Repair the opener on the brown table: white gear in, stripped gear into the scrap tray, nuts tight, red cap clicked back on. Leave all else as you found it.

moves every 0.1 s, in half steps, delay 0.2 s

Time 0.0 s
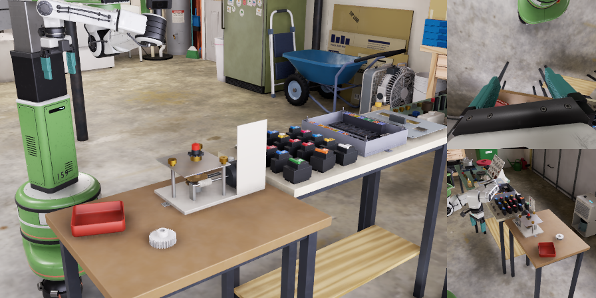C521 R360590672500600500552500585094e440551673

hold
B500499501
B500495503
B501489506
B501483509
B501478512
B501474515
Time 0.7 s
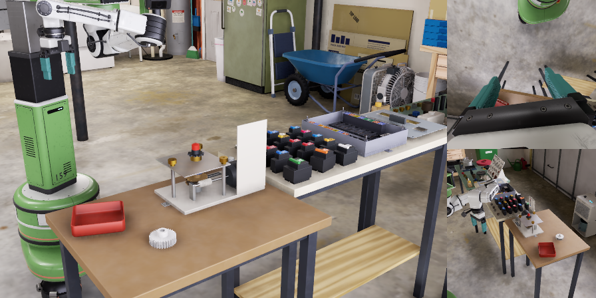C521 R360590669500600500550500586094e440551671

B502469517
B503464520
B503459523
B503455525
B503452526
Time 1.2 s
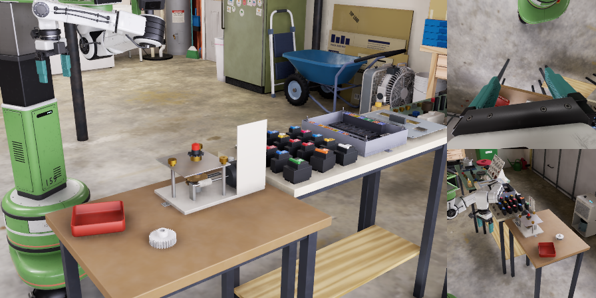C521 R360590656500600500544500590094e440551664

B503449528
B504446531
B505443532
B505441533
B504440534
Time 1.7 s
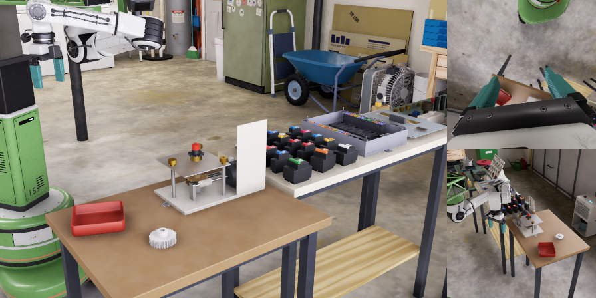C521 R362590635500600500533500594094e441551652

B504439534
B505438534
B505437535
B505437535
B505438535
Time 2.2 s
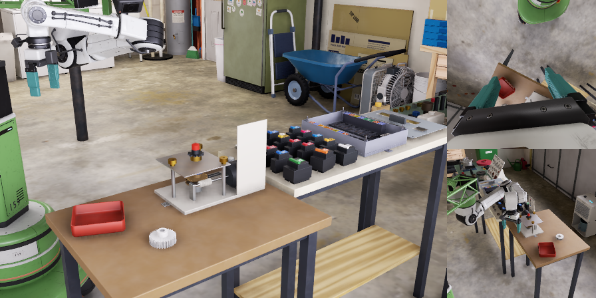C521 R368590612500600500520500598094e443551639

B505439534
B504441533
B504443532
B504446530
B504449528
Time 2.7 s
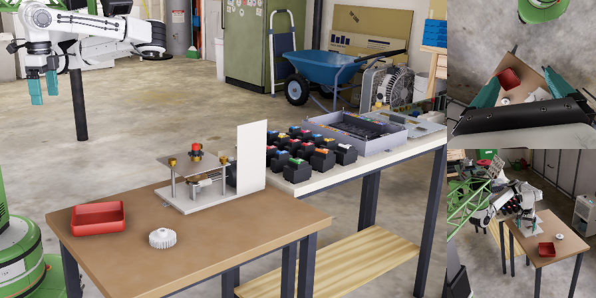C521 R376590590500600500507500600094e447551627

B503452527
B503455525
B503459523
B502464520
B502469517
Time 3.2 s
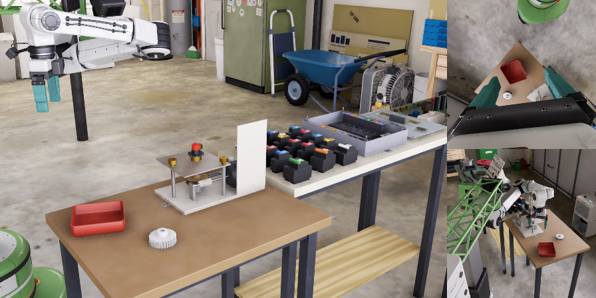C521 R384590573500600500497500600094e451551617

B502473515
B501478513
B501484509
B501489506
B500494503
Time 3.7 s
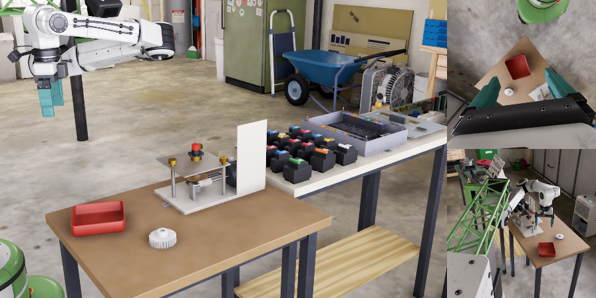C521 R389590565500600500492500600094e454551613

hold
hold
hold
hold
R513500509500504500500e503488525
R531500519500510500500e507480555
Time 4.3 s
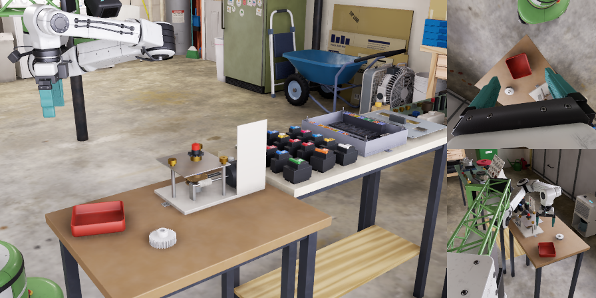C521 R390590564500600500491500600094e454551612

R554500533500520500500e510474592
R574500548500528500500e513494615
R587502556500530500500e507502626
R592502558500532500500e497502628
R592502558500532500500e489502626
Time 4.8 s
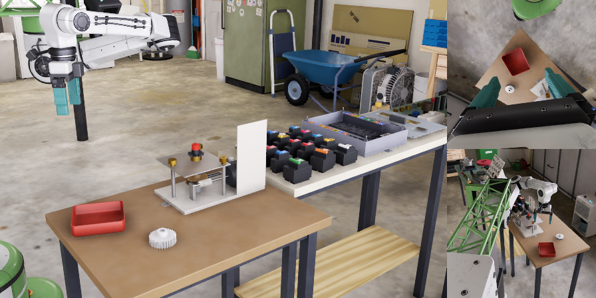C521 R403590572500600500508500600094e457548637

R592504558500532500500e480500620
R593506556502534498500e474494609
R593506556502534498500e470498596
R592506558500534500500e466500585
R592508558500532500500e468504579
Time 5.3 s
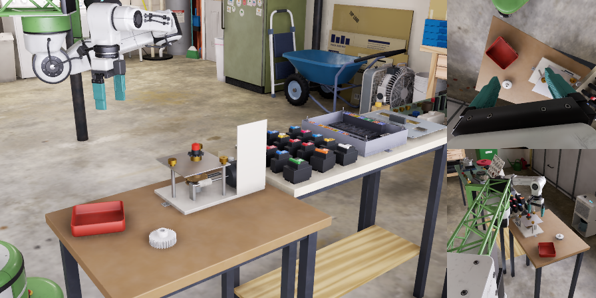C521 R428592587500600500537500593094e451549667

R592510558500532498500e473514564
R593512556500534498500e470502555
R593514556500534498500e474506548
R591516555500534498500e482520537
R585526552500532500500e490534529
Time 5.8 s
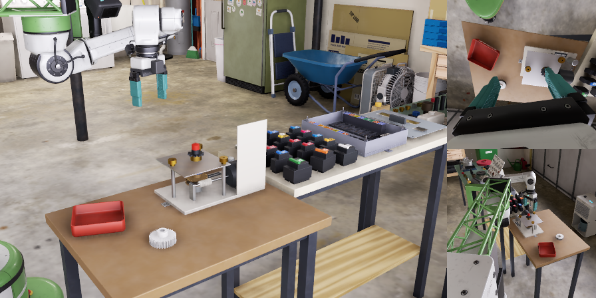C521 R453594603500600500563500578094e443550684

R576530548500530500500e491528523
R553530531500522498500e495524515
R529528516500514498500
R511520504
hold
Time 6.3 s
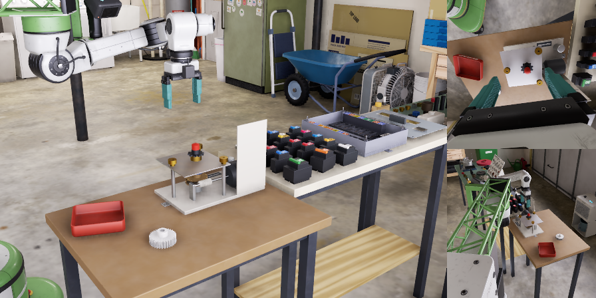C521 R472601614500600500580501560094e442558690

R498502500
hold
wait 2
R500500498500502500500
R500500498500502500460
R506506491500500500460
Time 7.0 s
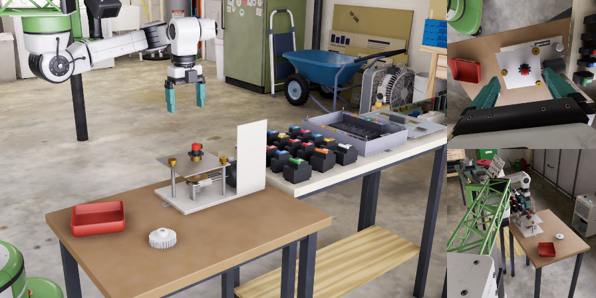C521 R473603615500600500581500559094e442559690

R513514484500500500460
R524538474500500500460
R529560469500500500462
R524578472e519538475
R516584481
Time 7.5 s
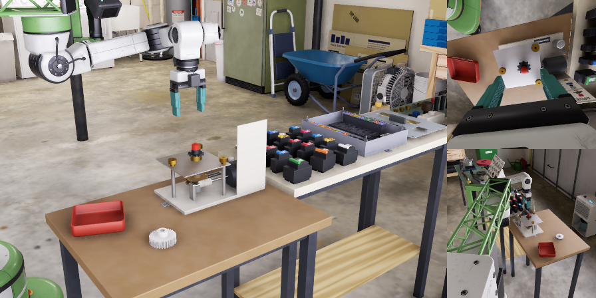C521 R476609610500600500581500558067e446563685

R508574489500498498500
R503560496
R500544500
R500532500
R500516500
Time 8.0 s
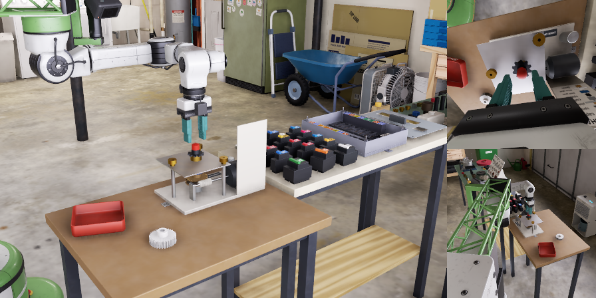C521 R479628607500600500581500559043e447573683

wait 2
R500498500500500500460
R500498500500500500460
R500498500500500500460
hold
R498500500500500500461
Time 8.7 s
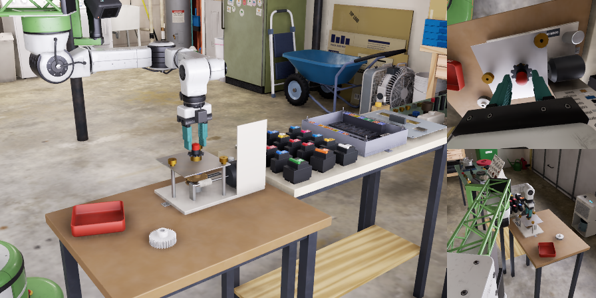C521 R480631607500600500581500559043e447575683

hold
hold
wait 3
R498488500
R498476500e502480498
R498458500
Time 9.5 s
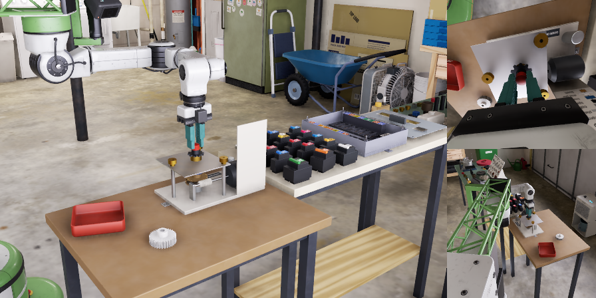C521 R480631607500600500581500559023e447575683

R493438494
R470440478
R443468458
R425492446e514490472
R418520441
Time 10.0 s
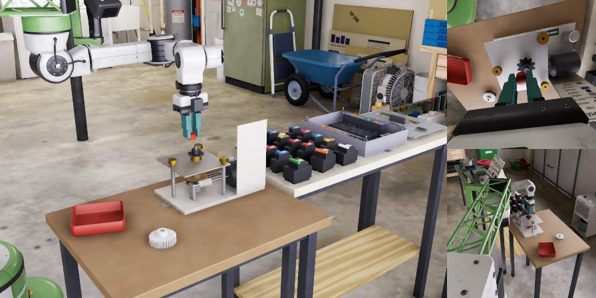C521 R473621602501600500581499559023e448568681

R418542441
R422554443
R429568447
R436578452e517542457
R445588460e512546460
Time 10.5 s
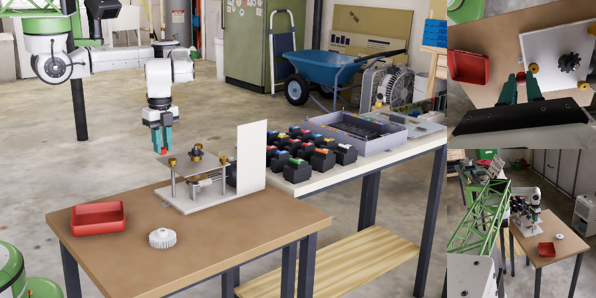C521 R453632587500600500581499559023e454574670

R455594469e507554465
R466600475e502562472
R475600483e497562477
R486586489e495552487
R495568497e493540494
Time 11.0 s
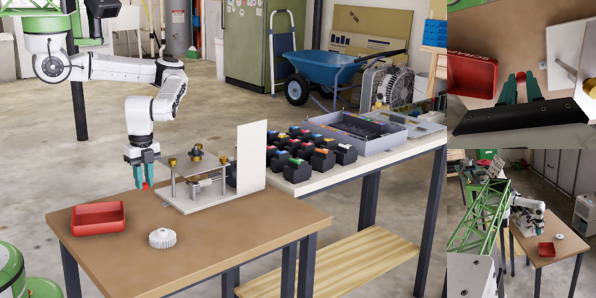C521 R442658579500600500581500559023e455589660

R498548500e494528499
R500530500e496516499
R498514500
hold
R500502500
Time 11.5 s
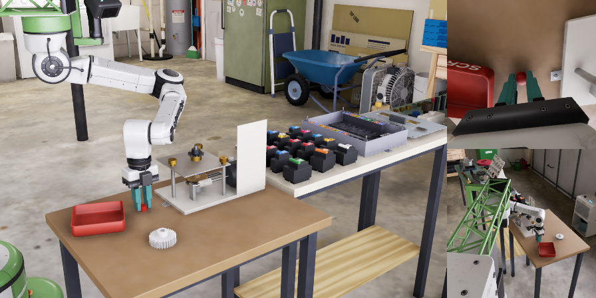C521 R441669579500600500581500559023e454596659

hold
R500502500500500500510
hold
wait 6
R500484500500500500508
R500466500
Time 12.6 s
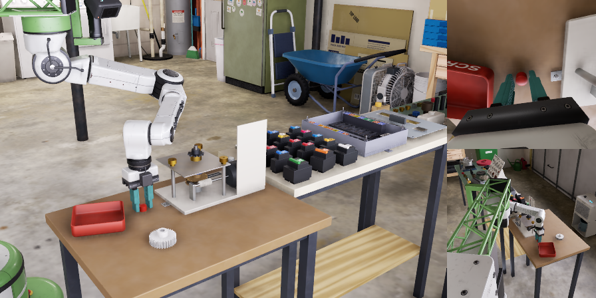C521 R441670579500600500581500559033e454596659

R504438503
R507416506500500500512e508450510
R514404511e507440516
R521402517e503440525
R534404523e498444532
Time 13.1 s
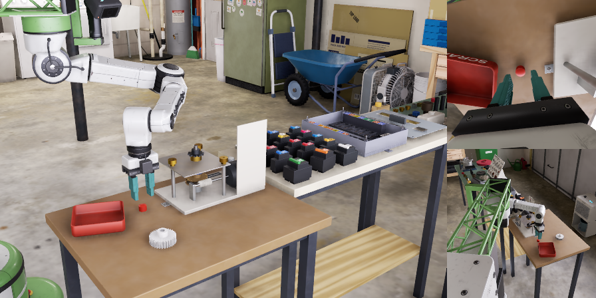C521 R442655580500600500581500559045e455586661

R541408529e493444533
R550416537
R559426543
R566436548
R571446553
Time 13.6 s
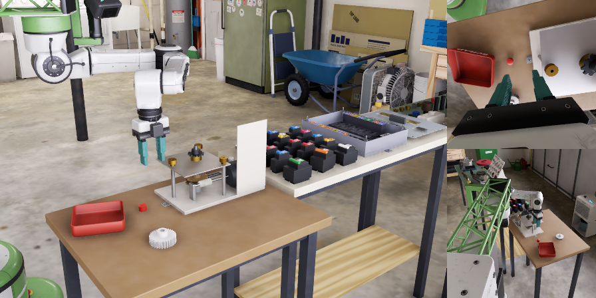C521 R453631587500600500581500559045e453572671

R576462556e479474541
R580480557
R575512554
R564540546
R539558528
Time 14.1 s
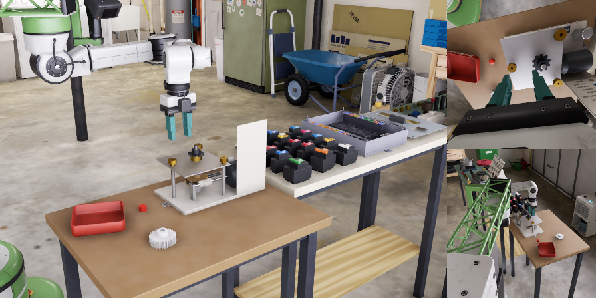C521 R473621602500600500581500559045e448569681

R514560511
R502550502e497524504
R500536500e500510498
R500520500e500504500
Re500504500
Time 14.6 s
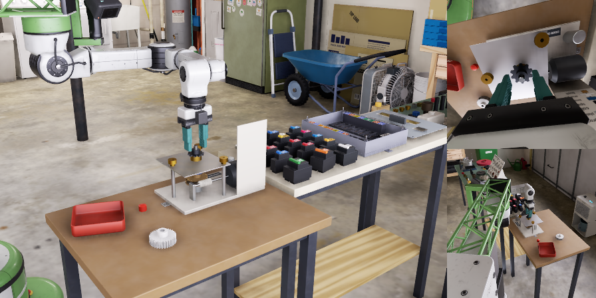C521 R480634607500600500581500559045e447576683

hold
R498498500500500500460
R498500500500500500460
R498500500500500500460
hold
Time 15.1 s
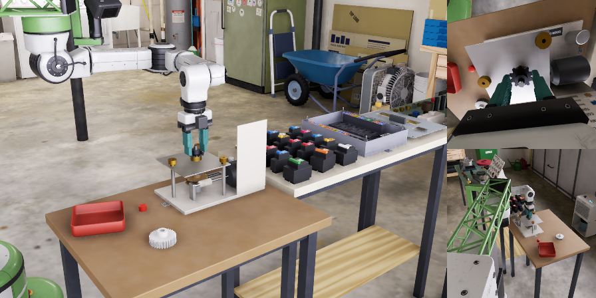C521 R480636607500600500581500559045e447576683

R500498500500500500461
hold
hold
hold
hold
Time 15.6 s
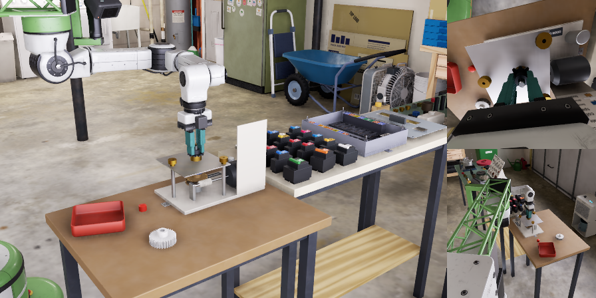C521 R480636607500600500581500559025e447576683

hold
R500486500
R500468500
R498444500
R497428493
R486424477
R474436456e514458470
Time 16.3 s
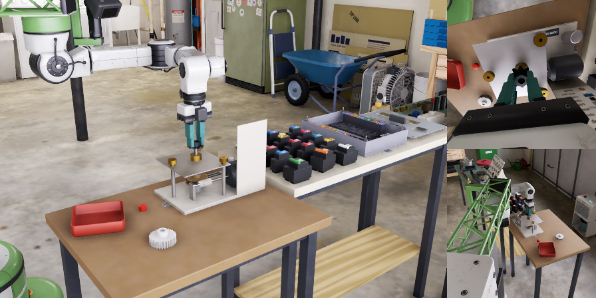C521 R479625606500600500581500559025e447571682

R460470435
R453508421
R451536419
R454550423
R455560430e522530441
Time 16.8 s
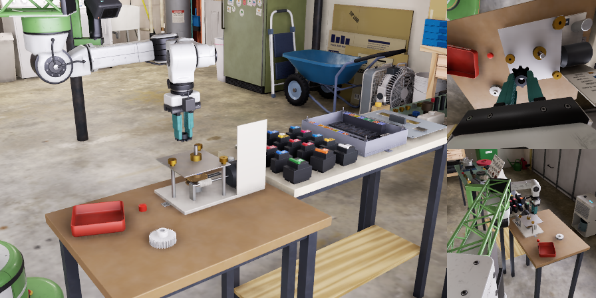C521 R469621590500600500581499559025e453568670

R459568432
R462572437
R465578442e511542445
R468582449e507546446
R473584454e503548454
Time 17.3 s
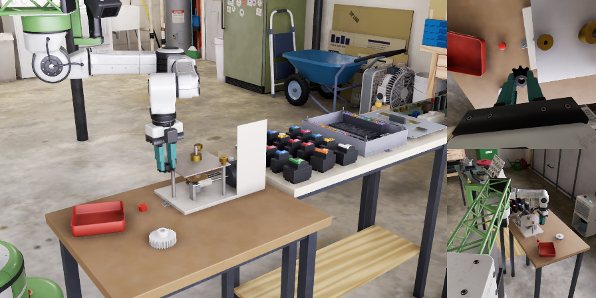C521 R459640572500600500581500559025e458578654

R477590463e499552457
R482590470e496550469
R487578481
R494562491
R496542497
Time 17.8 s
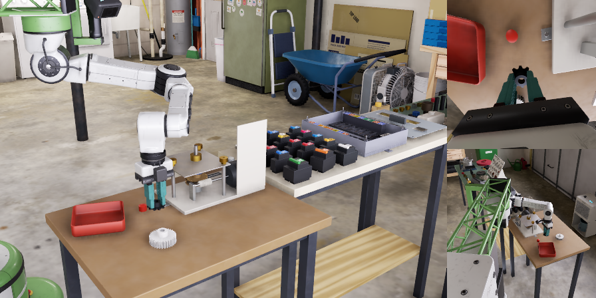C521 R453663563500600500581500559025e457591644

R498528500
R500512500
hold
hold
R500500500500500500510
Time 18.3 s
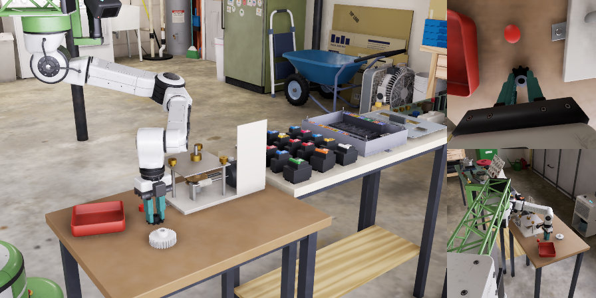C521 R453670562500600500581500559025e456595643

hold
hold
hold
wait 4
R500486500500500500508
R500468500500504500511
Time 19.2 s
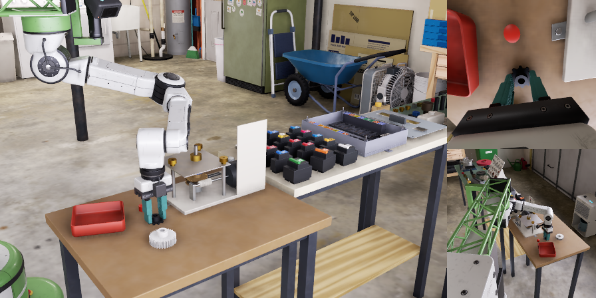C521 R453670562500600500581500559035e456595643

R501448504500514500500e507466504
R503436507500526500500e509456508
R505428515500534500500e507452516
R505426524500538500500e505450527
R510428533500538500500
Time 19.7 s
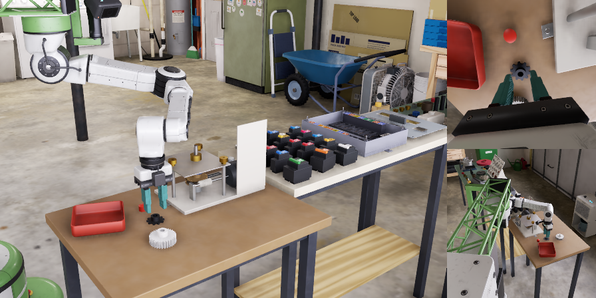C521 R453658563500600500588500548046e458587646

R512432539500536500500
R515440548500536502500
R516446554502536500500
R518456561502536500500
R519462565500536500500e483470566
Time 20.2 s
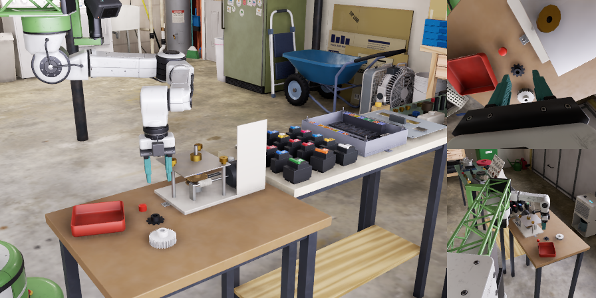C521 R456640574500600500599500515046e457576658

R520474571500536500500
R521486569500536500500
R518508555500530500500
R511526535500522500500
R503534515502512500500
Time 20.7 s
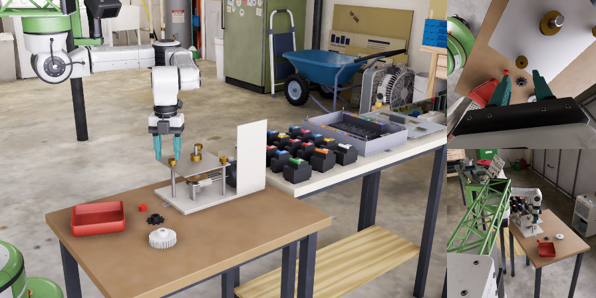C521 R462633591500600500598500482046e451573674

R501530504
R500518500500500500500
hold
hold
R500500498500500500460
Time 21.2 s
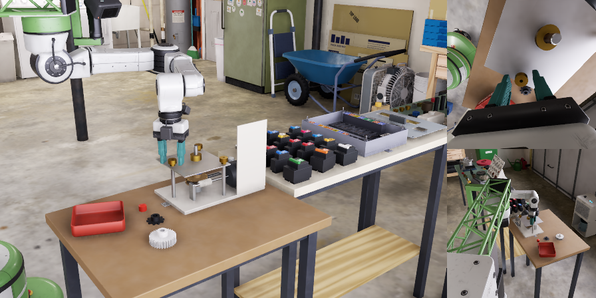C521 R463640595500600500597500475046e451576676

R500500500500500500460
R500498500500500500460
hold
R500498500500500500462
R500500500
hold
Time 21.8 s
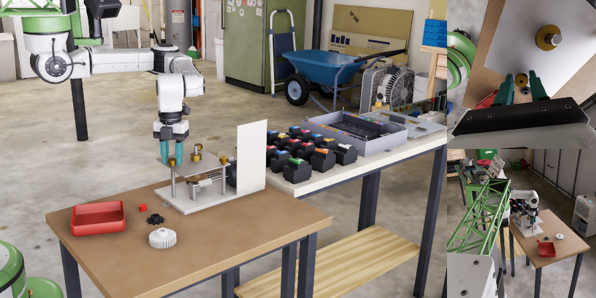C521 R463640595500600500597500475027e451576676

hold
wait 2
R500500500500466500500e500498498
R500500500500434500500
R500500500500420500500e500500498
R500500500500420500500
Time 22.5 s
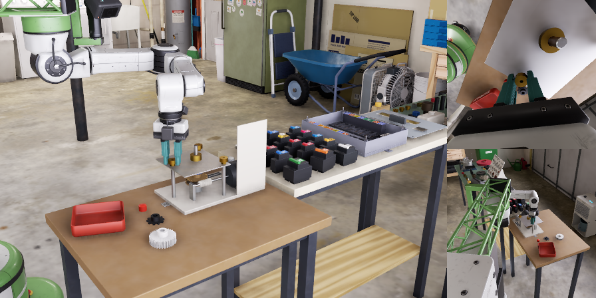C521 R463640595500600500600500497026e451576676

R500500500500420500500
R500500500500426500500
R500500500500454500500e500498498
R500500500500482500500
hold
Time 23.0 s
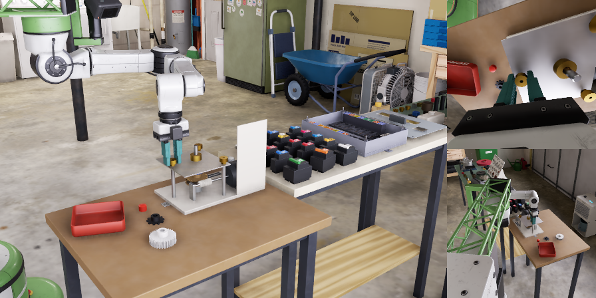C521 R463640595500600500582500558026e451577676

hold
R500500500500500500510
R500500500500500500504
hold
hold
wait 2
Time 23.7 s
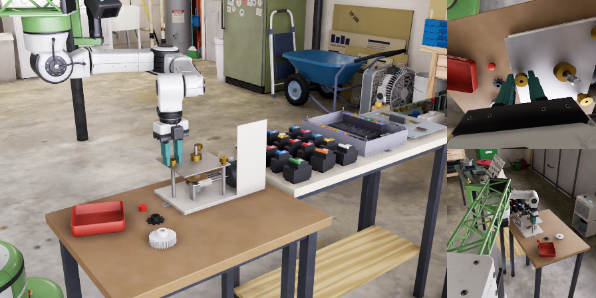C521 R463640595500600500581500559036e451577676

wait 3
R502500502
R508500502
R523500486
R537498471
R517498467
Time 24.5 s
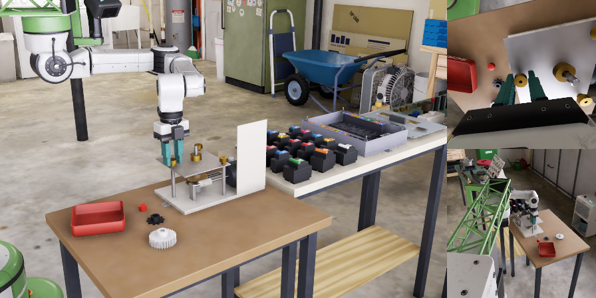C521 R464640594500600500581501559030e451577675

R486498477
R470500506
R472500537
R457500550e478494549
R452500543
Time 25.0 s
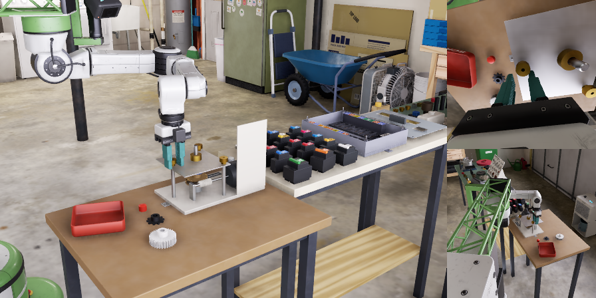C521 R464640591501600500581499559031e451578674

R481500535
R510500522
R528500493
R528500463
R543500450500500498500
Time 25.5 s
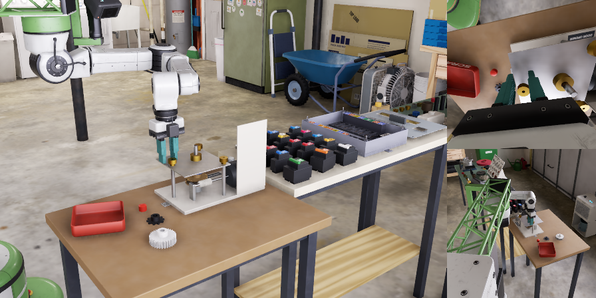C521 R460640600500600500581500559030e448577681

R543500458
R517500465
R486500477e509494477
R470498506e496494507
R472498537e484494540
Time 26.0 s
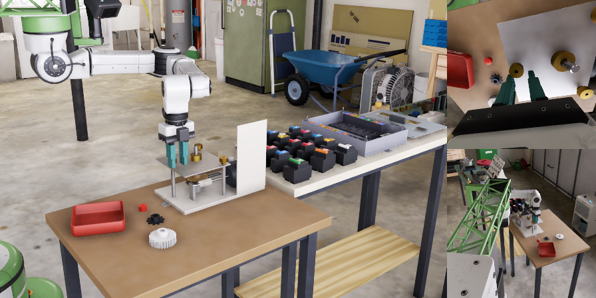C521 R466640589499600500581500559030e453578670

R459498551
R452498543
R481500535
R510500522
R530500494
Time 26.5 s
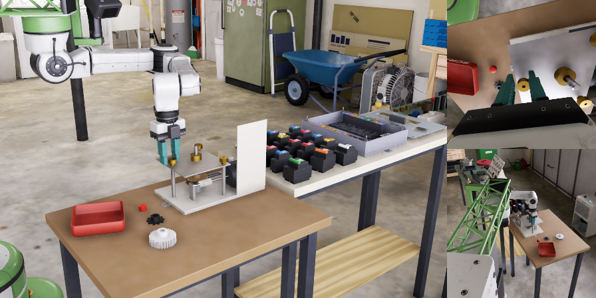C521 R458640598501600500581499559030e448577681

R528498463
R541498449
R544498456e522496453
R519498465e515494464
R488498477e509496477
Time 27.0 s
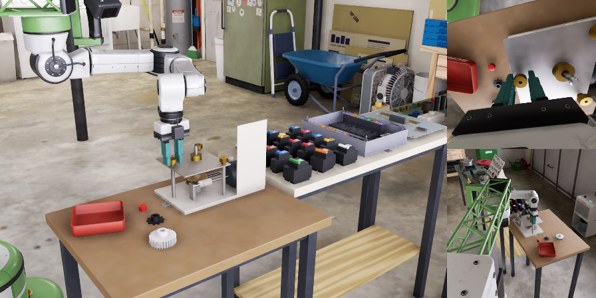C521 R465640593499600500581501558031e452578673

R470498506e496498509
R470500537e484496540
R459500551
R455500542
R481500535
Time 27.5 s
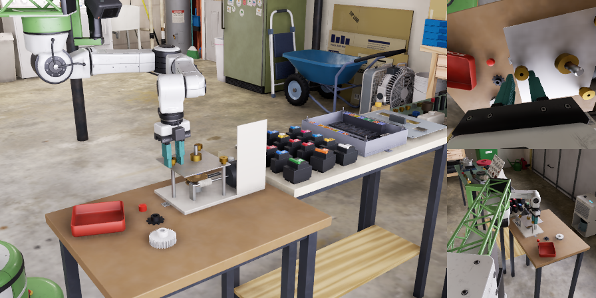C521 R462640594501600500581499559031e450576677

R510500522
R530500494
R528500463
R541500449
R544500456
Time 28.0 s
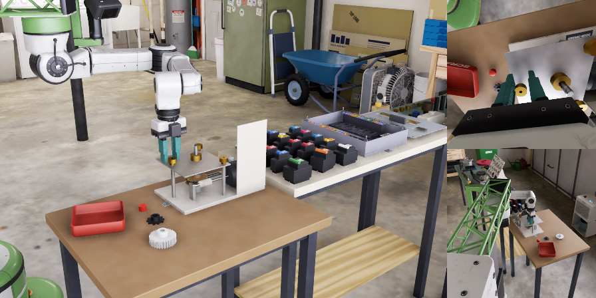C521 R461640598499600500581501558031e450577678

R519500465e515494464
R488500477e509494477
R470498506e495494513
R470498537
R459498551
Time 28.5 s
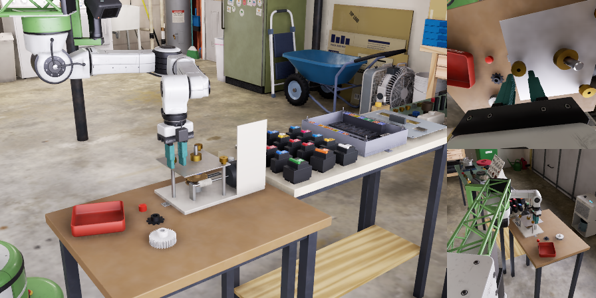C521 R465640589500600500581500559030e453577671

R455498542
R481498535
R509500524
R530500494
R528500461
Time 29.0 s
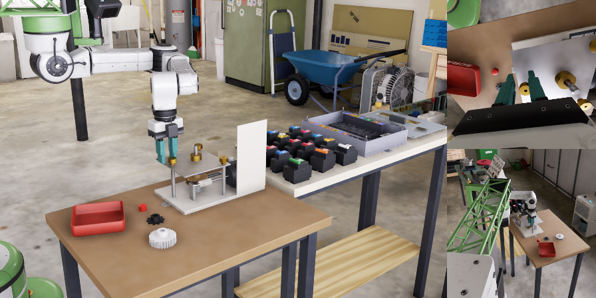C521 R459639600500600500581500559030e448577682

R541498449e525496448
R543498458e522490453
R519498465
R486500477
R470496506
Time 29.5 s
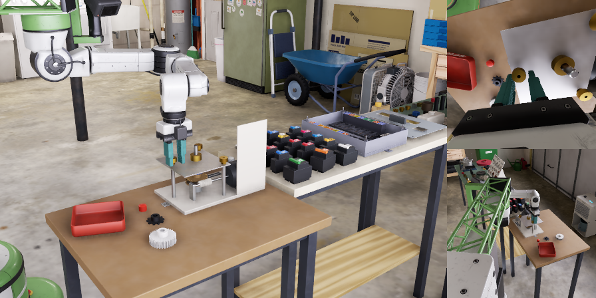C521 R467640591499600500581500559030e453577671

R470500537
R459502549
R457500542
R483500535
R514500523
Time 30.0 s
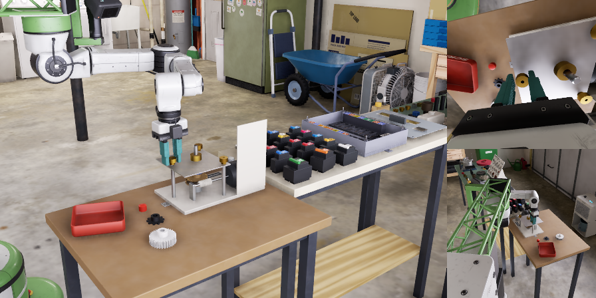C521 R460639597501600500581499559031e449577679

R530500494e507492487
R528500461
R539500451
R541500459
R515500466
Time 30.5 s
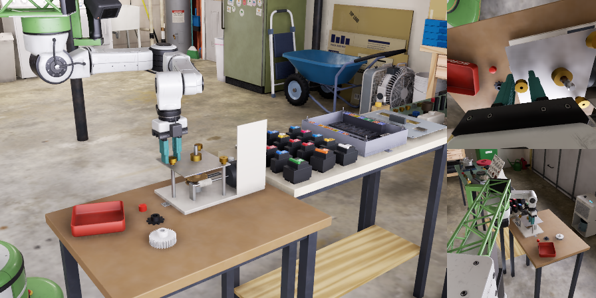C521 R463639595499600500581501558030e451577675

R486500477
R470498506
R474498536
R483500535
R495500515
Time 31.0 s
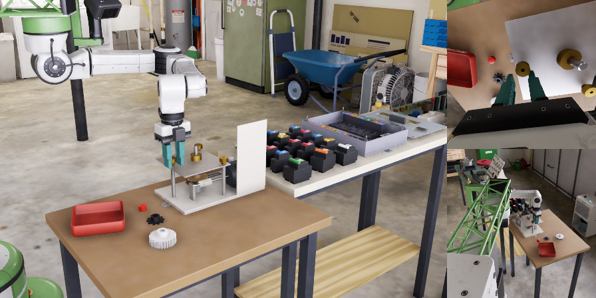C521 R464639591501600500581499559030e452577674

hold
hold
hold
R500500500500500500471
hold
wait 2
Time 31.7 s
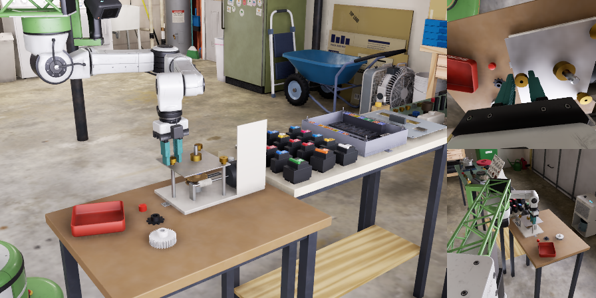C521 R463639594500600500581500559030e451577676

R500498500
hold
R500498500500494500500
R500498500500468500500e500496502
R500498500500444500500
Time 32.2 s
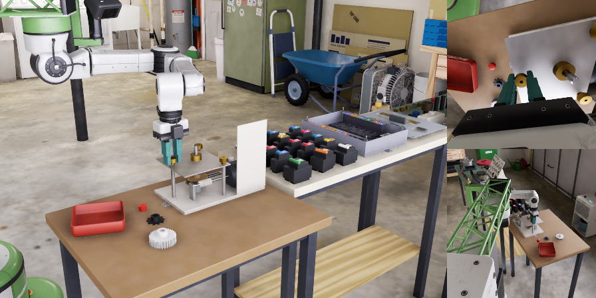C521 R463639595500600500580500560024e451577676

R500494500500456500500
R498490500
hold
R500496500
hold
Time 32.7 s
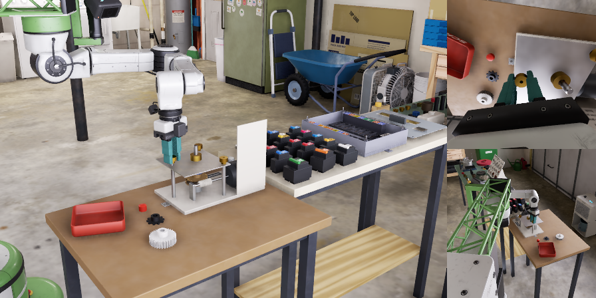C521 R463638595500600500561500579024e451577676

hold
R498482500
R492468498500502500500e504476501
R460470496500508500500e502474498
R428484492500514500500
R410516490500516500500
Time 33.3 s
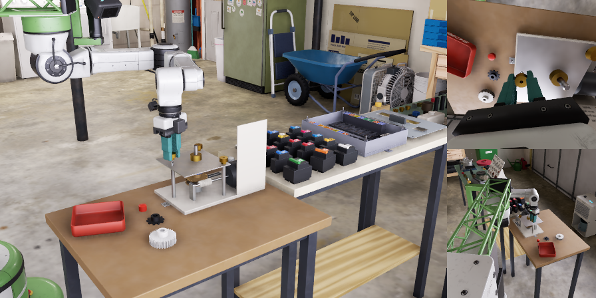C521 R461634594500600500562500579024e451573676

R411548488500516500500
R420574490500516502500
R432586492500518502500e502550478
R446596493500518500500e502550482
R460598494500516500500
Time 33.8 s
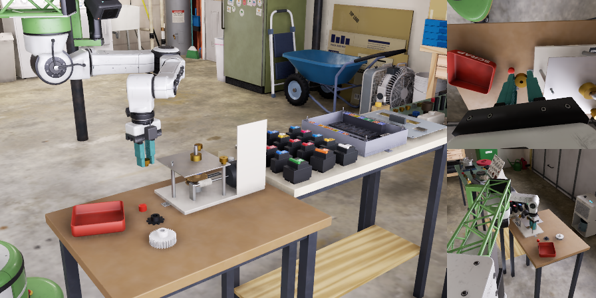C521 R440644592500600500573500569024e452582673

R476588497500514500500
R490570500500510500500
R496550501500506500500
R498532500
R500514500
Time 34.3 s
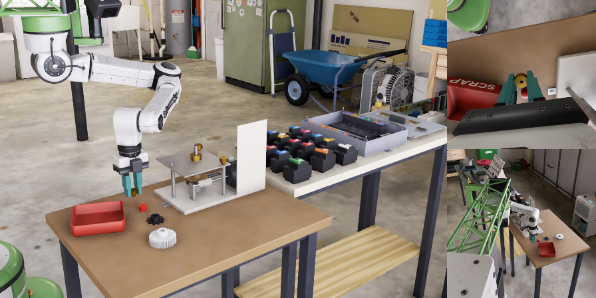C521 R432667591500600500581500559024e450594670

hold
hold
R500500500500500500510
hold
hold
hold
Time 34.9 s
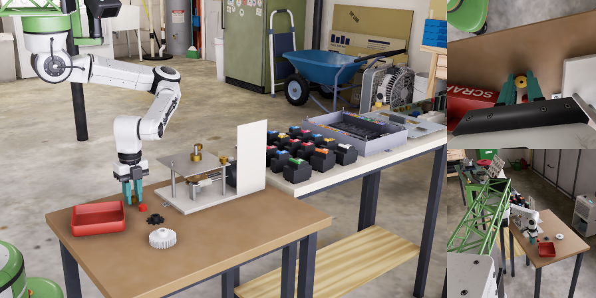C521 R432670591500600500581500559024e450595670

hold
hold
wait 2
R500484500500500500508
R502462500500502500500e506474499
R505434503500512500500e509452504
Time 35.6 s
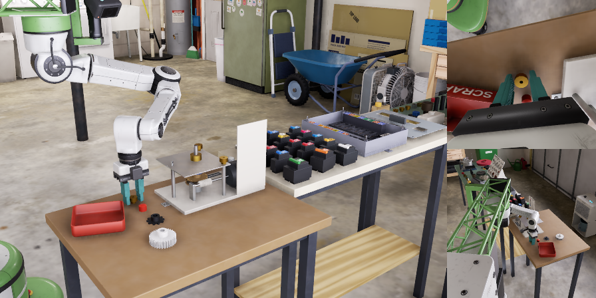C521 R432669591500600500581500559034e450595670

R509410508500522500512e508436510
R519400516500528500500e502426521
R532400523500532500500
R546406534500532500500
R557416542500532500500
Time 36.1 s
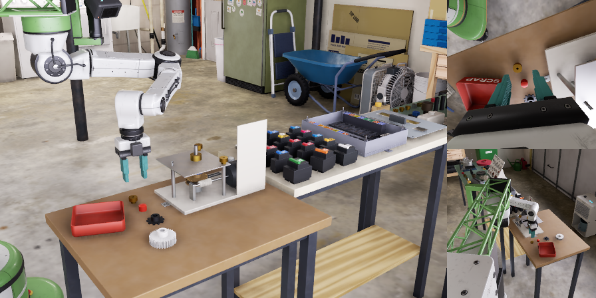C521 R436646594500600500591500541046e451578675

R568428548500532500500
R573438554502532500500
R578452559502530500500
R583464562500532500500e469480543
R587478565500532500500e472488537
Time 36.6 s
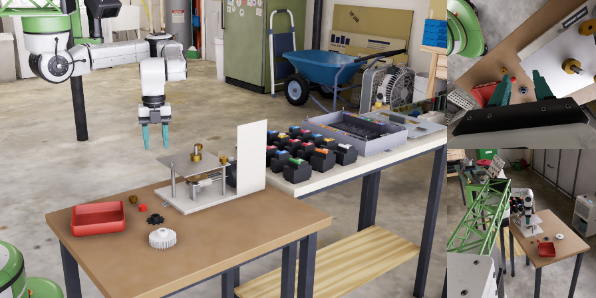C521 R454628607500600500599500513046e444567689

R587490565500532500500e475494532
R585512562500532500500
R578532557500532498500
R555550540500526498500
R530562522500520498500
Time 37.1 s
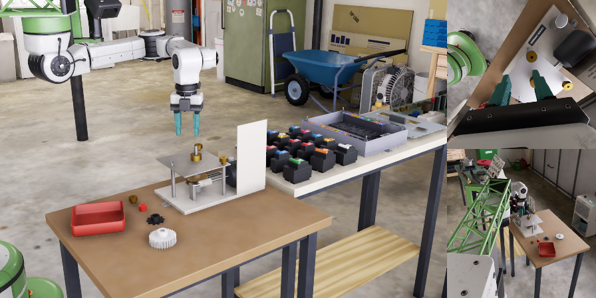C521 R477628623499600500599501484046e438569696

R511554508500512498500
R502538502e500514500
R500520500
hold
hold
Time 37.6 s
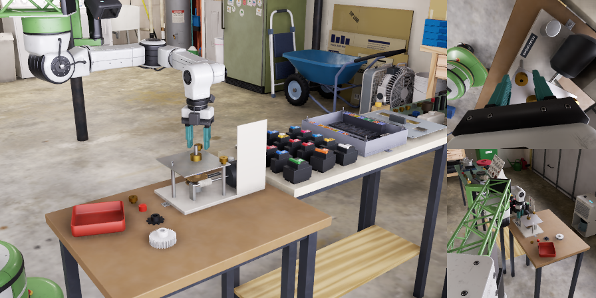C521 R481640627500600500597500475046e438575697

R498498500500500500460
R498500500500500500460
R500500500500500500460
hold
R500498500500500500464
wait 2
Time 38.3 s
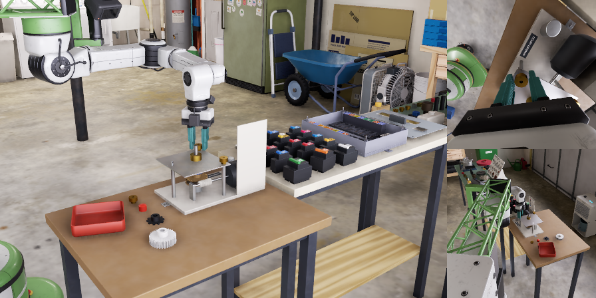C521 R481640627500600500597500475026e438575697

hold
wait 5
R500498498500468500500
R500498498500434500500
R500498498500420500500e500500500
R500498498500420500500
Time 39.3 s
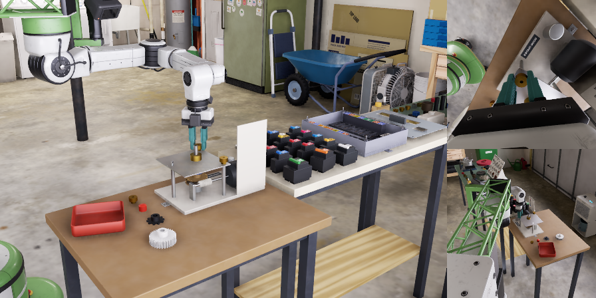C521 R481640627500600500600500497026e438576697

R500498498500420500500
R500498498500424500500e500504500
R500498498500452500500
R500498498500482500500
hold
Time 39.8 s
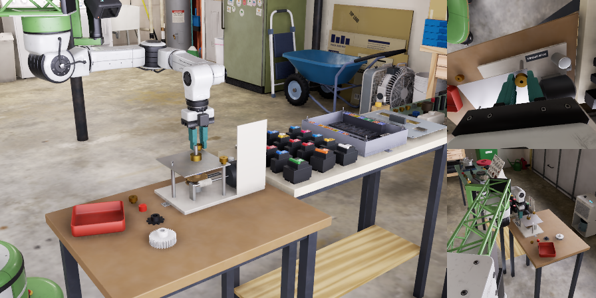C521 R481640627500600500582500557026e437576697

hold
R500498498500500500510
R500498498500500500504
hold
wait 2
R500500500
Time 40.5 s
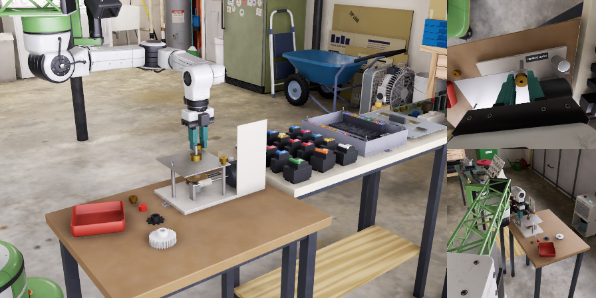C521 R481640626500600500581500559036e438576696

hold
R502500502
R506500501
R523500486
R537500471
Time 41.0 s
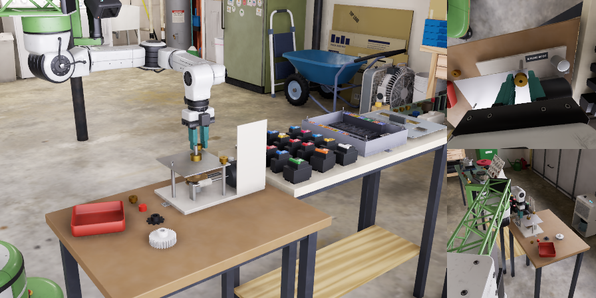C521 R481640627500600500581500559030e438576696

R517498467
R486500479e508492489
R470498506
R472498537
R459498551
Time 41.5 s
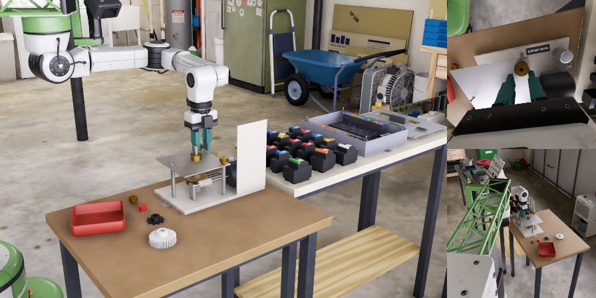C521 R483640621501600500581500558031e441576693

R452498543
R481498535
R510498520
R530500494
R528500461e534498462
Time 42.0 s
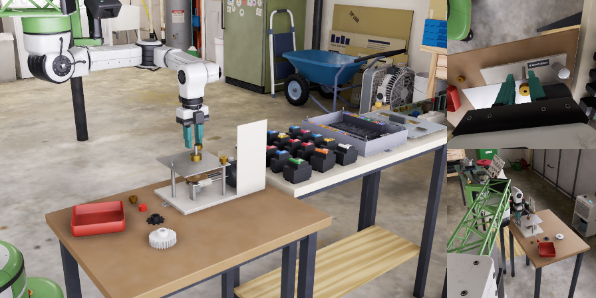C521 R478640632500600500581500559030e433576701

R541500449e540494455
R543500458
R517500467
R486500477
R470500506
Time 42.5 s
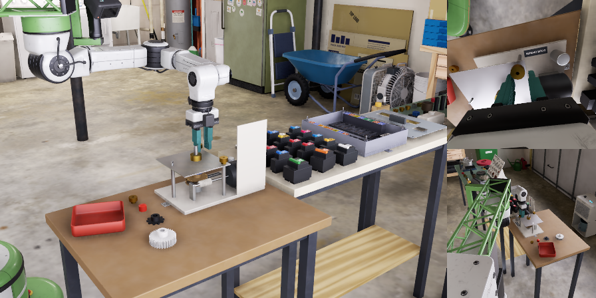C521 R485640622499600500581501559030e441576692

R472498537
R459500551
R455500542
R481500535e474492529
R510500522
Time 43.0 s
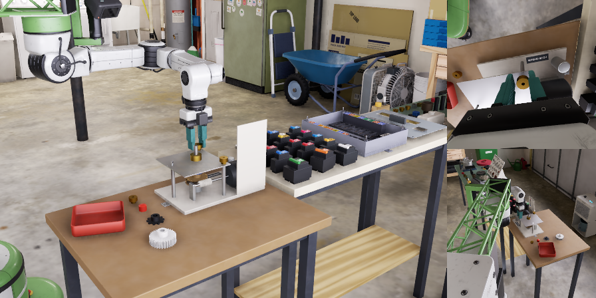C521 R478640630501600500581499559031e435576700

R528500493
R526498462
R541498451
R543498458
R517498465
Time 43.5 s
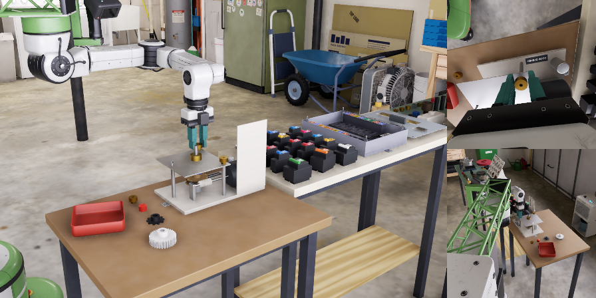C521 R482640626499600500581501558031e439576695

R488500477
R470500506
R472498537e470494539
R459498551e462490545
R455498542
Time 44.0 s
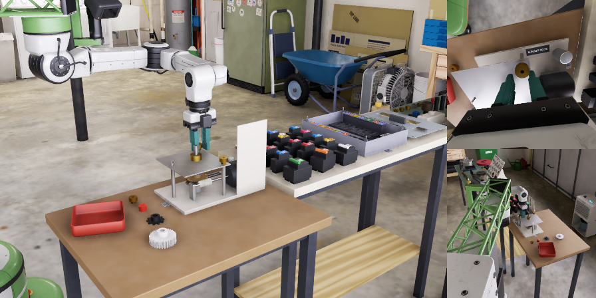C521 R481640625501600500581500558031e439576695

R481498535
R510500522
R528500493
R528500461
R541498449
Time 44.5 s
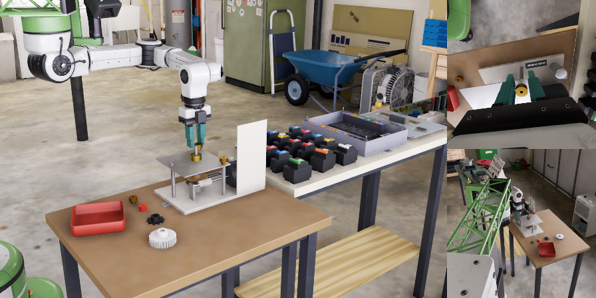C521 R479640631499600500581501558031e434576700

R543498458
R517498467e522496472
R486498477e508492489
R470498506e489496514
R472500537e470498539
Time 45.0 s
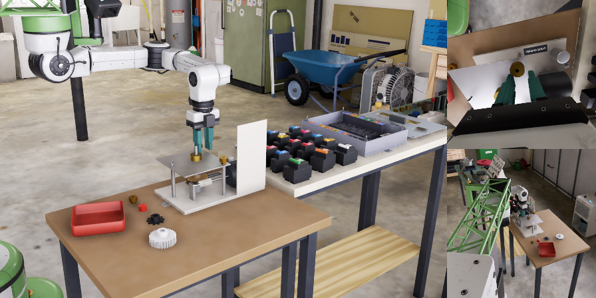C521 R483639621500600500581500559030e441576692

R459500551
R455500542
R481500535
R510500522
R528500493
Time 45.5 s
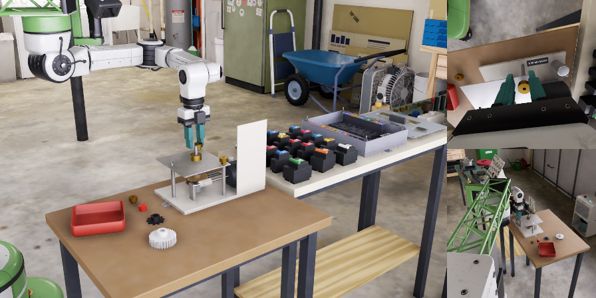C521 R477639631501600500581500558030e433576701

R526500460
R541500449e540496455
R543500458
R517498467
R486500477
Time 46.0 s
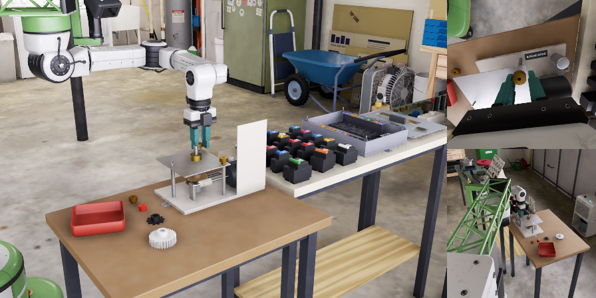C521 R484639623499600500581501558030e440576693

R470498506
R472498537
R459500551
R455500542e463492541
R483500533e476490526
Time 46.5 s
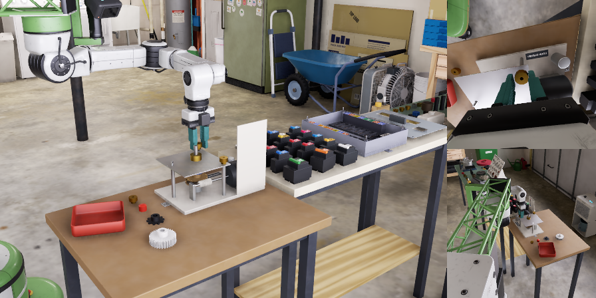C521 R479639627501600500581499559031e436576698

R512500521e492500509
R530500494
R528498463
R541500451
R541500457
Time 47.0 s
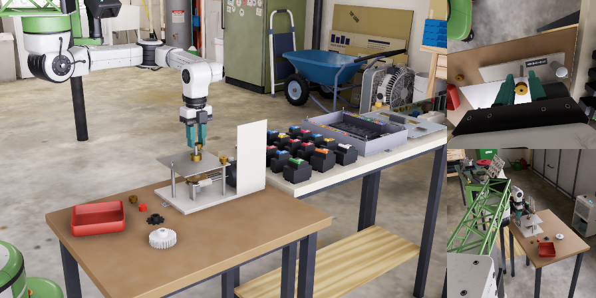C521 R480639628499600500581501558030e437576698

R517500467
R484500478
R470498506e486492520
R475498534
R483500535
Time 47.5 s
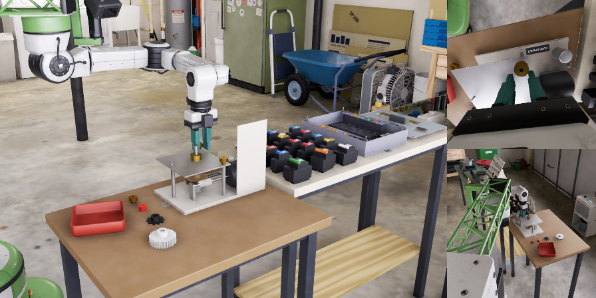C521 R483639622501600500581500559031e440576693

R495500515
hold
hold
hold
R500500500500500500471
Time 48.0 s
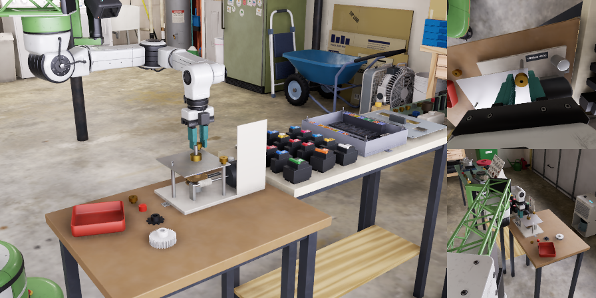C521 R481639626500600500581500559030e438575696

hold
hold
hold
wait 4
R500498500500482500500
R500498500500452500500
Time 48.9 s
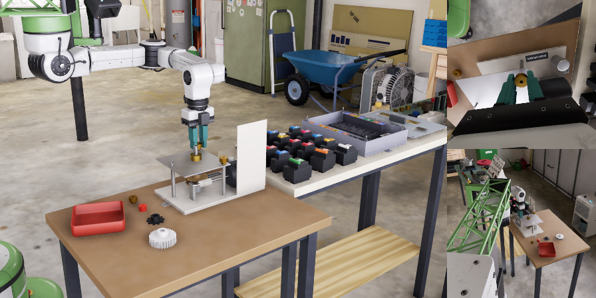C521 R481639626500600500581500559026e438575697

R500496500500446500500
R500490500500470500500e500492500
R498488500
hold
hold
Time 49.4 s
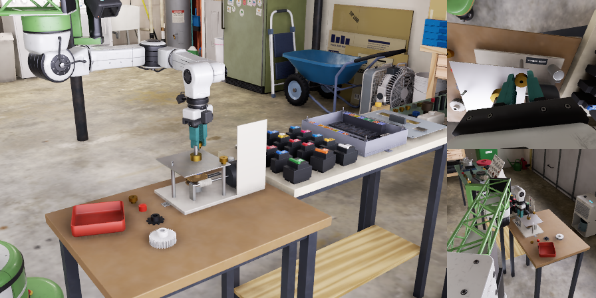C521 R481638626500600500561500580026e437575697

hold
R500484500
R503466495500502500500
R509450473500504500500
R519444447500506500500
R528454422500508500500e548470432
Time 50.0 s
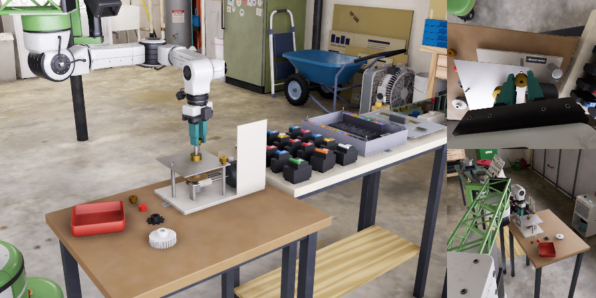C521 R481633626500600500561500579026e439572695

R533474409500510500500e554480417
R534494401500510498500e550492412
R534506401500510498500
R536518401500510500500
R536526403500508500500
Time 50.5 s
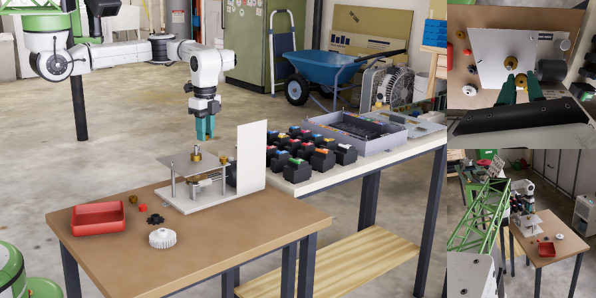C521 R489626603500600500568500574026e452568674

R533536407500508498500e527516408
R532544411498510498500e520522410
R532554415498510498500e514532411
R528564420500508500500e508536412
R525574428500508500500e503536413
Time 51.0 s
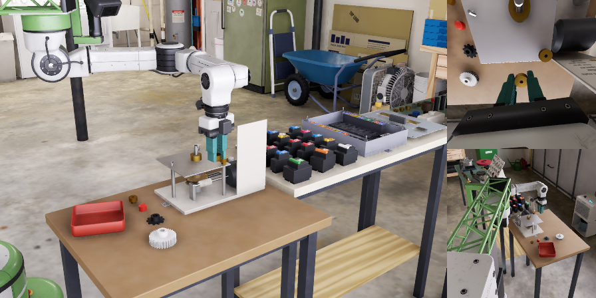C521 R498635578500600500574500568026e459574648

R523582439500510498500
R518588453498510498500
R513594466498508498500
R510586482500506498500
R504568493500506500500
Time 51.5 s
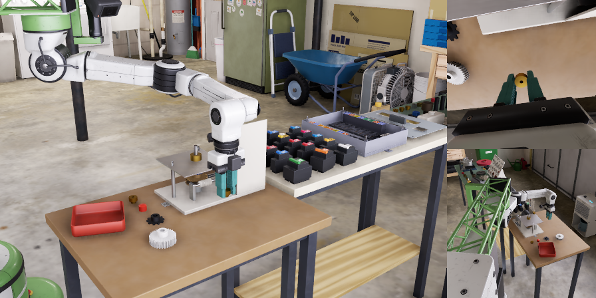C521 R504656561499600500579500561026e458587628

R502546498
R500528500
R498512500
R500504502
hold
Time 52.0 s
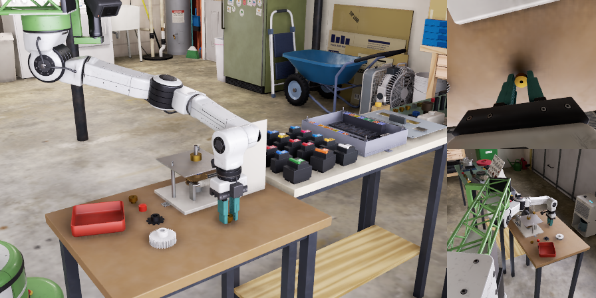C521 R505670559499600500581500559026e456593623

hold
R500502502500500498510
hold
hold
hold
hold
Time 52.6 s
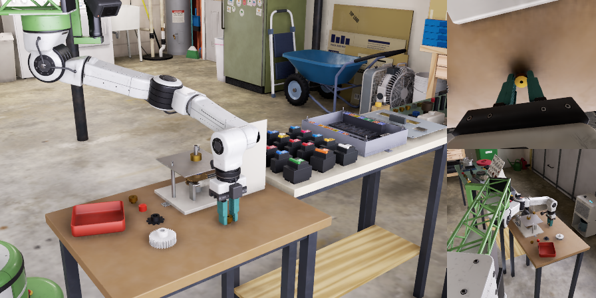C521 R505670560500600500581500559035e456593624

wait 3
R500482500500500500508
R500466500500502502500e505478505
R499456504504514503500e506472501
R498456508507526504505e505470497
R499456514507534504500
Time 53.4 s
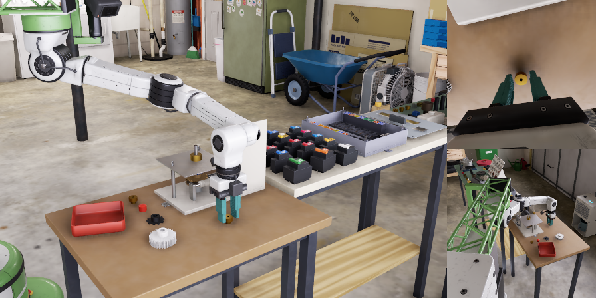C521 R505666560500600500582500557036e457589625

R498458520509536506500
R497460526511536506500
R496462528509538504500
R498464530510538502500
R498464532510536502500
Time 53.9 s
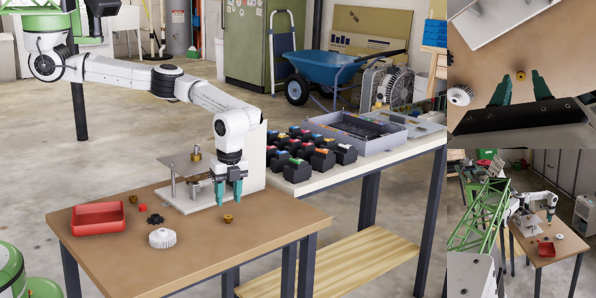C521 R504654565497600509596500529041e458583626

R498464530512536502500
R497466534512536500500e505464517
R497468534510538500500
R497468536510538500500
R497470534511536498500
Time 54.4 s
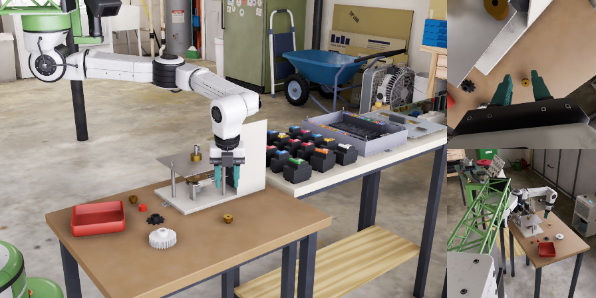C521 R504645573501598519600500495041e459575632

R497468534511536498500
R497470536511536498500
R497472536509538496500
R496474538509538496500
R498474540509536496500e493462544
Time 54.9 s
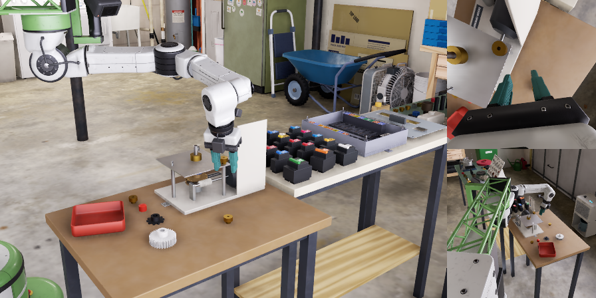C521 R503637583511596526592500461041e459568641

R498476540509536494500e494466542
R496478542509536494500e490470549
R496488542507536493500e490478549
R496500540507536493500e488484551
R499516526505528495500e490494537
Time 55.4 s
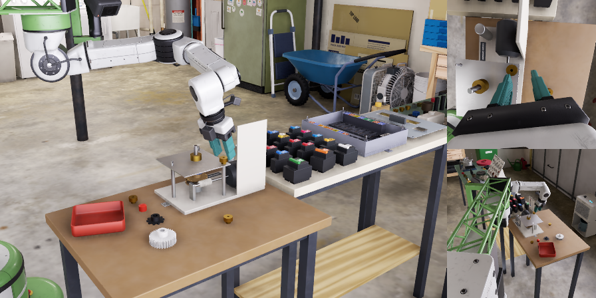C521 R502631593526593528573500432041e457560654

R500530512503520496500
R499536504
R500532502
R500518500500500500500
hold
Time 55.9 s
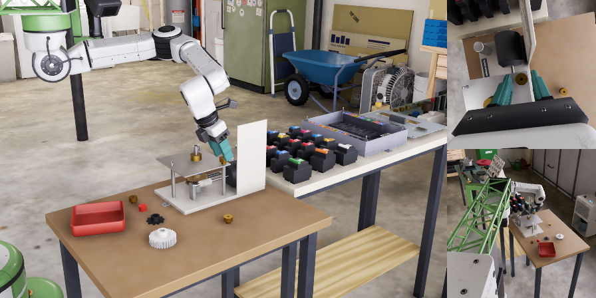C521 R502638598534591525559500419041e456562659

hold
R498500500500500500460
hold
hold
hold
hold
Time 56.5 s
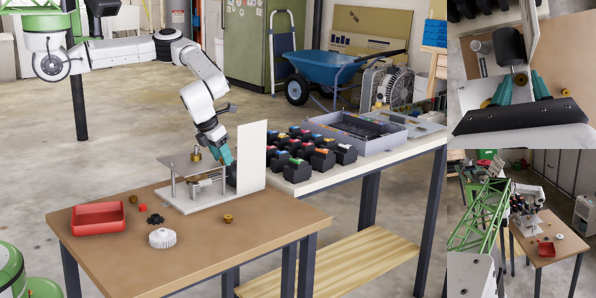C521 R502639598534591525559500419033e456562659

hold
hold
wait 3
R500498500500484500500
R500498500500468500500
R500498500500460500500
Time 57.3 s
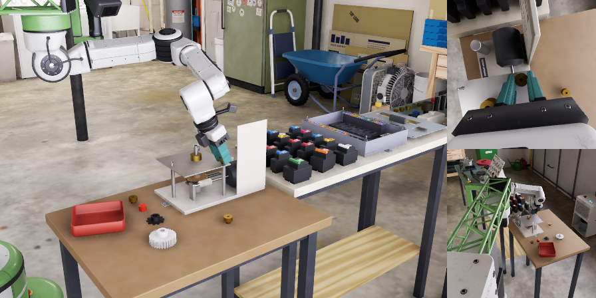C521 R502639599533591526562500422026e457562658

R500498500500458500500
R500498500500460500500e506506473
R500498500500460500500
R500498500500460500500
R500498500500462500500
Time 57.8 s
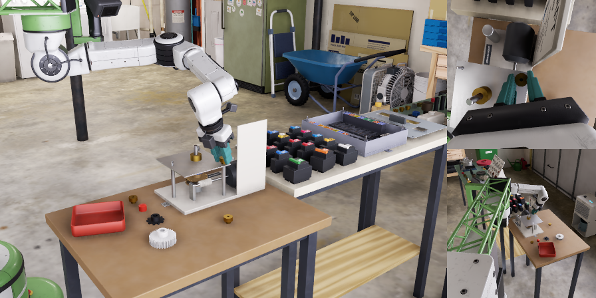C521 R502639599521591536586500449026e458565651

R500498500500476500500
hold
hold
R500498498500500500510
R500498498500500500504
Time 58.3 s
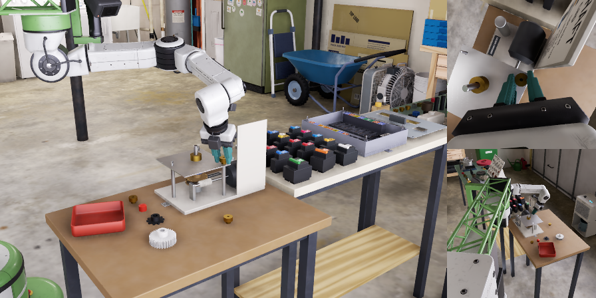C521 R501639599514591539594500466026e459567648

hold
R504498499
R507498493
R502500472
R495500452e505500456
R482500466e503496476
R474500497e497490514
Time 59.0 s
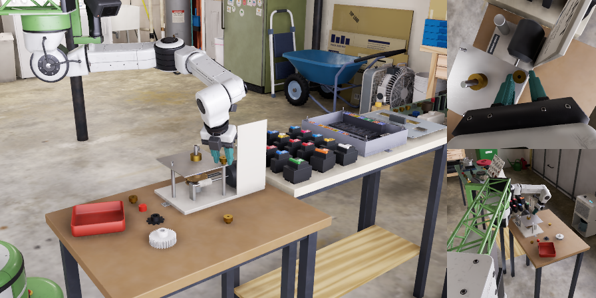C521 R501639594513591540594501467031e459567643

R488500530e498494530
R516498544
R523498556
R514498550
R513498525
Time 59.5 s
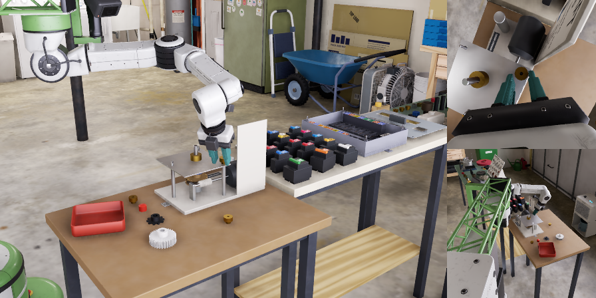C521 R501639599515591539594499465031e459566649

R516498503
R506500481502500500500
R493500466
R492500449
R493500443
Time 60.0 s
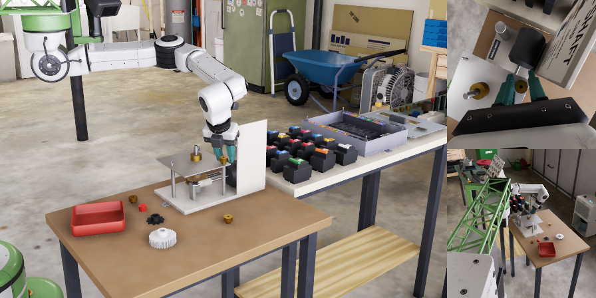C521 R502639600514591540594501466030e459567648

R481500463e503498476
R475500495e498488512
R488500528
R516498544
R521498555
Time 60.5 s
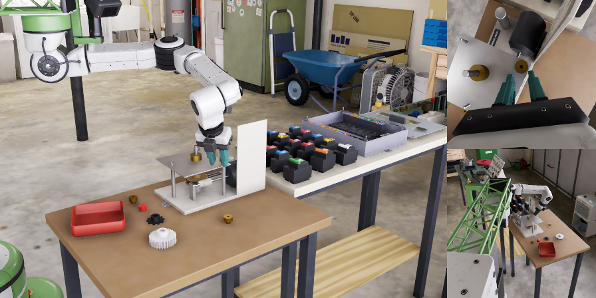C521 R498639594515591539594500465031e459566645

R515498548
R514498523
R515498505
R506500481
R493500466
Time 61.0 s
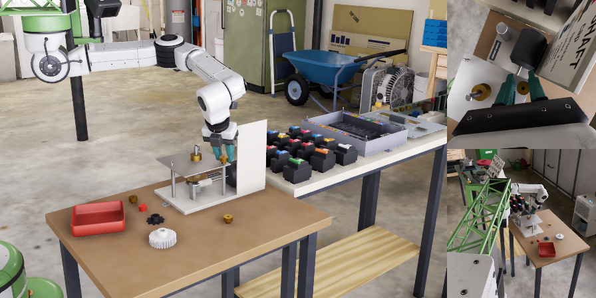C521 R504639603514591540594500466030e458566651

R490500447
R491500443
R480500465e502496478
R474500497
R488498528
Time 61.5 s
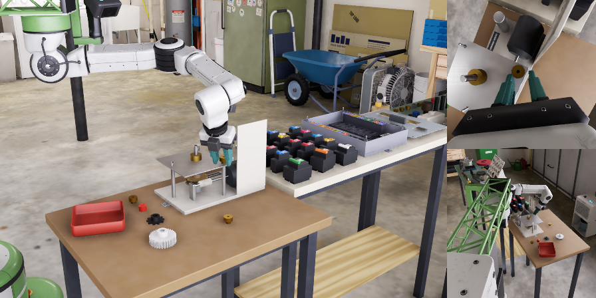C521 R500639593514591540594501466030e459567643

R516500544
R522498553
R515500548
R513500525
R515500505
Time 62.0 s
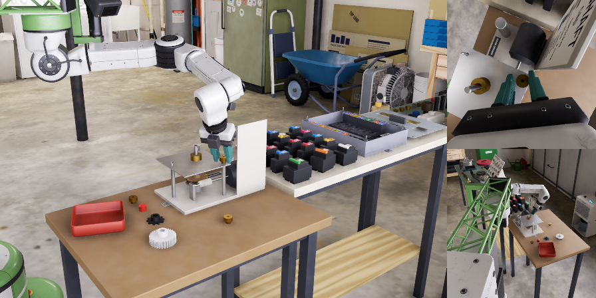C521 R502639602515591539594499465031e458566651

R506498481
R492498470
R489498475
R492498488e499492496
R494498499
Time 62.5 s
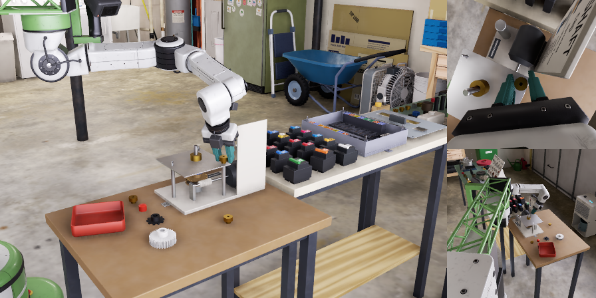C521 R502639599514591540594500466030e459567648

hold
hold
hold
R504500499
R506500493
R502500472
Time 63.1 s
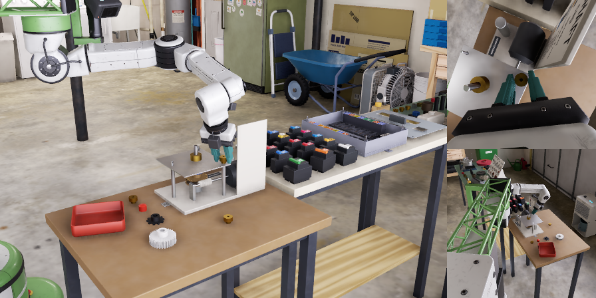C521 R502639599514591540594500466030e459566648

R495500454
R482500466
R475498495
R490498529
R516498544e494490538
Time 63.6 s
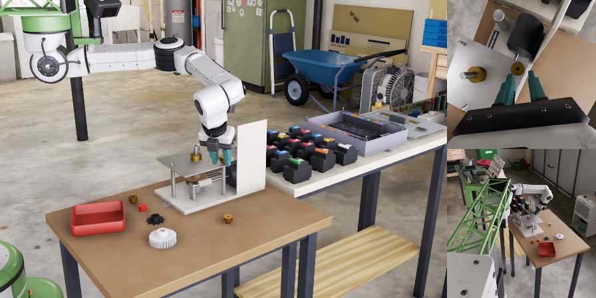C521 R499639593514591540594501466030e459567644

R521498555
R513498547
R513498525
R515498505
R506500483
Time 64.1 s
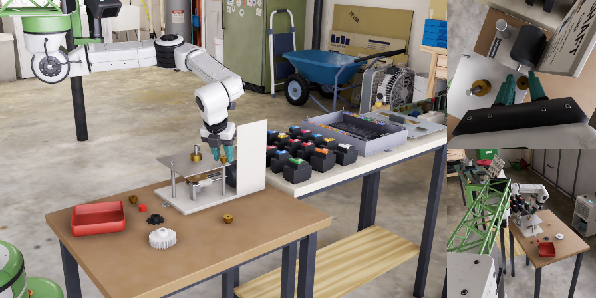C521 R502639602515591539594500465030e458566651

R493500466
R490500449
R491500443
R480500465e502498478
R474500497e500492510
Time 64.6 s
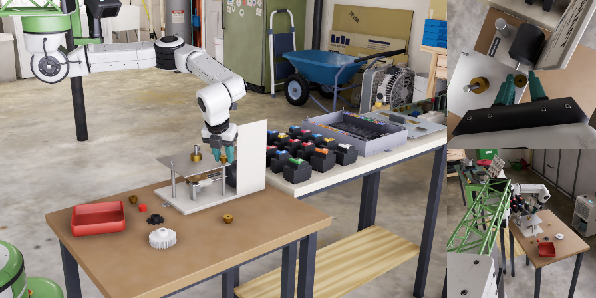C521 R501638596513590540594501466031e459567644

R490500529e495490534
R516500544
R519500555
R513500547
R513500525
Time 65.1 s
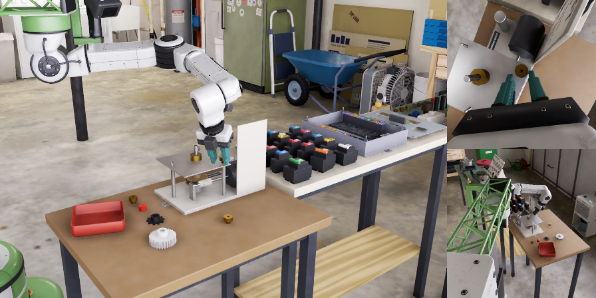C521 R501638598515591539594500465030e459566649

R515500505
R506500483
R493498466
R490498449
R491498443
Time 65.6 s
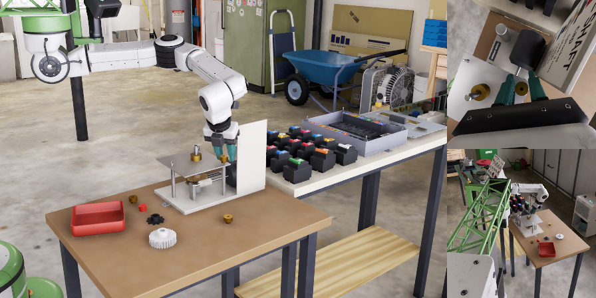C521 R503638601514591540594501466031e459566648

R480500467e502496480
R474500499e500492510
R488500528e495492534
R516500544e494494538
R519502555
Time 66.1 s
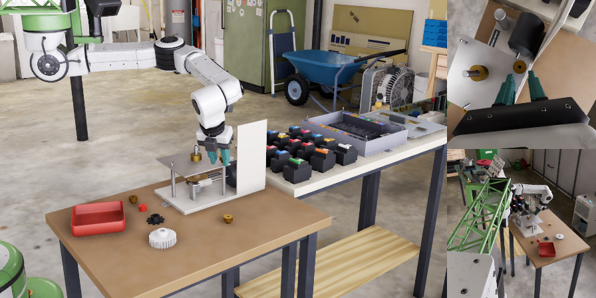C521 R498638594515591539594500466031e459566646

R513500546
R512502523
R516502503
R506500481
R493498466
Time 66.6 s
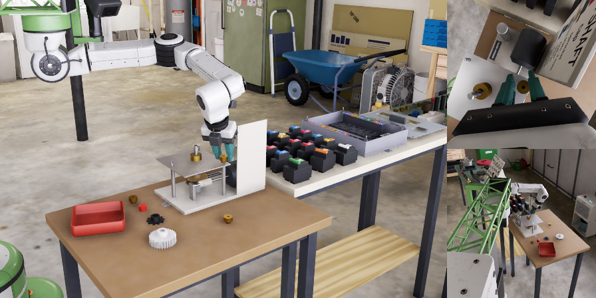C521 R503638603515591539594500466030e458566651

R492498451
R490498447
R480498467
R474500499e497488514
R488500528e495488534
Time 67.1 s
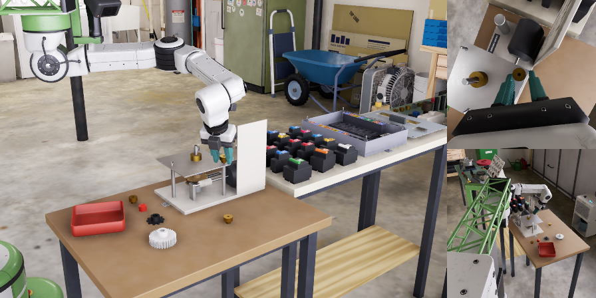C521 R501638593514591540594501466030e459567643

R514498540
R519502537
R513502517
hold
hold
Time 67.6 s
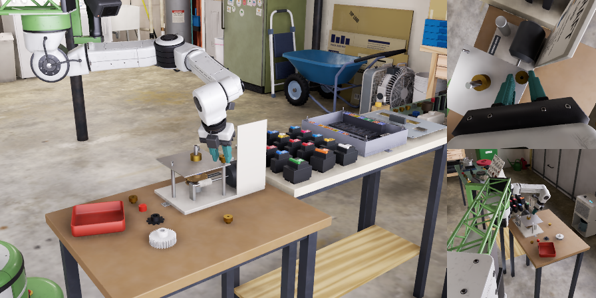C521 R501638599515591539594500466030e459566649

hold
R500500498500500500470
hold
hold
hold
hold
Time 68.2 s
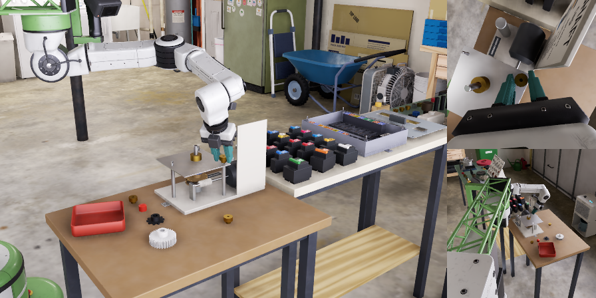C521 R502638599514591540594500466026e459566648

hold
R500498500500492500500
R498498502500476500500
R498496500500474500500
R500490500
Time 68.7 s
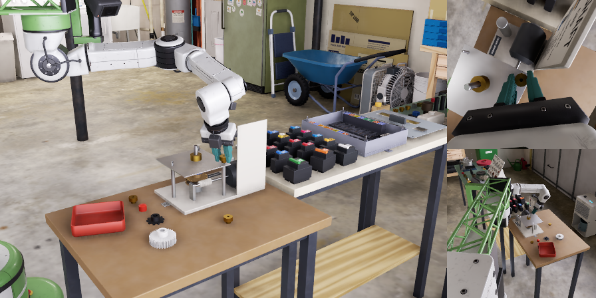C521 R501638599511591541596500473025e459567647

R500490500
hold
hold
R500484500
R501470494
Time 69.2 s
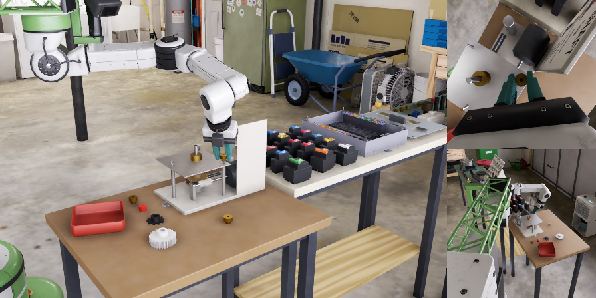C521 R501637599509591541598500479025e459567646

R513466468500502500500
R524480440500506500500e503488433
R529516428500508498500e505512417
R528556434500510498500e499536424
R522586449500510500500
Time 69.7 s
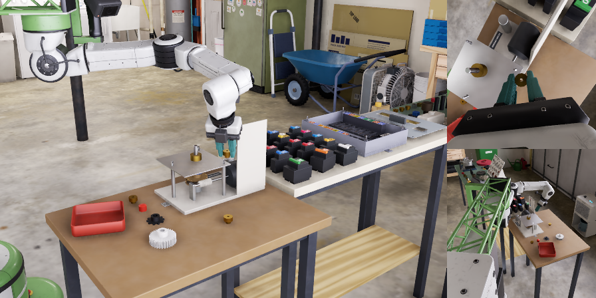C521 R506633588510591541597500476025e459565635

R515596464500508500500
R508602479500508498500
R505602487500508498500
R501586494498508500500
R501564496498506500500
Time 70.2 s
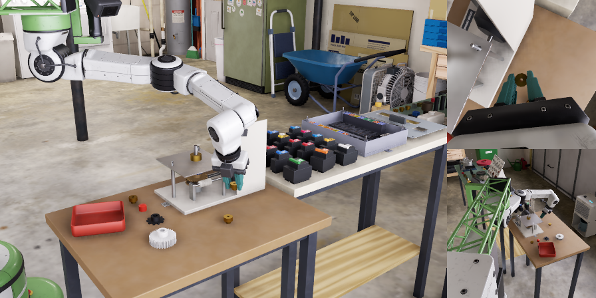C521 R510658580513590541595500468025e458581621

R500542500e496520491
R498528500e498510489
R500512500
R500504500
hold
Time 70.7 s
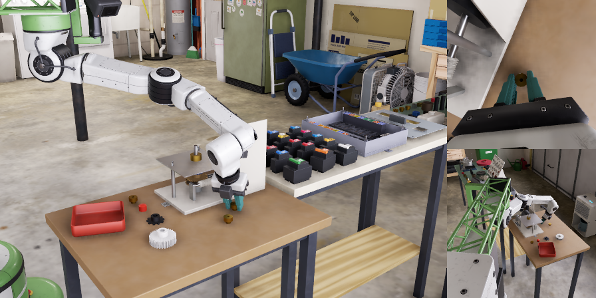C521 R510669579514591540594500466025e457587619

hold
R500500500500500500510
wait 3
R500500500
hold
hold
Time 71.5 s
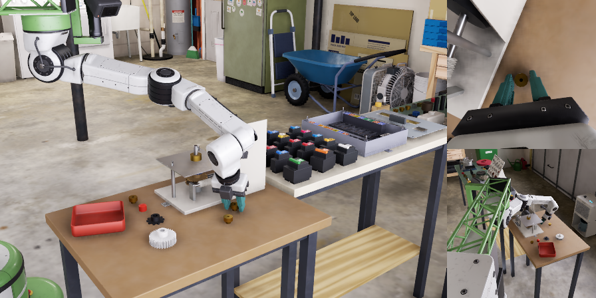C521 R510669579514591540594500466035e457587619

hold
R500484500500500500508
R498466500500498500500
R496440499496488501500
R490424498489478502521
R484414499487470503500
R472414498485466503500e509456538
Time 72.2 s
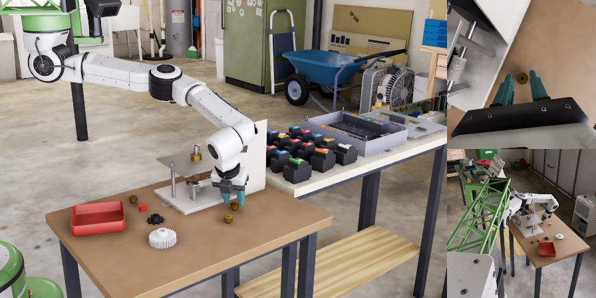C521 R509660579512592538596500471039e458581623

R462416498485466503500e507458544
R455420501485466501500e505462556
R445428507485466501500e502468562
R440432514484464501500
R438438524484464499500
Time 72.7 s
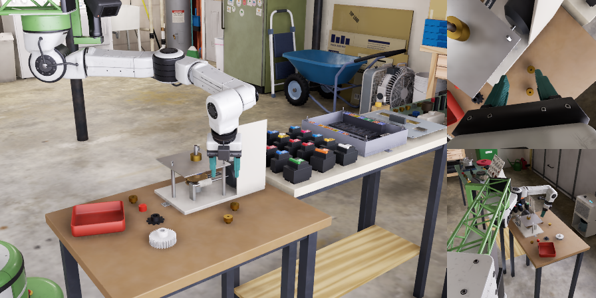C521 R500638579500596527600499501056e460571636

R438446536484464499500
R441458551484466497500
R448472565486466497500e474492609
R460488578486464497500
R475504583487464495500
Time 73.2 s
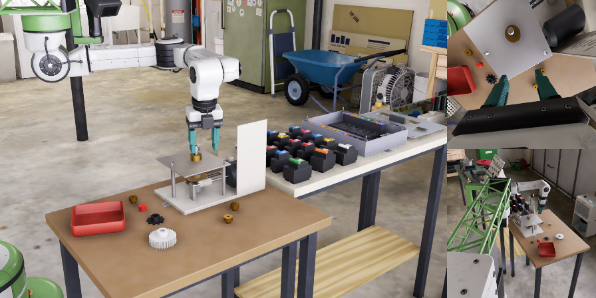C521 R484624589497599512595499533056e456567661

R488528571487468493500
R495552554489474494500
R500564531495484497500e480536537
R500564510498494500500
R500552500
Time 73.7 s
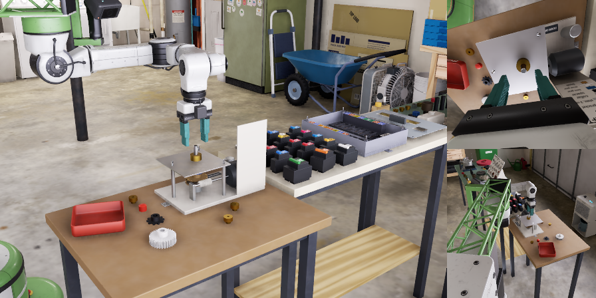C521 R480631606500600500581500558056e447574682

R500538500
R500518500
hold
hold
R500498500500500500460
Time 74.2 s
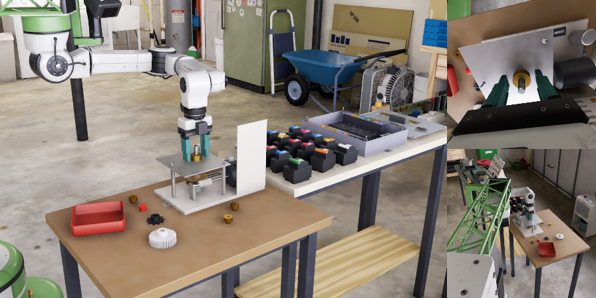C521 R480641607500600500581500559056e447579682

R500500500500500500460
R500500500500500500460
hold
R500498500500500500460
R500498500500500500461
hold
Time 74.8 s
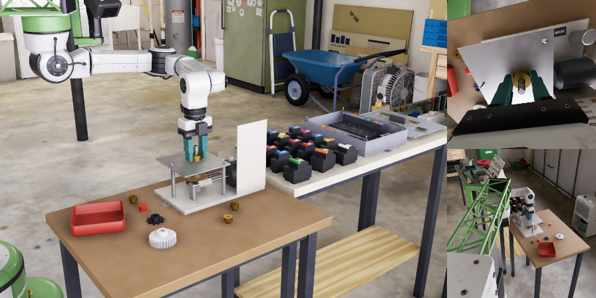C521 R480641607500600500581500559036e447579682

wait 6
R498496500
hold
hold
hold
R500488500
R500476500
R500466500
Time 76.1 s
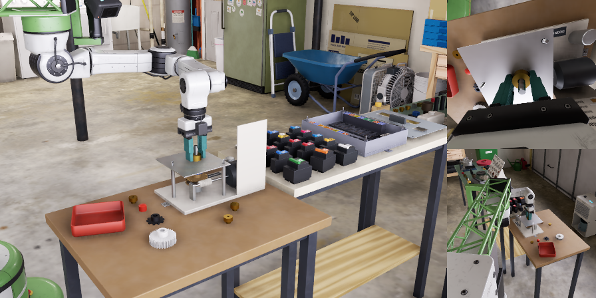C521 R480641607500600500581500559035e447579682

R500456500
R500440500e502462498
R498426498e502456498
R493422484
R484426468
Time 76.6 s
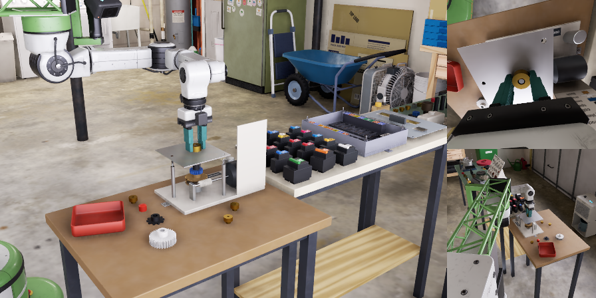C521 R480629607500600500581500559035e447571682

R473442443e518462461
R463456421e526468442
R456476407e531486427
R452490403e530494422
R453506401e527502418
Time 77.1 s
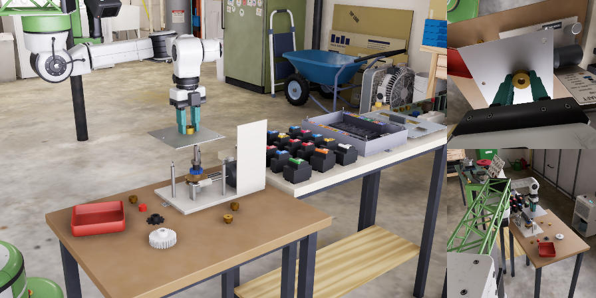C521 R473614593500600500581500559035e453563670

R455512401e523504417
R454518403e519508414
R454524405e514508409
R454530407e510512410
R455534409e506520411
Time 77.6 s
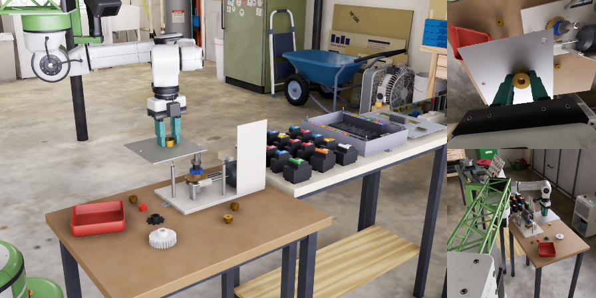C521 R461617567500600500581500559035e459565646

R457538410e501524413
R459546412e496526409
R458550414e493526413
R459554418e486530416
R463560421e483536423
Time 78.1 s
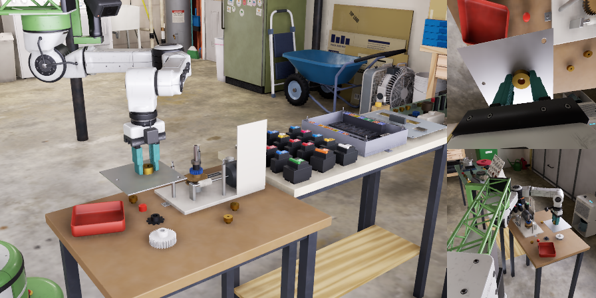C521 R449629543500600501581500559035e458571622

R464566425e479538424
R467574432e475542430
R471582441e474546438
R479586453e475546452
R483584464
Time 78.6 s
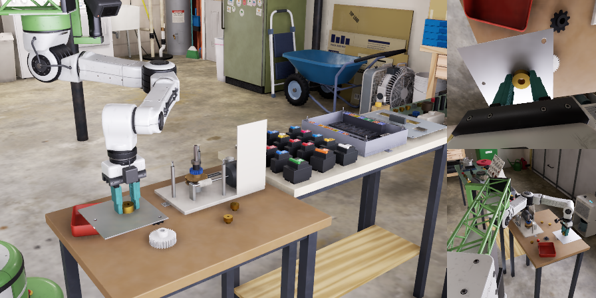C521 R440647523500600501581500559035e452582602

R492572480
R495556493
R500538498
R500524500
hold
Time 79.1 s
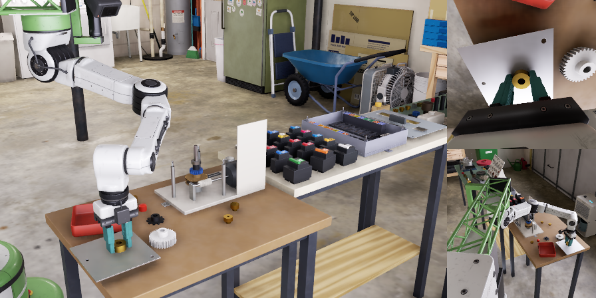C521 R436667516500600500581500559035e448592596

R500500502
hold
hold
R498500500500500500510
hold
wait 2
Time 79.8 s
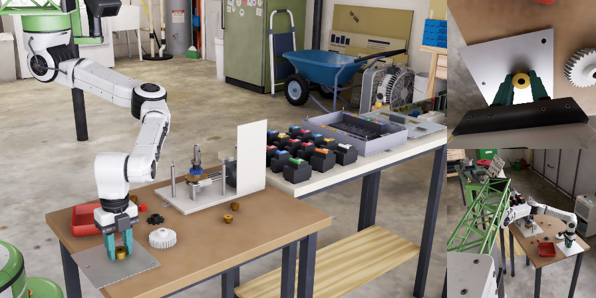C521 R436669516500600500581500559035e447593596

hold
hold
R500482500500500500508
R503464505
R511446525504506503500e517466518
R523434548509510506507e524458533
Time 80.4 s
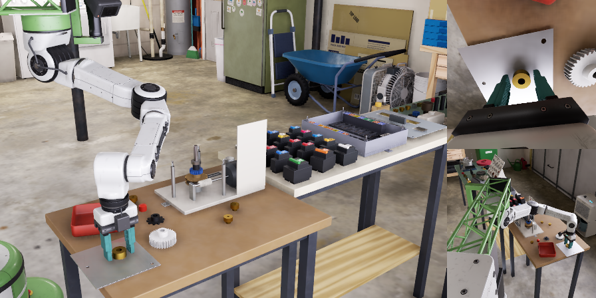C521 R436667516500600500581500559053e448591597

R533432568511512508500e528460551
R537440581513514509500e528468563
R541446588513516507500e526468564
R541448590513514507500e523466568
R543452592513514507500
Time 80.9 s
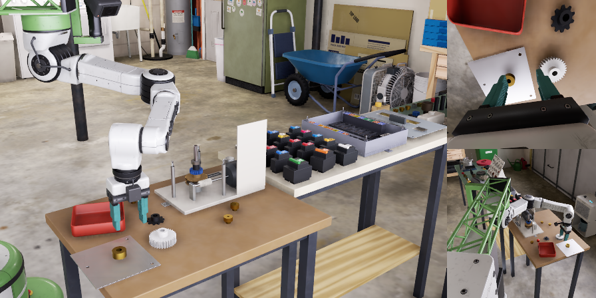C521 R444651532495600508586500550060e455582610

R542454594513514507500
R544456595515514507500
R544458595515514505500e508464559
R544458593513514505500
R544460595513514505500e502462560
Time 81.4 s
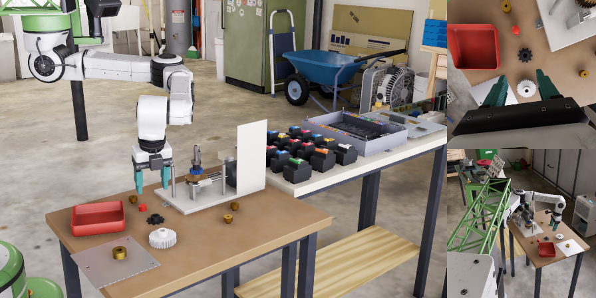C521 R456639557491597521592500538060e459573628

R546464597515516505500e499446557
R546464597515516505500e495442554
R546466597514514503500e491440553
R546470597514514503500e488440551
R547476599514514503500e486450548
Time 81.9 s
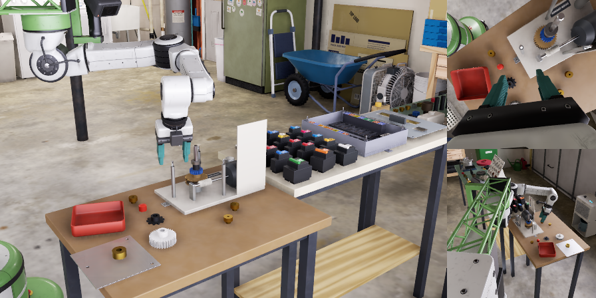C521 R468629583491594534597500525060e459560644

R546486597514514503500
R536512575512510502500
R523540548510508502500
R510568522
R502580509e507542497
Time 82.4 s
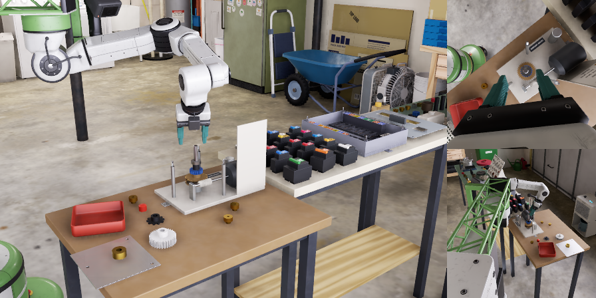C521 R479627605493589545599500514060e456555654

R500580500e506540491
R500570498
R498554498
R500538500
R500518500
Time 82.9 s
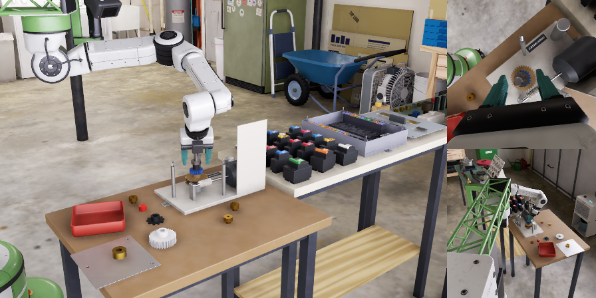C521 R480647607494588547599501513060e458566653

R500506500
hold
R498500500500500500460
R500498500500500500460
R500498500500500500460
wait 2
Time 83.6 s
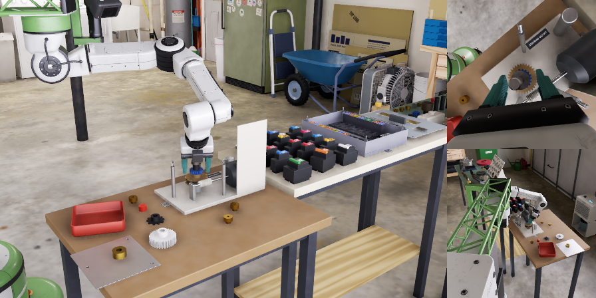C521 R480651607494588547599500513060e458568652

R500500500500500500460
R500500500500500500460
R500500500500500500490
R500500500500500500490
R500500500500500500490
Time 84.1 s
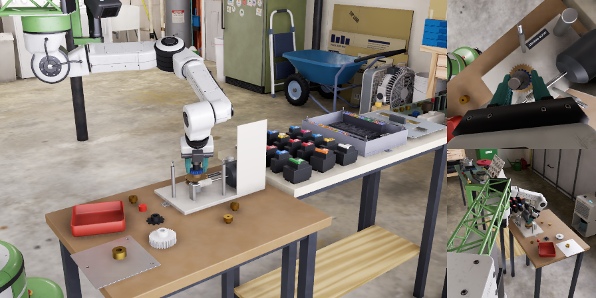C521 R480651607494588547599500513040e458568652

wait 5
R500494500
R500486500
R500474500
R500462500
R500446500e497464505
R498434500e494454507
R498426500
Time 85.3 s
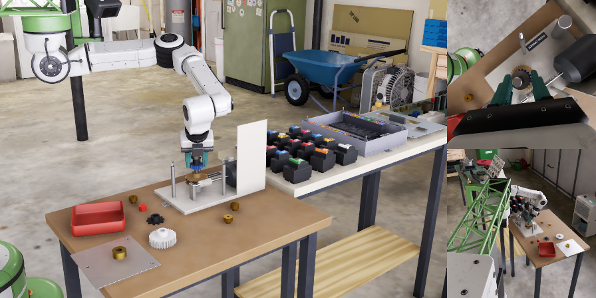C521 R480643607494588546599500513040e458564654

R500424498
R500428498
R499436494
R501456476e500476478
R503478456e507490456
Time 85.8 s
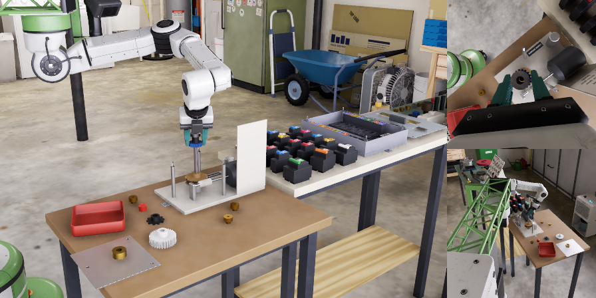C521 R480625607494588546599500513040e456553655

R504502442e508496440
R505518434e506496430
R506526432e506508428
R506530432e505520434
R503538435
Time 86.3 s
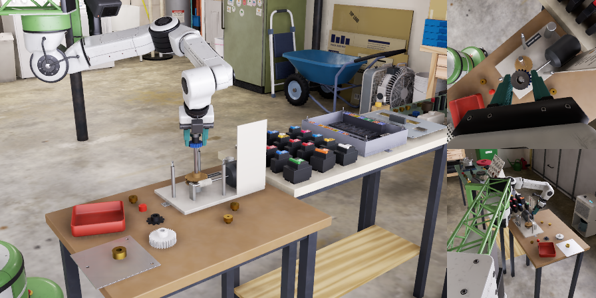C521 R481625592493588547599501513040e458552639

R503540437
R504544442
R503548444
R505552446
R504554450
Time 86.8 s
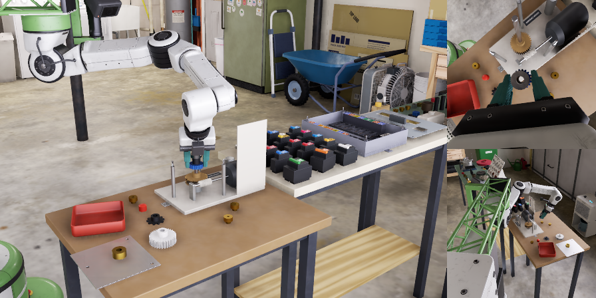C521 R482636575493588547599501513040e458563622

R503556454e489540443
R502560460e486538448
R501564464
R502566470
R500562478
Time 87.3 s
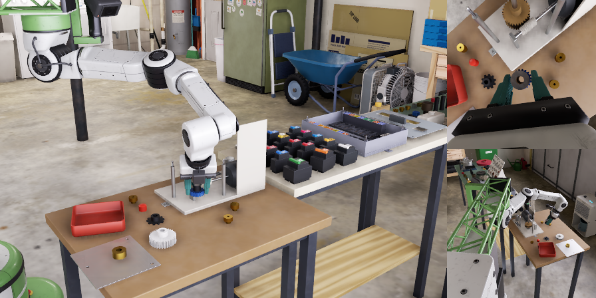C521 R483652564493588547599501513040e455574608

R501556486
R501548494
R498538498
R500524500
R500514500
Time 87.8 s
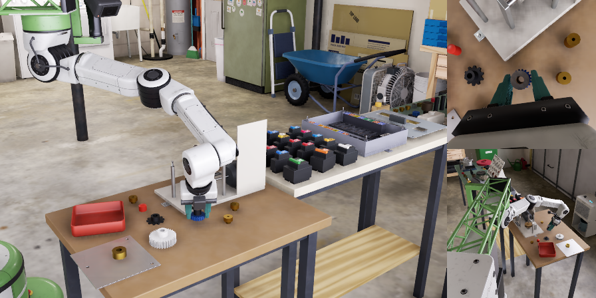C521 R483667560493588547599501513040e451585601

R500506500
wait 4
R498500500
hold
hold
hold
R500502500500500500510
hold
hold
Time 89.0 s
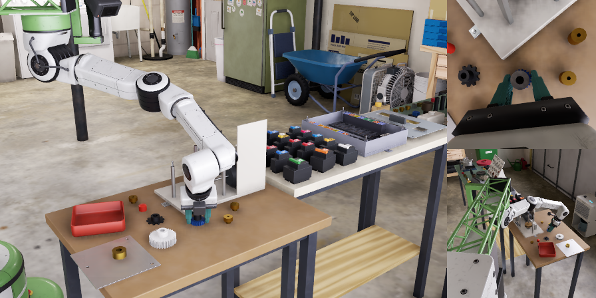C521 R483669560494588547599500513040e451586601

hold
hold
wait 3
R500482500500500500508
R500464502
R499436506
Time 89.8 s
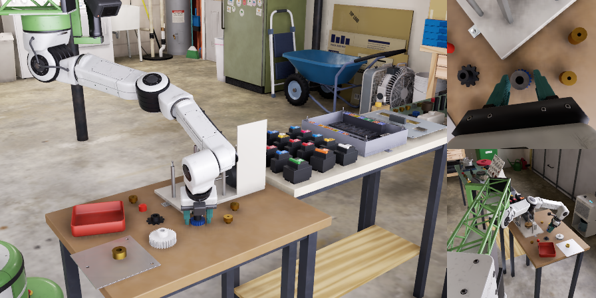C521 R483669560494588547599500513050e451586601

R500414512500500500497
R497406534e524432554
R494414558e525430577
R495422575e521436586
R494428580500500500500
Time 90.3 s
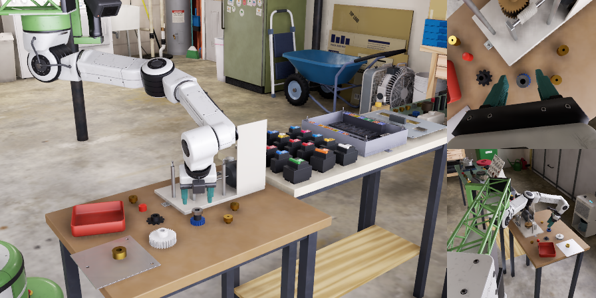C521 R482650565494588546599500513053e457571613

R493432586
R492436590
R493442593e496450591
R493448595e490452590
R493464596e486462589
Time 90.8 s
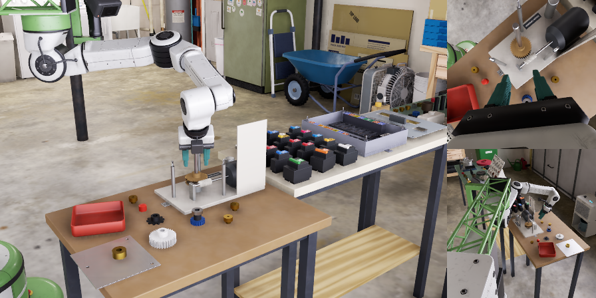C521 R481631587495589546599499512047e459557638

R494486591e483474582
R496526560
R497564526
R499586506
R500588500e511554486
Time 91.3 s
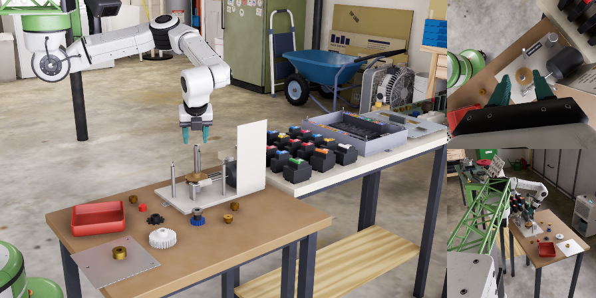C521 R479630608494588546599500513047e456555655

R498580500e506542489
R498570500
R500552500
R500536498
R500520500
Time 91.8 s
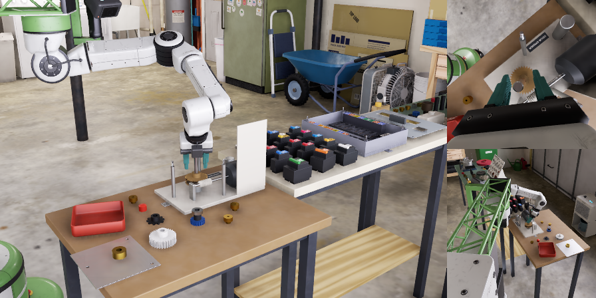C521 R479651609494588547599500513047e458567652

hold
R500498500
R500498500500500500460
R500498500500500500460
R500498500500500500460
hold
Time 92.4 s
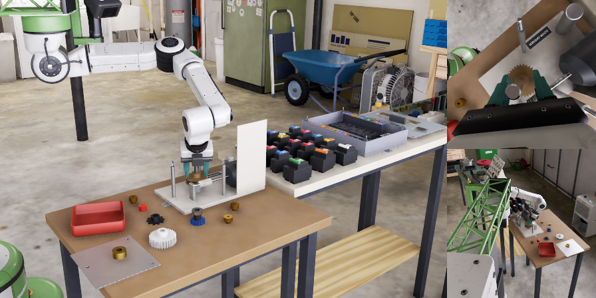C521 R479654608494588547599500513047e458569652

R498500500500500500460
hold
R498500500
hold
hold
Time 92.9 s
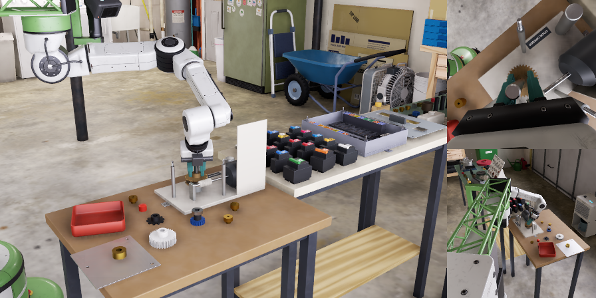C521 R479654608494588547599500513026e458569652

hold
R498486500
R498468500
R500442500e497460505
R500424500
R498412498
R498414498
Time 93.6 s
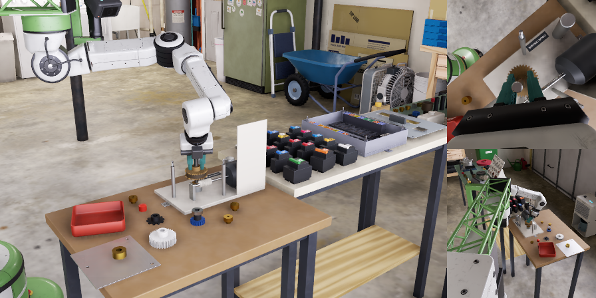C521 R479644608494588546599500513026e458562654

R498414498e491450504
R500414500e489448504
R498412498e487446503
R495410495e487450502
R479412483e487450495
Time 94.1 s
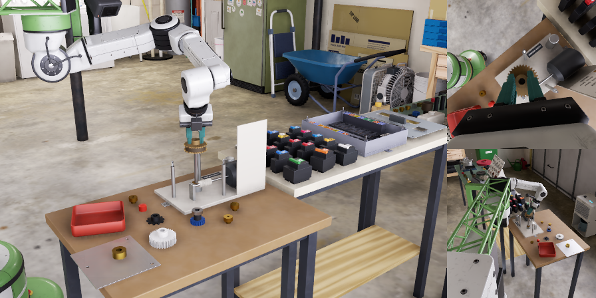C521 R479622608494588546599500513026e455549656

R461428472e490460488
R440454455e497474475
R426482444e503490464
R421506439e507502456
R419522439e510512451
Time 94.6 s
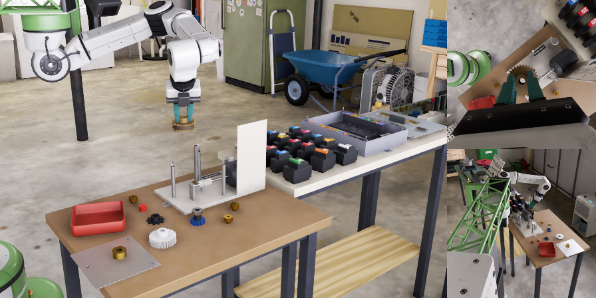C521 R467607599494588547599500512026e453540651

R420534441e513522446
R422542441e514528442
R426550442e512532439
R428552444e509536435
R429556447e507542434
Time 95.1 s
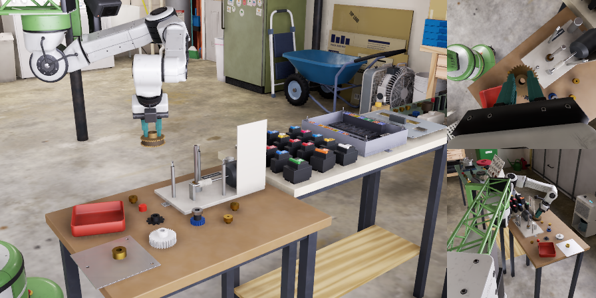C521 R446616583494588547599500513026e456546636

R429558447e504542431
R431560447e500546429
R433562450e495546425
R436568452e492550429
R438570453e488554430
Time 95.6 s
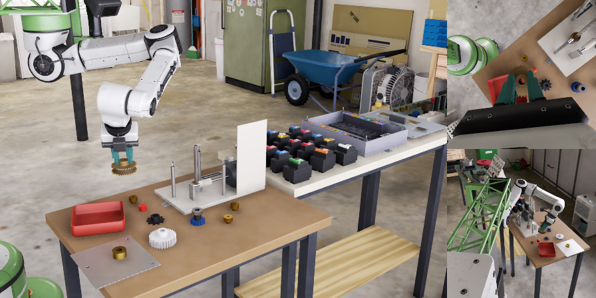C521 R428632570494588547599500513026e457557617

R444570456e484552436
R451568461e485550444
R466556475e488540461
R482538486
R495520497
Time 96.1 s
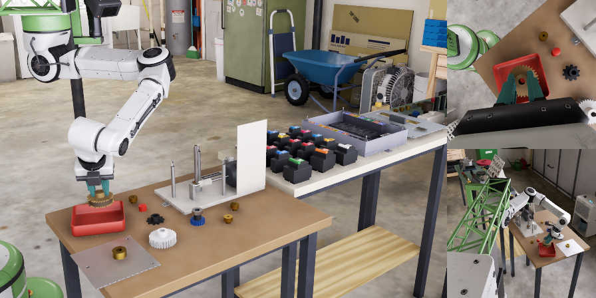C521 R414650559494588547599500513026e453570601

hold
hold
R498510500
R496524497
R497536495
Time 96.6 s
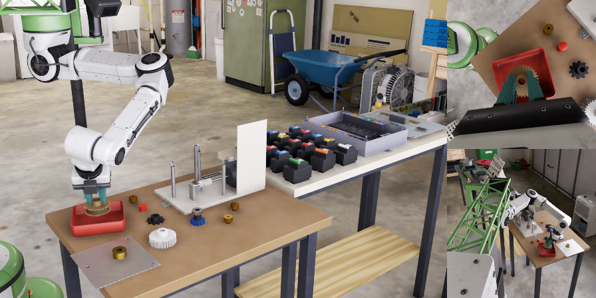C521 R413654559494588546599500513026e452573600

R499542496
R498536498
R500524500
R498510500e498502498
R500502500e499492496
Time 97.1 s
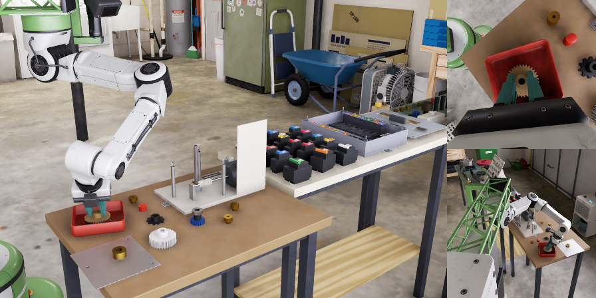C521 R413663558494588547599500513026e451579598

Re499494496
hold
R500502500500500500510
hold
hold
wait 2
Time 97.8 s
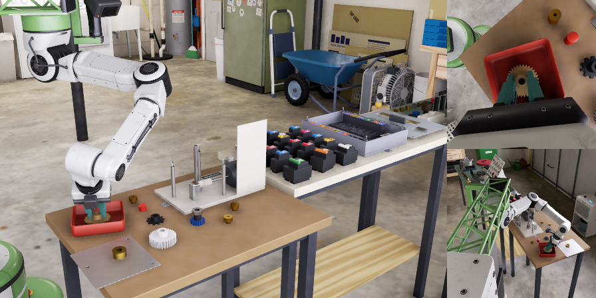C521 R413663558494588547599500513026e451578598

hold
hold
hold
R500484500500500500508
R502464498500500500511
R520442492
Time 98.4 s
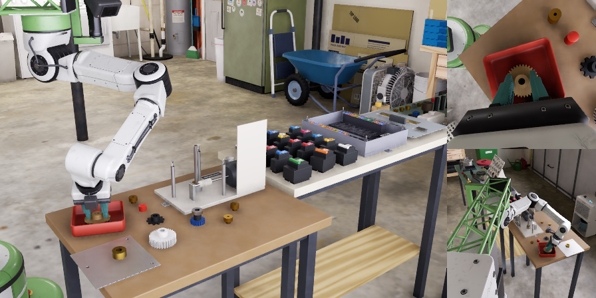C521 R413662558494588547599500513036e451578598

R543430480
R568442469e503462505
R586464458e497474493
R597484454e493490484
R599498453e490502478
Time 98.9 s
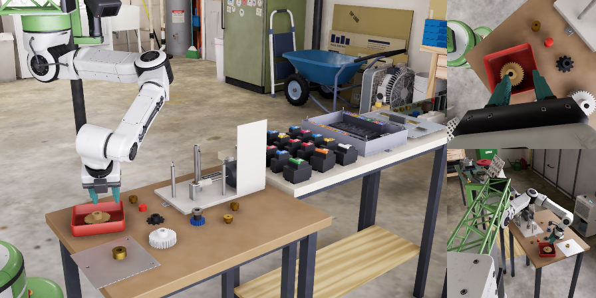C521 R426648551493588547599500513047e452570599

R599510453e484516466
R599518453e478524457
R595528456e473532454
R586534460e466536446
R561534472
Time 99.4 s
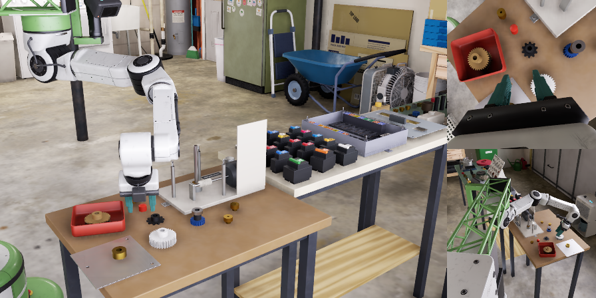C521 R452651539493588547599501513047e447574589

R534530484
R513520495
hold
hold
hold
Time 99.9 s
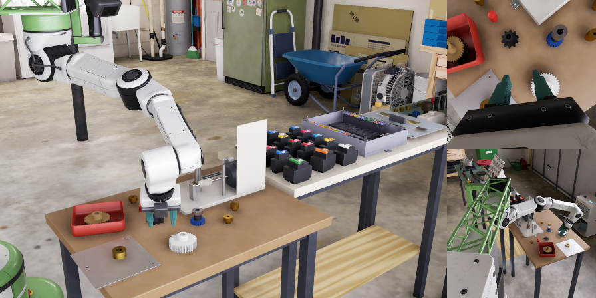C521 R461657535493588547599501513047e442580583

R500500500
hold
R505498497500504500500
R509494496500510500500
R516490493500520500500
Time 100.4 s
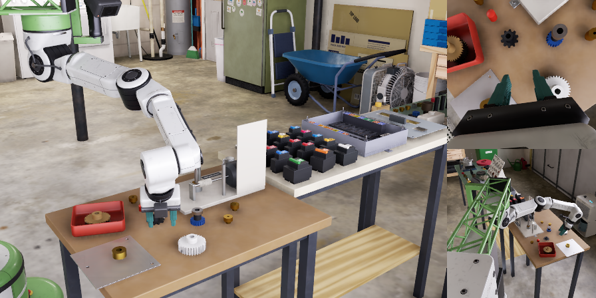C521 R462657535494588547599500512047e442580582

R524486491500528500500
R529484488500534500500
R531484488500536498500
R531486488500536500500
R533488486500536500500
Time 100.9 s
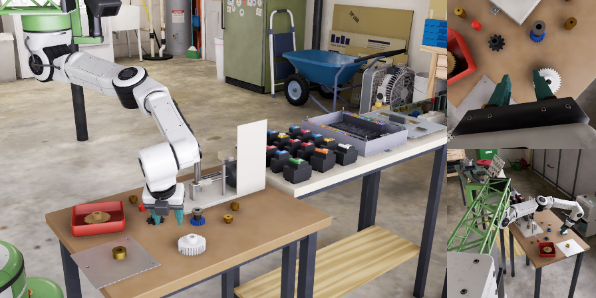C521 R468654532506588547599500486047e440577580

R535490487500536500500
R533492486500536500500
R533500486498536500500
R533508486500536500500
R527518489500536500500e500498498
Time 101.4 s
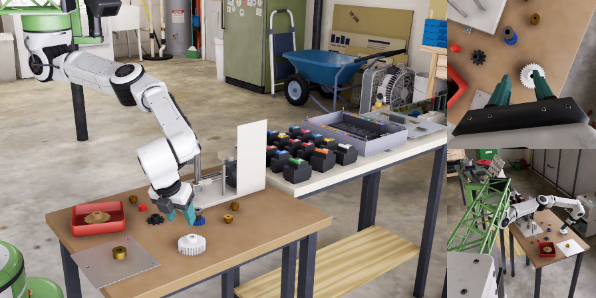C521 R477652528521588542589500454047e439576578

R518524491500532498500
R509520496498524498500
R502516498498516500500
R500508500500508500500
hold
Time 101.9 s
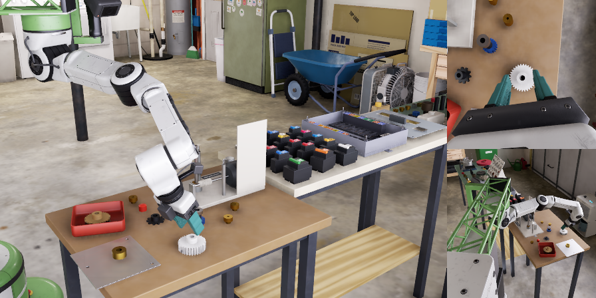C521 R481657526532588535575500433047e440576580

hold
hold
R500512502
R500526502
R500532502
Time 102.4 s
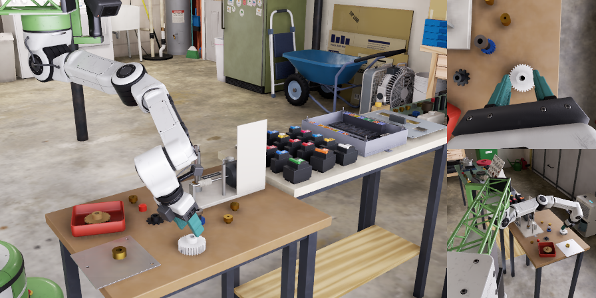C521 R481658527532588535574500433047e440576579

R500528500
R500518502
hold
hold
hold
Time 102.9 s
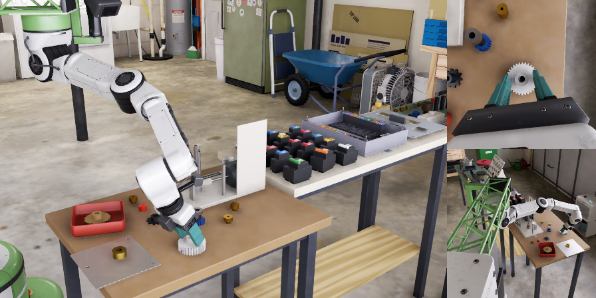C521 R481664527532588535574500433047e439581579

R500500500500500500460
R500500500500500500460
R498500500500500500460
R498498500500500500460
R500498500500500500467
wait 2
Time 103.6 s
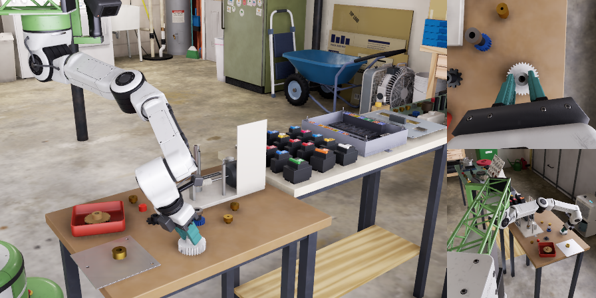C521 R481664527532588535574500433026e439581579

hold
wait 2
R500482502
R499464506500496500500
R500444531500486500500
R499432557500476500500e540438555
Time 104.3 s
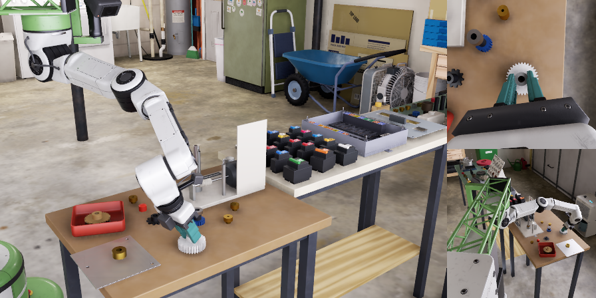C521 R481660527532588535575500433025e440578580

R498426579500472500500e545428572
R496430589500470502500e543436578
R497436595502470502500e538446585
R499436596502470500500e530446584
R497440597500470500500e526448585
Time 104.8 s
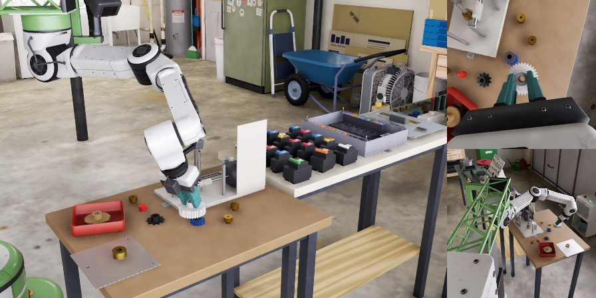C521 R481643547522588541588500453025e451562598

R496444599500468500500e519448588
R498446602502468500500e513452588
R498448602502470502500e508458589
R497450604500470502500e504458593
R497454604500470500500e498460591
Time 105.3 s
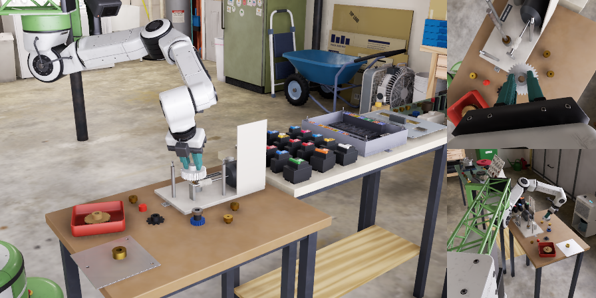C521 R480628573510588546598500479025e456549622

R497458604502470500500e492462590
R495464603502470500500e488468587
R497478597500472500500e487478583
R497494585500476500500e488488571
R499512553502486502500
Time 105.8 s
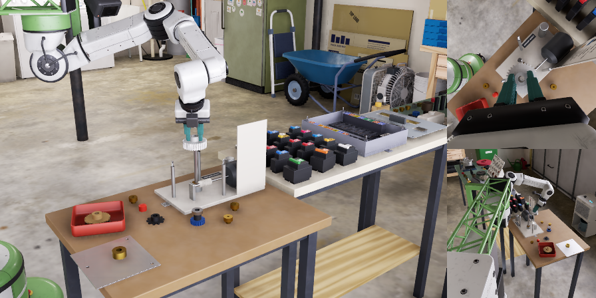C521 R480619600498588547600499506025e454540646

R500520520502494500500
R500516502500498500500
hold
hold
hold
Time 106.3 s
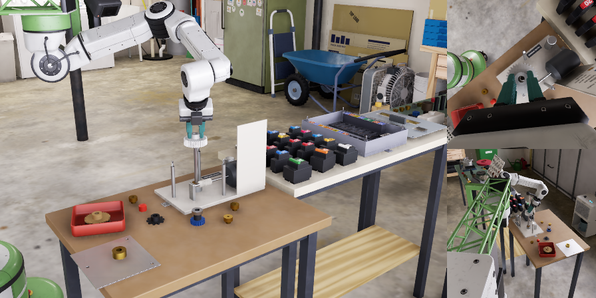C521 R480622607494588546599500513025e453541651

R498504500
R498508500
R500512500
R500514500
R500514500
R500514500
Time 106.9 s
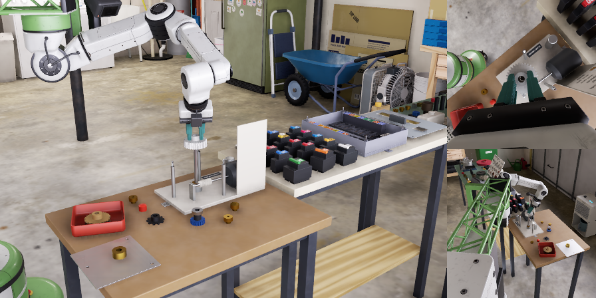C521 R480624607494588546599500513025e454543651

hold
hold
hold
R500514500
R500528500e506514493
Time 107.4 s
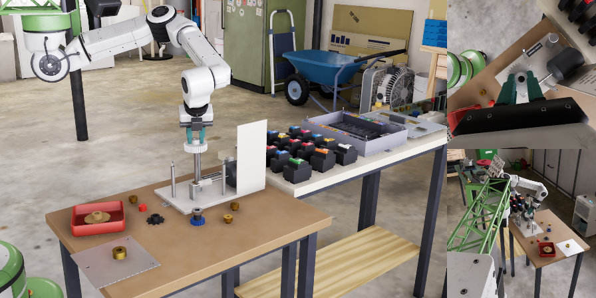C521 R480626607494588546599500513025e454544651

R500544500e508522491
R498554500e510532492
R500562500e510536492
R500564500
R500562500
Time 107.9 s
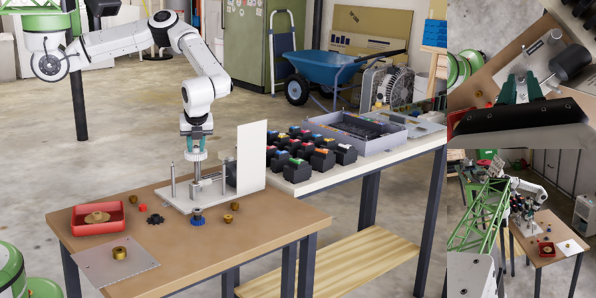C521 R480636607494588547599500513025e456550649

R498562500
R498554500
R500544500
R500532500e504518493
R498522500
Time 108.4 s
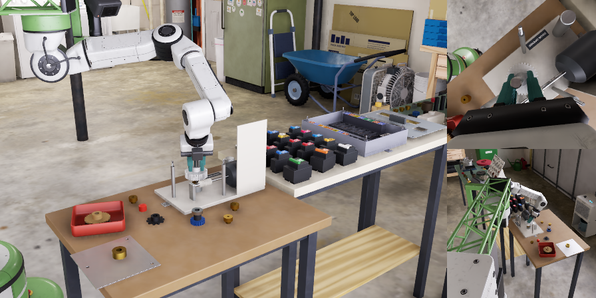C521 R480651607494588547599500513025e458561648

hold
R500510500
hold
hold
R500504500
R500500500498500500510
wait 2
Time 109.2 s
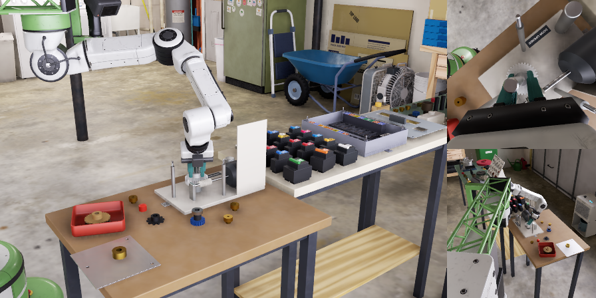C521 R480654607494588547599500513025e459561647

hold
hold
hold
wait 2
R500482500500500500508
R500462500
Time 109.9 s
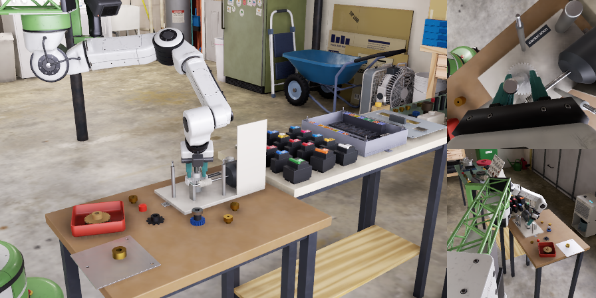C521 R480654607494588546599500513035e459561647

R498432500e493454507
R500410500e488438510
R500396500e483432511
R499398496502500500518
R502426468
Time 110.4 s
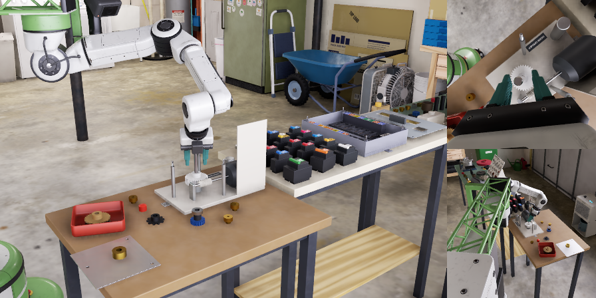C521 R480638607494589546599500513043e456549650

R505464436
R506504411e512520421
R505530403e512536409
R506548401e509548404
R507556404
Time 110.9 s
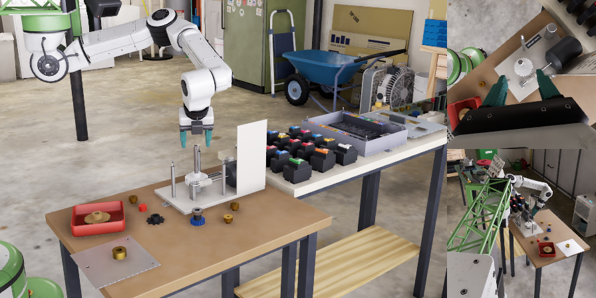C521 R481627593494588547599500513061e457549635

R506562409
R505566413
R506572422
R503574433e481562423
R502562458e483546443
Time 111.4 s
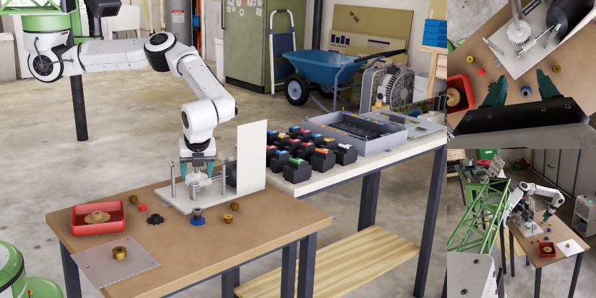C521 R482643568493588547599501513061e456566610

R502542478
R504522493
R500508498
hold
hold
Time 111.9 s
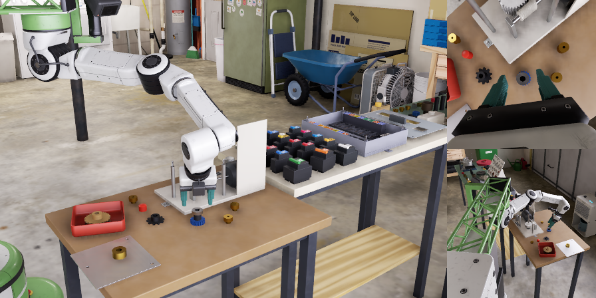C521 R483655560494588547599500513061e453574602

hold
hold
R500514502
R500530502
R500546500
R500556500
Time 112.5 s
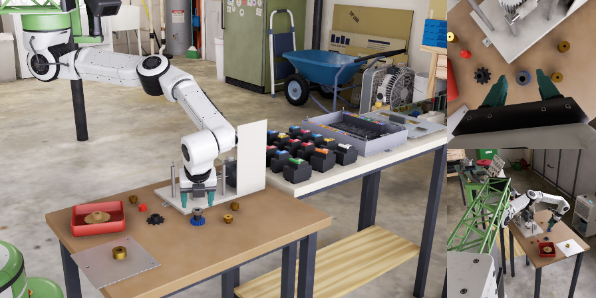C521 R483658560494588547599500513061e453576602

R500550500
R498534500
R498516500
R500506500
hold
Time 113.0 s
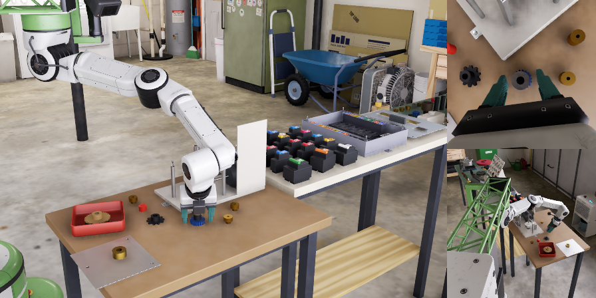C521 R483669560494588547599500513061e451584599

hold
R500498500500500500493
hold
R500500500500500500493
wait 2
R500498500500500500493
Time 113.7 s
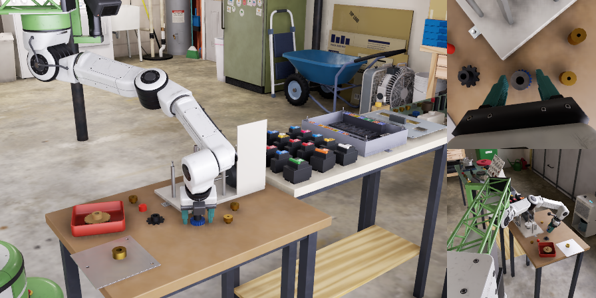C521 R483669560494588547599500513054e451584599

hold
R500498502500500500493
hold
R500500500500500500493
R498500498500500500493
R498500500500500500493
R500500500500500500493
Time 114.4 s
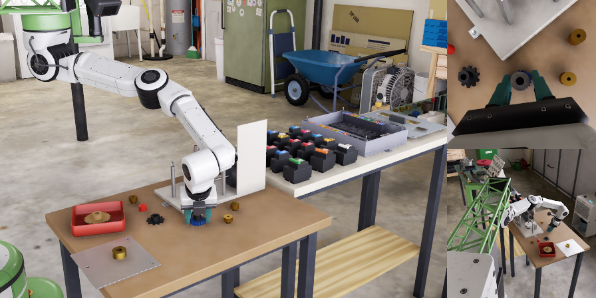C521 R483669560494588547599500513041e451584599

hold
R500500500500500500493
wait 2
R500494500
R500486502
R500472502
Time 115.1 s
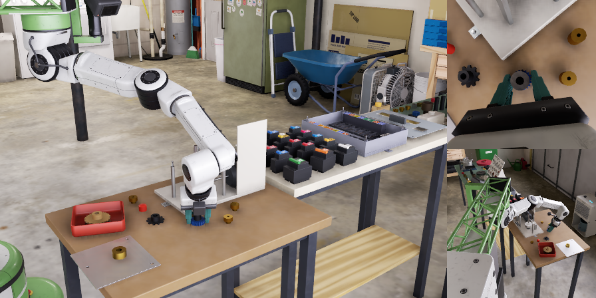C521 R483669560494588547599500513041e451584599

R499462504
R498448510
R498440522
R498436532
R496436538
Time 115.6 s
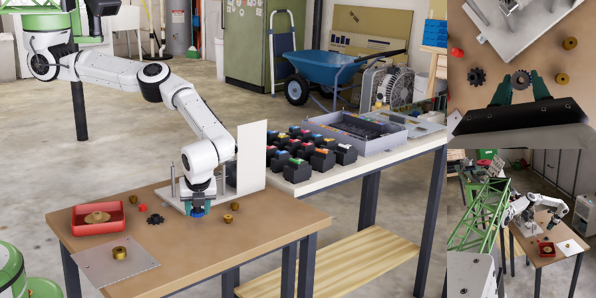C521 R483659562494588547599500512041e454576605

R497438544
R496442548e509446555
R496444552
R495444554
R497446556
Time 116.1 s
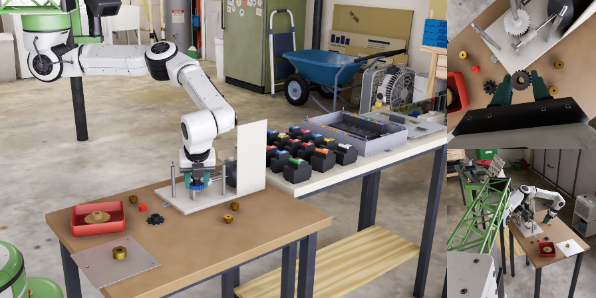C521 R482644573494588547599500512041e458563620

R495452556
R496454558
R496454560e492454560
R495458564
R495462564
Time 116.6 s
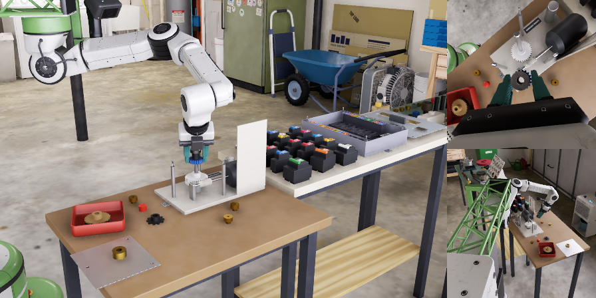C521 R481630589494588547599500512041e457551636

R495472564
R496480560e487476554
R497500544e490486539
R498516528
R498522512
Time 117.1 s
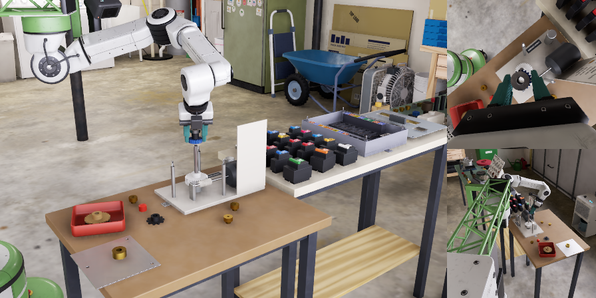C521 R480623605494588547599500512041e454544651

R499516504
hold
R500502500
hold
hold
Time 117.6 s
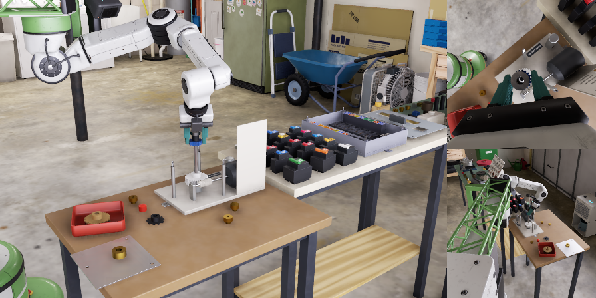C521 R480627608494588547599500512041e455546652

R500504500
R498508500
R498512500
R498514500
R500516500
R500514500
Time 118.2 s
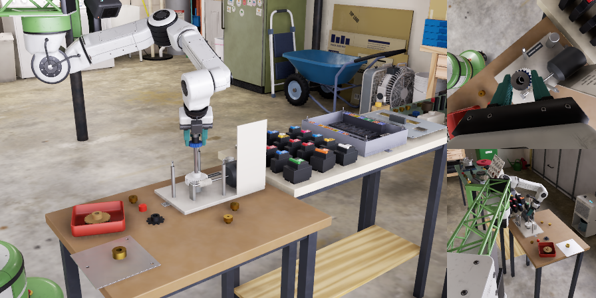C521 R479629608494588547599500513041e455548652

R500508500
hold
hold
R500510500
R500522500
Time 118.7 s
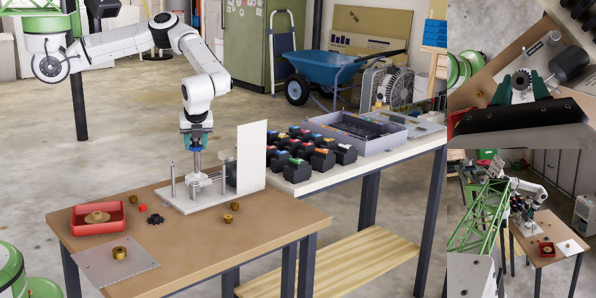C521 R480631608494588547599500513041e456549652

R498530500e505516497
R498534500e503512496
R500544500498500500500
R500556500
R500558500
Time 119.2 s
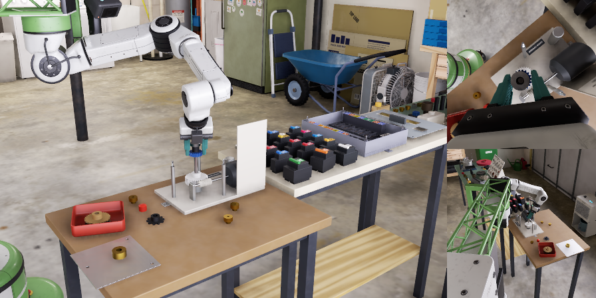C521 R479638608494588547599500512041e457554650

R498552500
R500540500
R500526500
R500512500e501502494
hold
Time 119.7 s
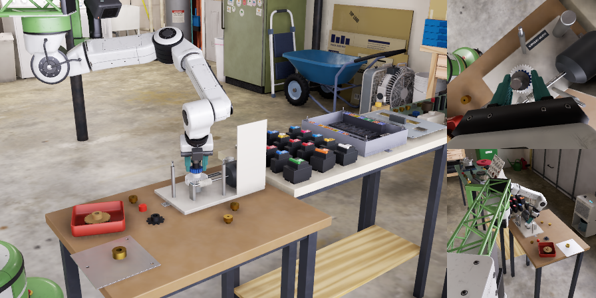C521 R480651608494588547599500513041e458562649

hold
R500504500
R500500500500500500510
hold
hold
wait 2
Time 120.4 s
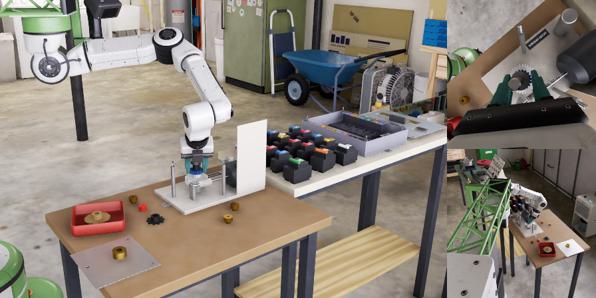C521 R480651608494588547599500513041e458561649

hold
hold
hold
R500482500500500500508
R500462500
R500434500
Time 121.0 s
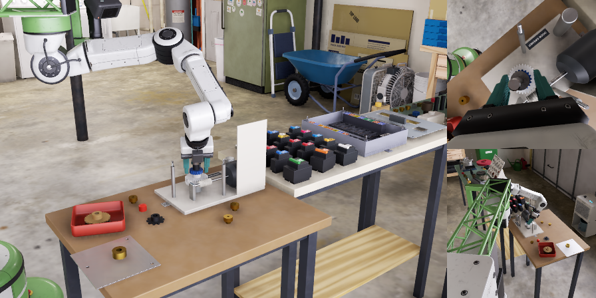C521 R480651608494588547599500513051e458560649

R498414500e487442512
R498404500498498500500e485438511
R496410491498498500497e486448507
R481440462494494499500e494470489
R466474428490490498500e502492468
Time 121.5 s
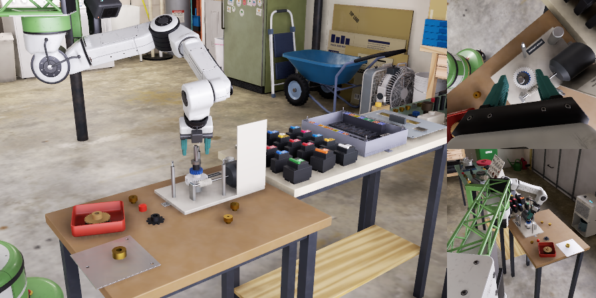C521 R479631607494589546599500513059e455547652

R456500407488486498500e509510455
R453512401486486497500e510518449
R453520401484486497500e510524449
R455524401484484497500e509526447
R454528403486484497500e507528444
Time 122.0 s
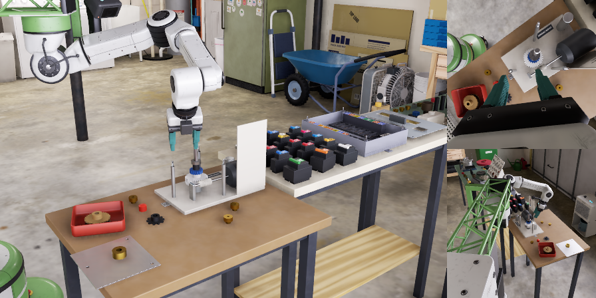C521 R469627586492593536597499523056e457549641

R452530403486486497500e504526440
R454532403485486495500
R456532403485486493500
R456534405487486493500
R454536405487486495500e493526435
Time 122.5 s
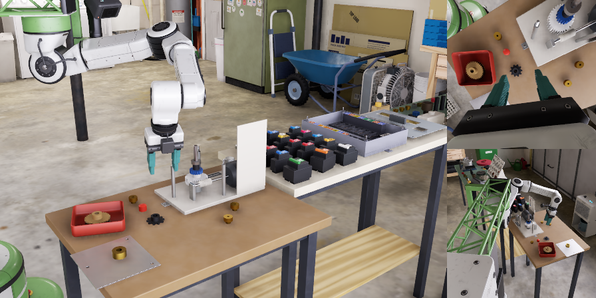C521 R457635560491597523593500537056e458556625

R456538405487486495500e489522434
R456540407487486493500
R457544410487486493500
R459546412485486493500
R462550417487486491500e476528436
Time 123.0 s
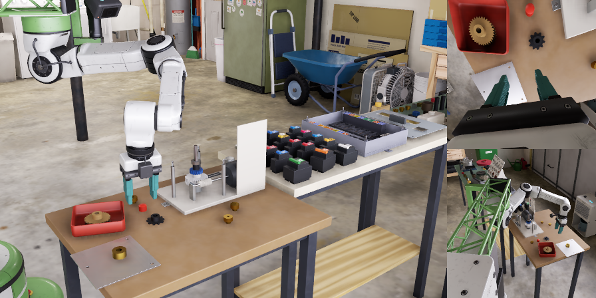C521 R445645535494599511587500549056e454565606

R464552425489486492500e474528438
R476546448491490494500e482526460
R487534473493494496500e492520480
R496518489
hold
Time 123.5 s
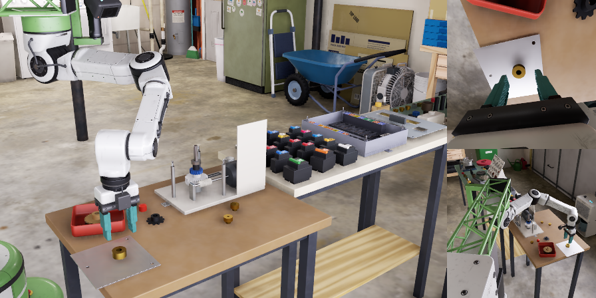C521 R437658517499600501581500558056e449572593

hold
hold
R500508502
R500520502
R500534500
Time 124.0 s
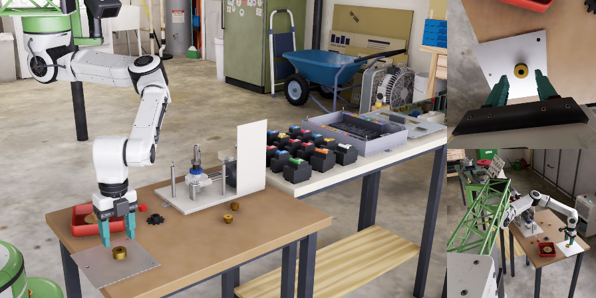C521 R436660516500600500581500559056e449573593

R500540500
R500536500
R500526500
R498512500
hold
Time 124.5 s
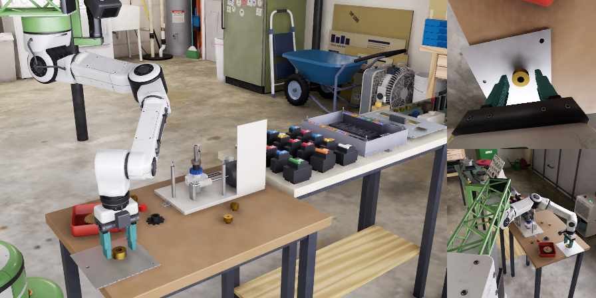C521 R437669516500600500581500559056e448579592

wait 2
R500500500500500500460
R500500500500500500460
R500500500500500500460
R500498500500500500460
R500498500500500500460
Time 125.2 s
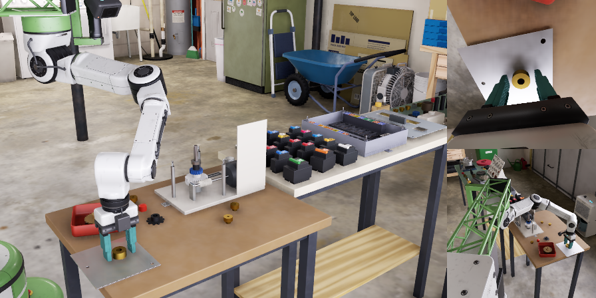C521 R437669516500600500581500559045e448579592

R500498500500500500464
hold
hold
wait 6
R500488500e500486498
R502474502
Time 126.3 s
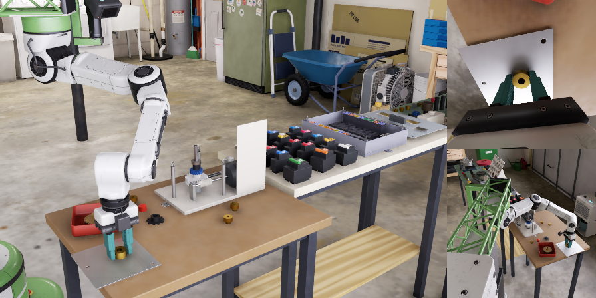C521 R437669516500600500581500559035e448579592

R506454511
R511438525
R521430545
R530430561e527444567
R536436575e527444579
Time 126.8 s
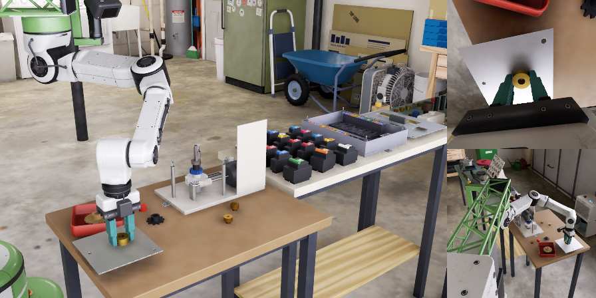C521 R439657522500600500581500559035e451571598

R537440579e523452580
R539446581e519458588
R538450583e514460591
R540454586e509464587
R540454586e504466591
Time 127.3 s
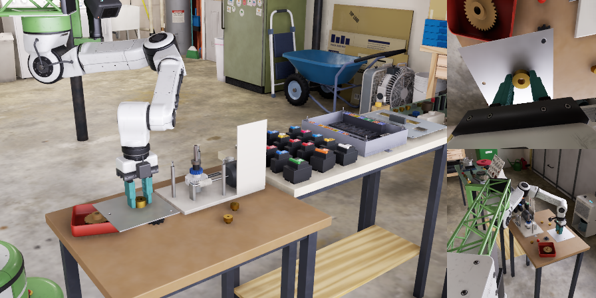C521 R449643543500600500581500559035e457558621

R540456586e499470594
R541458588e494472591
R543462588e490476590
R541464588e484476587
R541466588e481476586
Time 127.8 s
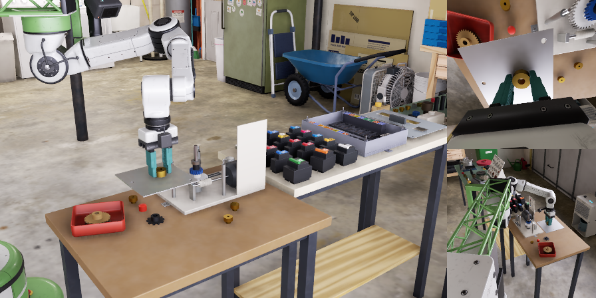C521 R460632566500600500581500558035e457550645

R543466588e477480583
R543470590e474484580
R543474592e472490578
R543478590e471492574
R542486586e470494565
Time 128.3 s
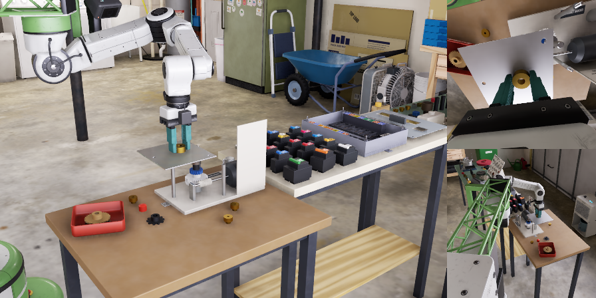C521 R472624590500600500581500558035e450546667

R532500572
R524512554
R514518529
R506518511
hold
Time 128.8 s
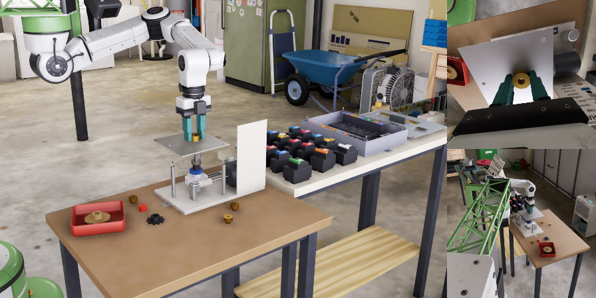C521 R480625607500600500581500559035e446548679

hold
hold
R498504498
R498512498
R498520500
R498524500e505512497
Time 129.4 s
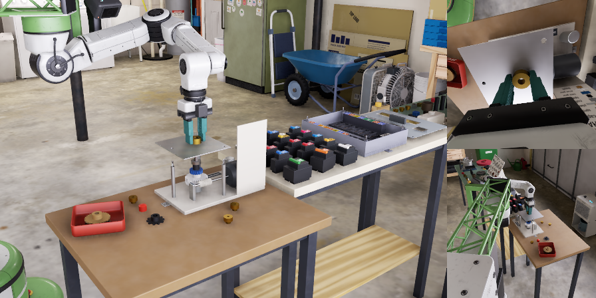C521 R480628607500600500581500559035e446549679

R500526500e505510497
R500526500e504512499
R500524500e505514497
R498522500
R498510500
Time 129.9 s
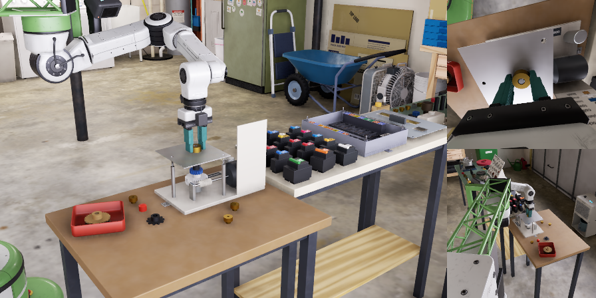C521 R480635607500600500581500559035e447553678

hold
R500498500
hold
hold
hold
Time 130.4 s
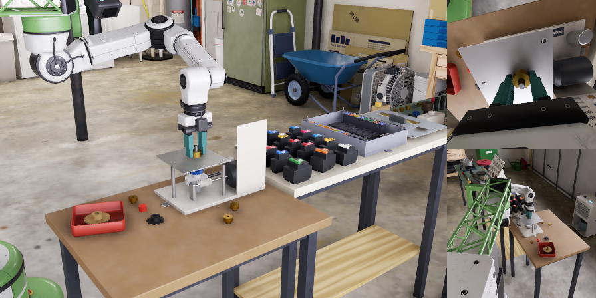C521 R480638607500600500581500559035e448554678

R500502500
R500508500
R498512500
R498512500
hold
R500500500
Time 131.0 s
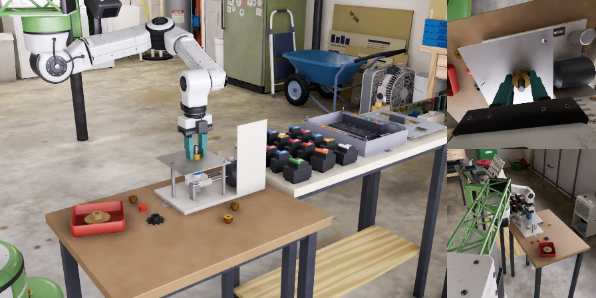C521 R480640607500600500581500559035e448556678

hold
hold
R500502500500500500510
hold
hold
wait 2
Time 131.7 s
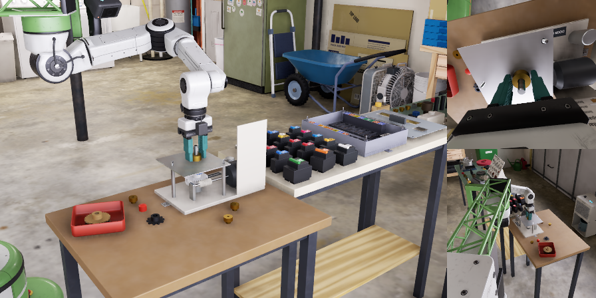C521 R480641607500600500581500559045e448556678

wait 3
R498484500500500500508
R500464500
R503438496500504500500e492462498
R508424491504508503500e494452489
R526436475507520506500
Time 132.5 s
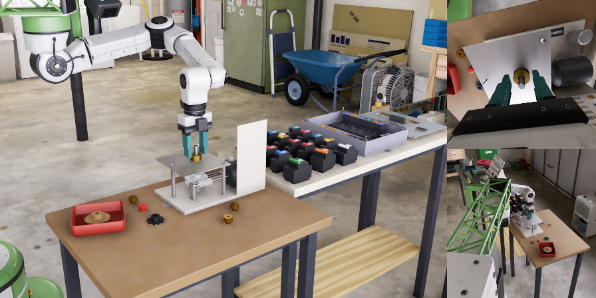C521 R480634606500600500582500558045e447552678

R546462456511530506494
R555488448515534507500
R558504446515534505500
R558516446515534505500
R555526450516536503500e525524399
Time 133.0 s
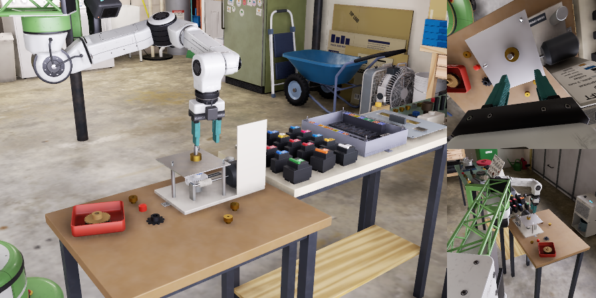C521 R491625596496599511593500536053e454551660

R550540453516536501500
R548548457516536501500
R540560463516534501500
R535566470515534499500
R527572477515536497500
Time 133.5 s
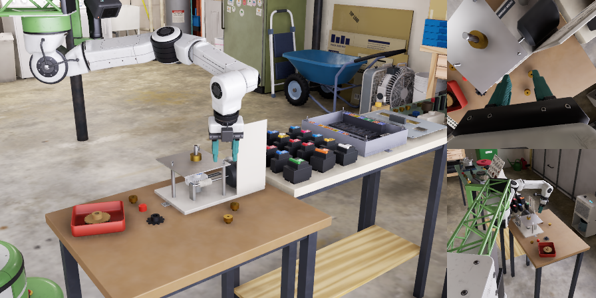C521 R504636584498596526600501504045e459561634

R522576482515536495500e498542440
R515576489515534495500e495536454
R509572494513532497500e495536464
R505556497509524496500
R502536498507516497500
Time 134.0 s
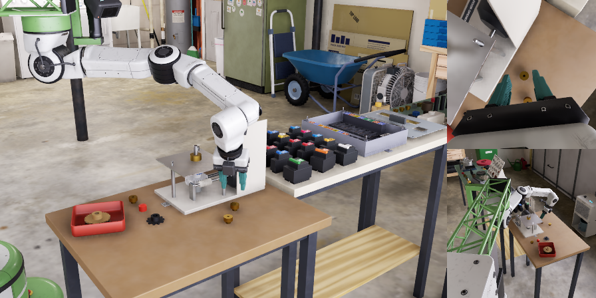C521 R509656579510592538596501473045e458573620

R500514500
R500504500
hold
hold
R500506500
R500516500
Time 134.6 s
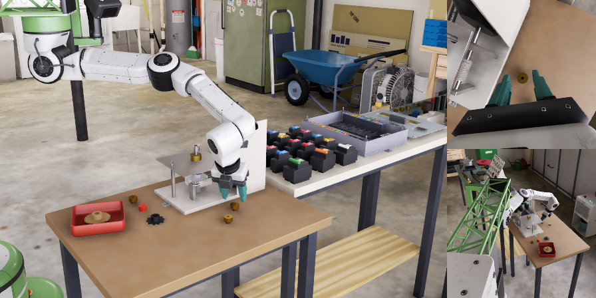C521 R510661579514591540594500466045e458575618

R500526500
R498532500
R498530500
R500520500
R500510500
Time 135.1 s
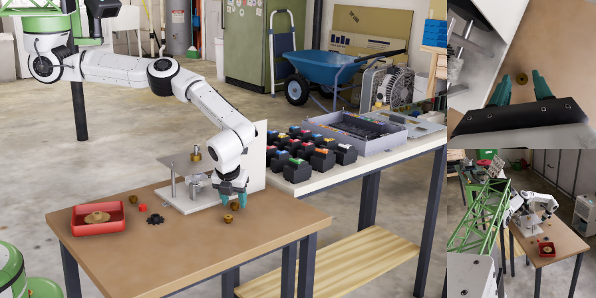C521 R510667579514591540594500466045e457580616

hold
hold
R500498500500502498460
R500498500500502498460
R500498500500500500460
hold
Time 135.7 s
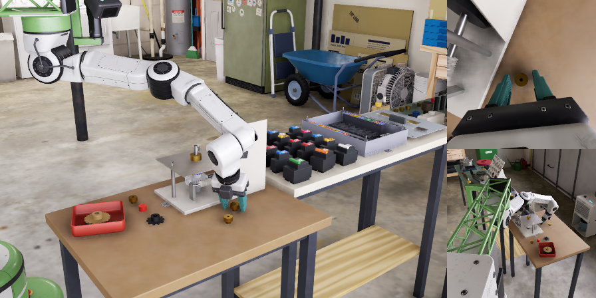C521 R510669579515591540594500465045e457581616

R498500500500500500460
R498500500500500500467
hold
hold
hold
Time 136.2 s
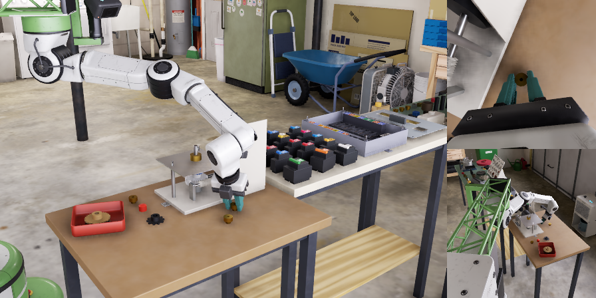C521 R510669579514591540594500466025e457581616

hold
R500484500
R498464500
R494434501e507450514
R485412501e505432524
R473398503e504420529
R460398504
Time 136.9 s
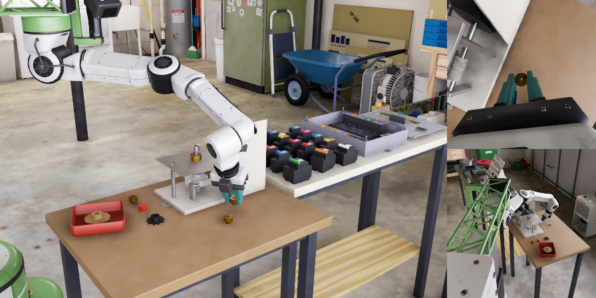C521 R509659579515591540594500466025e458571620

R451402512
R446410524
R461426549e491434564
R483448572e490448571
R511484578e493476564
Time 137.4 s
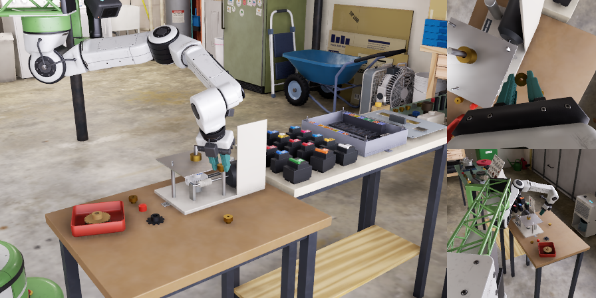C521 R497634583515591539594499465025e457551633

R532512566
R529526540
R513526517
R504516503
hold
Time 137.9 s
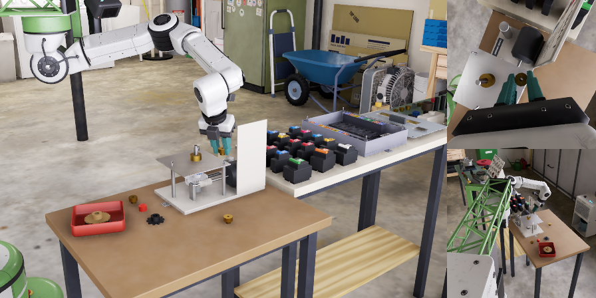C521 R501633598514591540594500466025e457551643

hold
hold
R498502500
R498508500
R500512500
R500514500
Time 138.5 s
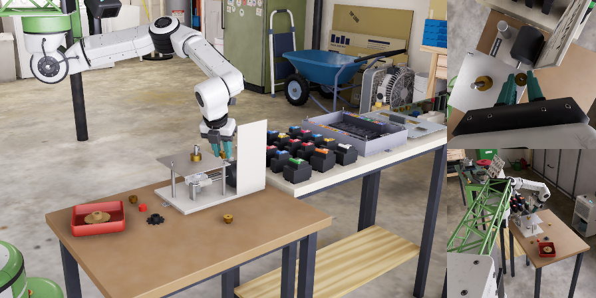C521 R501635599515591540594500466025e457552643

R498512500
R498510500500502500500
R500506500500516500500
R500502500500528500500
R500502500500522500500
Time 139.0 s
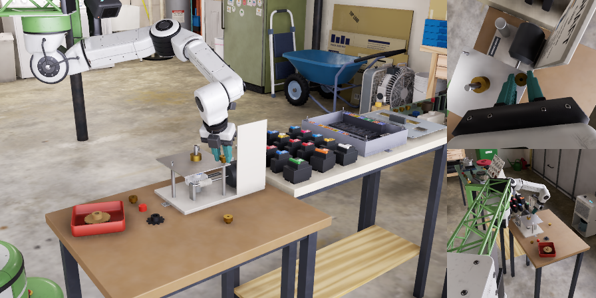C521 R501638599516591539592500462025e457554644

Re498492502
hold
hold
R498502500500500500510
R498502500500500500505
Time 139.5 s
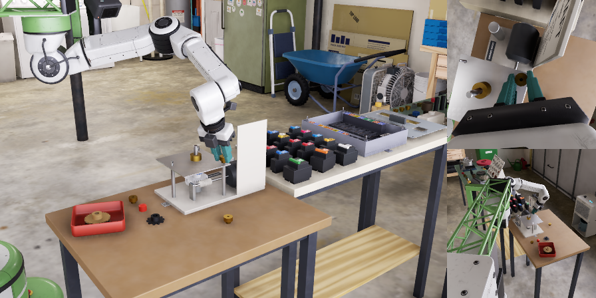C521 R501638599520591537588500453025e457552645

hold
hold
R500500500500498500500
R498498502500484500500
R492498500500472500500
R479500482500478500500
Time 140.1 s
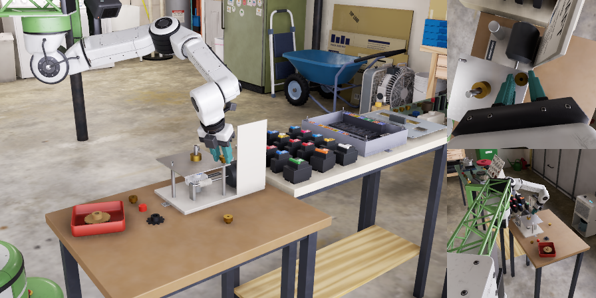C521 R501638599518591538590500457030e457553644

R473500464
R490500461
R515500478
R525500515e500500502
R516500544e498492528
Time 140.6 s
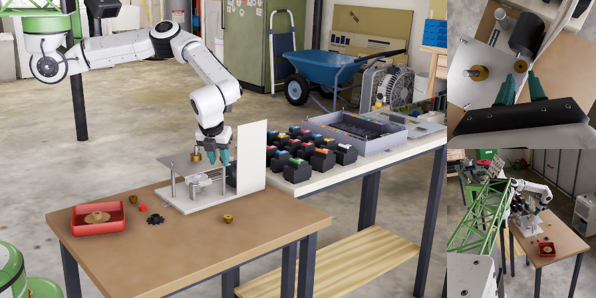C521 R500638592515591540594500466030e458555638

R519500559e496488538
R521500547e498496532
R505498527e498496522
R489498514e496492518
R483500493e498492498
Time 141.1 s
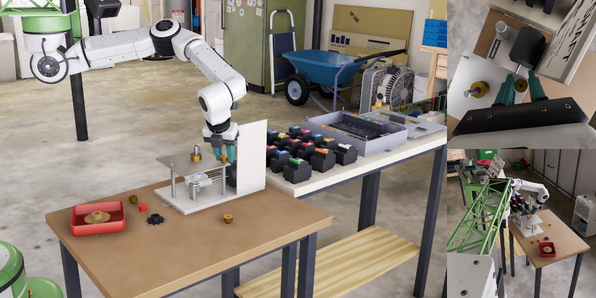C521 R503639602514591540594500466030e457554645

R484500470e502500480
R471500453e504506470
R469500451e502504468
R490500459
R515500478
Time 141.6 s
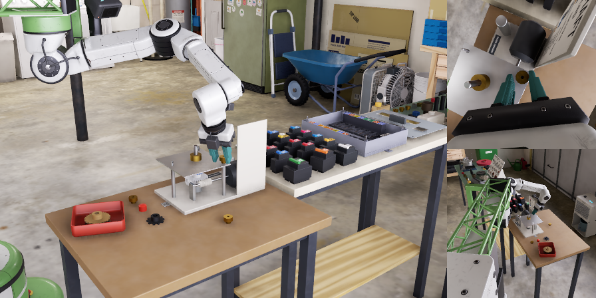C521 R499639595515591540594499466031e458554641

R526500513
R516500542
R517500557
R521498547e496488530
R504498529
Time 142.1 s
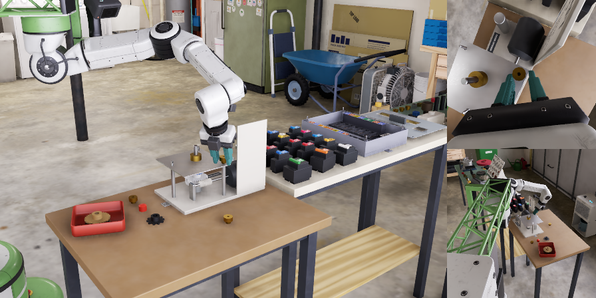C521 R502639599513591540594501466031e458555643

R491498514
R484500491
R484500468
R473500454
R469500451
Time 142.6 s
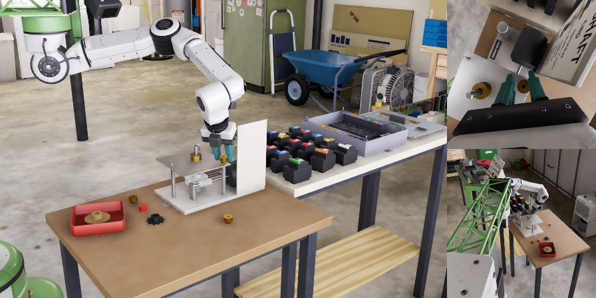C521 R501639600515591540594500466030e457554644

R491500462
R517498479
R526498513e500500500
R514500542
R519500559
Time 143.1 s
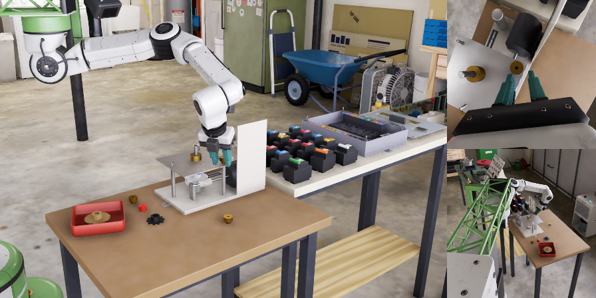C521 R501639593514591539594501466031e458555638

R521500549
R504500529
R489498512
R484500491
R485498473
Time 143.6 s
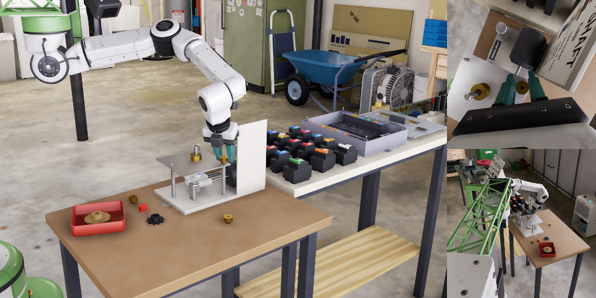C521 R502639603514591540594500466031e457554646

R491498474
R497498485
R503498496
hold
hold
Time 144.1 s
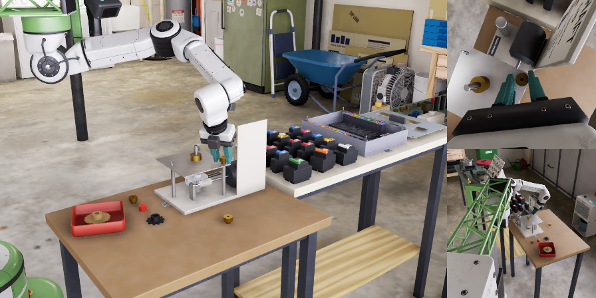C521 R501639599514591540594500466030e458555643

R500500500
hold
hold
R500500500
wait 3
R496500501e498492500
R490500500
R479498482
R475500462
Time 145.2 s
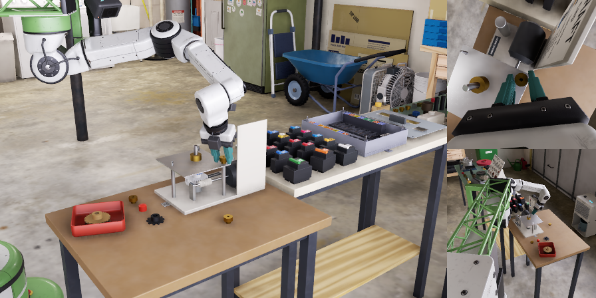C521 R501639599514591540594500466030e458554643

R490500459
R517498479
R525498515
R514500544e498492530
R519500557
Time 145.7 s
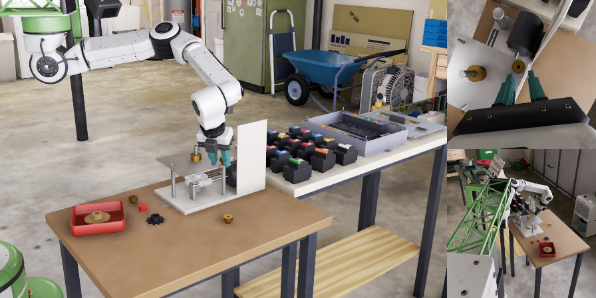C521 R501639593514591540594500466031e458556638

R521500547
R505500527
R491500514
R484500491
R486498471
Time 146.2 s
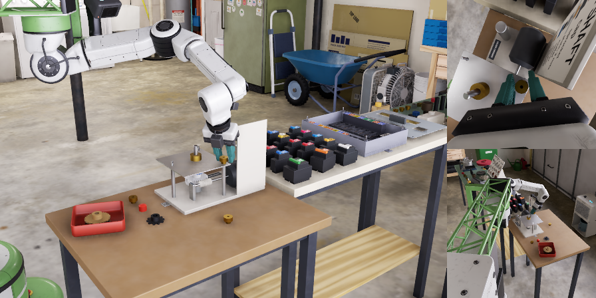C521 R503639603514591540594500466030e457554646

R480498459
R478498457e500496467
R492498468
R507498483
R518500512
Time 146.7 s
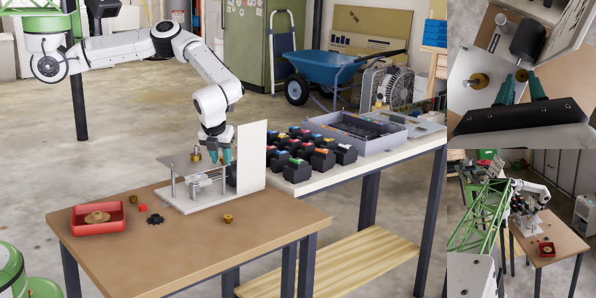C521 R500639595515591540594500466030e458554640

R516500532
R521500545
R518500540
R504500529
R491500514
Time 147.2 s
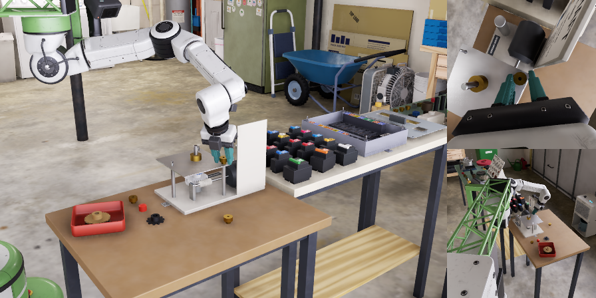C521 R502639600513591540594501466031e458555644

R484500491
R484500468e500494478
R478500457
R480498459
R494498468
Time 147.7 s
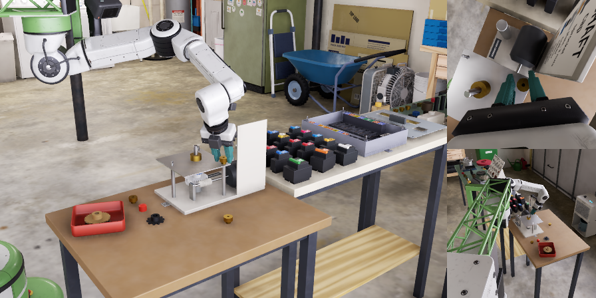C521 R501639599515591540594500466030e458554642

R508498481
R516500509
R516500534
R521500547
R521500547
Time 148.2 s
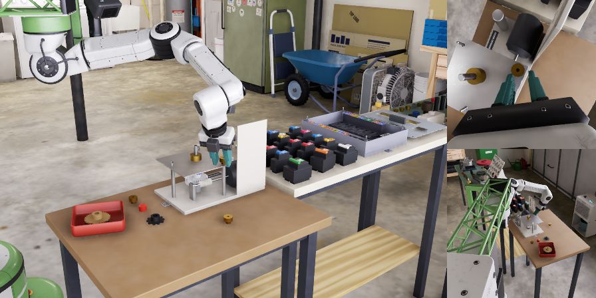C521 R501639595514591540594501466031e458555641

R507500534
R492500519e495484515
R483500493
R486500471
R479500455
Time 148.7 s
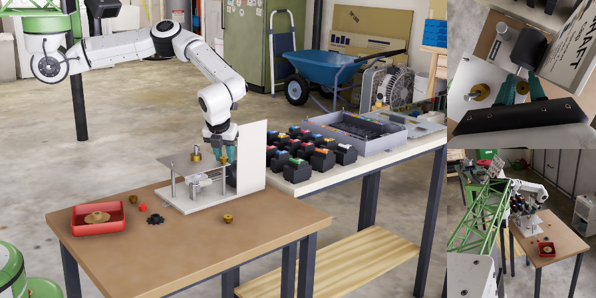C521 R502640603514591540594500466031e457554645

R479498455
R493498466
R508498479
R516500509
R514500529
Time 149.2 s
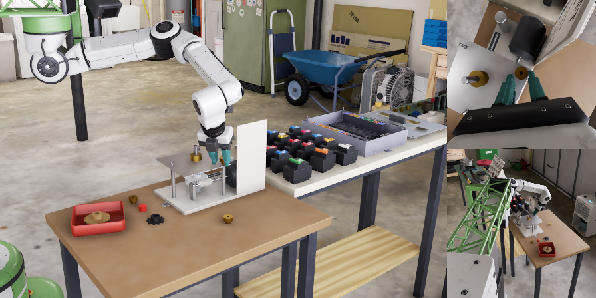C521 R500640594515591540594500466030e458555639

R510500533
R502500519
hold
R498500500
hold
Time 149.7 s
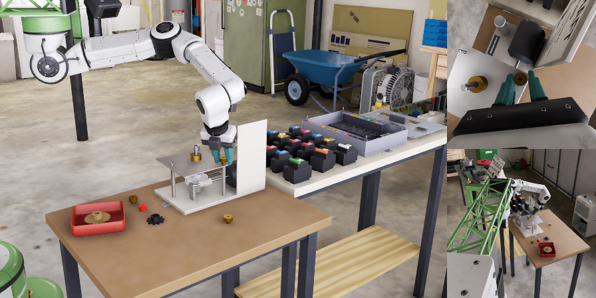C521 R502640599514591540594500466030e458555643

hold
R498500500500500500470
hold
R500498500
hold
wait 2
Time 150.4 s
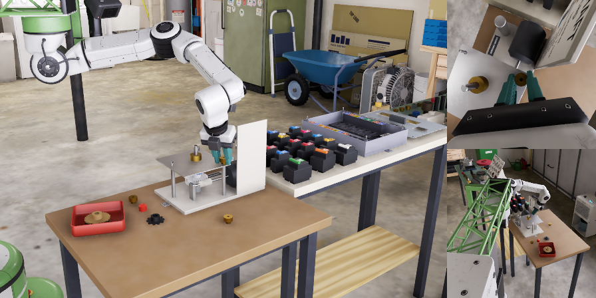C521 R501640599514591540594500466024e458555643

R500498500500508500500e498490502
R500498500500522500500e496484507
R500498500500532500500
R500498500500536500500
R500498500500536500500
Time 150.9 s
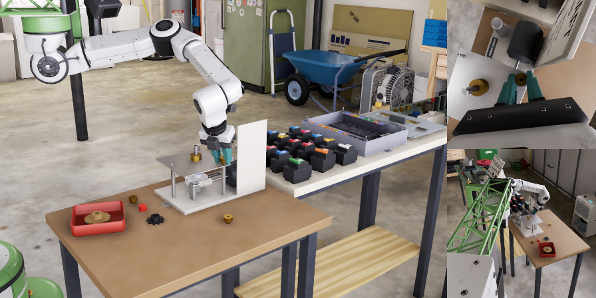C521 R501640598519591538589500455024e457553644

R500498500500538500500
R500498500500538500500
R500498500500538500500e494484521
R500498500500532500500
R500498500500520500500
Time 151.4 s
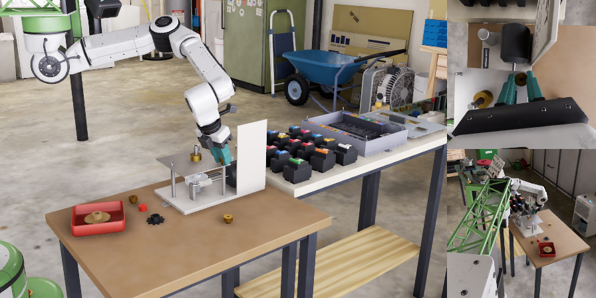C521 R502640598529591531572500431024e456551649

hold
hold
R500498500500506500510
hold
hold
hold
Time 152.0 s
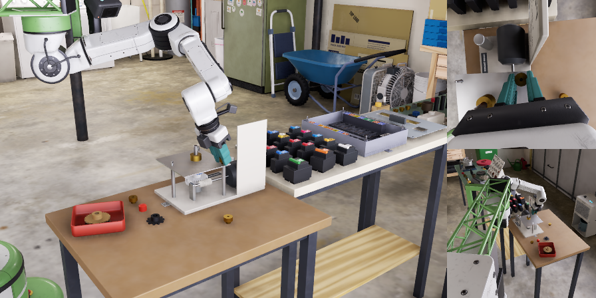C521 R502640598531591529568500427024e456550650

hold
hold
hold
hold
R500484500500502500508
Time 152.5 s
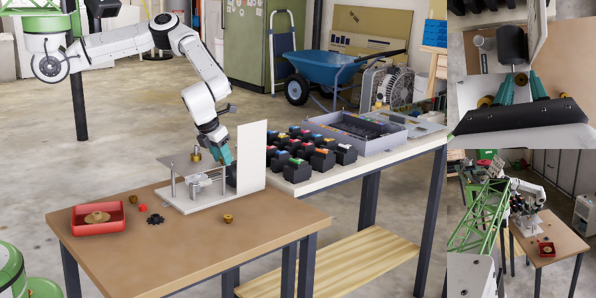C521 R502640598532591528566500425034e456550651

R500470498500498500500
R500460492497488504500
R499462484495476505509
R502476472493468507500e504502470
R504494462493466507500
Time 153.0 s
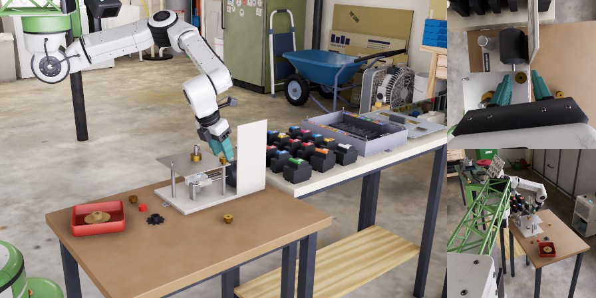C521 R502632597528592529572500431046e455547650

R504506458493464507500
R502512458491464504500
R502518460491464504500
R502518460489464504500
R502520460489464504500e505526464
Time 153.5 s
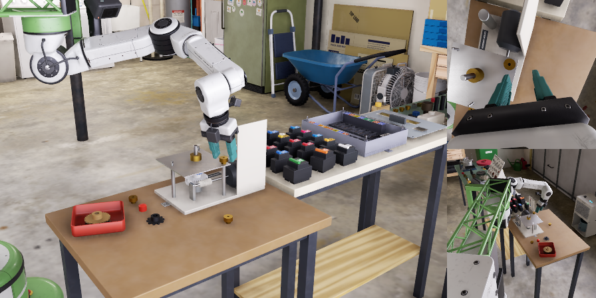C521 R503634586513595528591500458046e458554639

R502522462489464502500
R502524462490466500500
R501526464489466502500
R504526462489464502500
R503526464490464500500
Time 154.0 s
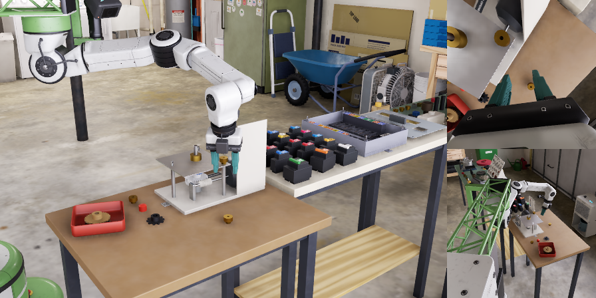C521 R503640576502598521599500490046e459562631

R503528466490464498500
R503528466488464498500
R503530466488464498500
R502530470491464496500e499520485
R502534472491466496500e498518487
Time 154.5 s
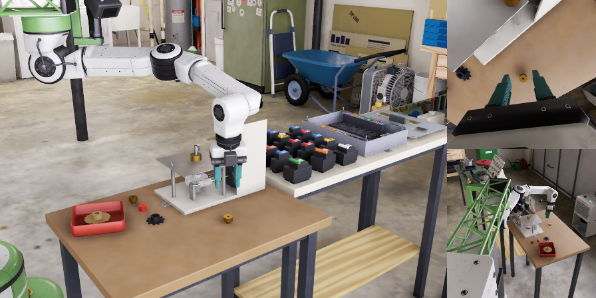C521 R504648566497599511597500524046e459571625

R502534472489466496500
R502536478491466496500
R502534482491468494500
R500528490493476494500
R501518496496484497500
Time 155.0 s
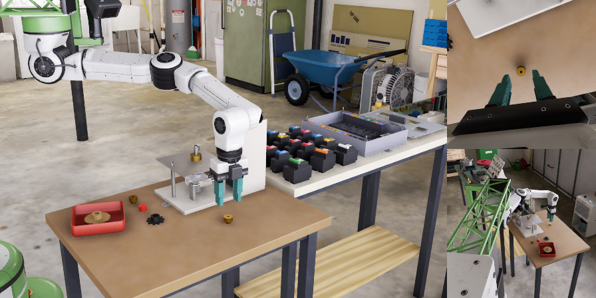C521 R505657560499600502585500553046e459577623

R500508498498492500500
hold
hold
R500508500
R500520500
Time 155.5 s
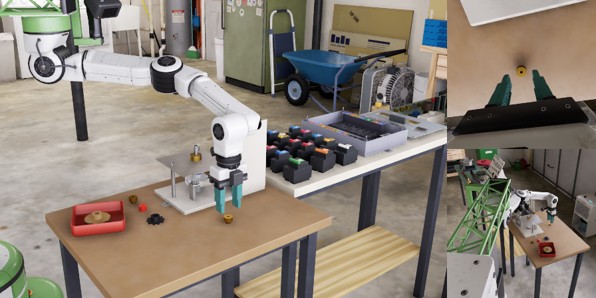C521 R505660559500600500581500559046e459579624

R498532502
R500538502
R500534500
R498526500
R500512500
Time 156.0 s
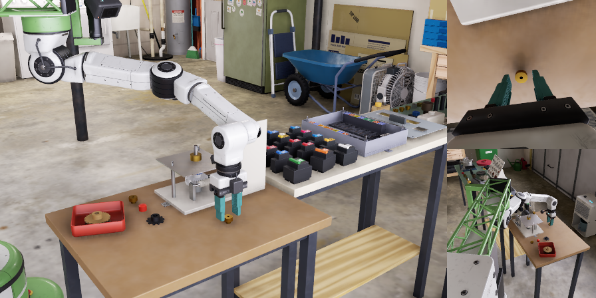C521 R505668559500600500581500559046e458584622

hold
hold
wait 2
R498498500500500500460
R498498500500500500460
R500500500500500500460
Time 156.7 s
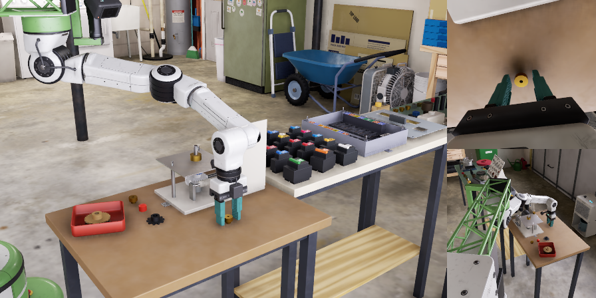C521 R505669559500600500581500559046e458585622

hold
R500500500500500500460
R500498500500500500466
hold
hold
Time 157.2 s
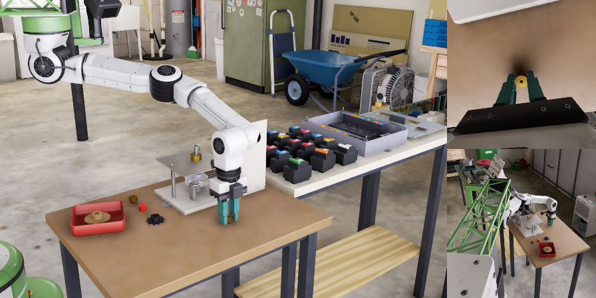C521 R505669559500600500581500559026e458585622

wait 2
R498484500e501480504
R498466502
R499440506500496500500
R495420513500492500500
R490406529500492500500
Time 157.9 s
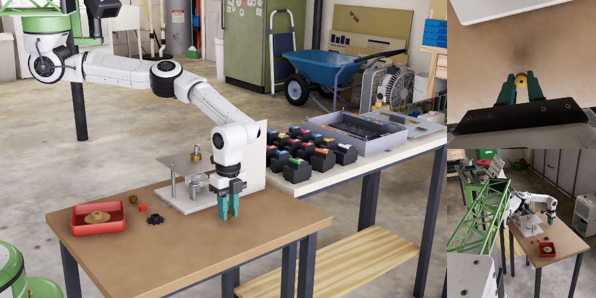C521 R504663560500600500580500560026e458580624

R486406540500492500500e504432560
R481414553500490500500e501432567
R477422565500490502500e495436576
R473432574500492502500
R472438580502492502500
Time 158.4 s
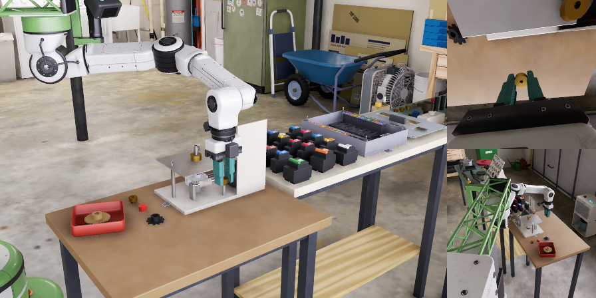C521 R500640571501600500575500566026e459563641

R469448583502492500500
R468456589500490500500e472454588
R467464593500490502500e466458589
R466470595500492502500e462466588
R466480595500492502500e458474587
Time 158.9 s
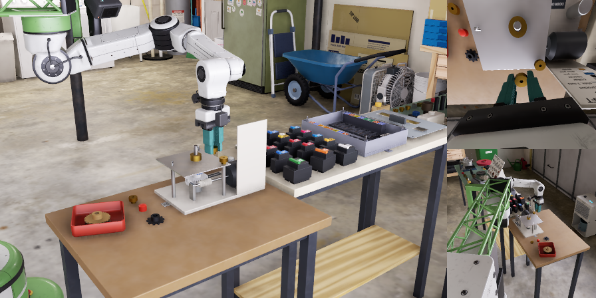C521 R492626594501600500569500572026e453550664

R466490597500490500500e454480585
R464504597500490500500e451490582
R465518591500492500500e452498574
R473536572500492502500e467510554
R481548551502494502500
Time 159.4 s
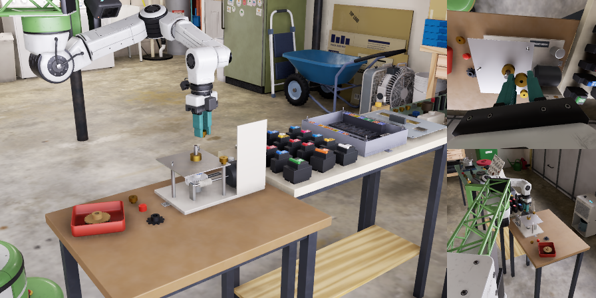C521 R483626619501600500563500577026e440546687

R491544527
R496530509500498500500
R500514500
R500504500
hold
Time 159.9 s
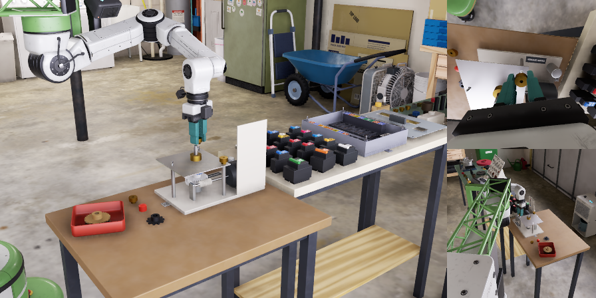C521 R481635626500600500561500580026e438550692

hold
R500504500
R500508500
R500512500
R500514500
R498514500
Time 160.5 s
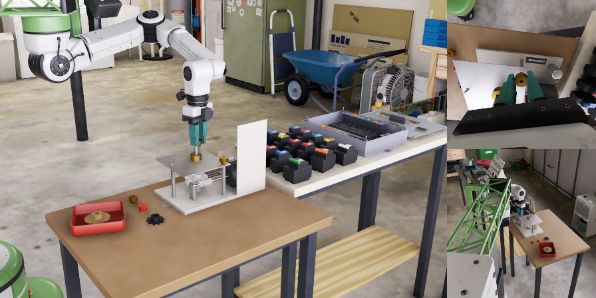C521 R481637626500600500561500580026e438552692

R498512500500506500500
R500506500500532500500e503502496
R498502500500556500500
R498502500500544500500
R498502500500518500500
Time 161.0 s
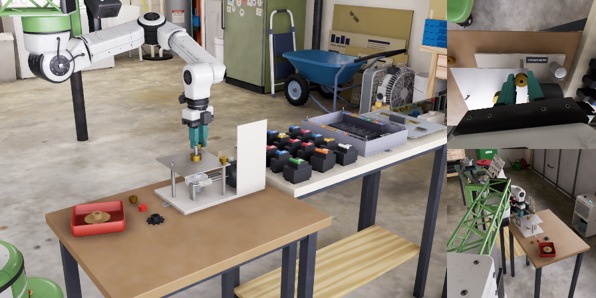C521 R481639626500600500576500565026e439553692

hold
hold
R500502502500500500510
R500502502500500500504
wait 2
R496498497
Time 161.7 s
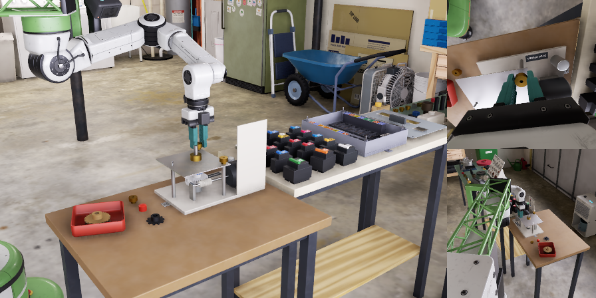C521 R481639626500600500581500559031e439554692

R495498495
R499498484
R510500461
R522500462
R527500485e514506482
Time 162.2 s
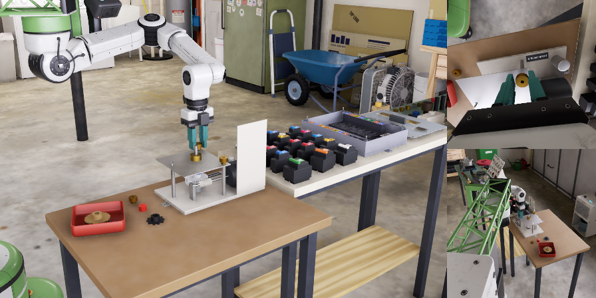C521 R481639625500600500580499559031e441554690

R516500520e494498507
R485498536
R465498544
R470498559e463484541
R473498543e470474529
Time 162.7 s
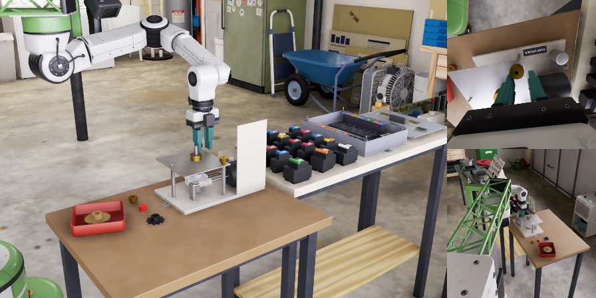C521 R482640625500600499581500559030e439554692

R469498512e483476513
R483498482e506492489
R513500464e524504472
R535500456e535510460
R530500441e538510455
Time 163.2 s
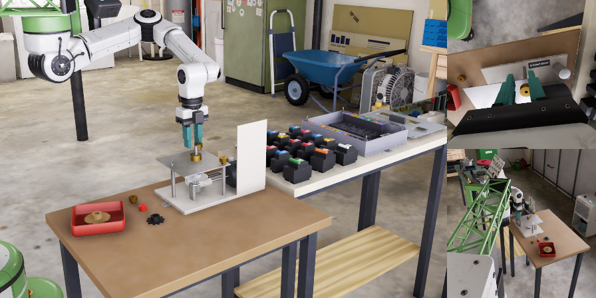C521 R477639630500600500580500559030e437551694

R527500457
R529498486
R515498517
R485500536
R465500544
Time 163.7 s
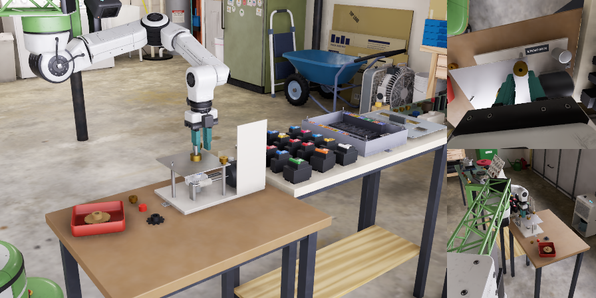C521 R485639622500600500581500559030e442553688

R470500559e460486547
R473500543e469484532
R471500514
R482500480
R513498464
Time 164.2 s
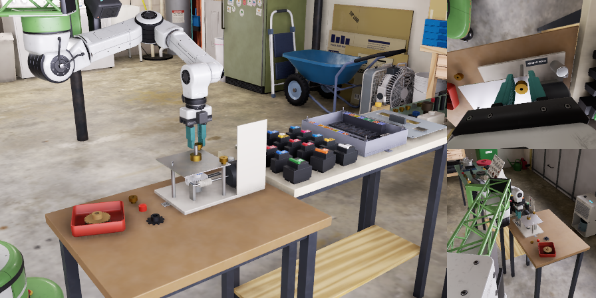C521 R478640632500600500581500559030e435551696

R536498454
R531498439
R526498454e528504463
R529498488
R517498518
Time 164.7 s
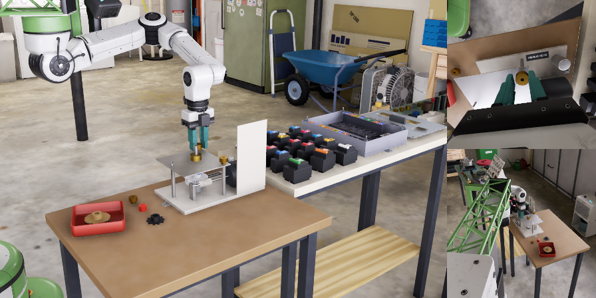C521 R482640623500600501580499559031e442553687

R487500536
R465500544
R468500559e460486547
R471500543e469486532
R469498512e485486513
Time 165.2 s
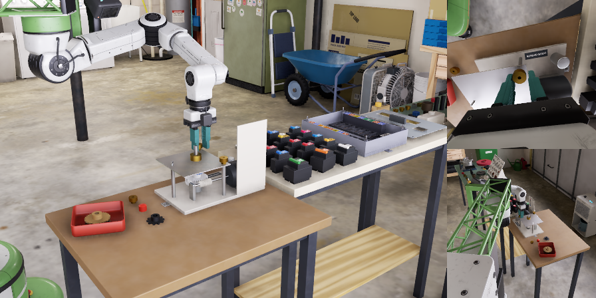C521 R480640628500600499581501559031e437552694

R483498482e506494491
R515500464e524502472
R531500469
R521500478
R509500496
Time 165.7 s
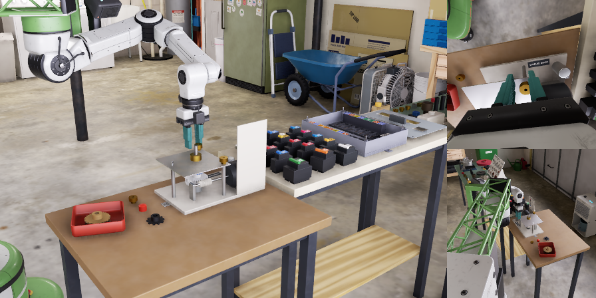C521 R479640628500600500580500560030e438551692

hold
hold
hold
R496500499
R495500495
R504500480
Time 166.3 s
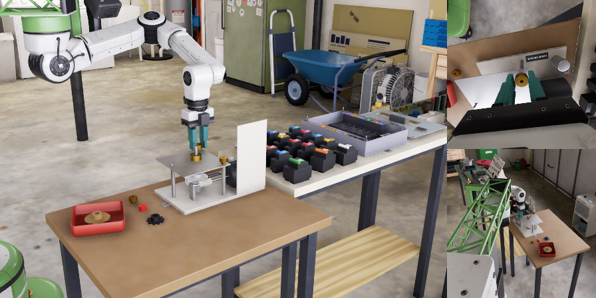C521 R481640626500600500581500559030e439552691

R517498469
R521498478
R516498499
R500500520
R481500531
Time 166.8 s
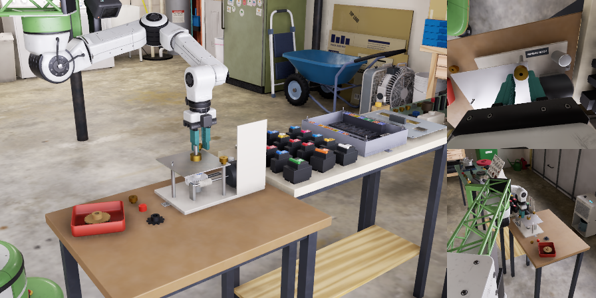C521 R484640623500600500581500559030e442553688

R474500540e473488531
R476500540e474486527
R477500522
R482500500
R500500478
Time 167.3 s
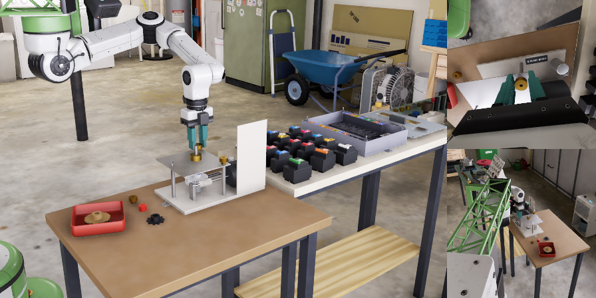C521 R479640630500600500581500559030e436551695

R519498467
R525498458
R522498460
R521500478
R516500499e506500491
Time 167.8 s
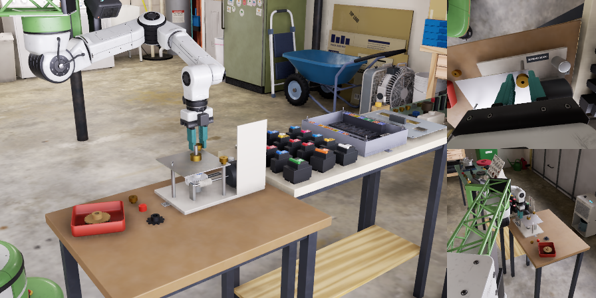C521 R481640625500600500580500559030e441553689

R500498520
R482498529
R476498540
R476498540
R477498522
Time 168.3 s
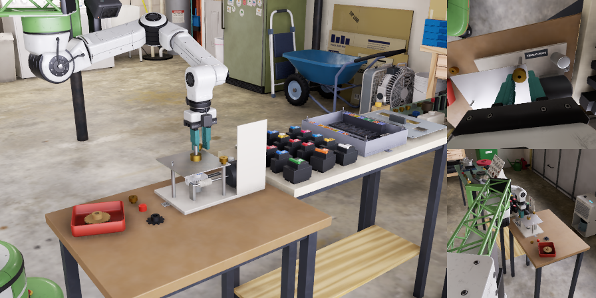C521 R481640626500600500581500559030e438553692

R482498500
R498500479
R519500469e524502470
R525500458e530504463
R524500460
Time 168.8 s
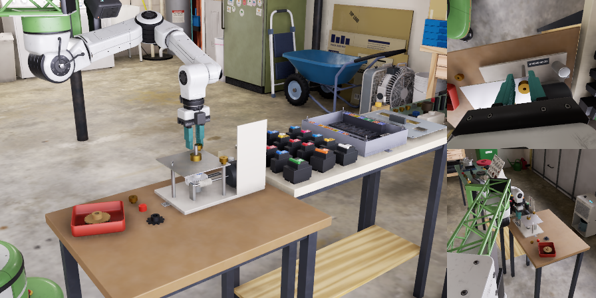C521 R478640629500600500580500560030e438552693

R523500478
R519500498
R500500520
R480500531
R471500543
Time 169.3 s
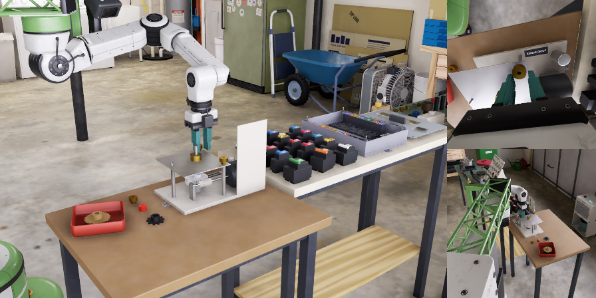C521 R484640623500600500581500559030e441554689

R473498543e471486531
R477498524
R481500504
R498500479
R518500471
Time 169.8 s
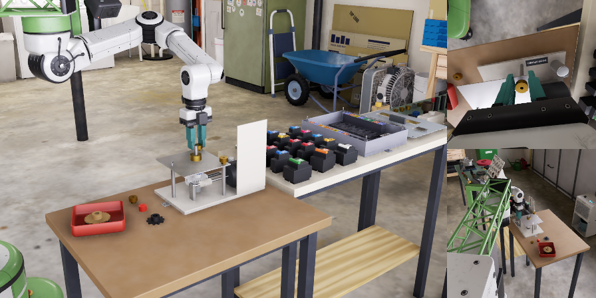C521 R478640630500600500581500559030e436552695

R522500474
R515500487
hold
hold
hold
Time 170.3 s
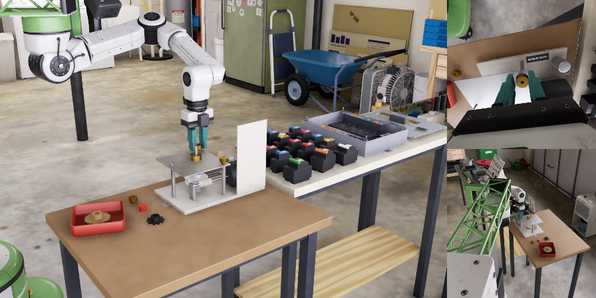C521 R481640626500600500581500559030e439553692

R500500500500502500471
hold
R500498500500500500500
hold
hold
hold
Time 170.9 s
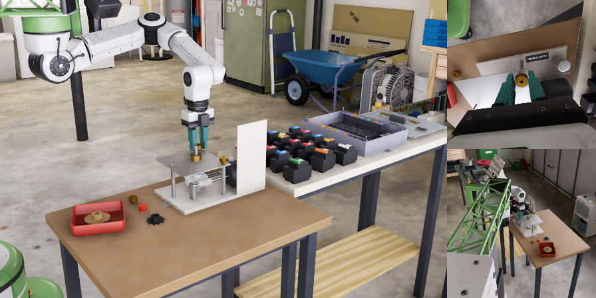C521 R481640626500600500581500559029e439553692

hold
hold
R500500500500516500500
R500500500500546500500e500502502
R500500500500568500500
R500500500500576500500
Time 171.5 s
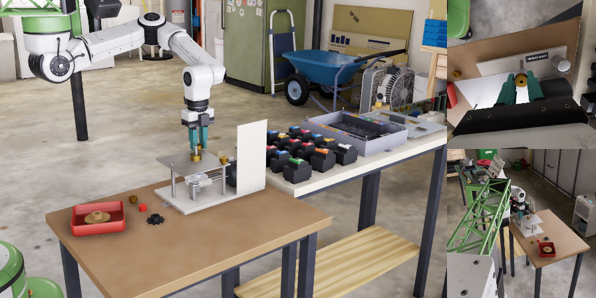C521 R481640626500600500585500552026e439553692

R498500500500562500500e499510504
R498500500500534500500
R500500500500514500500
hold
hold
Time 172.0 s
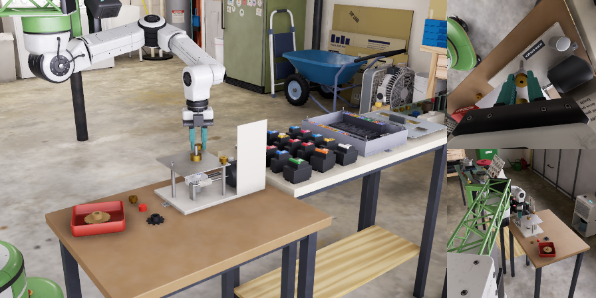C521 R481640627500600500600500510025e439555692

R498500500500502500510
hold
hold
hold
R500500500500502500500
hold
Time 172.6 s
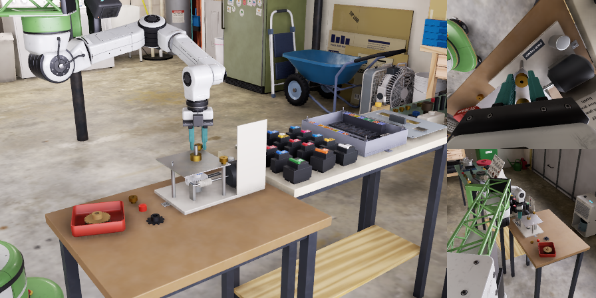C521 R480640627500600500600500509035e439555693

hold
hold
R500484500500500500508
R496466497
R484446487500492500500e490460500
R466436475500486500511e489448494
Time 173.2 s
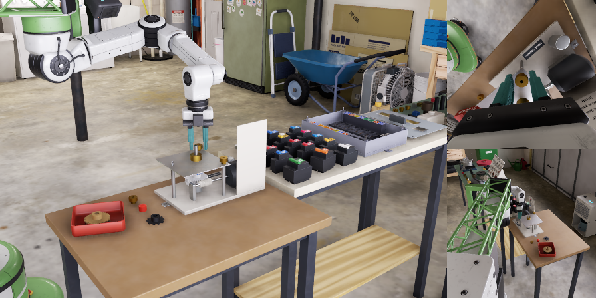C521 R481638627500600500600500508035e438553693

R443448458500482500500e495454487
R425472446500480500500
R415496438500478500500e513502484
R415510438500478500500e523516476
R417524438500480502500e530512463
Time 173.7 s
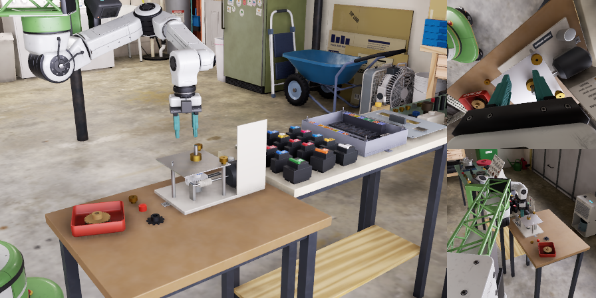C521 R467627617501600500597499522046e438545689

R419532439500480502500e534506452
R422542443500478500500e538512444
R425552446500478500500e541522437
R433562450500480502500e542534433
R440572455500480502500e540546433
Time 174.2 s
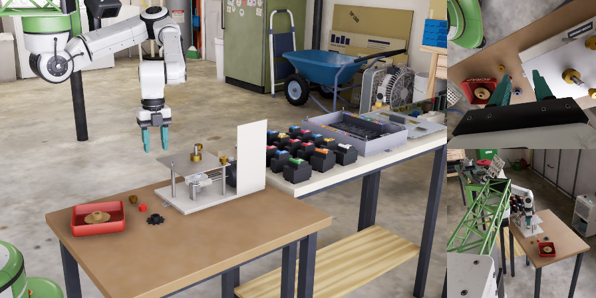C521 R445635601501600500591499541046e447549676

R452580466500480500500e535556440
R464582474500480500500e528562453
R480566486500486500500e517552467
R491544494500490500500e509532486
R498520498
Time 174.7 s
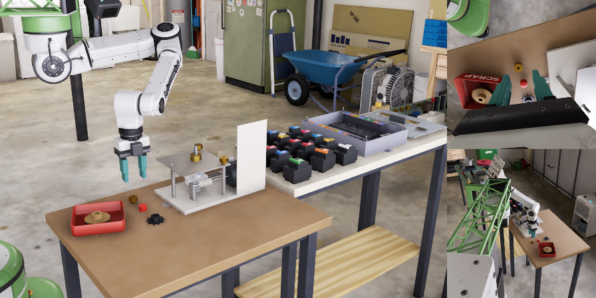C521 R432656591500600500582500557046e456562661

hold
R500500500
hold
hold
R500508500
R500518500
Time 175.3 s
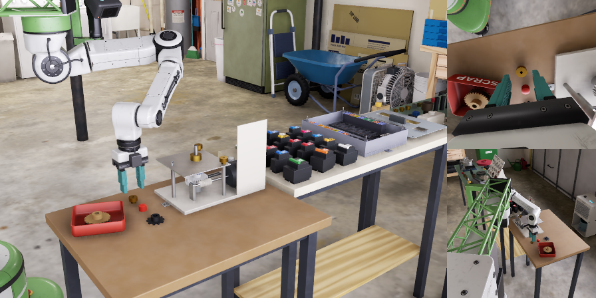C521 R432660591500600500581500559046e456564660

R500532500
R500538500
R498536502
R500526502
R500512500
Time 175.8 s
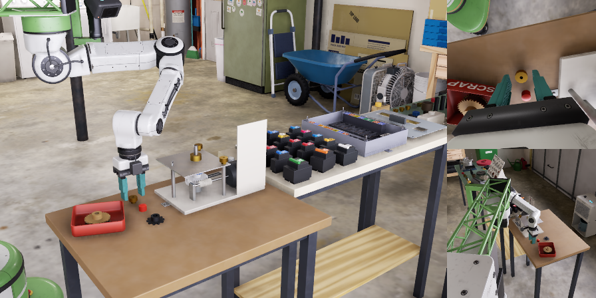C521 R432668591500600500581500559046e457571660

hold
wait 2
R500500500500500500460
R500500500500500500460
R500500500500500500460
R500498500500500500460
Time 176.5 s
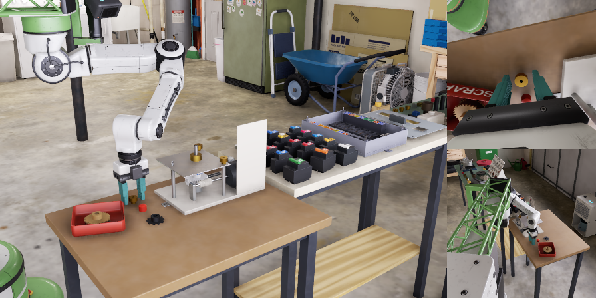C521 R432669591500600500581500559041e457572659

hold
hold
hold
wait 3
R500486500
R502468500500498500500e499470506
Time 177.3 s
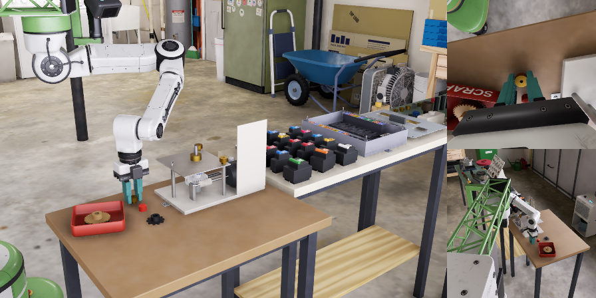C521 R432669591500600500581500559024e457572659

R510442502500492500500e495454515
R520420502500488500500e489442522
R532410504500486500500e484438529
R546408505500484500500e480438537
R558416506500484500500e479446534
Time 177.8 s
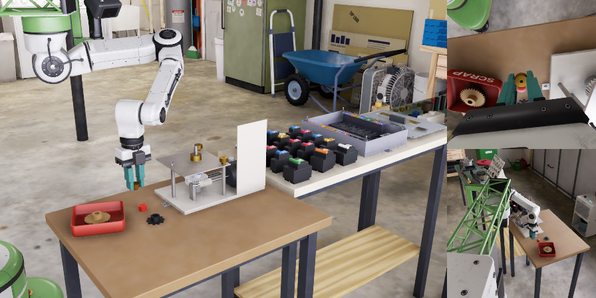C521 R436653592500600500576500565024e455560664

R564422507500484500500e480454531
R572428508500484500500e480462527
R578438510500484500500e483472521
R574468509500486500500e492488511
R564496509500488500500
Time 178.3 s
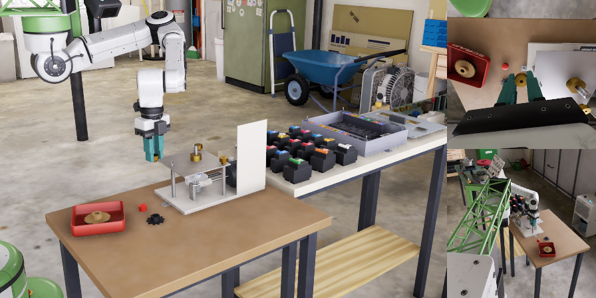C521 R454633594500600500566500575024e449548672

R538514506500492498500
R512520502
R500514498
hold
R500500500
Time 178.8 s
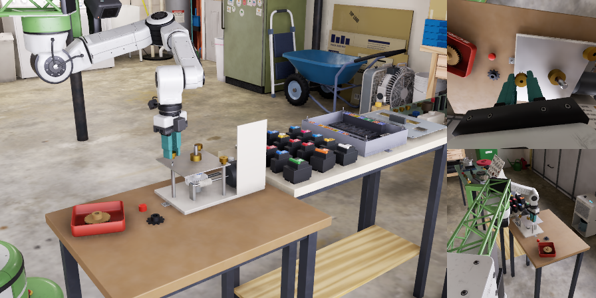C521 R463635595500600500561500579024e450551672

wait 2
R498504500
R498508500
R500512500
R500514500
R500514500
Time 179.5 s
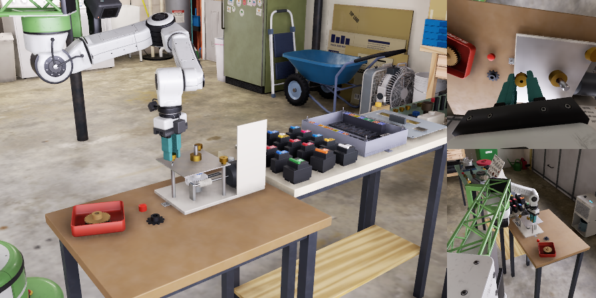C521 R463636595500600500561500579024e450552672

R500512500500504500500
R500506500500532500500
R498502502500556500500e500504502
R498502502500544500500
hold
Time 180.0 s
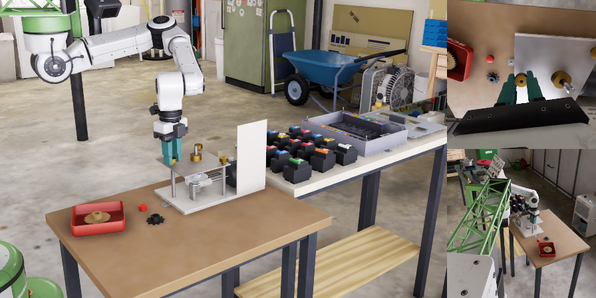C521 R463639595500600500572500569024e451554672

hold
hold
R498502502500500500510
R498502502500500500506
hold
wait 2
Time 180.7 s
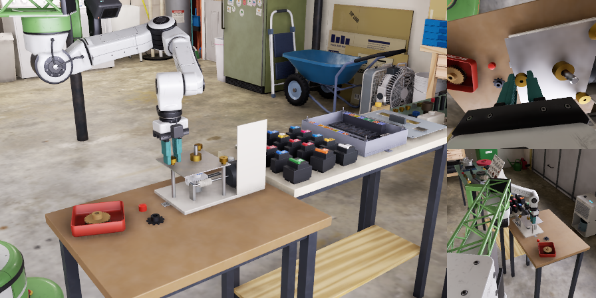C521 R463639595500600500581500559025e451554672

R500500500
R500500498
R497500495
R499498484
R510498461
R522498462
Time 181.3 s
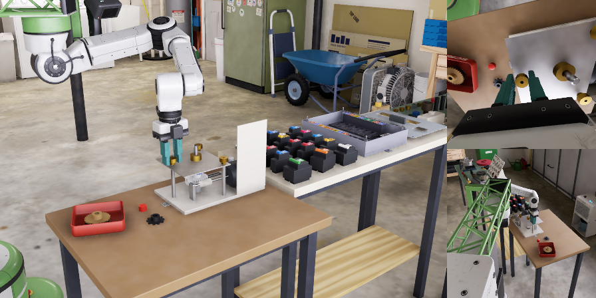C521 R462639594500600500581500559031e451554671

R529498488
R514498519e495500515
R487500536e485488532
R465500544
R470498559
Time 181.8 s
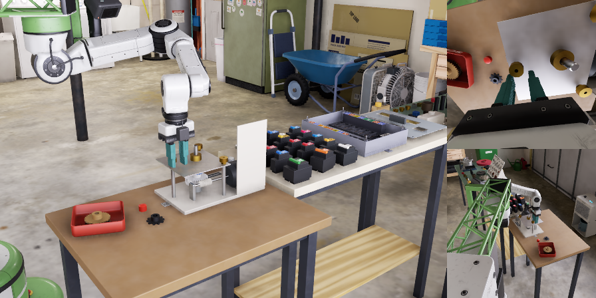C521 R467639591500600499581500559031e452555670

R471498541
R471498512502500500500
R484498480
R513500464e518500463
R533500456
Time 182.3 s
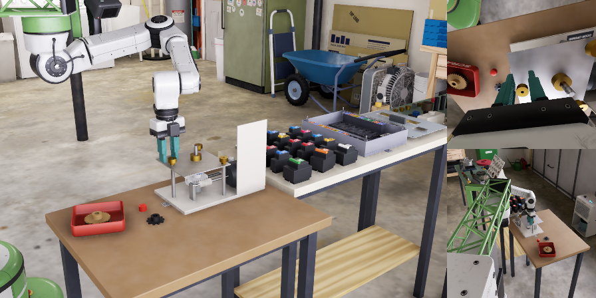C521 R458639599500600500581500559030e449554676

R530500441
R527500457
R529500488
R516500520
R487500536e485490534
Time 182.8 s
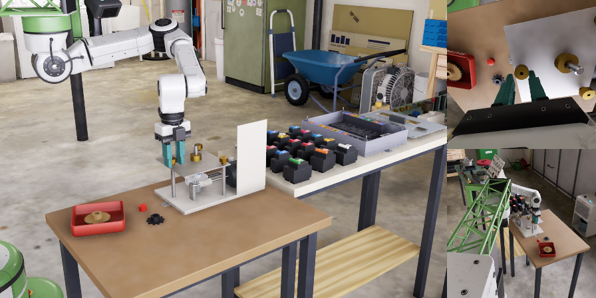C521 R466639589500600500581500559030e453556667

R464500546e479484541
R469498561e473484552
R473498543
R471498512
R482498480
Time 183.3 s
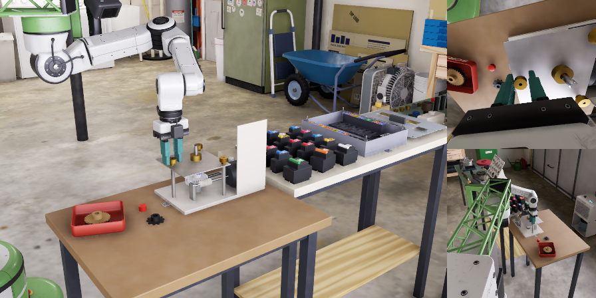C521 R461640599499600499581501559031e448554677

R513500464
R535500456
R530500441e524506444
R527500457e517504458
R529500489
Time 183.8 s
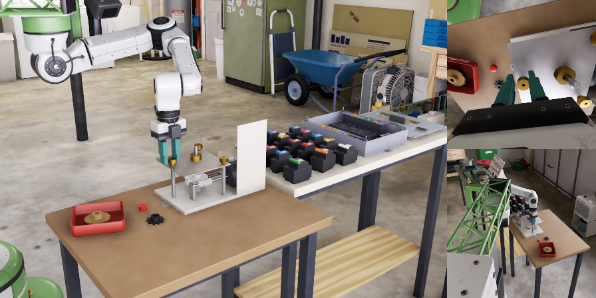C521 R463639593500600501580500559032e452555669

R516500520
R485500536
R465500544
R468500559
R471500543e480486537
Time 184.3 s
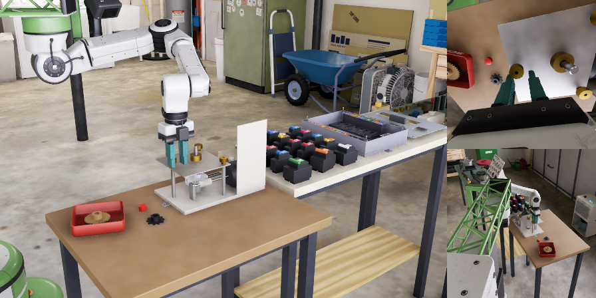C521 R464640593500600499581501559031e451555672

R471498512
R484500480
R513500464
R531500469
R520500480
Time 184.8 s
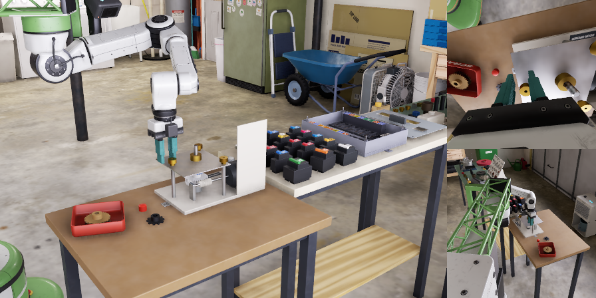C521 R459640598500600500581500559031e450554674

R509500498
hold
hold
R500498500
hold
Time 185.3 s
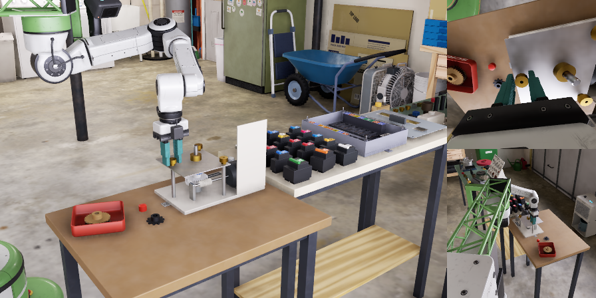C521 R463640595500600500581500559030e451555672

R498498498
R496500497
R500500488
R509500473e511502474
R520500473e510498471
R520500490e504502489
R510498512
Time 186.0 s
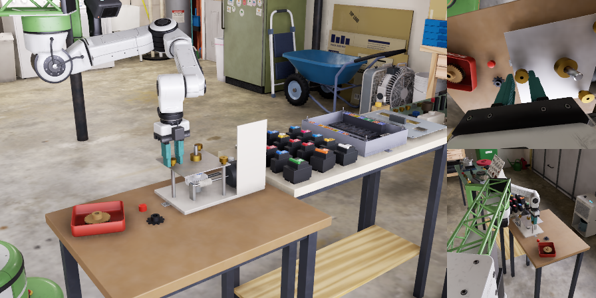C521 R465640591500600500581500559030e452555668

R489498526
R476500536
R475500542
R475500532
R478500510
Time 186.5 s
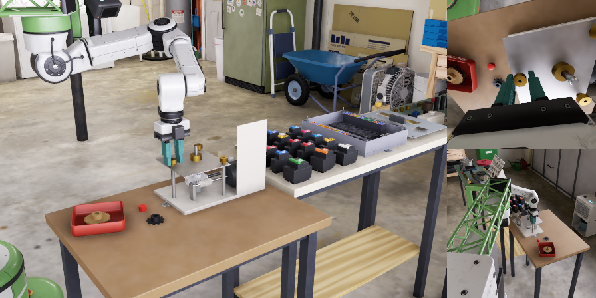C521 R462640597500600499581501559031e450555674

R490498488e505492485
R512498472
R524500464
R523500458
R522500470
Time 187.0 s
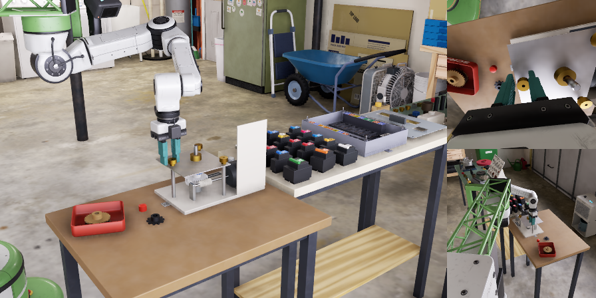C521 R462640594500600500581500559030e451555671

R520500490
R510498512
R490498529e487488524
R476500536e483484531
R475500542e482490537
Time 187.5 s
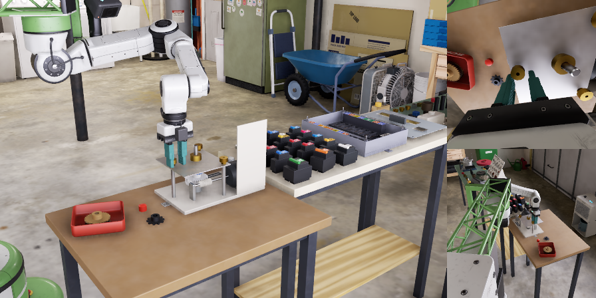C521 R465640593500600499581501559031e452556670

R476500530
R478498510
R490498490
R509500473
R524500464
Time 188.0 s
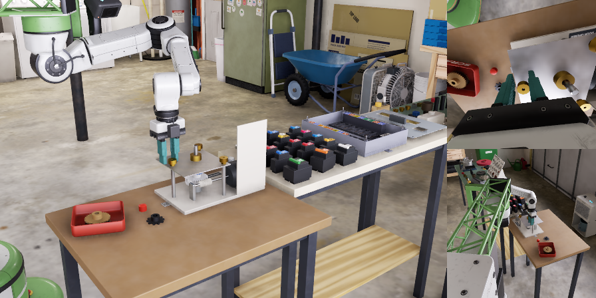C521 R460640598500600500581500559031e449554675

R523500458
R522500470
R521500488e504500489
R510500510
R491500527
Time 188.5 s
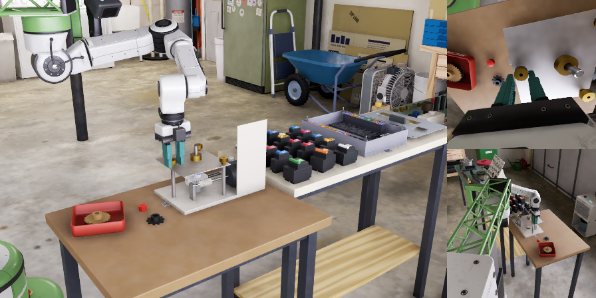C521 R466640591500600500581500559030e453556668

R477500534
R473500543
R475500534
R477500514
R488500489
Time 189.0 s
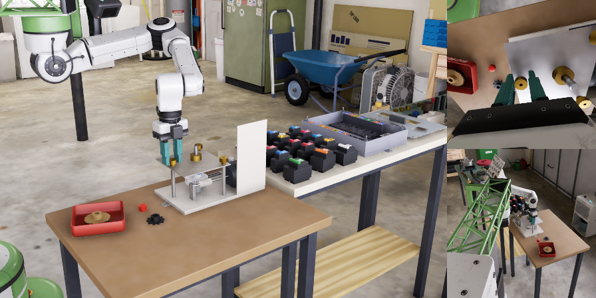C521 R461640598500600499581500559030e449555675

R510500471e512496472
R522500474e511498474
R515498485e506506489
R507498497e502506498
R504500503e500502502
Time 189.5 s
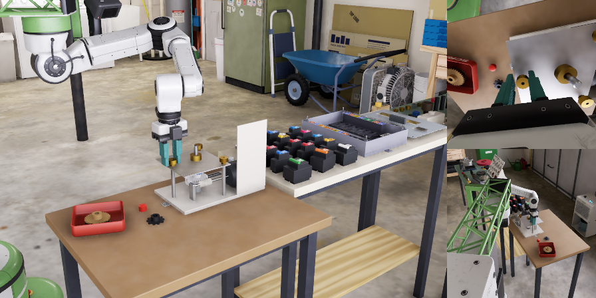C521 R462640594500600500581500559030e451555672

Re500500500
hold
hold
R500500500500500500470
hold
hold
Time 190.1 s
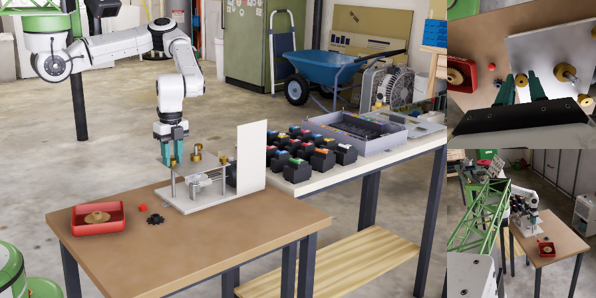C521 R463640595500600500581500559030e451555672

hold
hold
hold
R500498500500516500500
R500498500500546500500
R500498500500568500500e500504500
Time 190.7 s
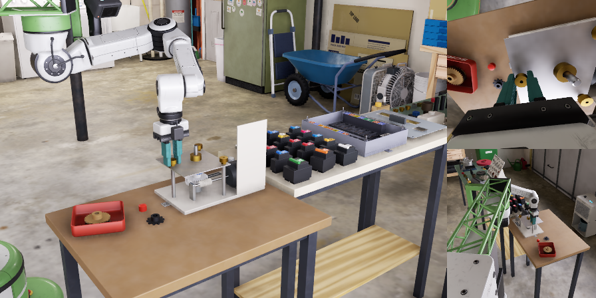C521 R463640595500600500581500558025e451556672

R500498500500576500500
R500498500500562500500
R500498500500534500500
hold
hold
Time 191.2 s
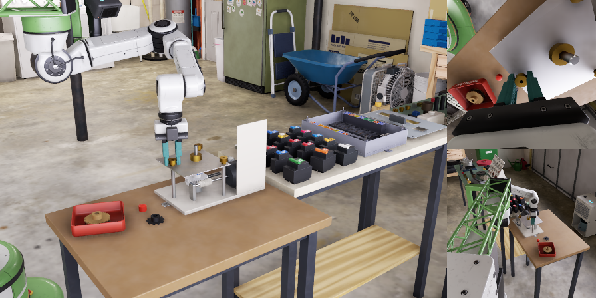C521 R463640595500600500599500512025e451557672

R500498500500508500510
hold
hold
hold
R498500500
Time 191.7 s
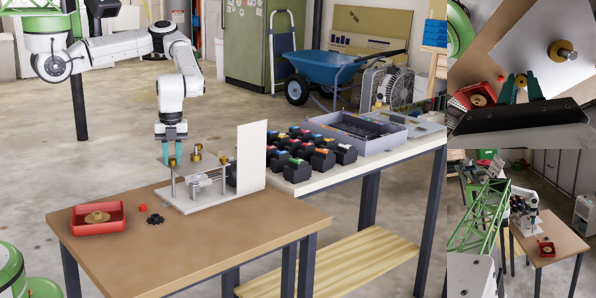C521 R463640595500600500600500509031e451557673

hold
hold
hold
R500486500500500500508
R498470498500498500500e496478499
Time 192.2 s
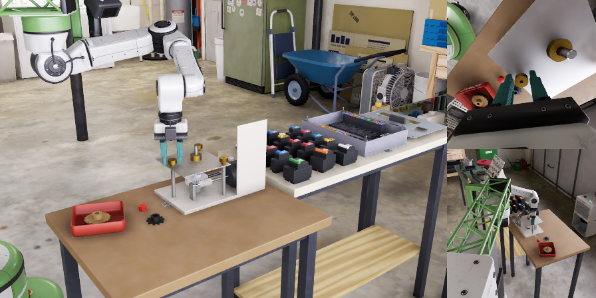C521 R463640595500600500600500508035e451557673

R495452487500490500500e496462491
R492448470500482500510
R483476443500476500500
R477514424500472500500
R476546420500470500500
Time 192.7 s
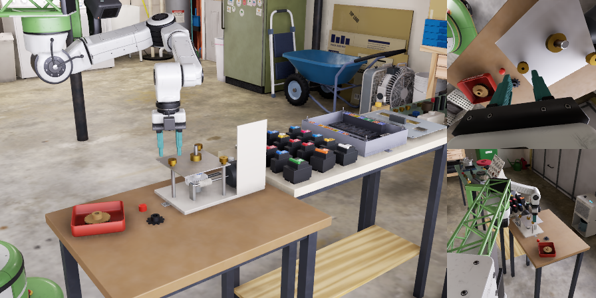C521 R461631588500600500598500519045e452551667

R476560426500470500500e526530420
R477570430500470500500e522536421
R478574436500470500500e517544424
R482578445500472498500e513552435
R488574457498474498500e508550449
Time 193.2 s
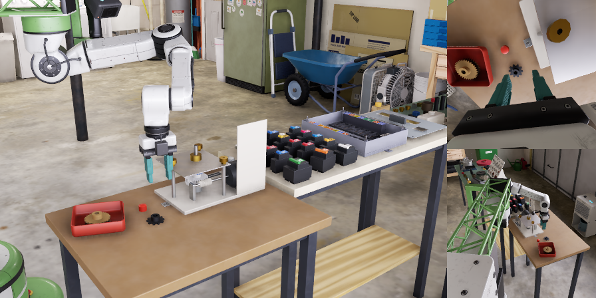C521 R455647569499600500589500545045e458561646

R491558474498480500500e504538470
R496536489500488500500e502522482
R498518498500494500500
hold
hold
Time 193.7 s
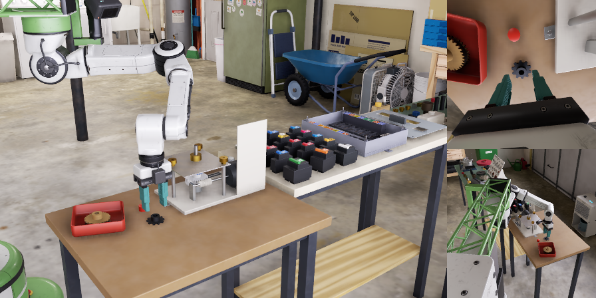C521 R453660562500600500581500559045e460569637

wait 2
R500508500
R500518500
R500530500
R500536500
R500532500
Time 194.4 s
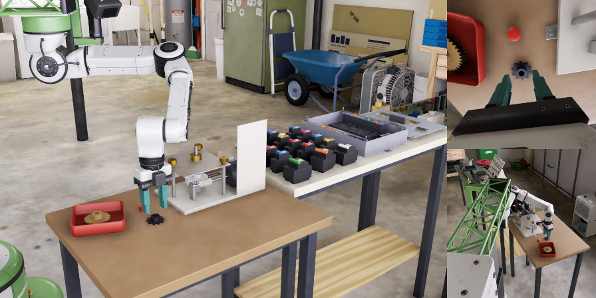C521 R453663562500600500581500559045e460572637

R498524500
R500512500
hold
hold
hold
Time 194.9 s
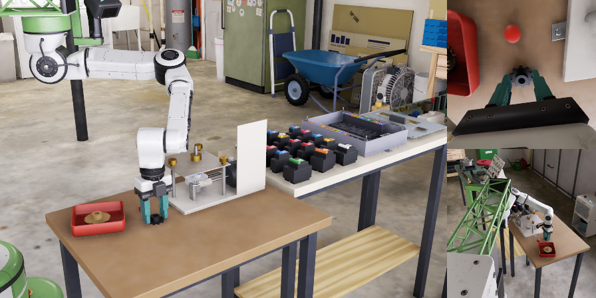C521 R453670562500600500581500559045e460576637

R500498500500500500460
R500498500500500500460
R500500500500500500460
hold
hold
R498498500500500500461
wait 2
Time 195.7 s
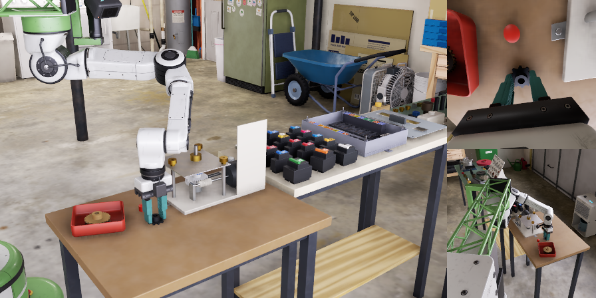C521 R453670562500600500581500559026e460576637

hold
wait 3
R500484500e500484498
R502464500e501470504
R507436507
R511414518
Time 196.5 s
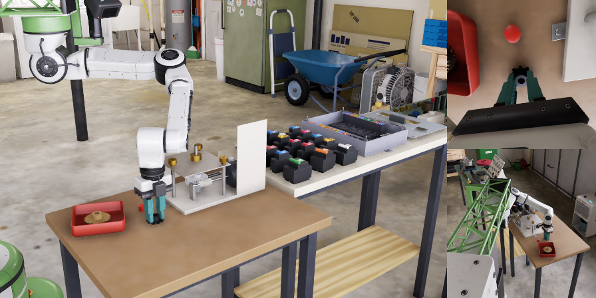C521 R453667562500600500581500559025e460573637

R518402532e494438548
R524404542e490434551
R530410551e485440562
R535416560e480446567
R538422565
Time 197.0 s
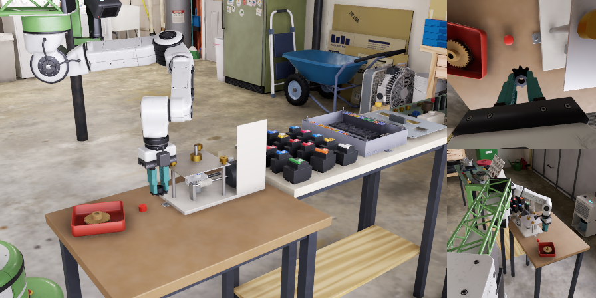C521 R457645570500600500581500559025e458558649

R541428570
R546434575
R547442579e468468569
R550454584
R550470584
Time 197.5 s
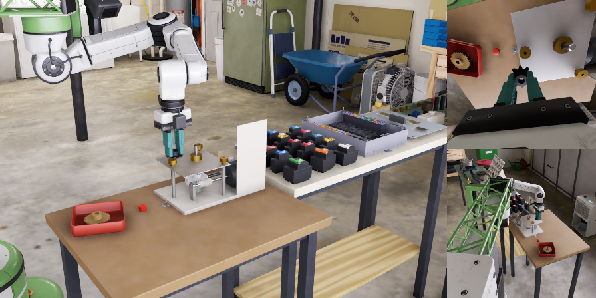C521 R468625588500600500581500559025e450547669

R542502574
R532530555e489520533
R518538530e497518516
R506530509e501512504
R500516500
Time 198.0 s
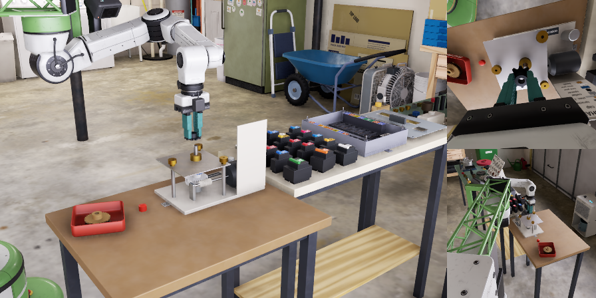C521 R479624606499600500581500559025e446550680

hold
hold
R500506500
R500512500
R500518500
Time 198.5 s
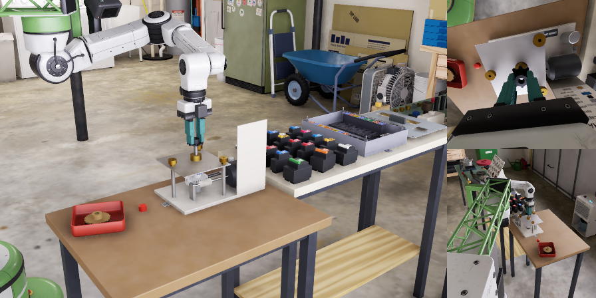C521 R480628607500600500581500559025e446551680

R500520500
R500524500
R498524500
R498522500
R498520500
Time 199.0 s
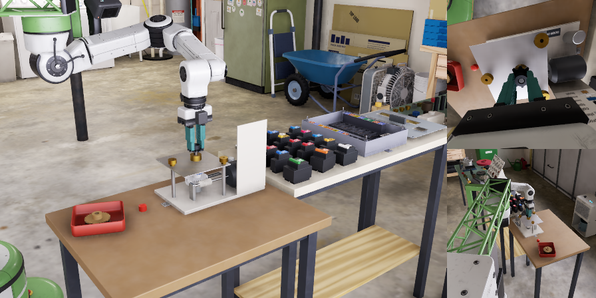C521 R480634607500600500581500559025e447555680

hold
hold
R500502502500500500510
hold
hold
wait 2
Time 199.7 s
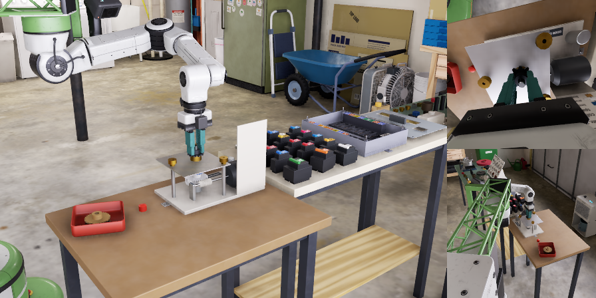C521 R480636607500600500581500559028e447556680

hold
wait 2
R500488500500500500508
R498470500e496478499
R495444495e492462498
R486430489e491456496
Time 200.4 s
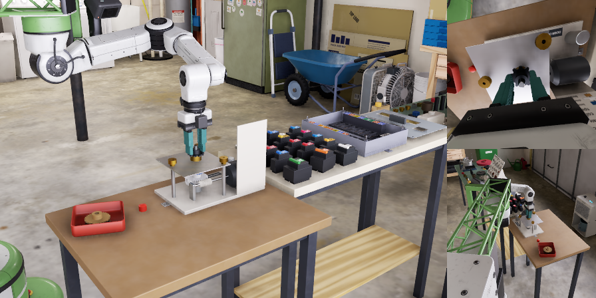C521 R479634607500600500581500559038e447554680

R461442472e494460491
R436466452
R426498442
R424520444
R425538446e521506455
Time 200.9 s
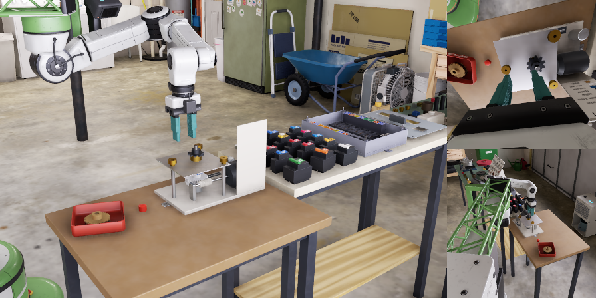C521 R468623598500600500581500559043e447546676

R429550447e524512450
R434560452e527524446
R440566455e527534446
R447574461e526540444
R454580466
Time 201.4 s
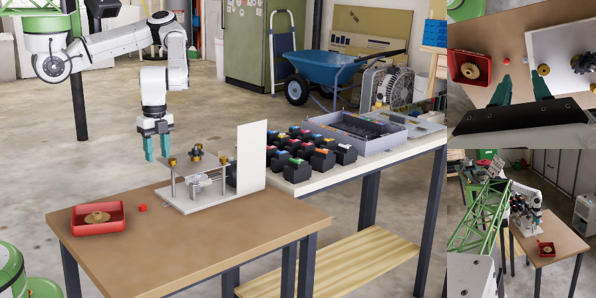C521 R450637585500600500581500559043e453551663

R464584474
R477582483
R487562491
R495540497e504522489
R498518500
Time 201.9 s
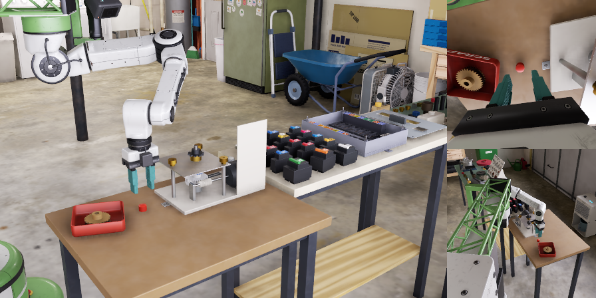C521 R441657579500600500581500559043e458565652

R500506500
hold
hold
R500508500
R500518500
R500532500
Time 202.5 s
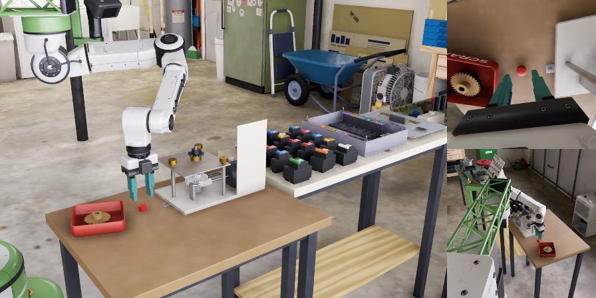C521 R441660579500600500581500559043e458566651

R500540500
R500536500
R500524500
R500512500
hold
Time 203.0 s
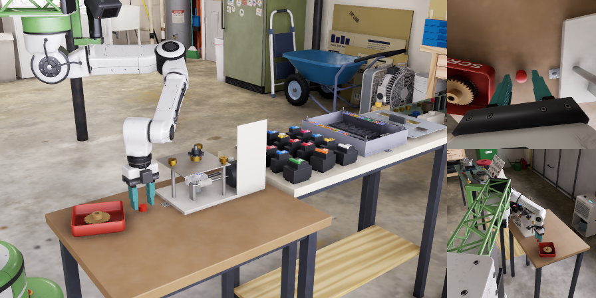C521 R441669579500600500581500559043e459573650

hold
hold
R500498500500500500460
R500500500500500500460
R500500500500500500460
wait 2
R498498500500500500464
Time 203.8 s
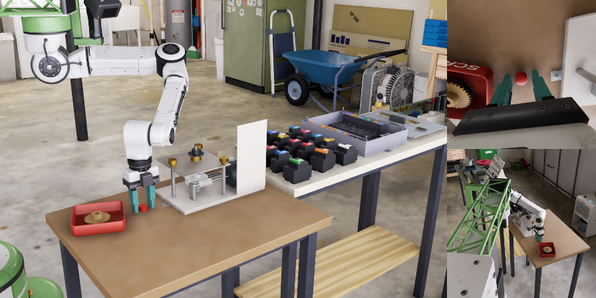C521 R441670579500600500581500559041e459573650

hold
hold
hold
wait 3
R500486500
R502466502
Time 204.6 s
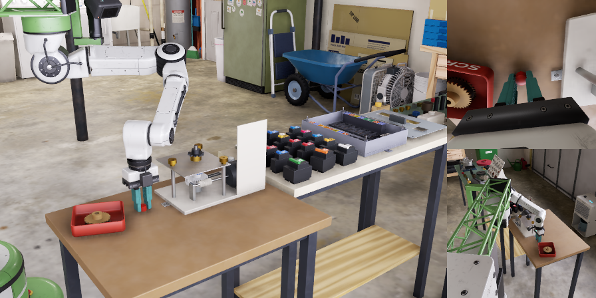C521 R441670578500600500581500559023e459573650

R505438503e497450514
R509416506e493436515
R516404511e488432528
R525404519e483436542
R535406528e479444551
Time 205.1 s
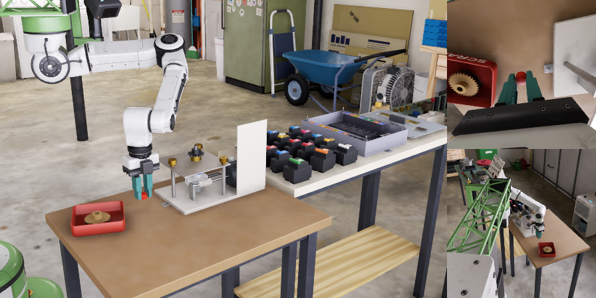C521 R442655579500600500581500559023e457561654

R544412533e475448552
R555420540e473456554
R561428543e473466554
R568440548e473474552
R573450554e474480548
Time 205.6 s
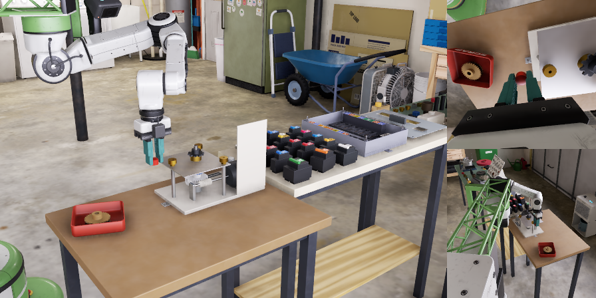C521 R454632588500600500581500559023e451548668

R578462559e477490542
R578476559e483502535
R569502551e491514527
R555524540e499524514
R532532525e502522509
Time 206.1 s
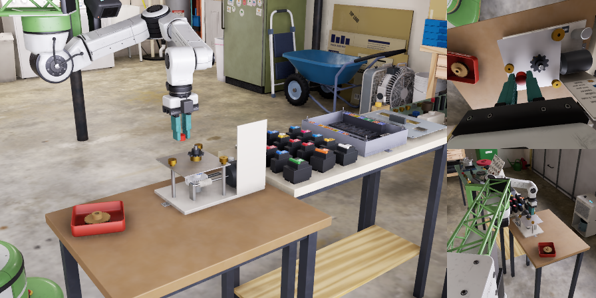C521 R474621602500600500581500559023e445547679

R511526508
R502514500
hold
hold
hold
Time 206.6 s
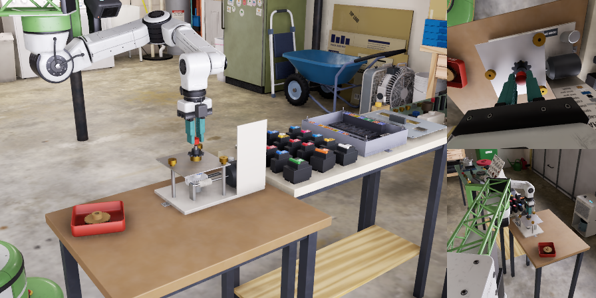C521 R480627607500600500581500559023e446550680

R498506500
R498512500
R500516500
R500516500
R498522502
R498518500
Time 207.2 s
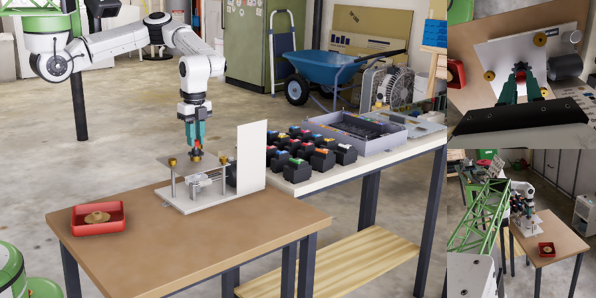C521 R480630607500600500581500559023e447552680

hold
hold
R498514502
R498518502
R498524502
R498528502
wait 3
R498520502
R498514500e500500498
R498506500
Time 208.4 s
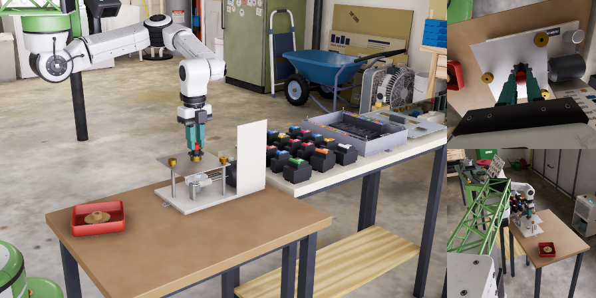C521 R480632607501600500581500559023e447553680

R498498500
hold
hold
hold
R498490500
R498482500
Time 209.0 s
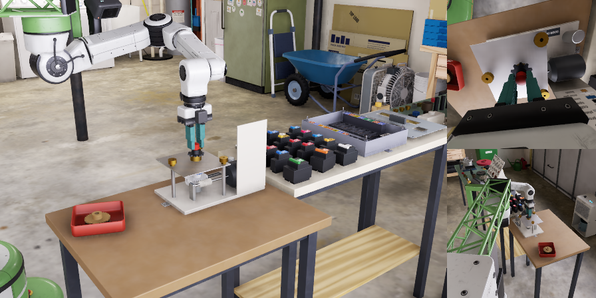C521 R480632607500600500581500559023e447553679

R498478500
R498480502
R500486502
hold
hold
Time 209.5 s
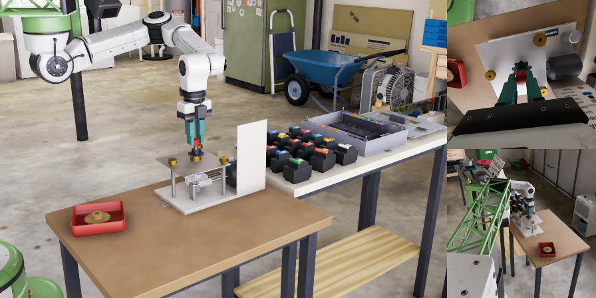C521 R479627607500600500581500559023e446551680

hold
R500506498
R500512500
R498516500
R498518500
R498522500
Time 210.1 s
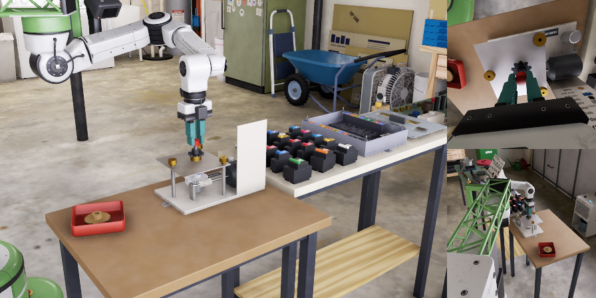C521 R480629607500600500581500559023e446552680

R498520502
R498510502
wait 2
R500506500500500500510
R500502500500500500507e501494496
hold
R500500500
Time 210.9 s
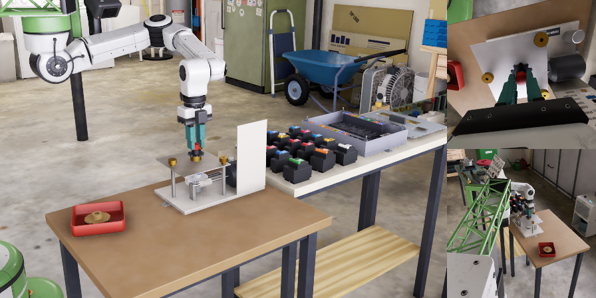C521 R480632607500600500581500559023e447553680

R500490500
R498480500
R498476500
R500478500
R500486500
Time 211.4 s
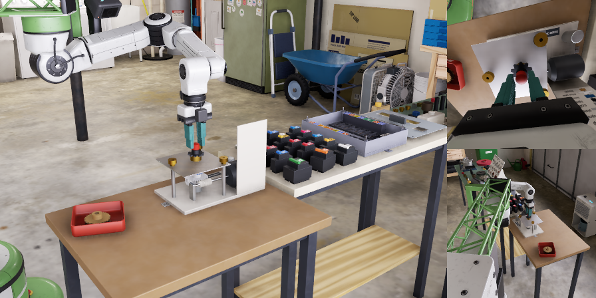C521 R480629607500600500581500559030e446551680

R500494500
hold
R500498500500500500470
hold
R500500500
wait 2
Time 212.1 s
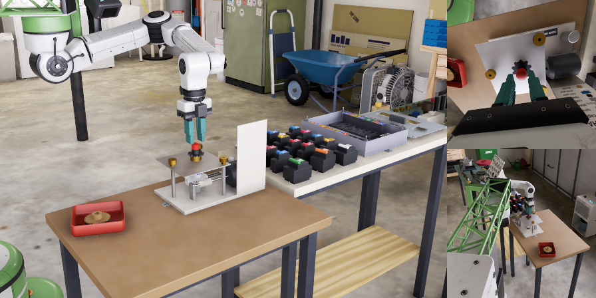C521 R480627607500600500581500559030e446550680

hold
hold
hold
hold
hold
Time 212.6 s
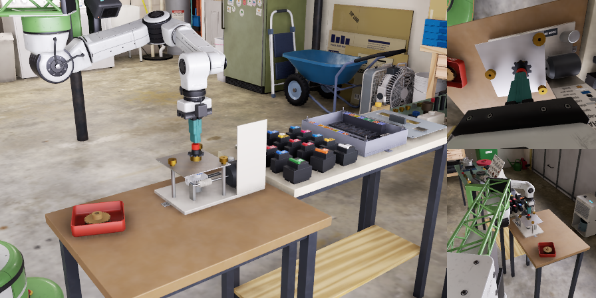C521 R480627607500600500581500559000e446550680

R500504500
R500508500
R500510500
R500510500
hold
hold
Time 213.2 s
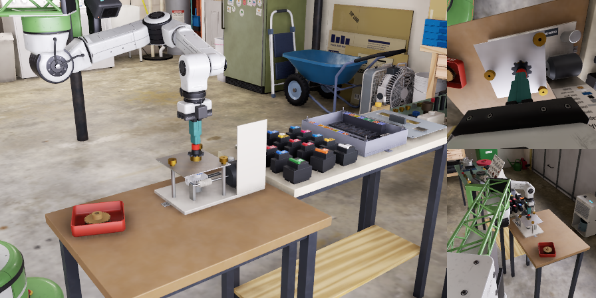C521 R480628607500600500581500559000e446551680

R498512500
R498518500
R500522500
R500528500
R500532500
R500536502
hold
R498536500
hold
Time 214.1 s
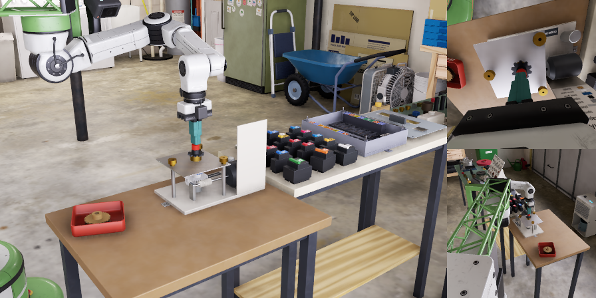C521 R480628607501600500581500559000e446552680

hold
R498524500500500502540e503506496
R498510500500500502540
R498480500500500502540
R498448500500500500540
R500422500500500500540e485454503
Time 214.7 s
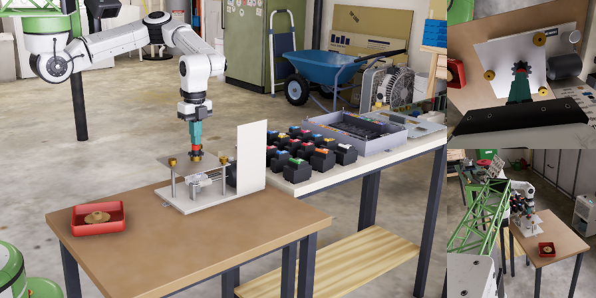C521 R480627607500600500581500559003e446551680

R500422500500500500540
R500442500500500500540
R500464500500500500540e497496504
R500484500500500500540
R500496500500500500540
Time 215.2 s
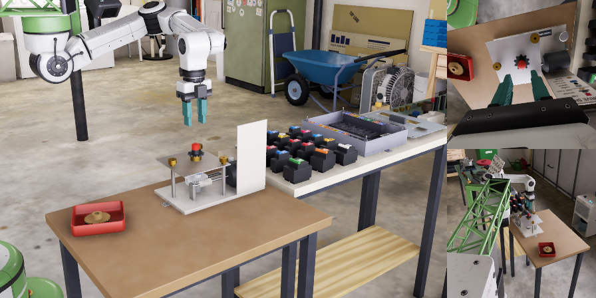C521 R480611606500600500581500559048e443543680

R500500500500500500537
hold
hold
hold
hold
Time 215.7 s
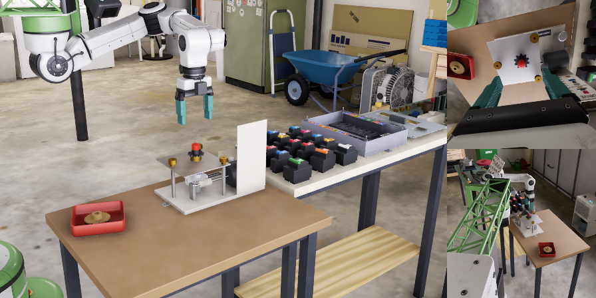C521 R480610607500600500581500559093e443543680

hold
hold
hold
hold
hold
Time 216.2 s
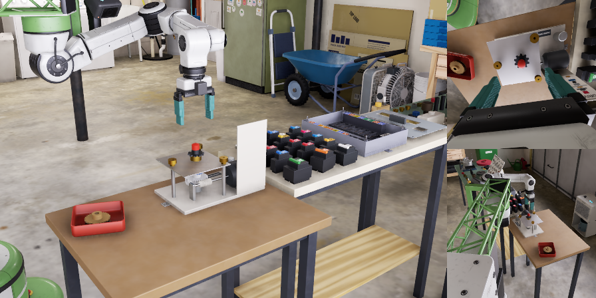C521 R480610607500600500581500559094e443543680

hold
hold
hold
hold
hold
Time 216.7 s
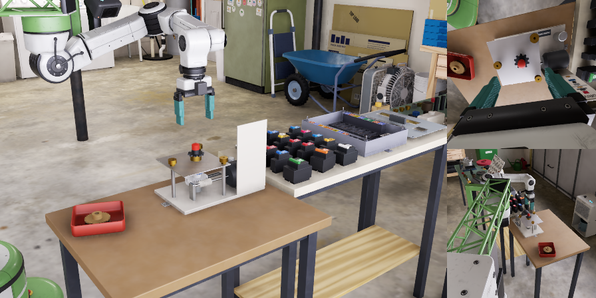C521 R480610607500600500581500559094e443543680

done
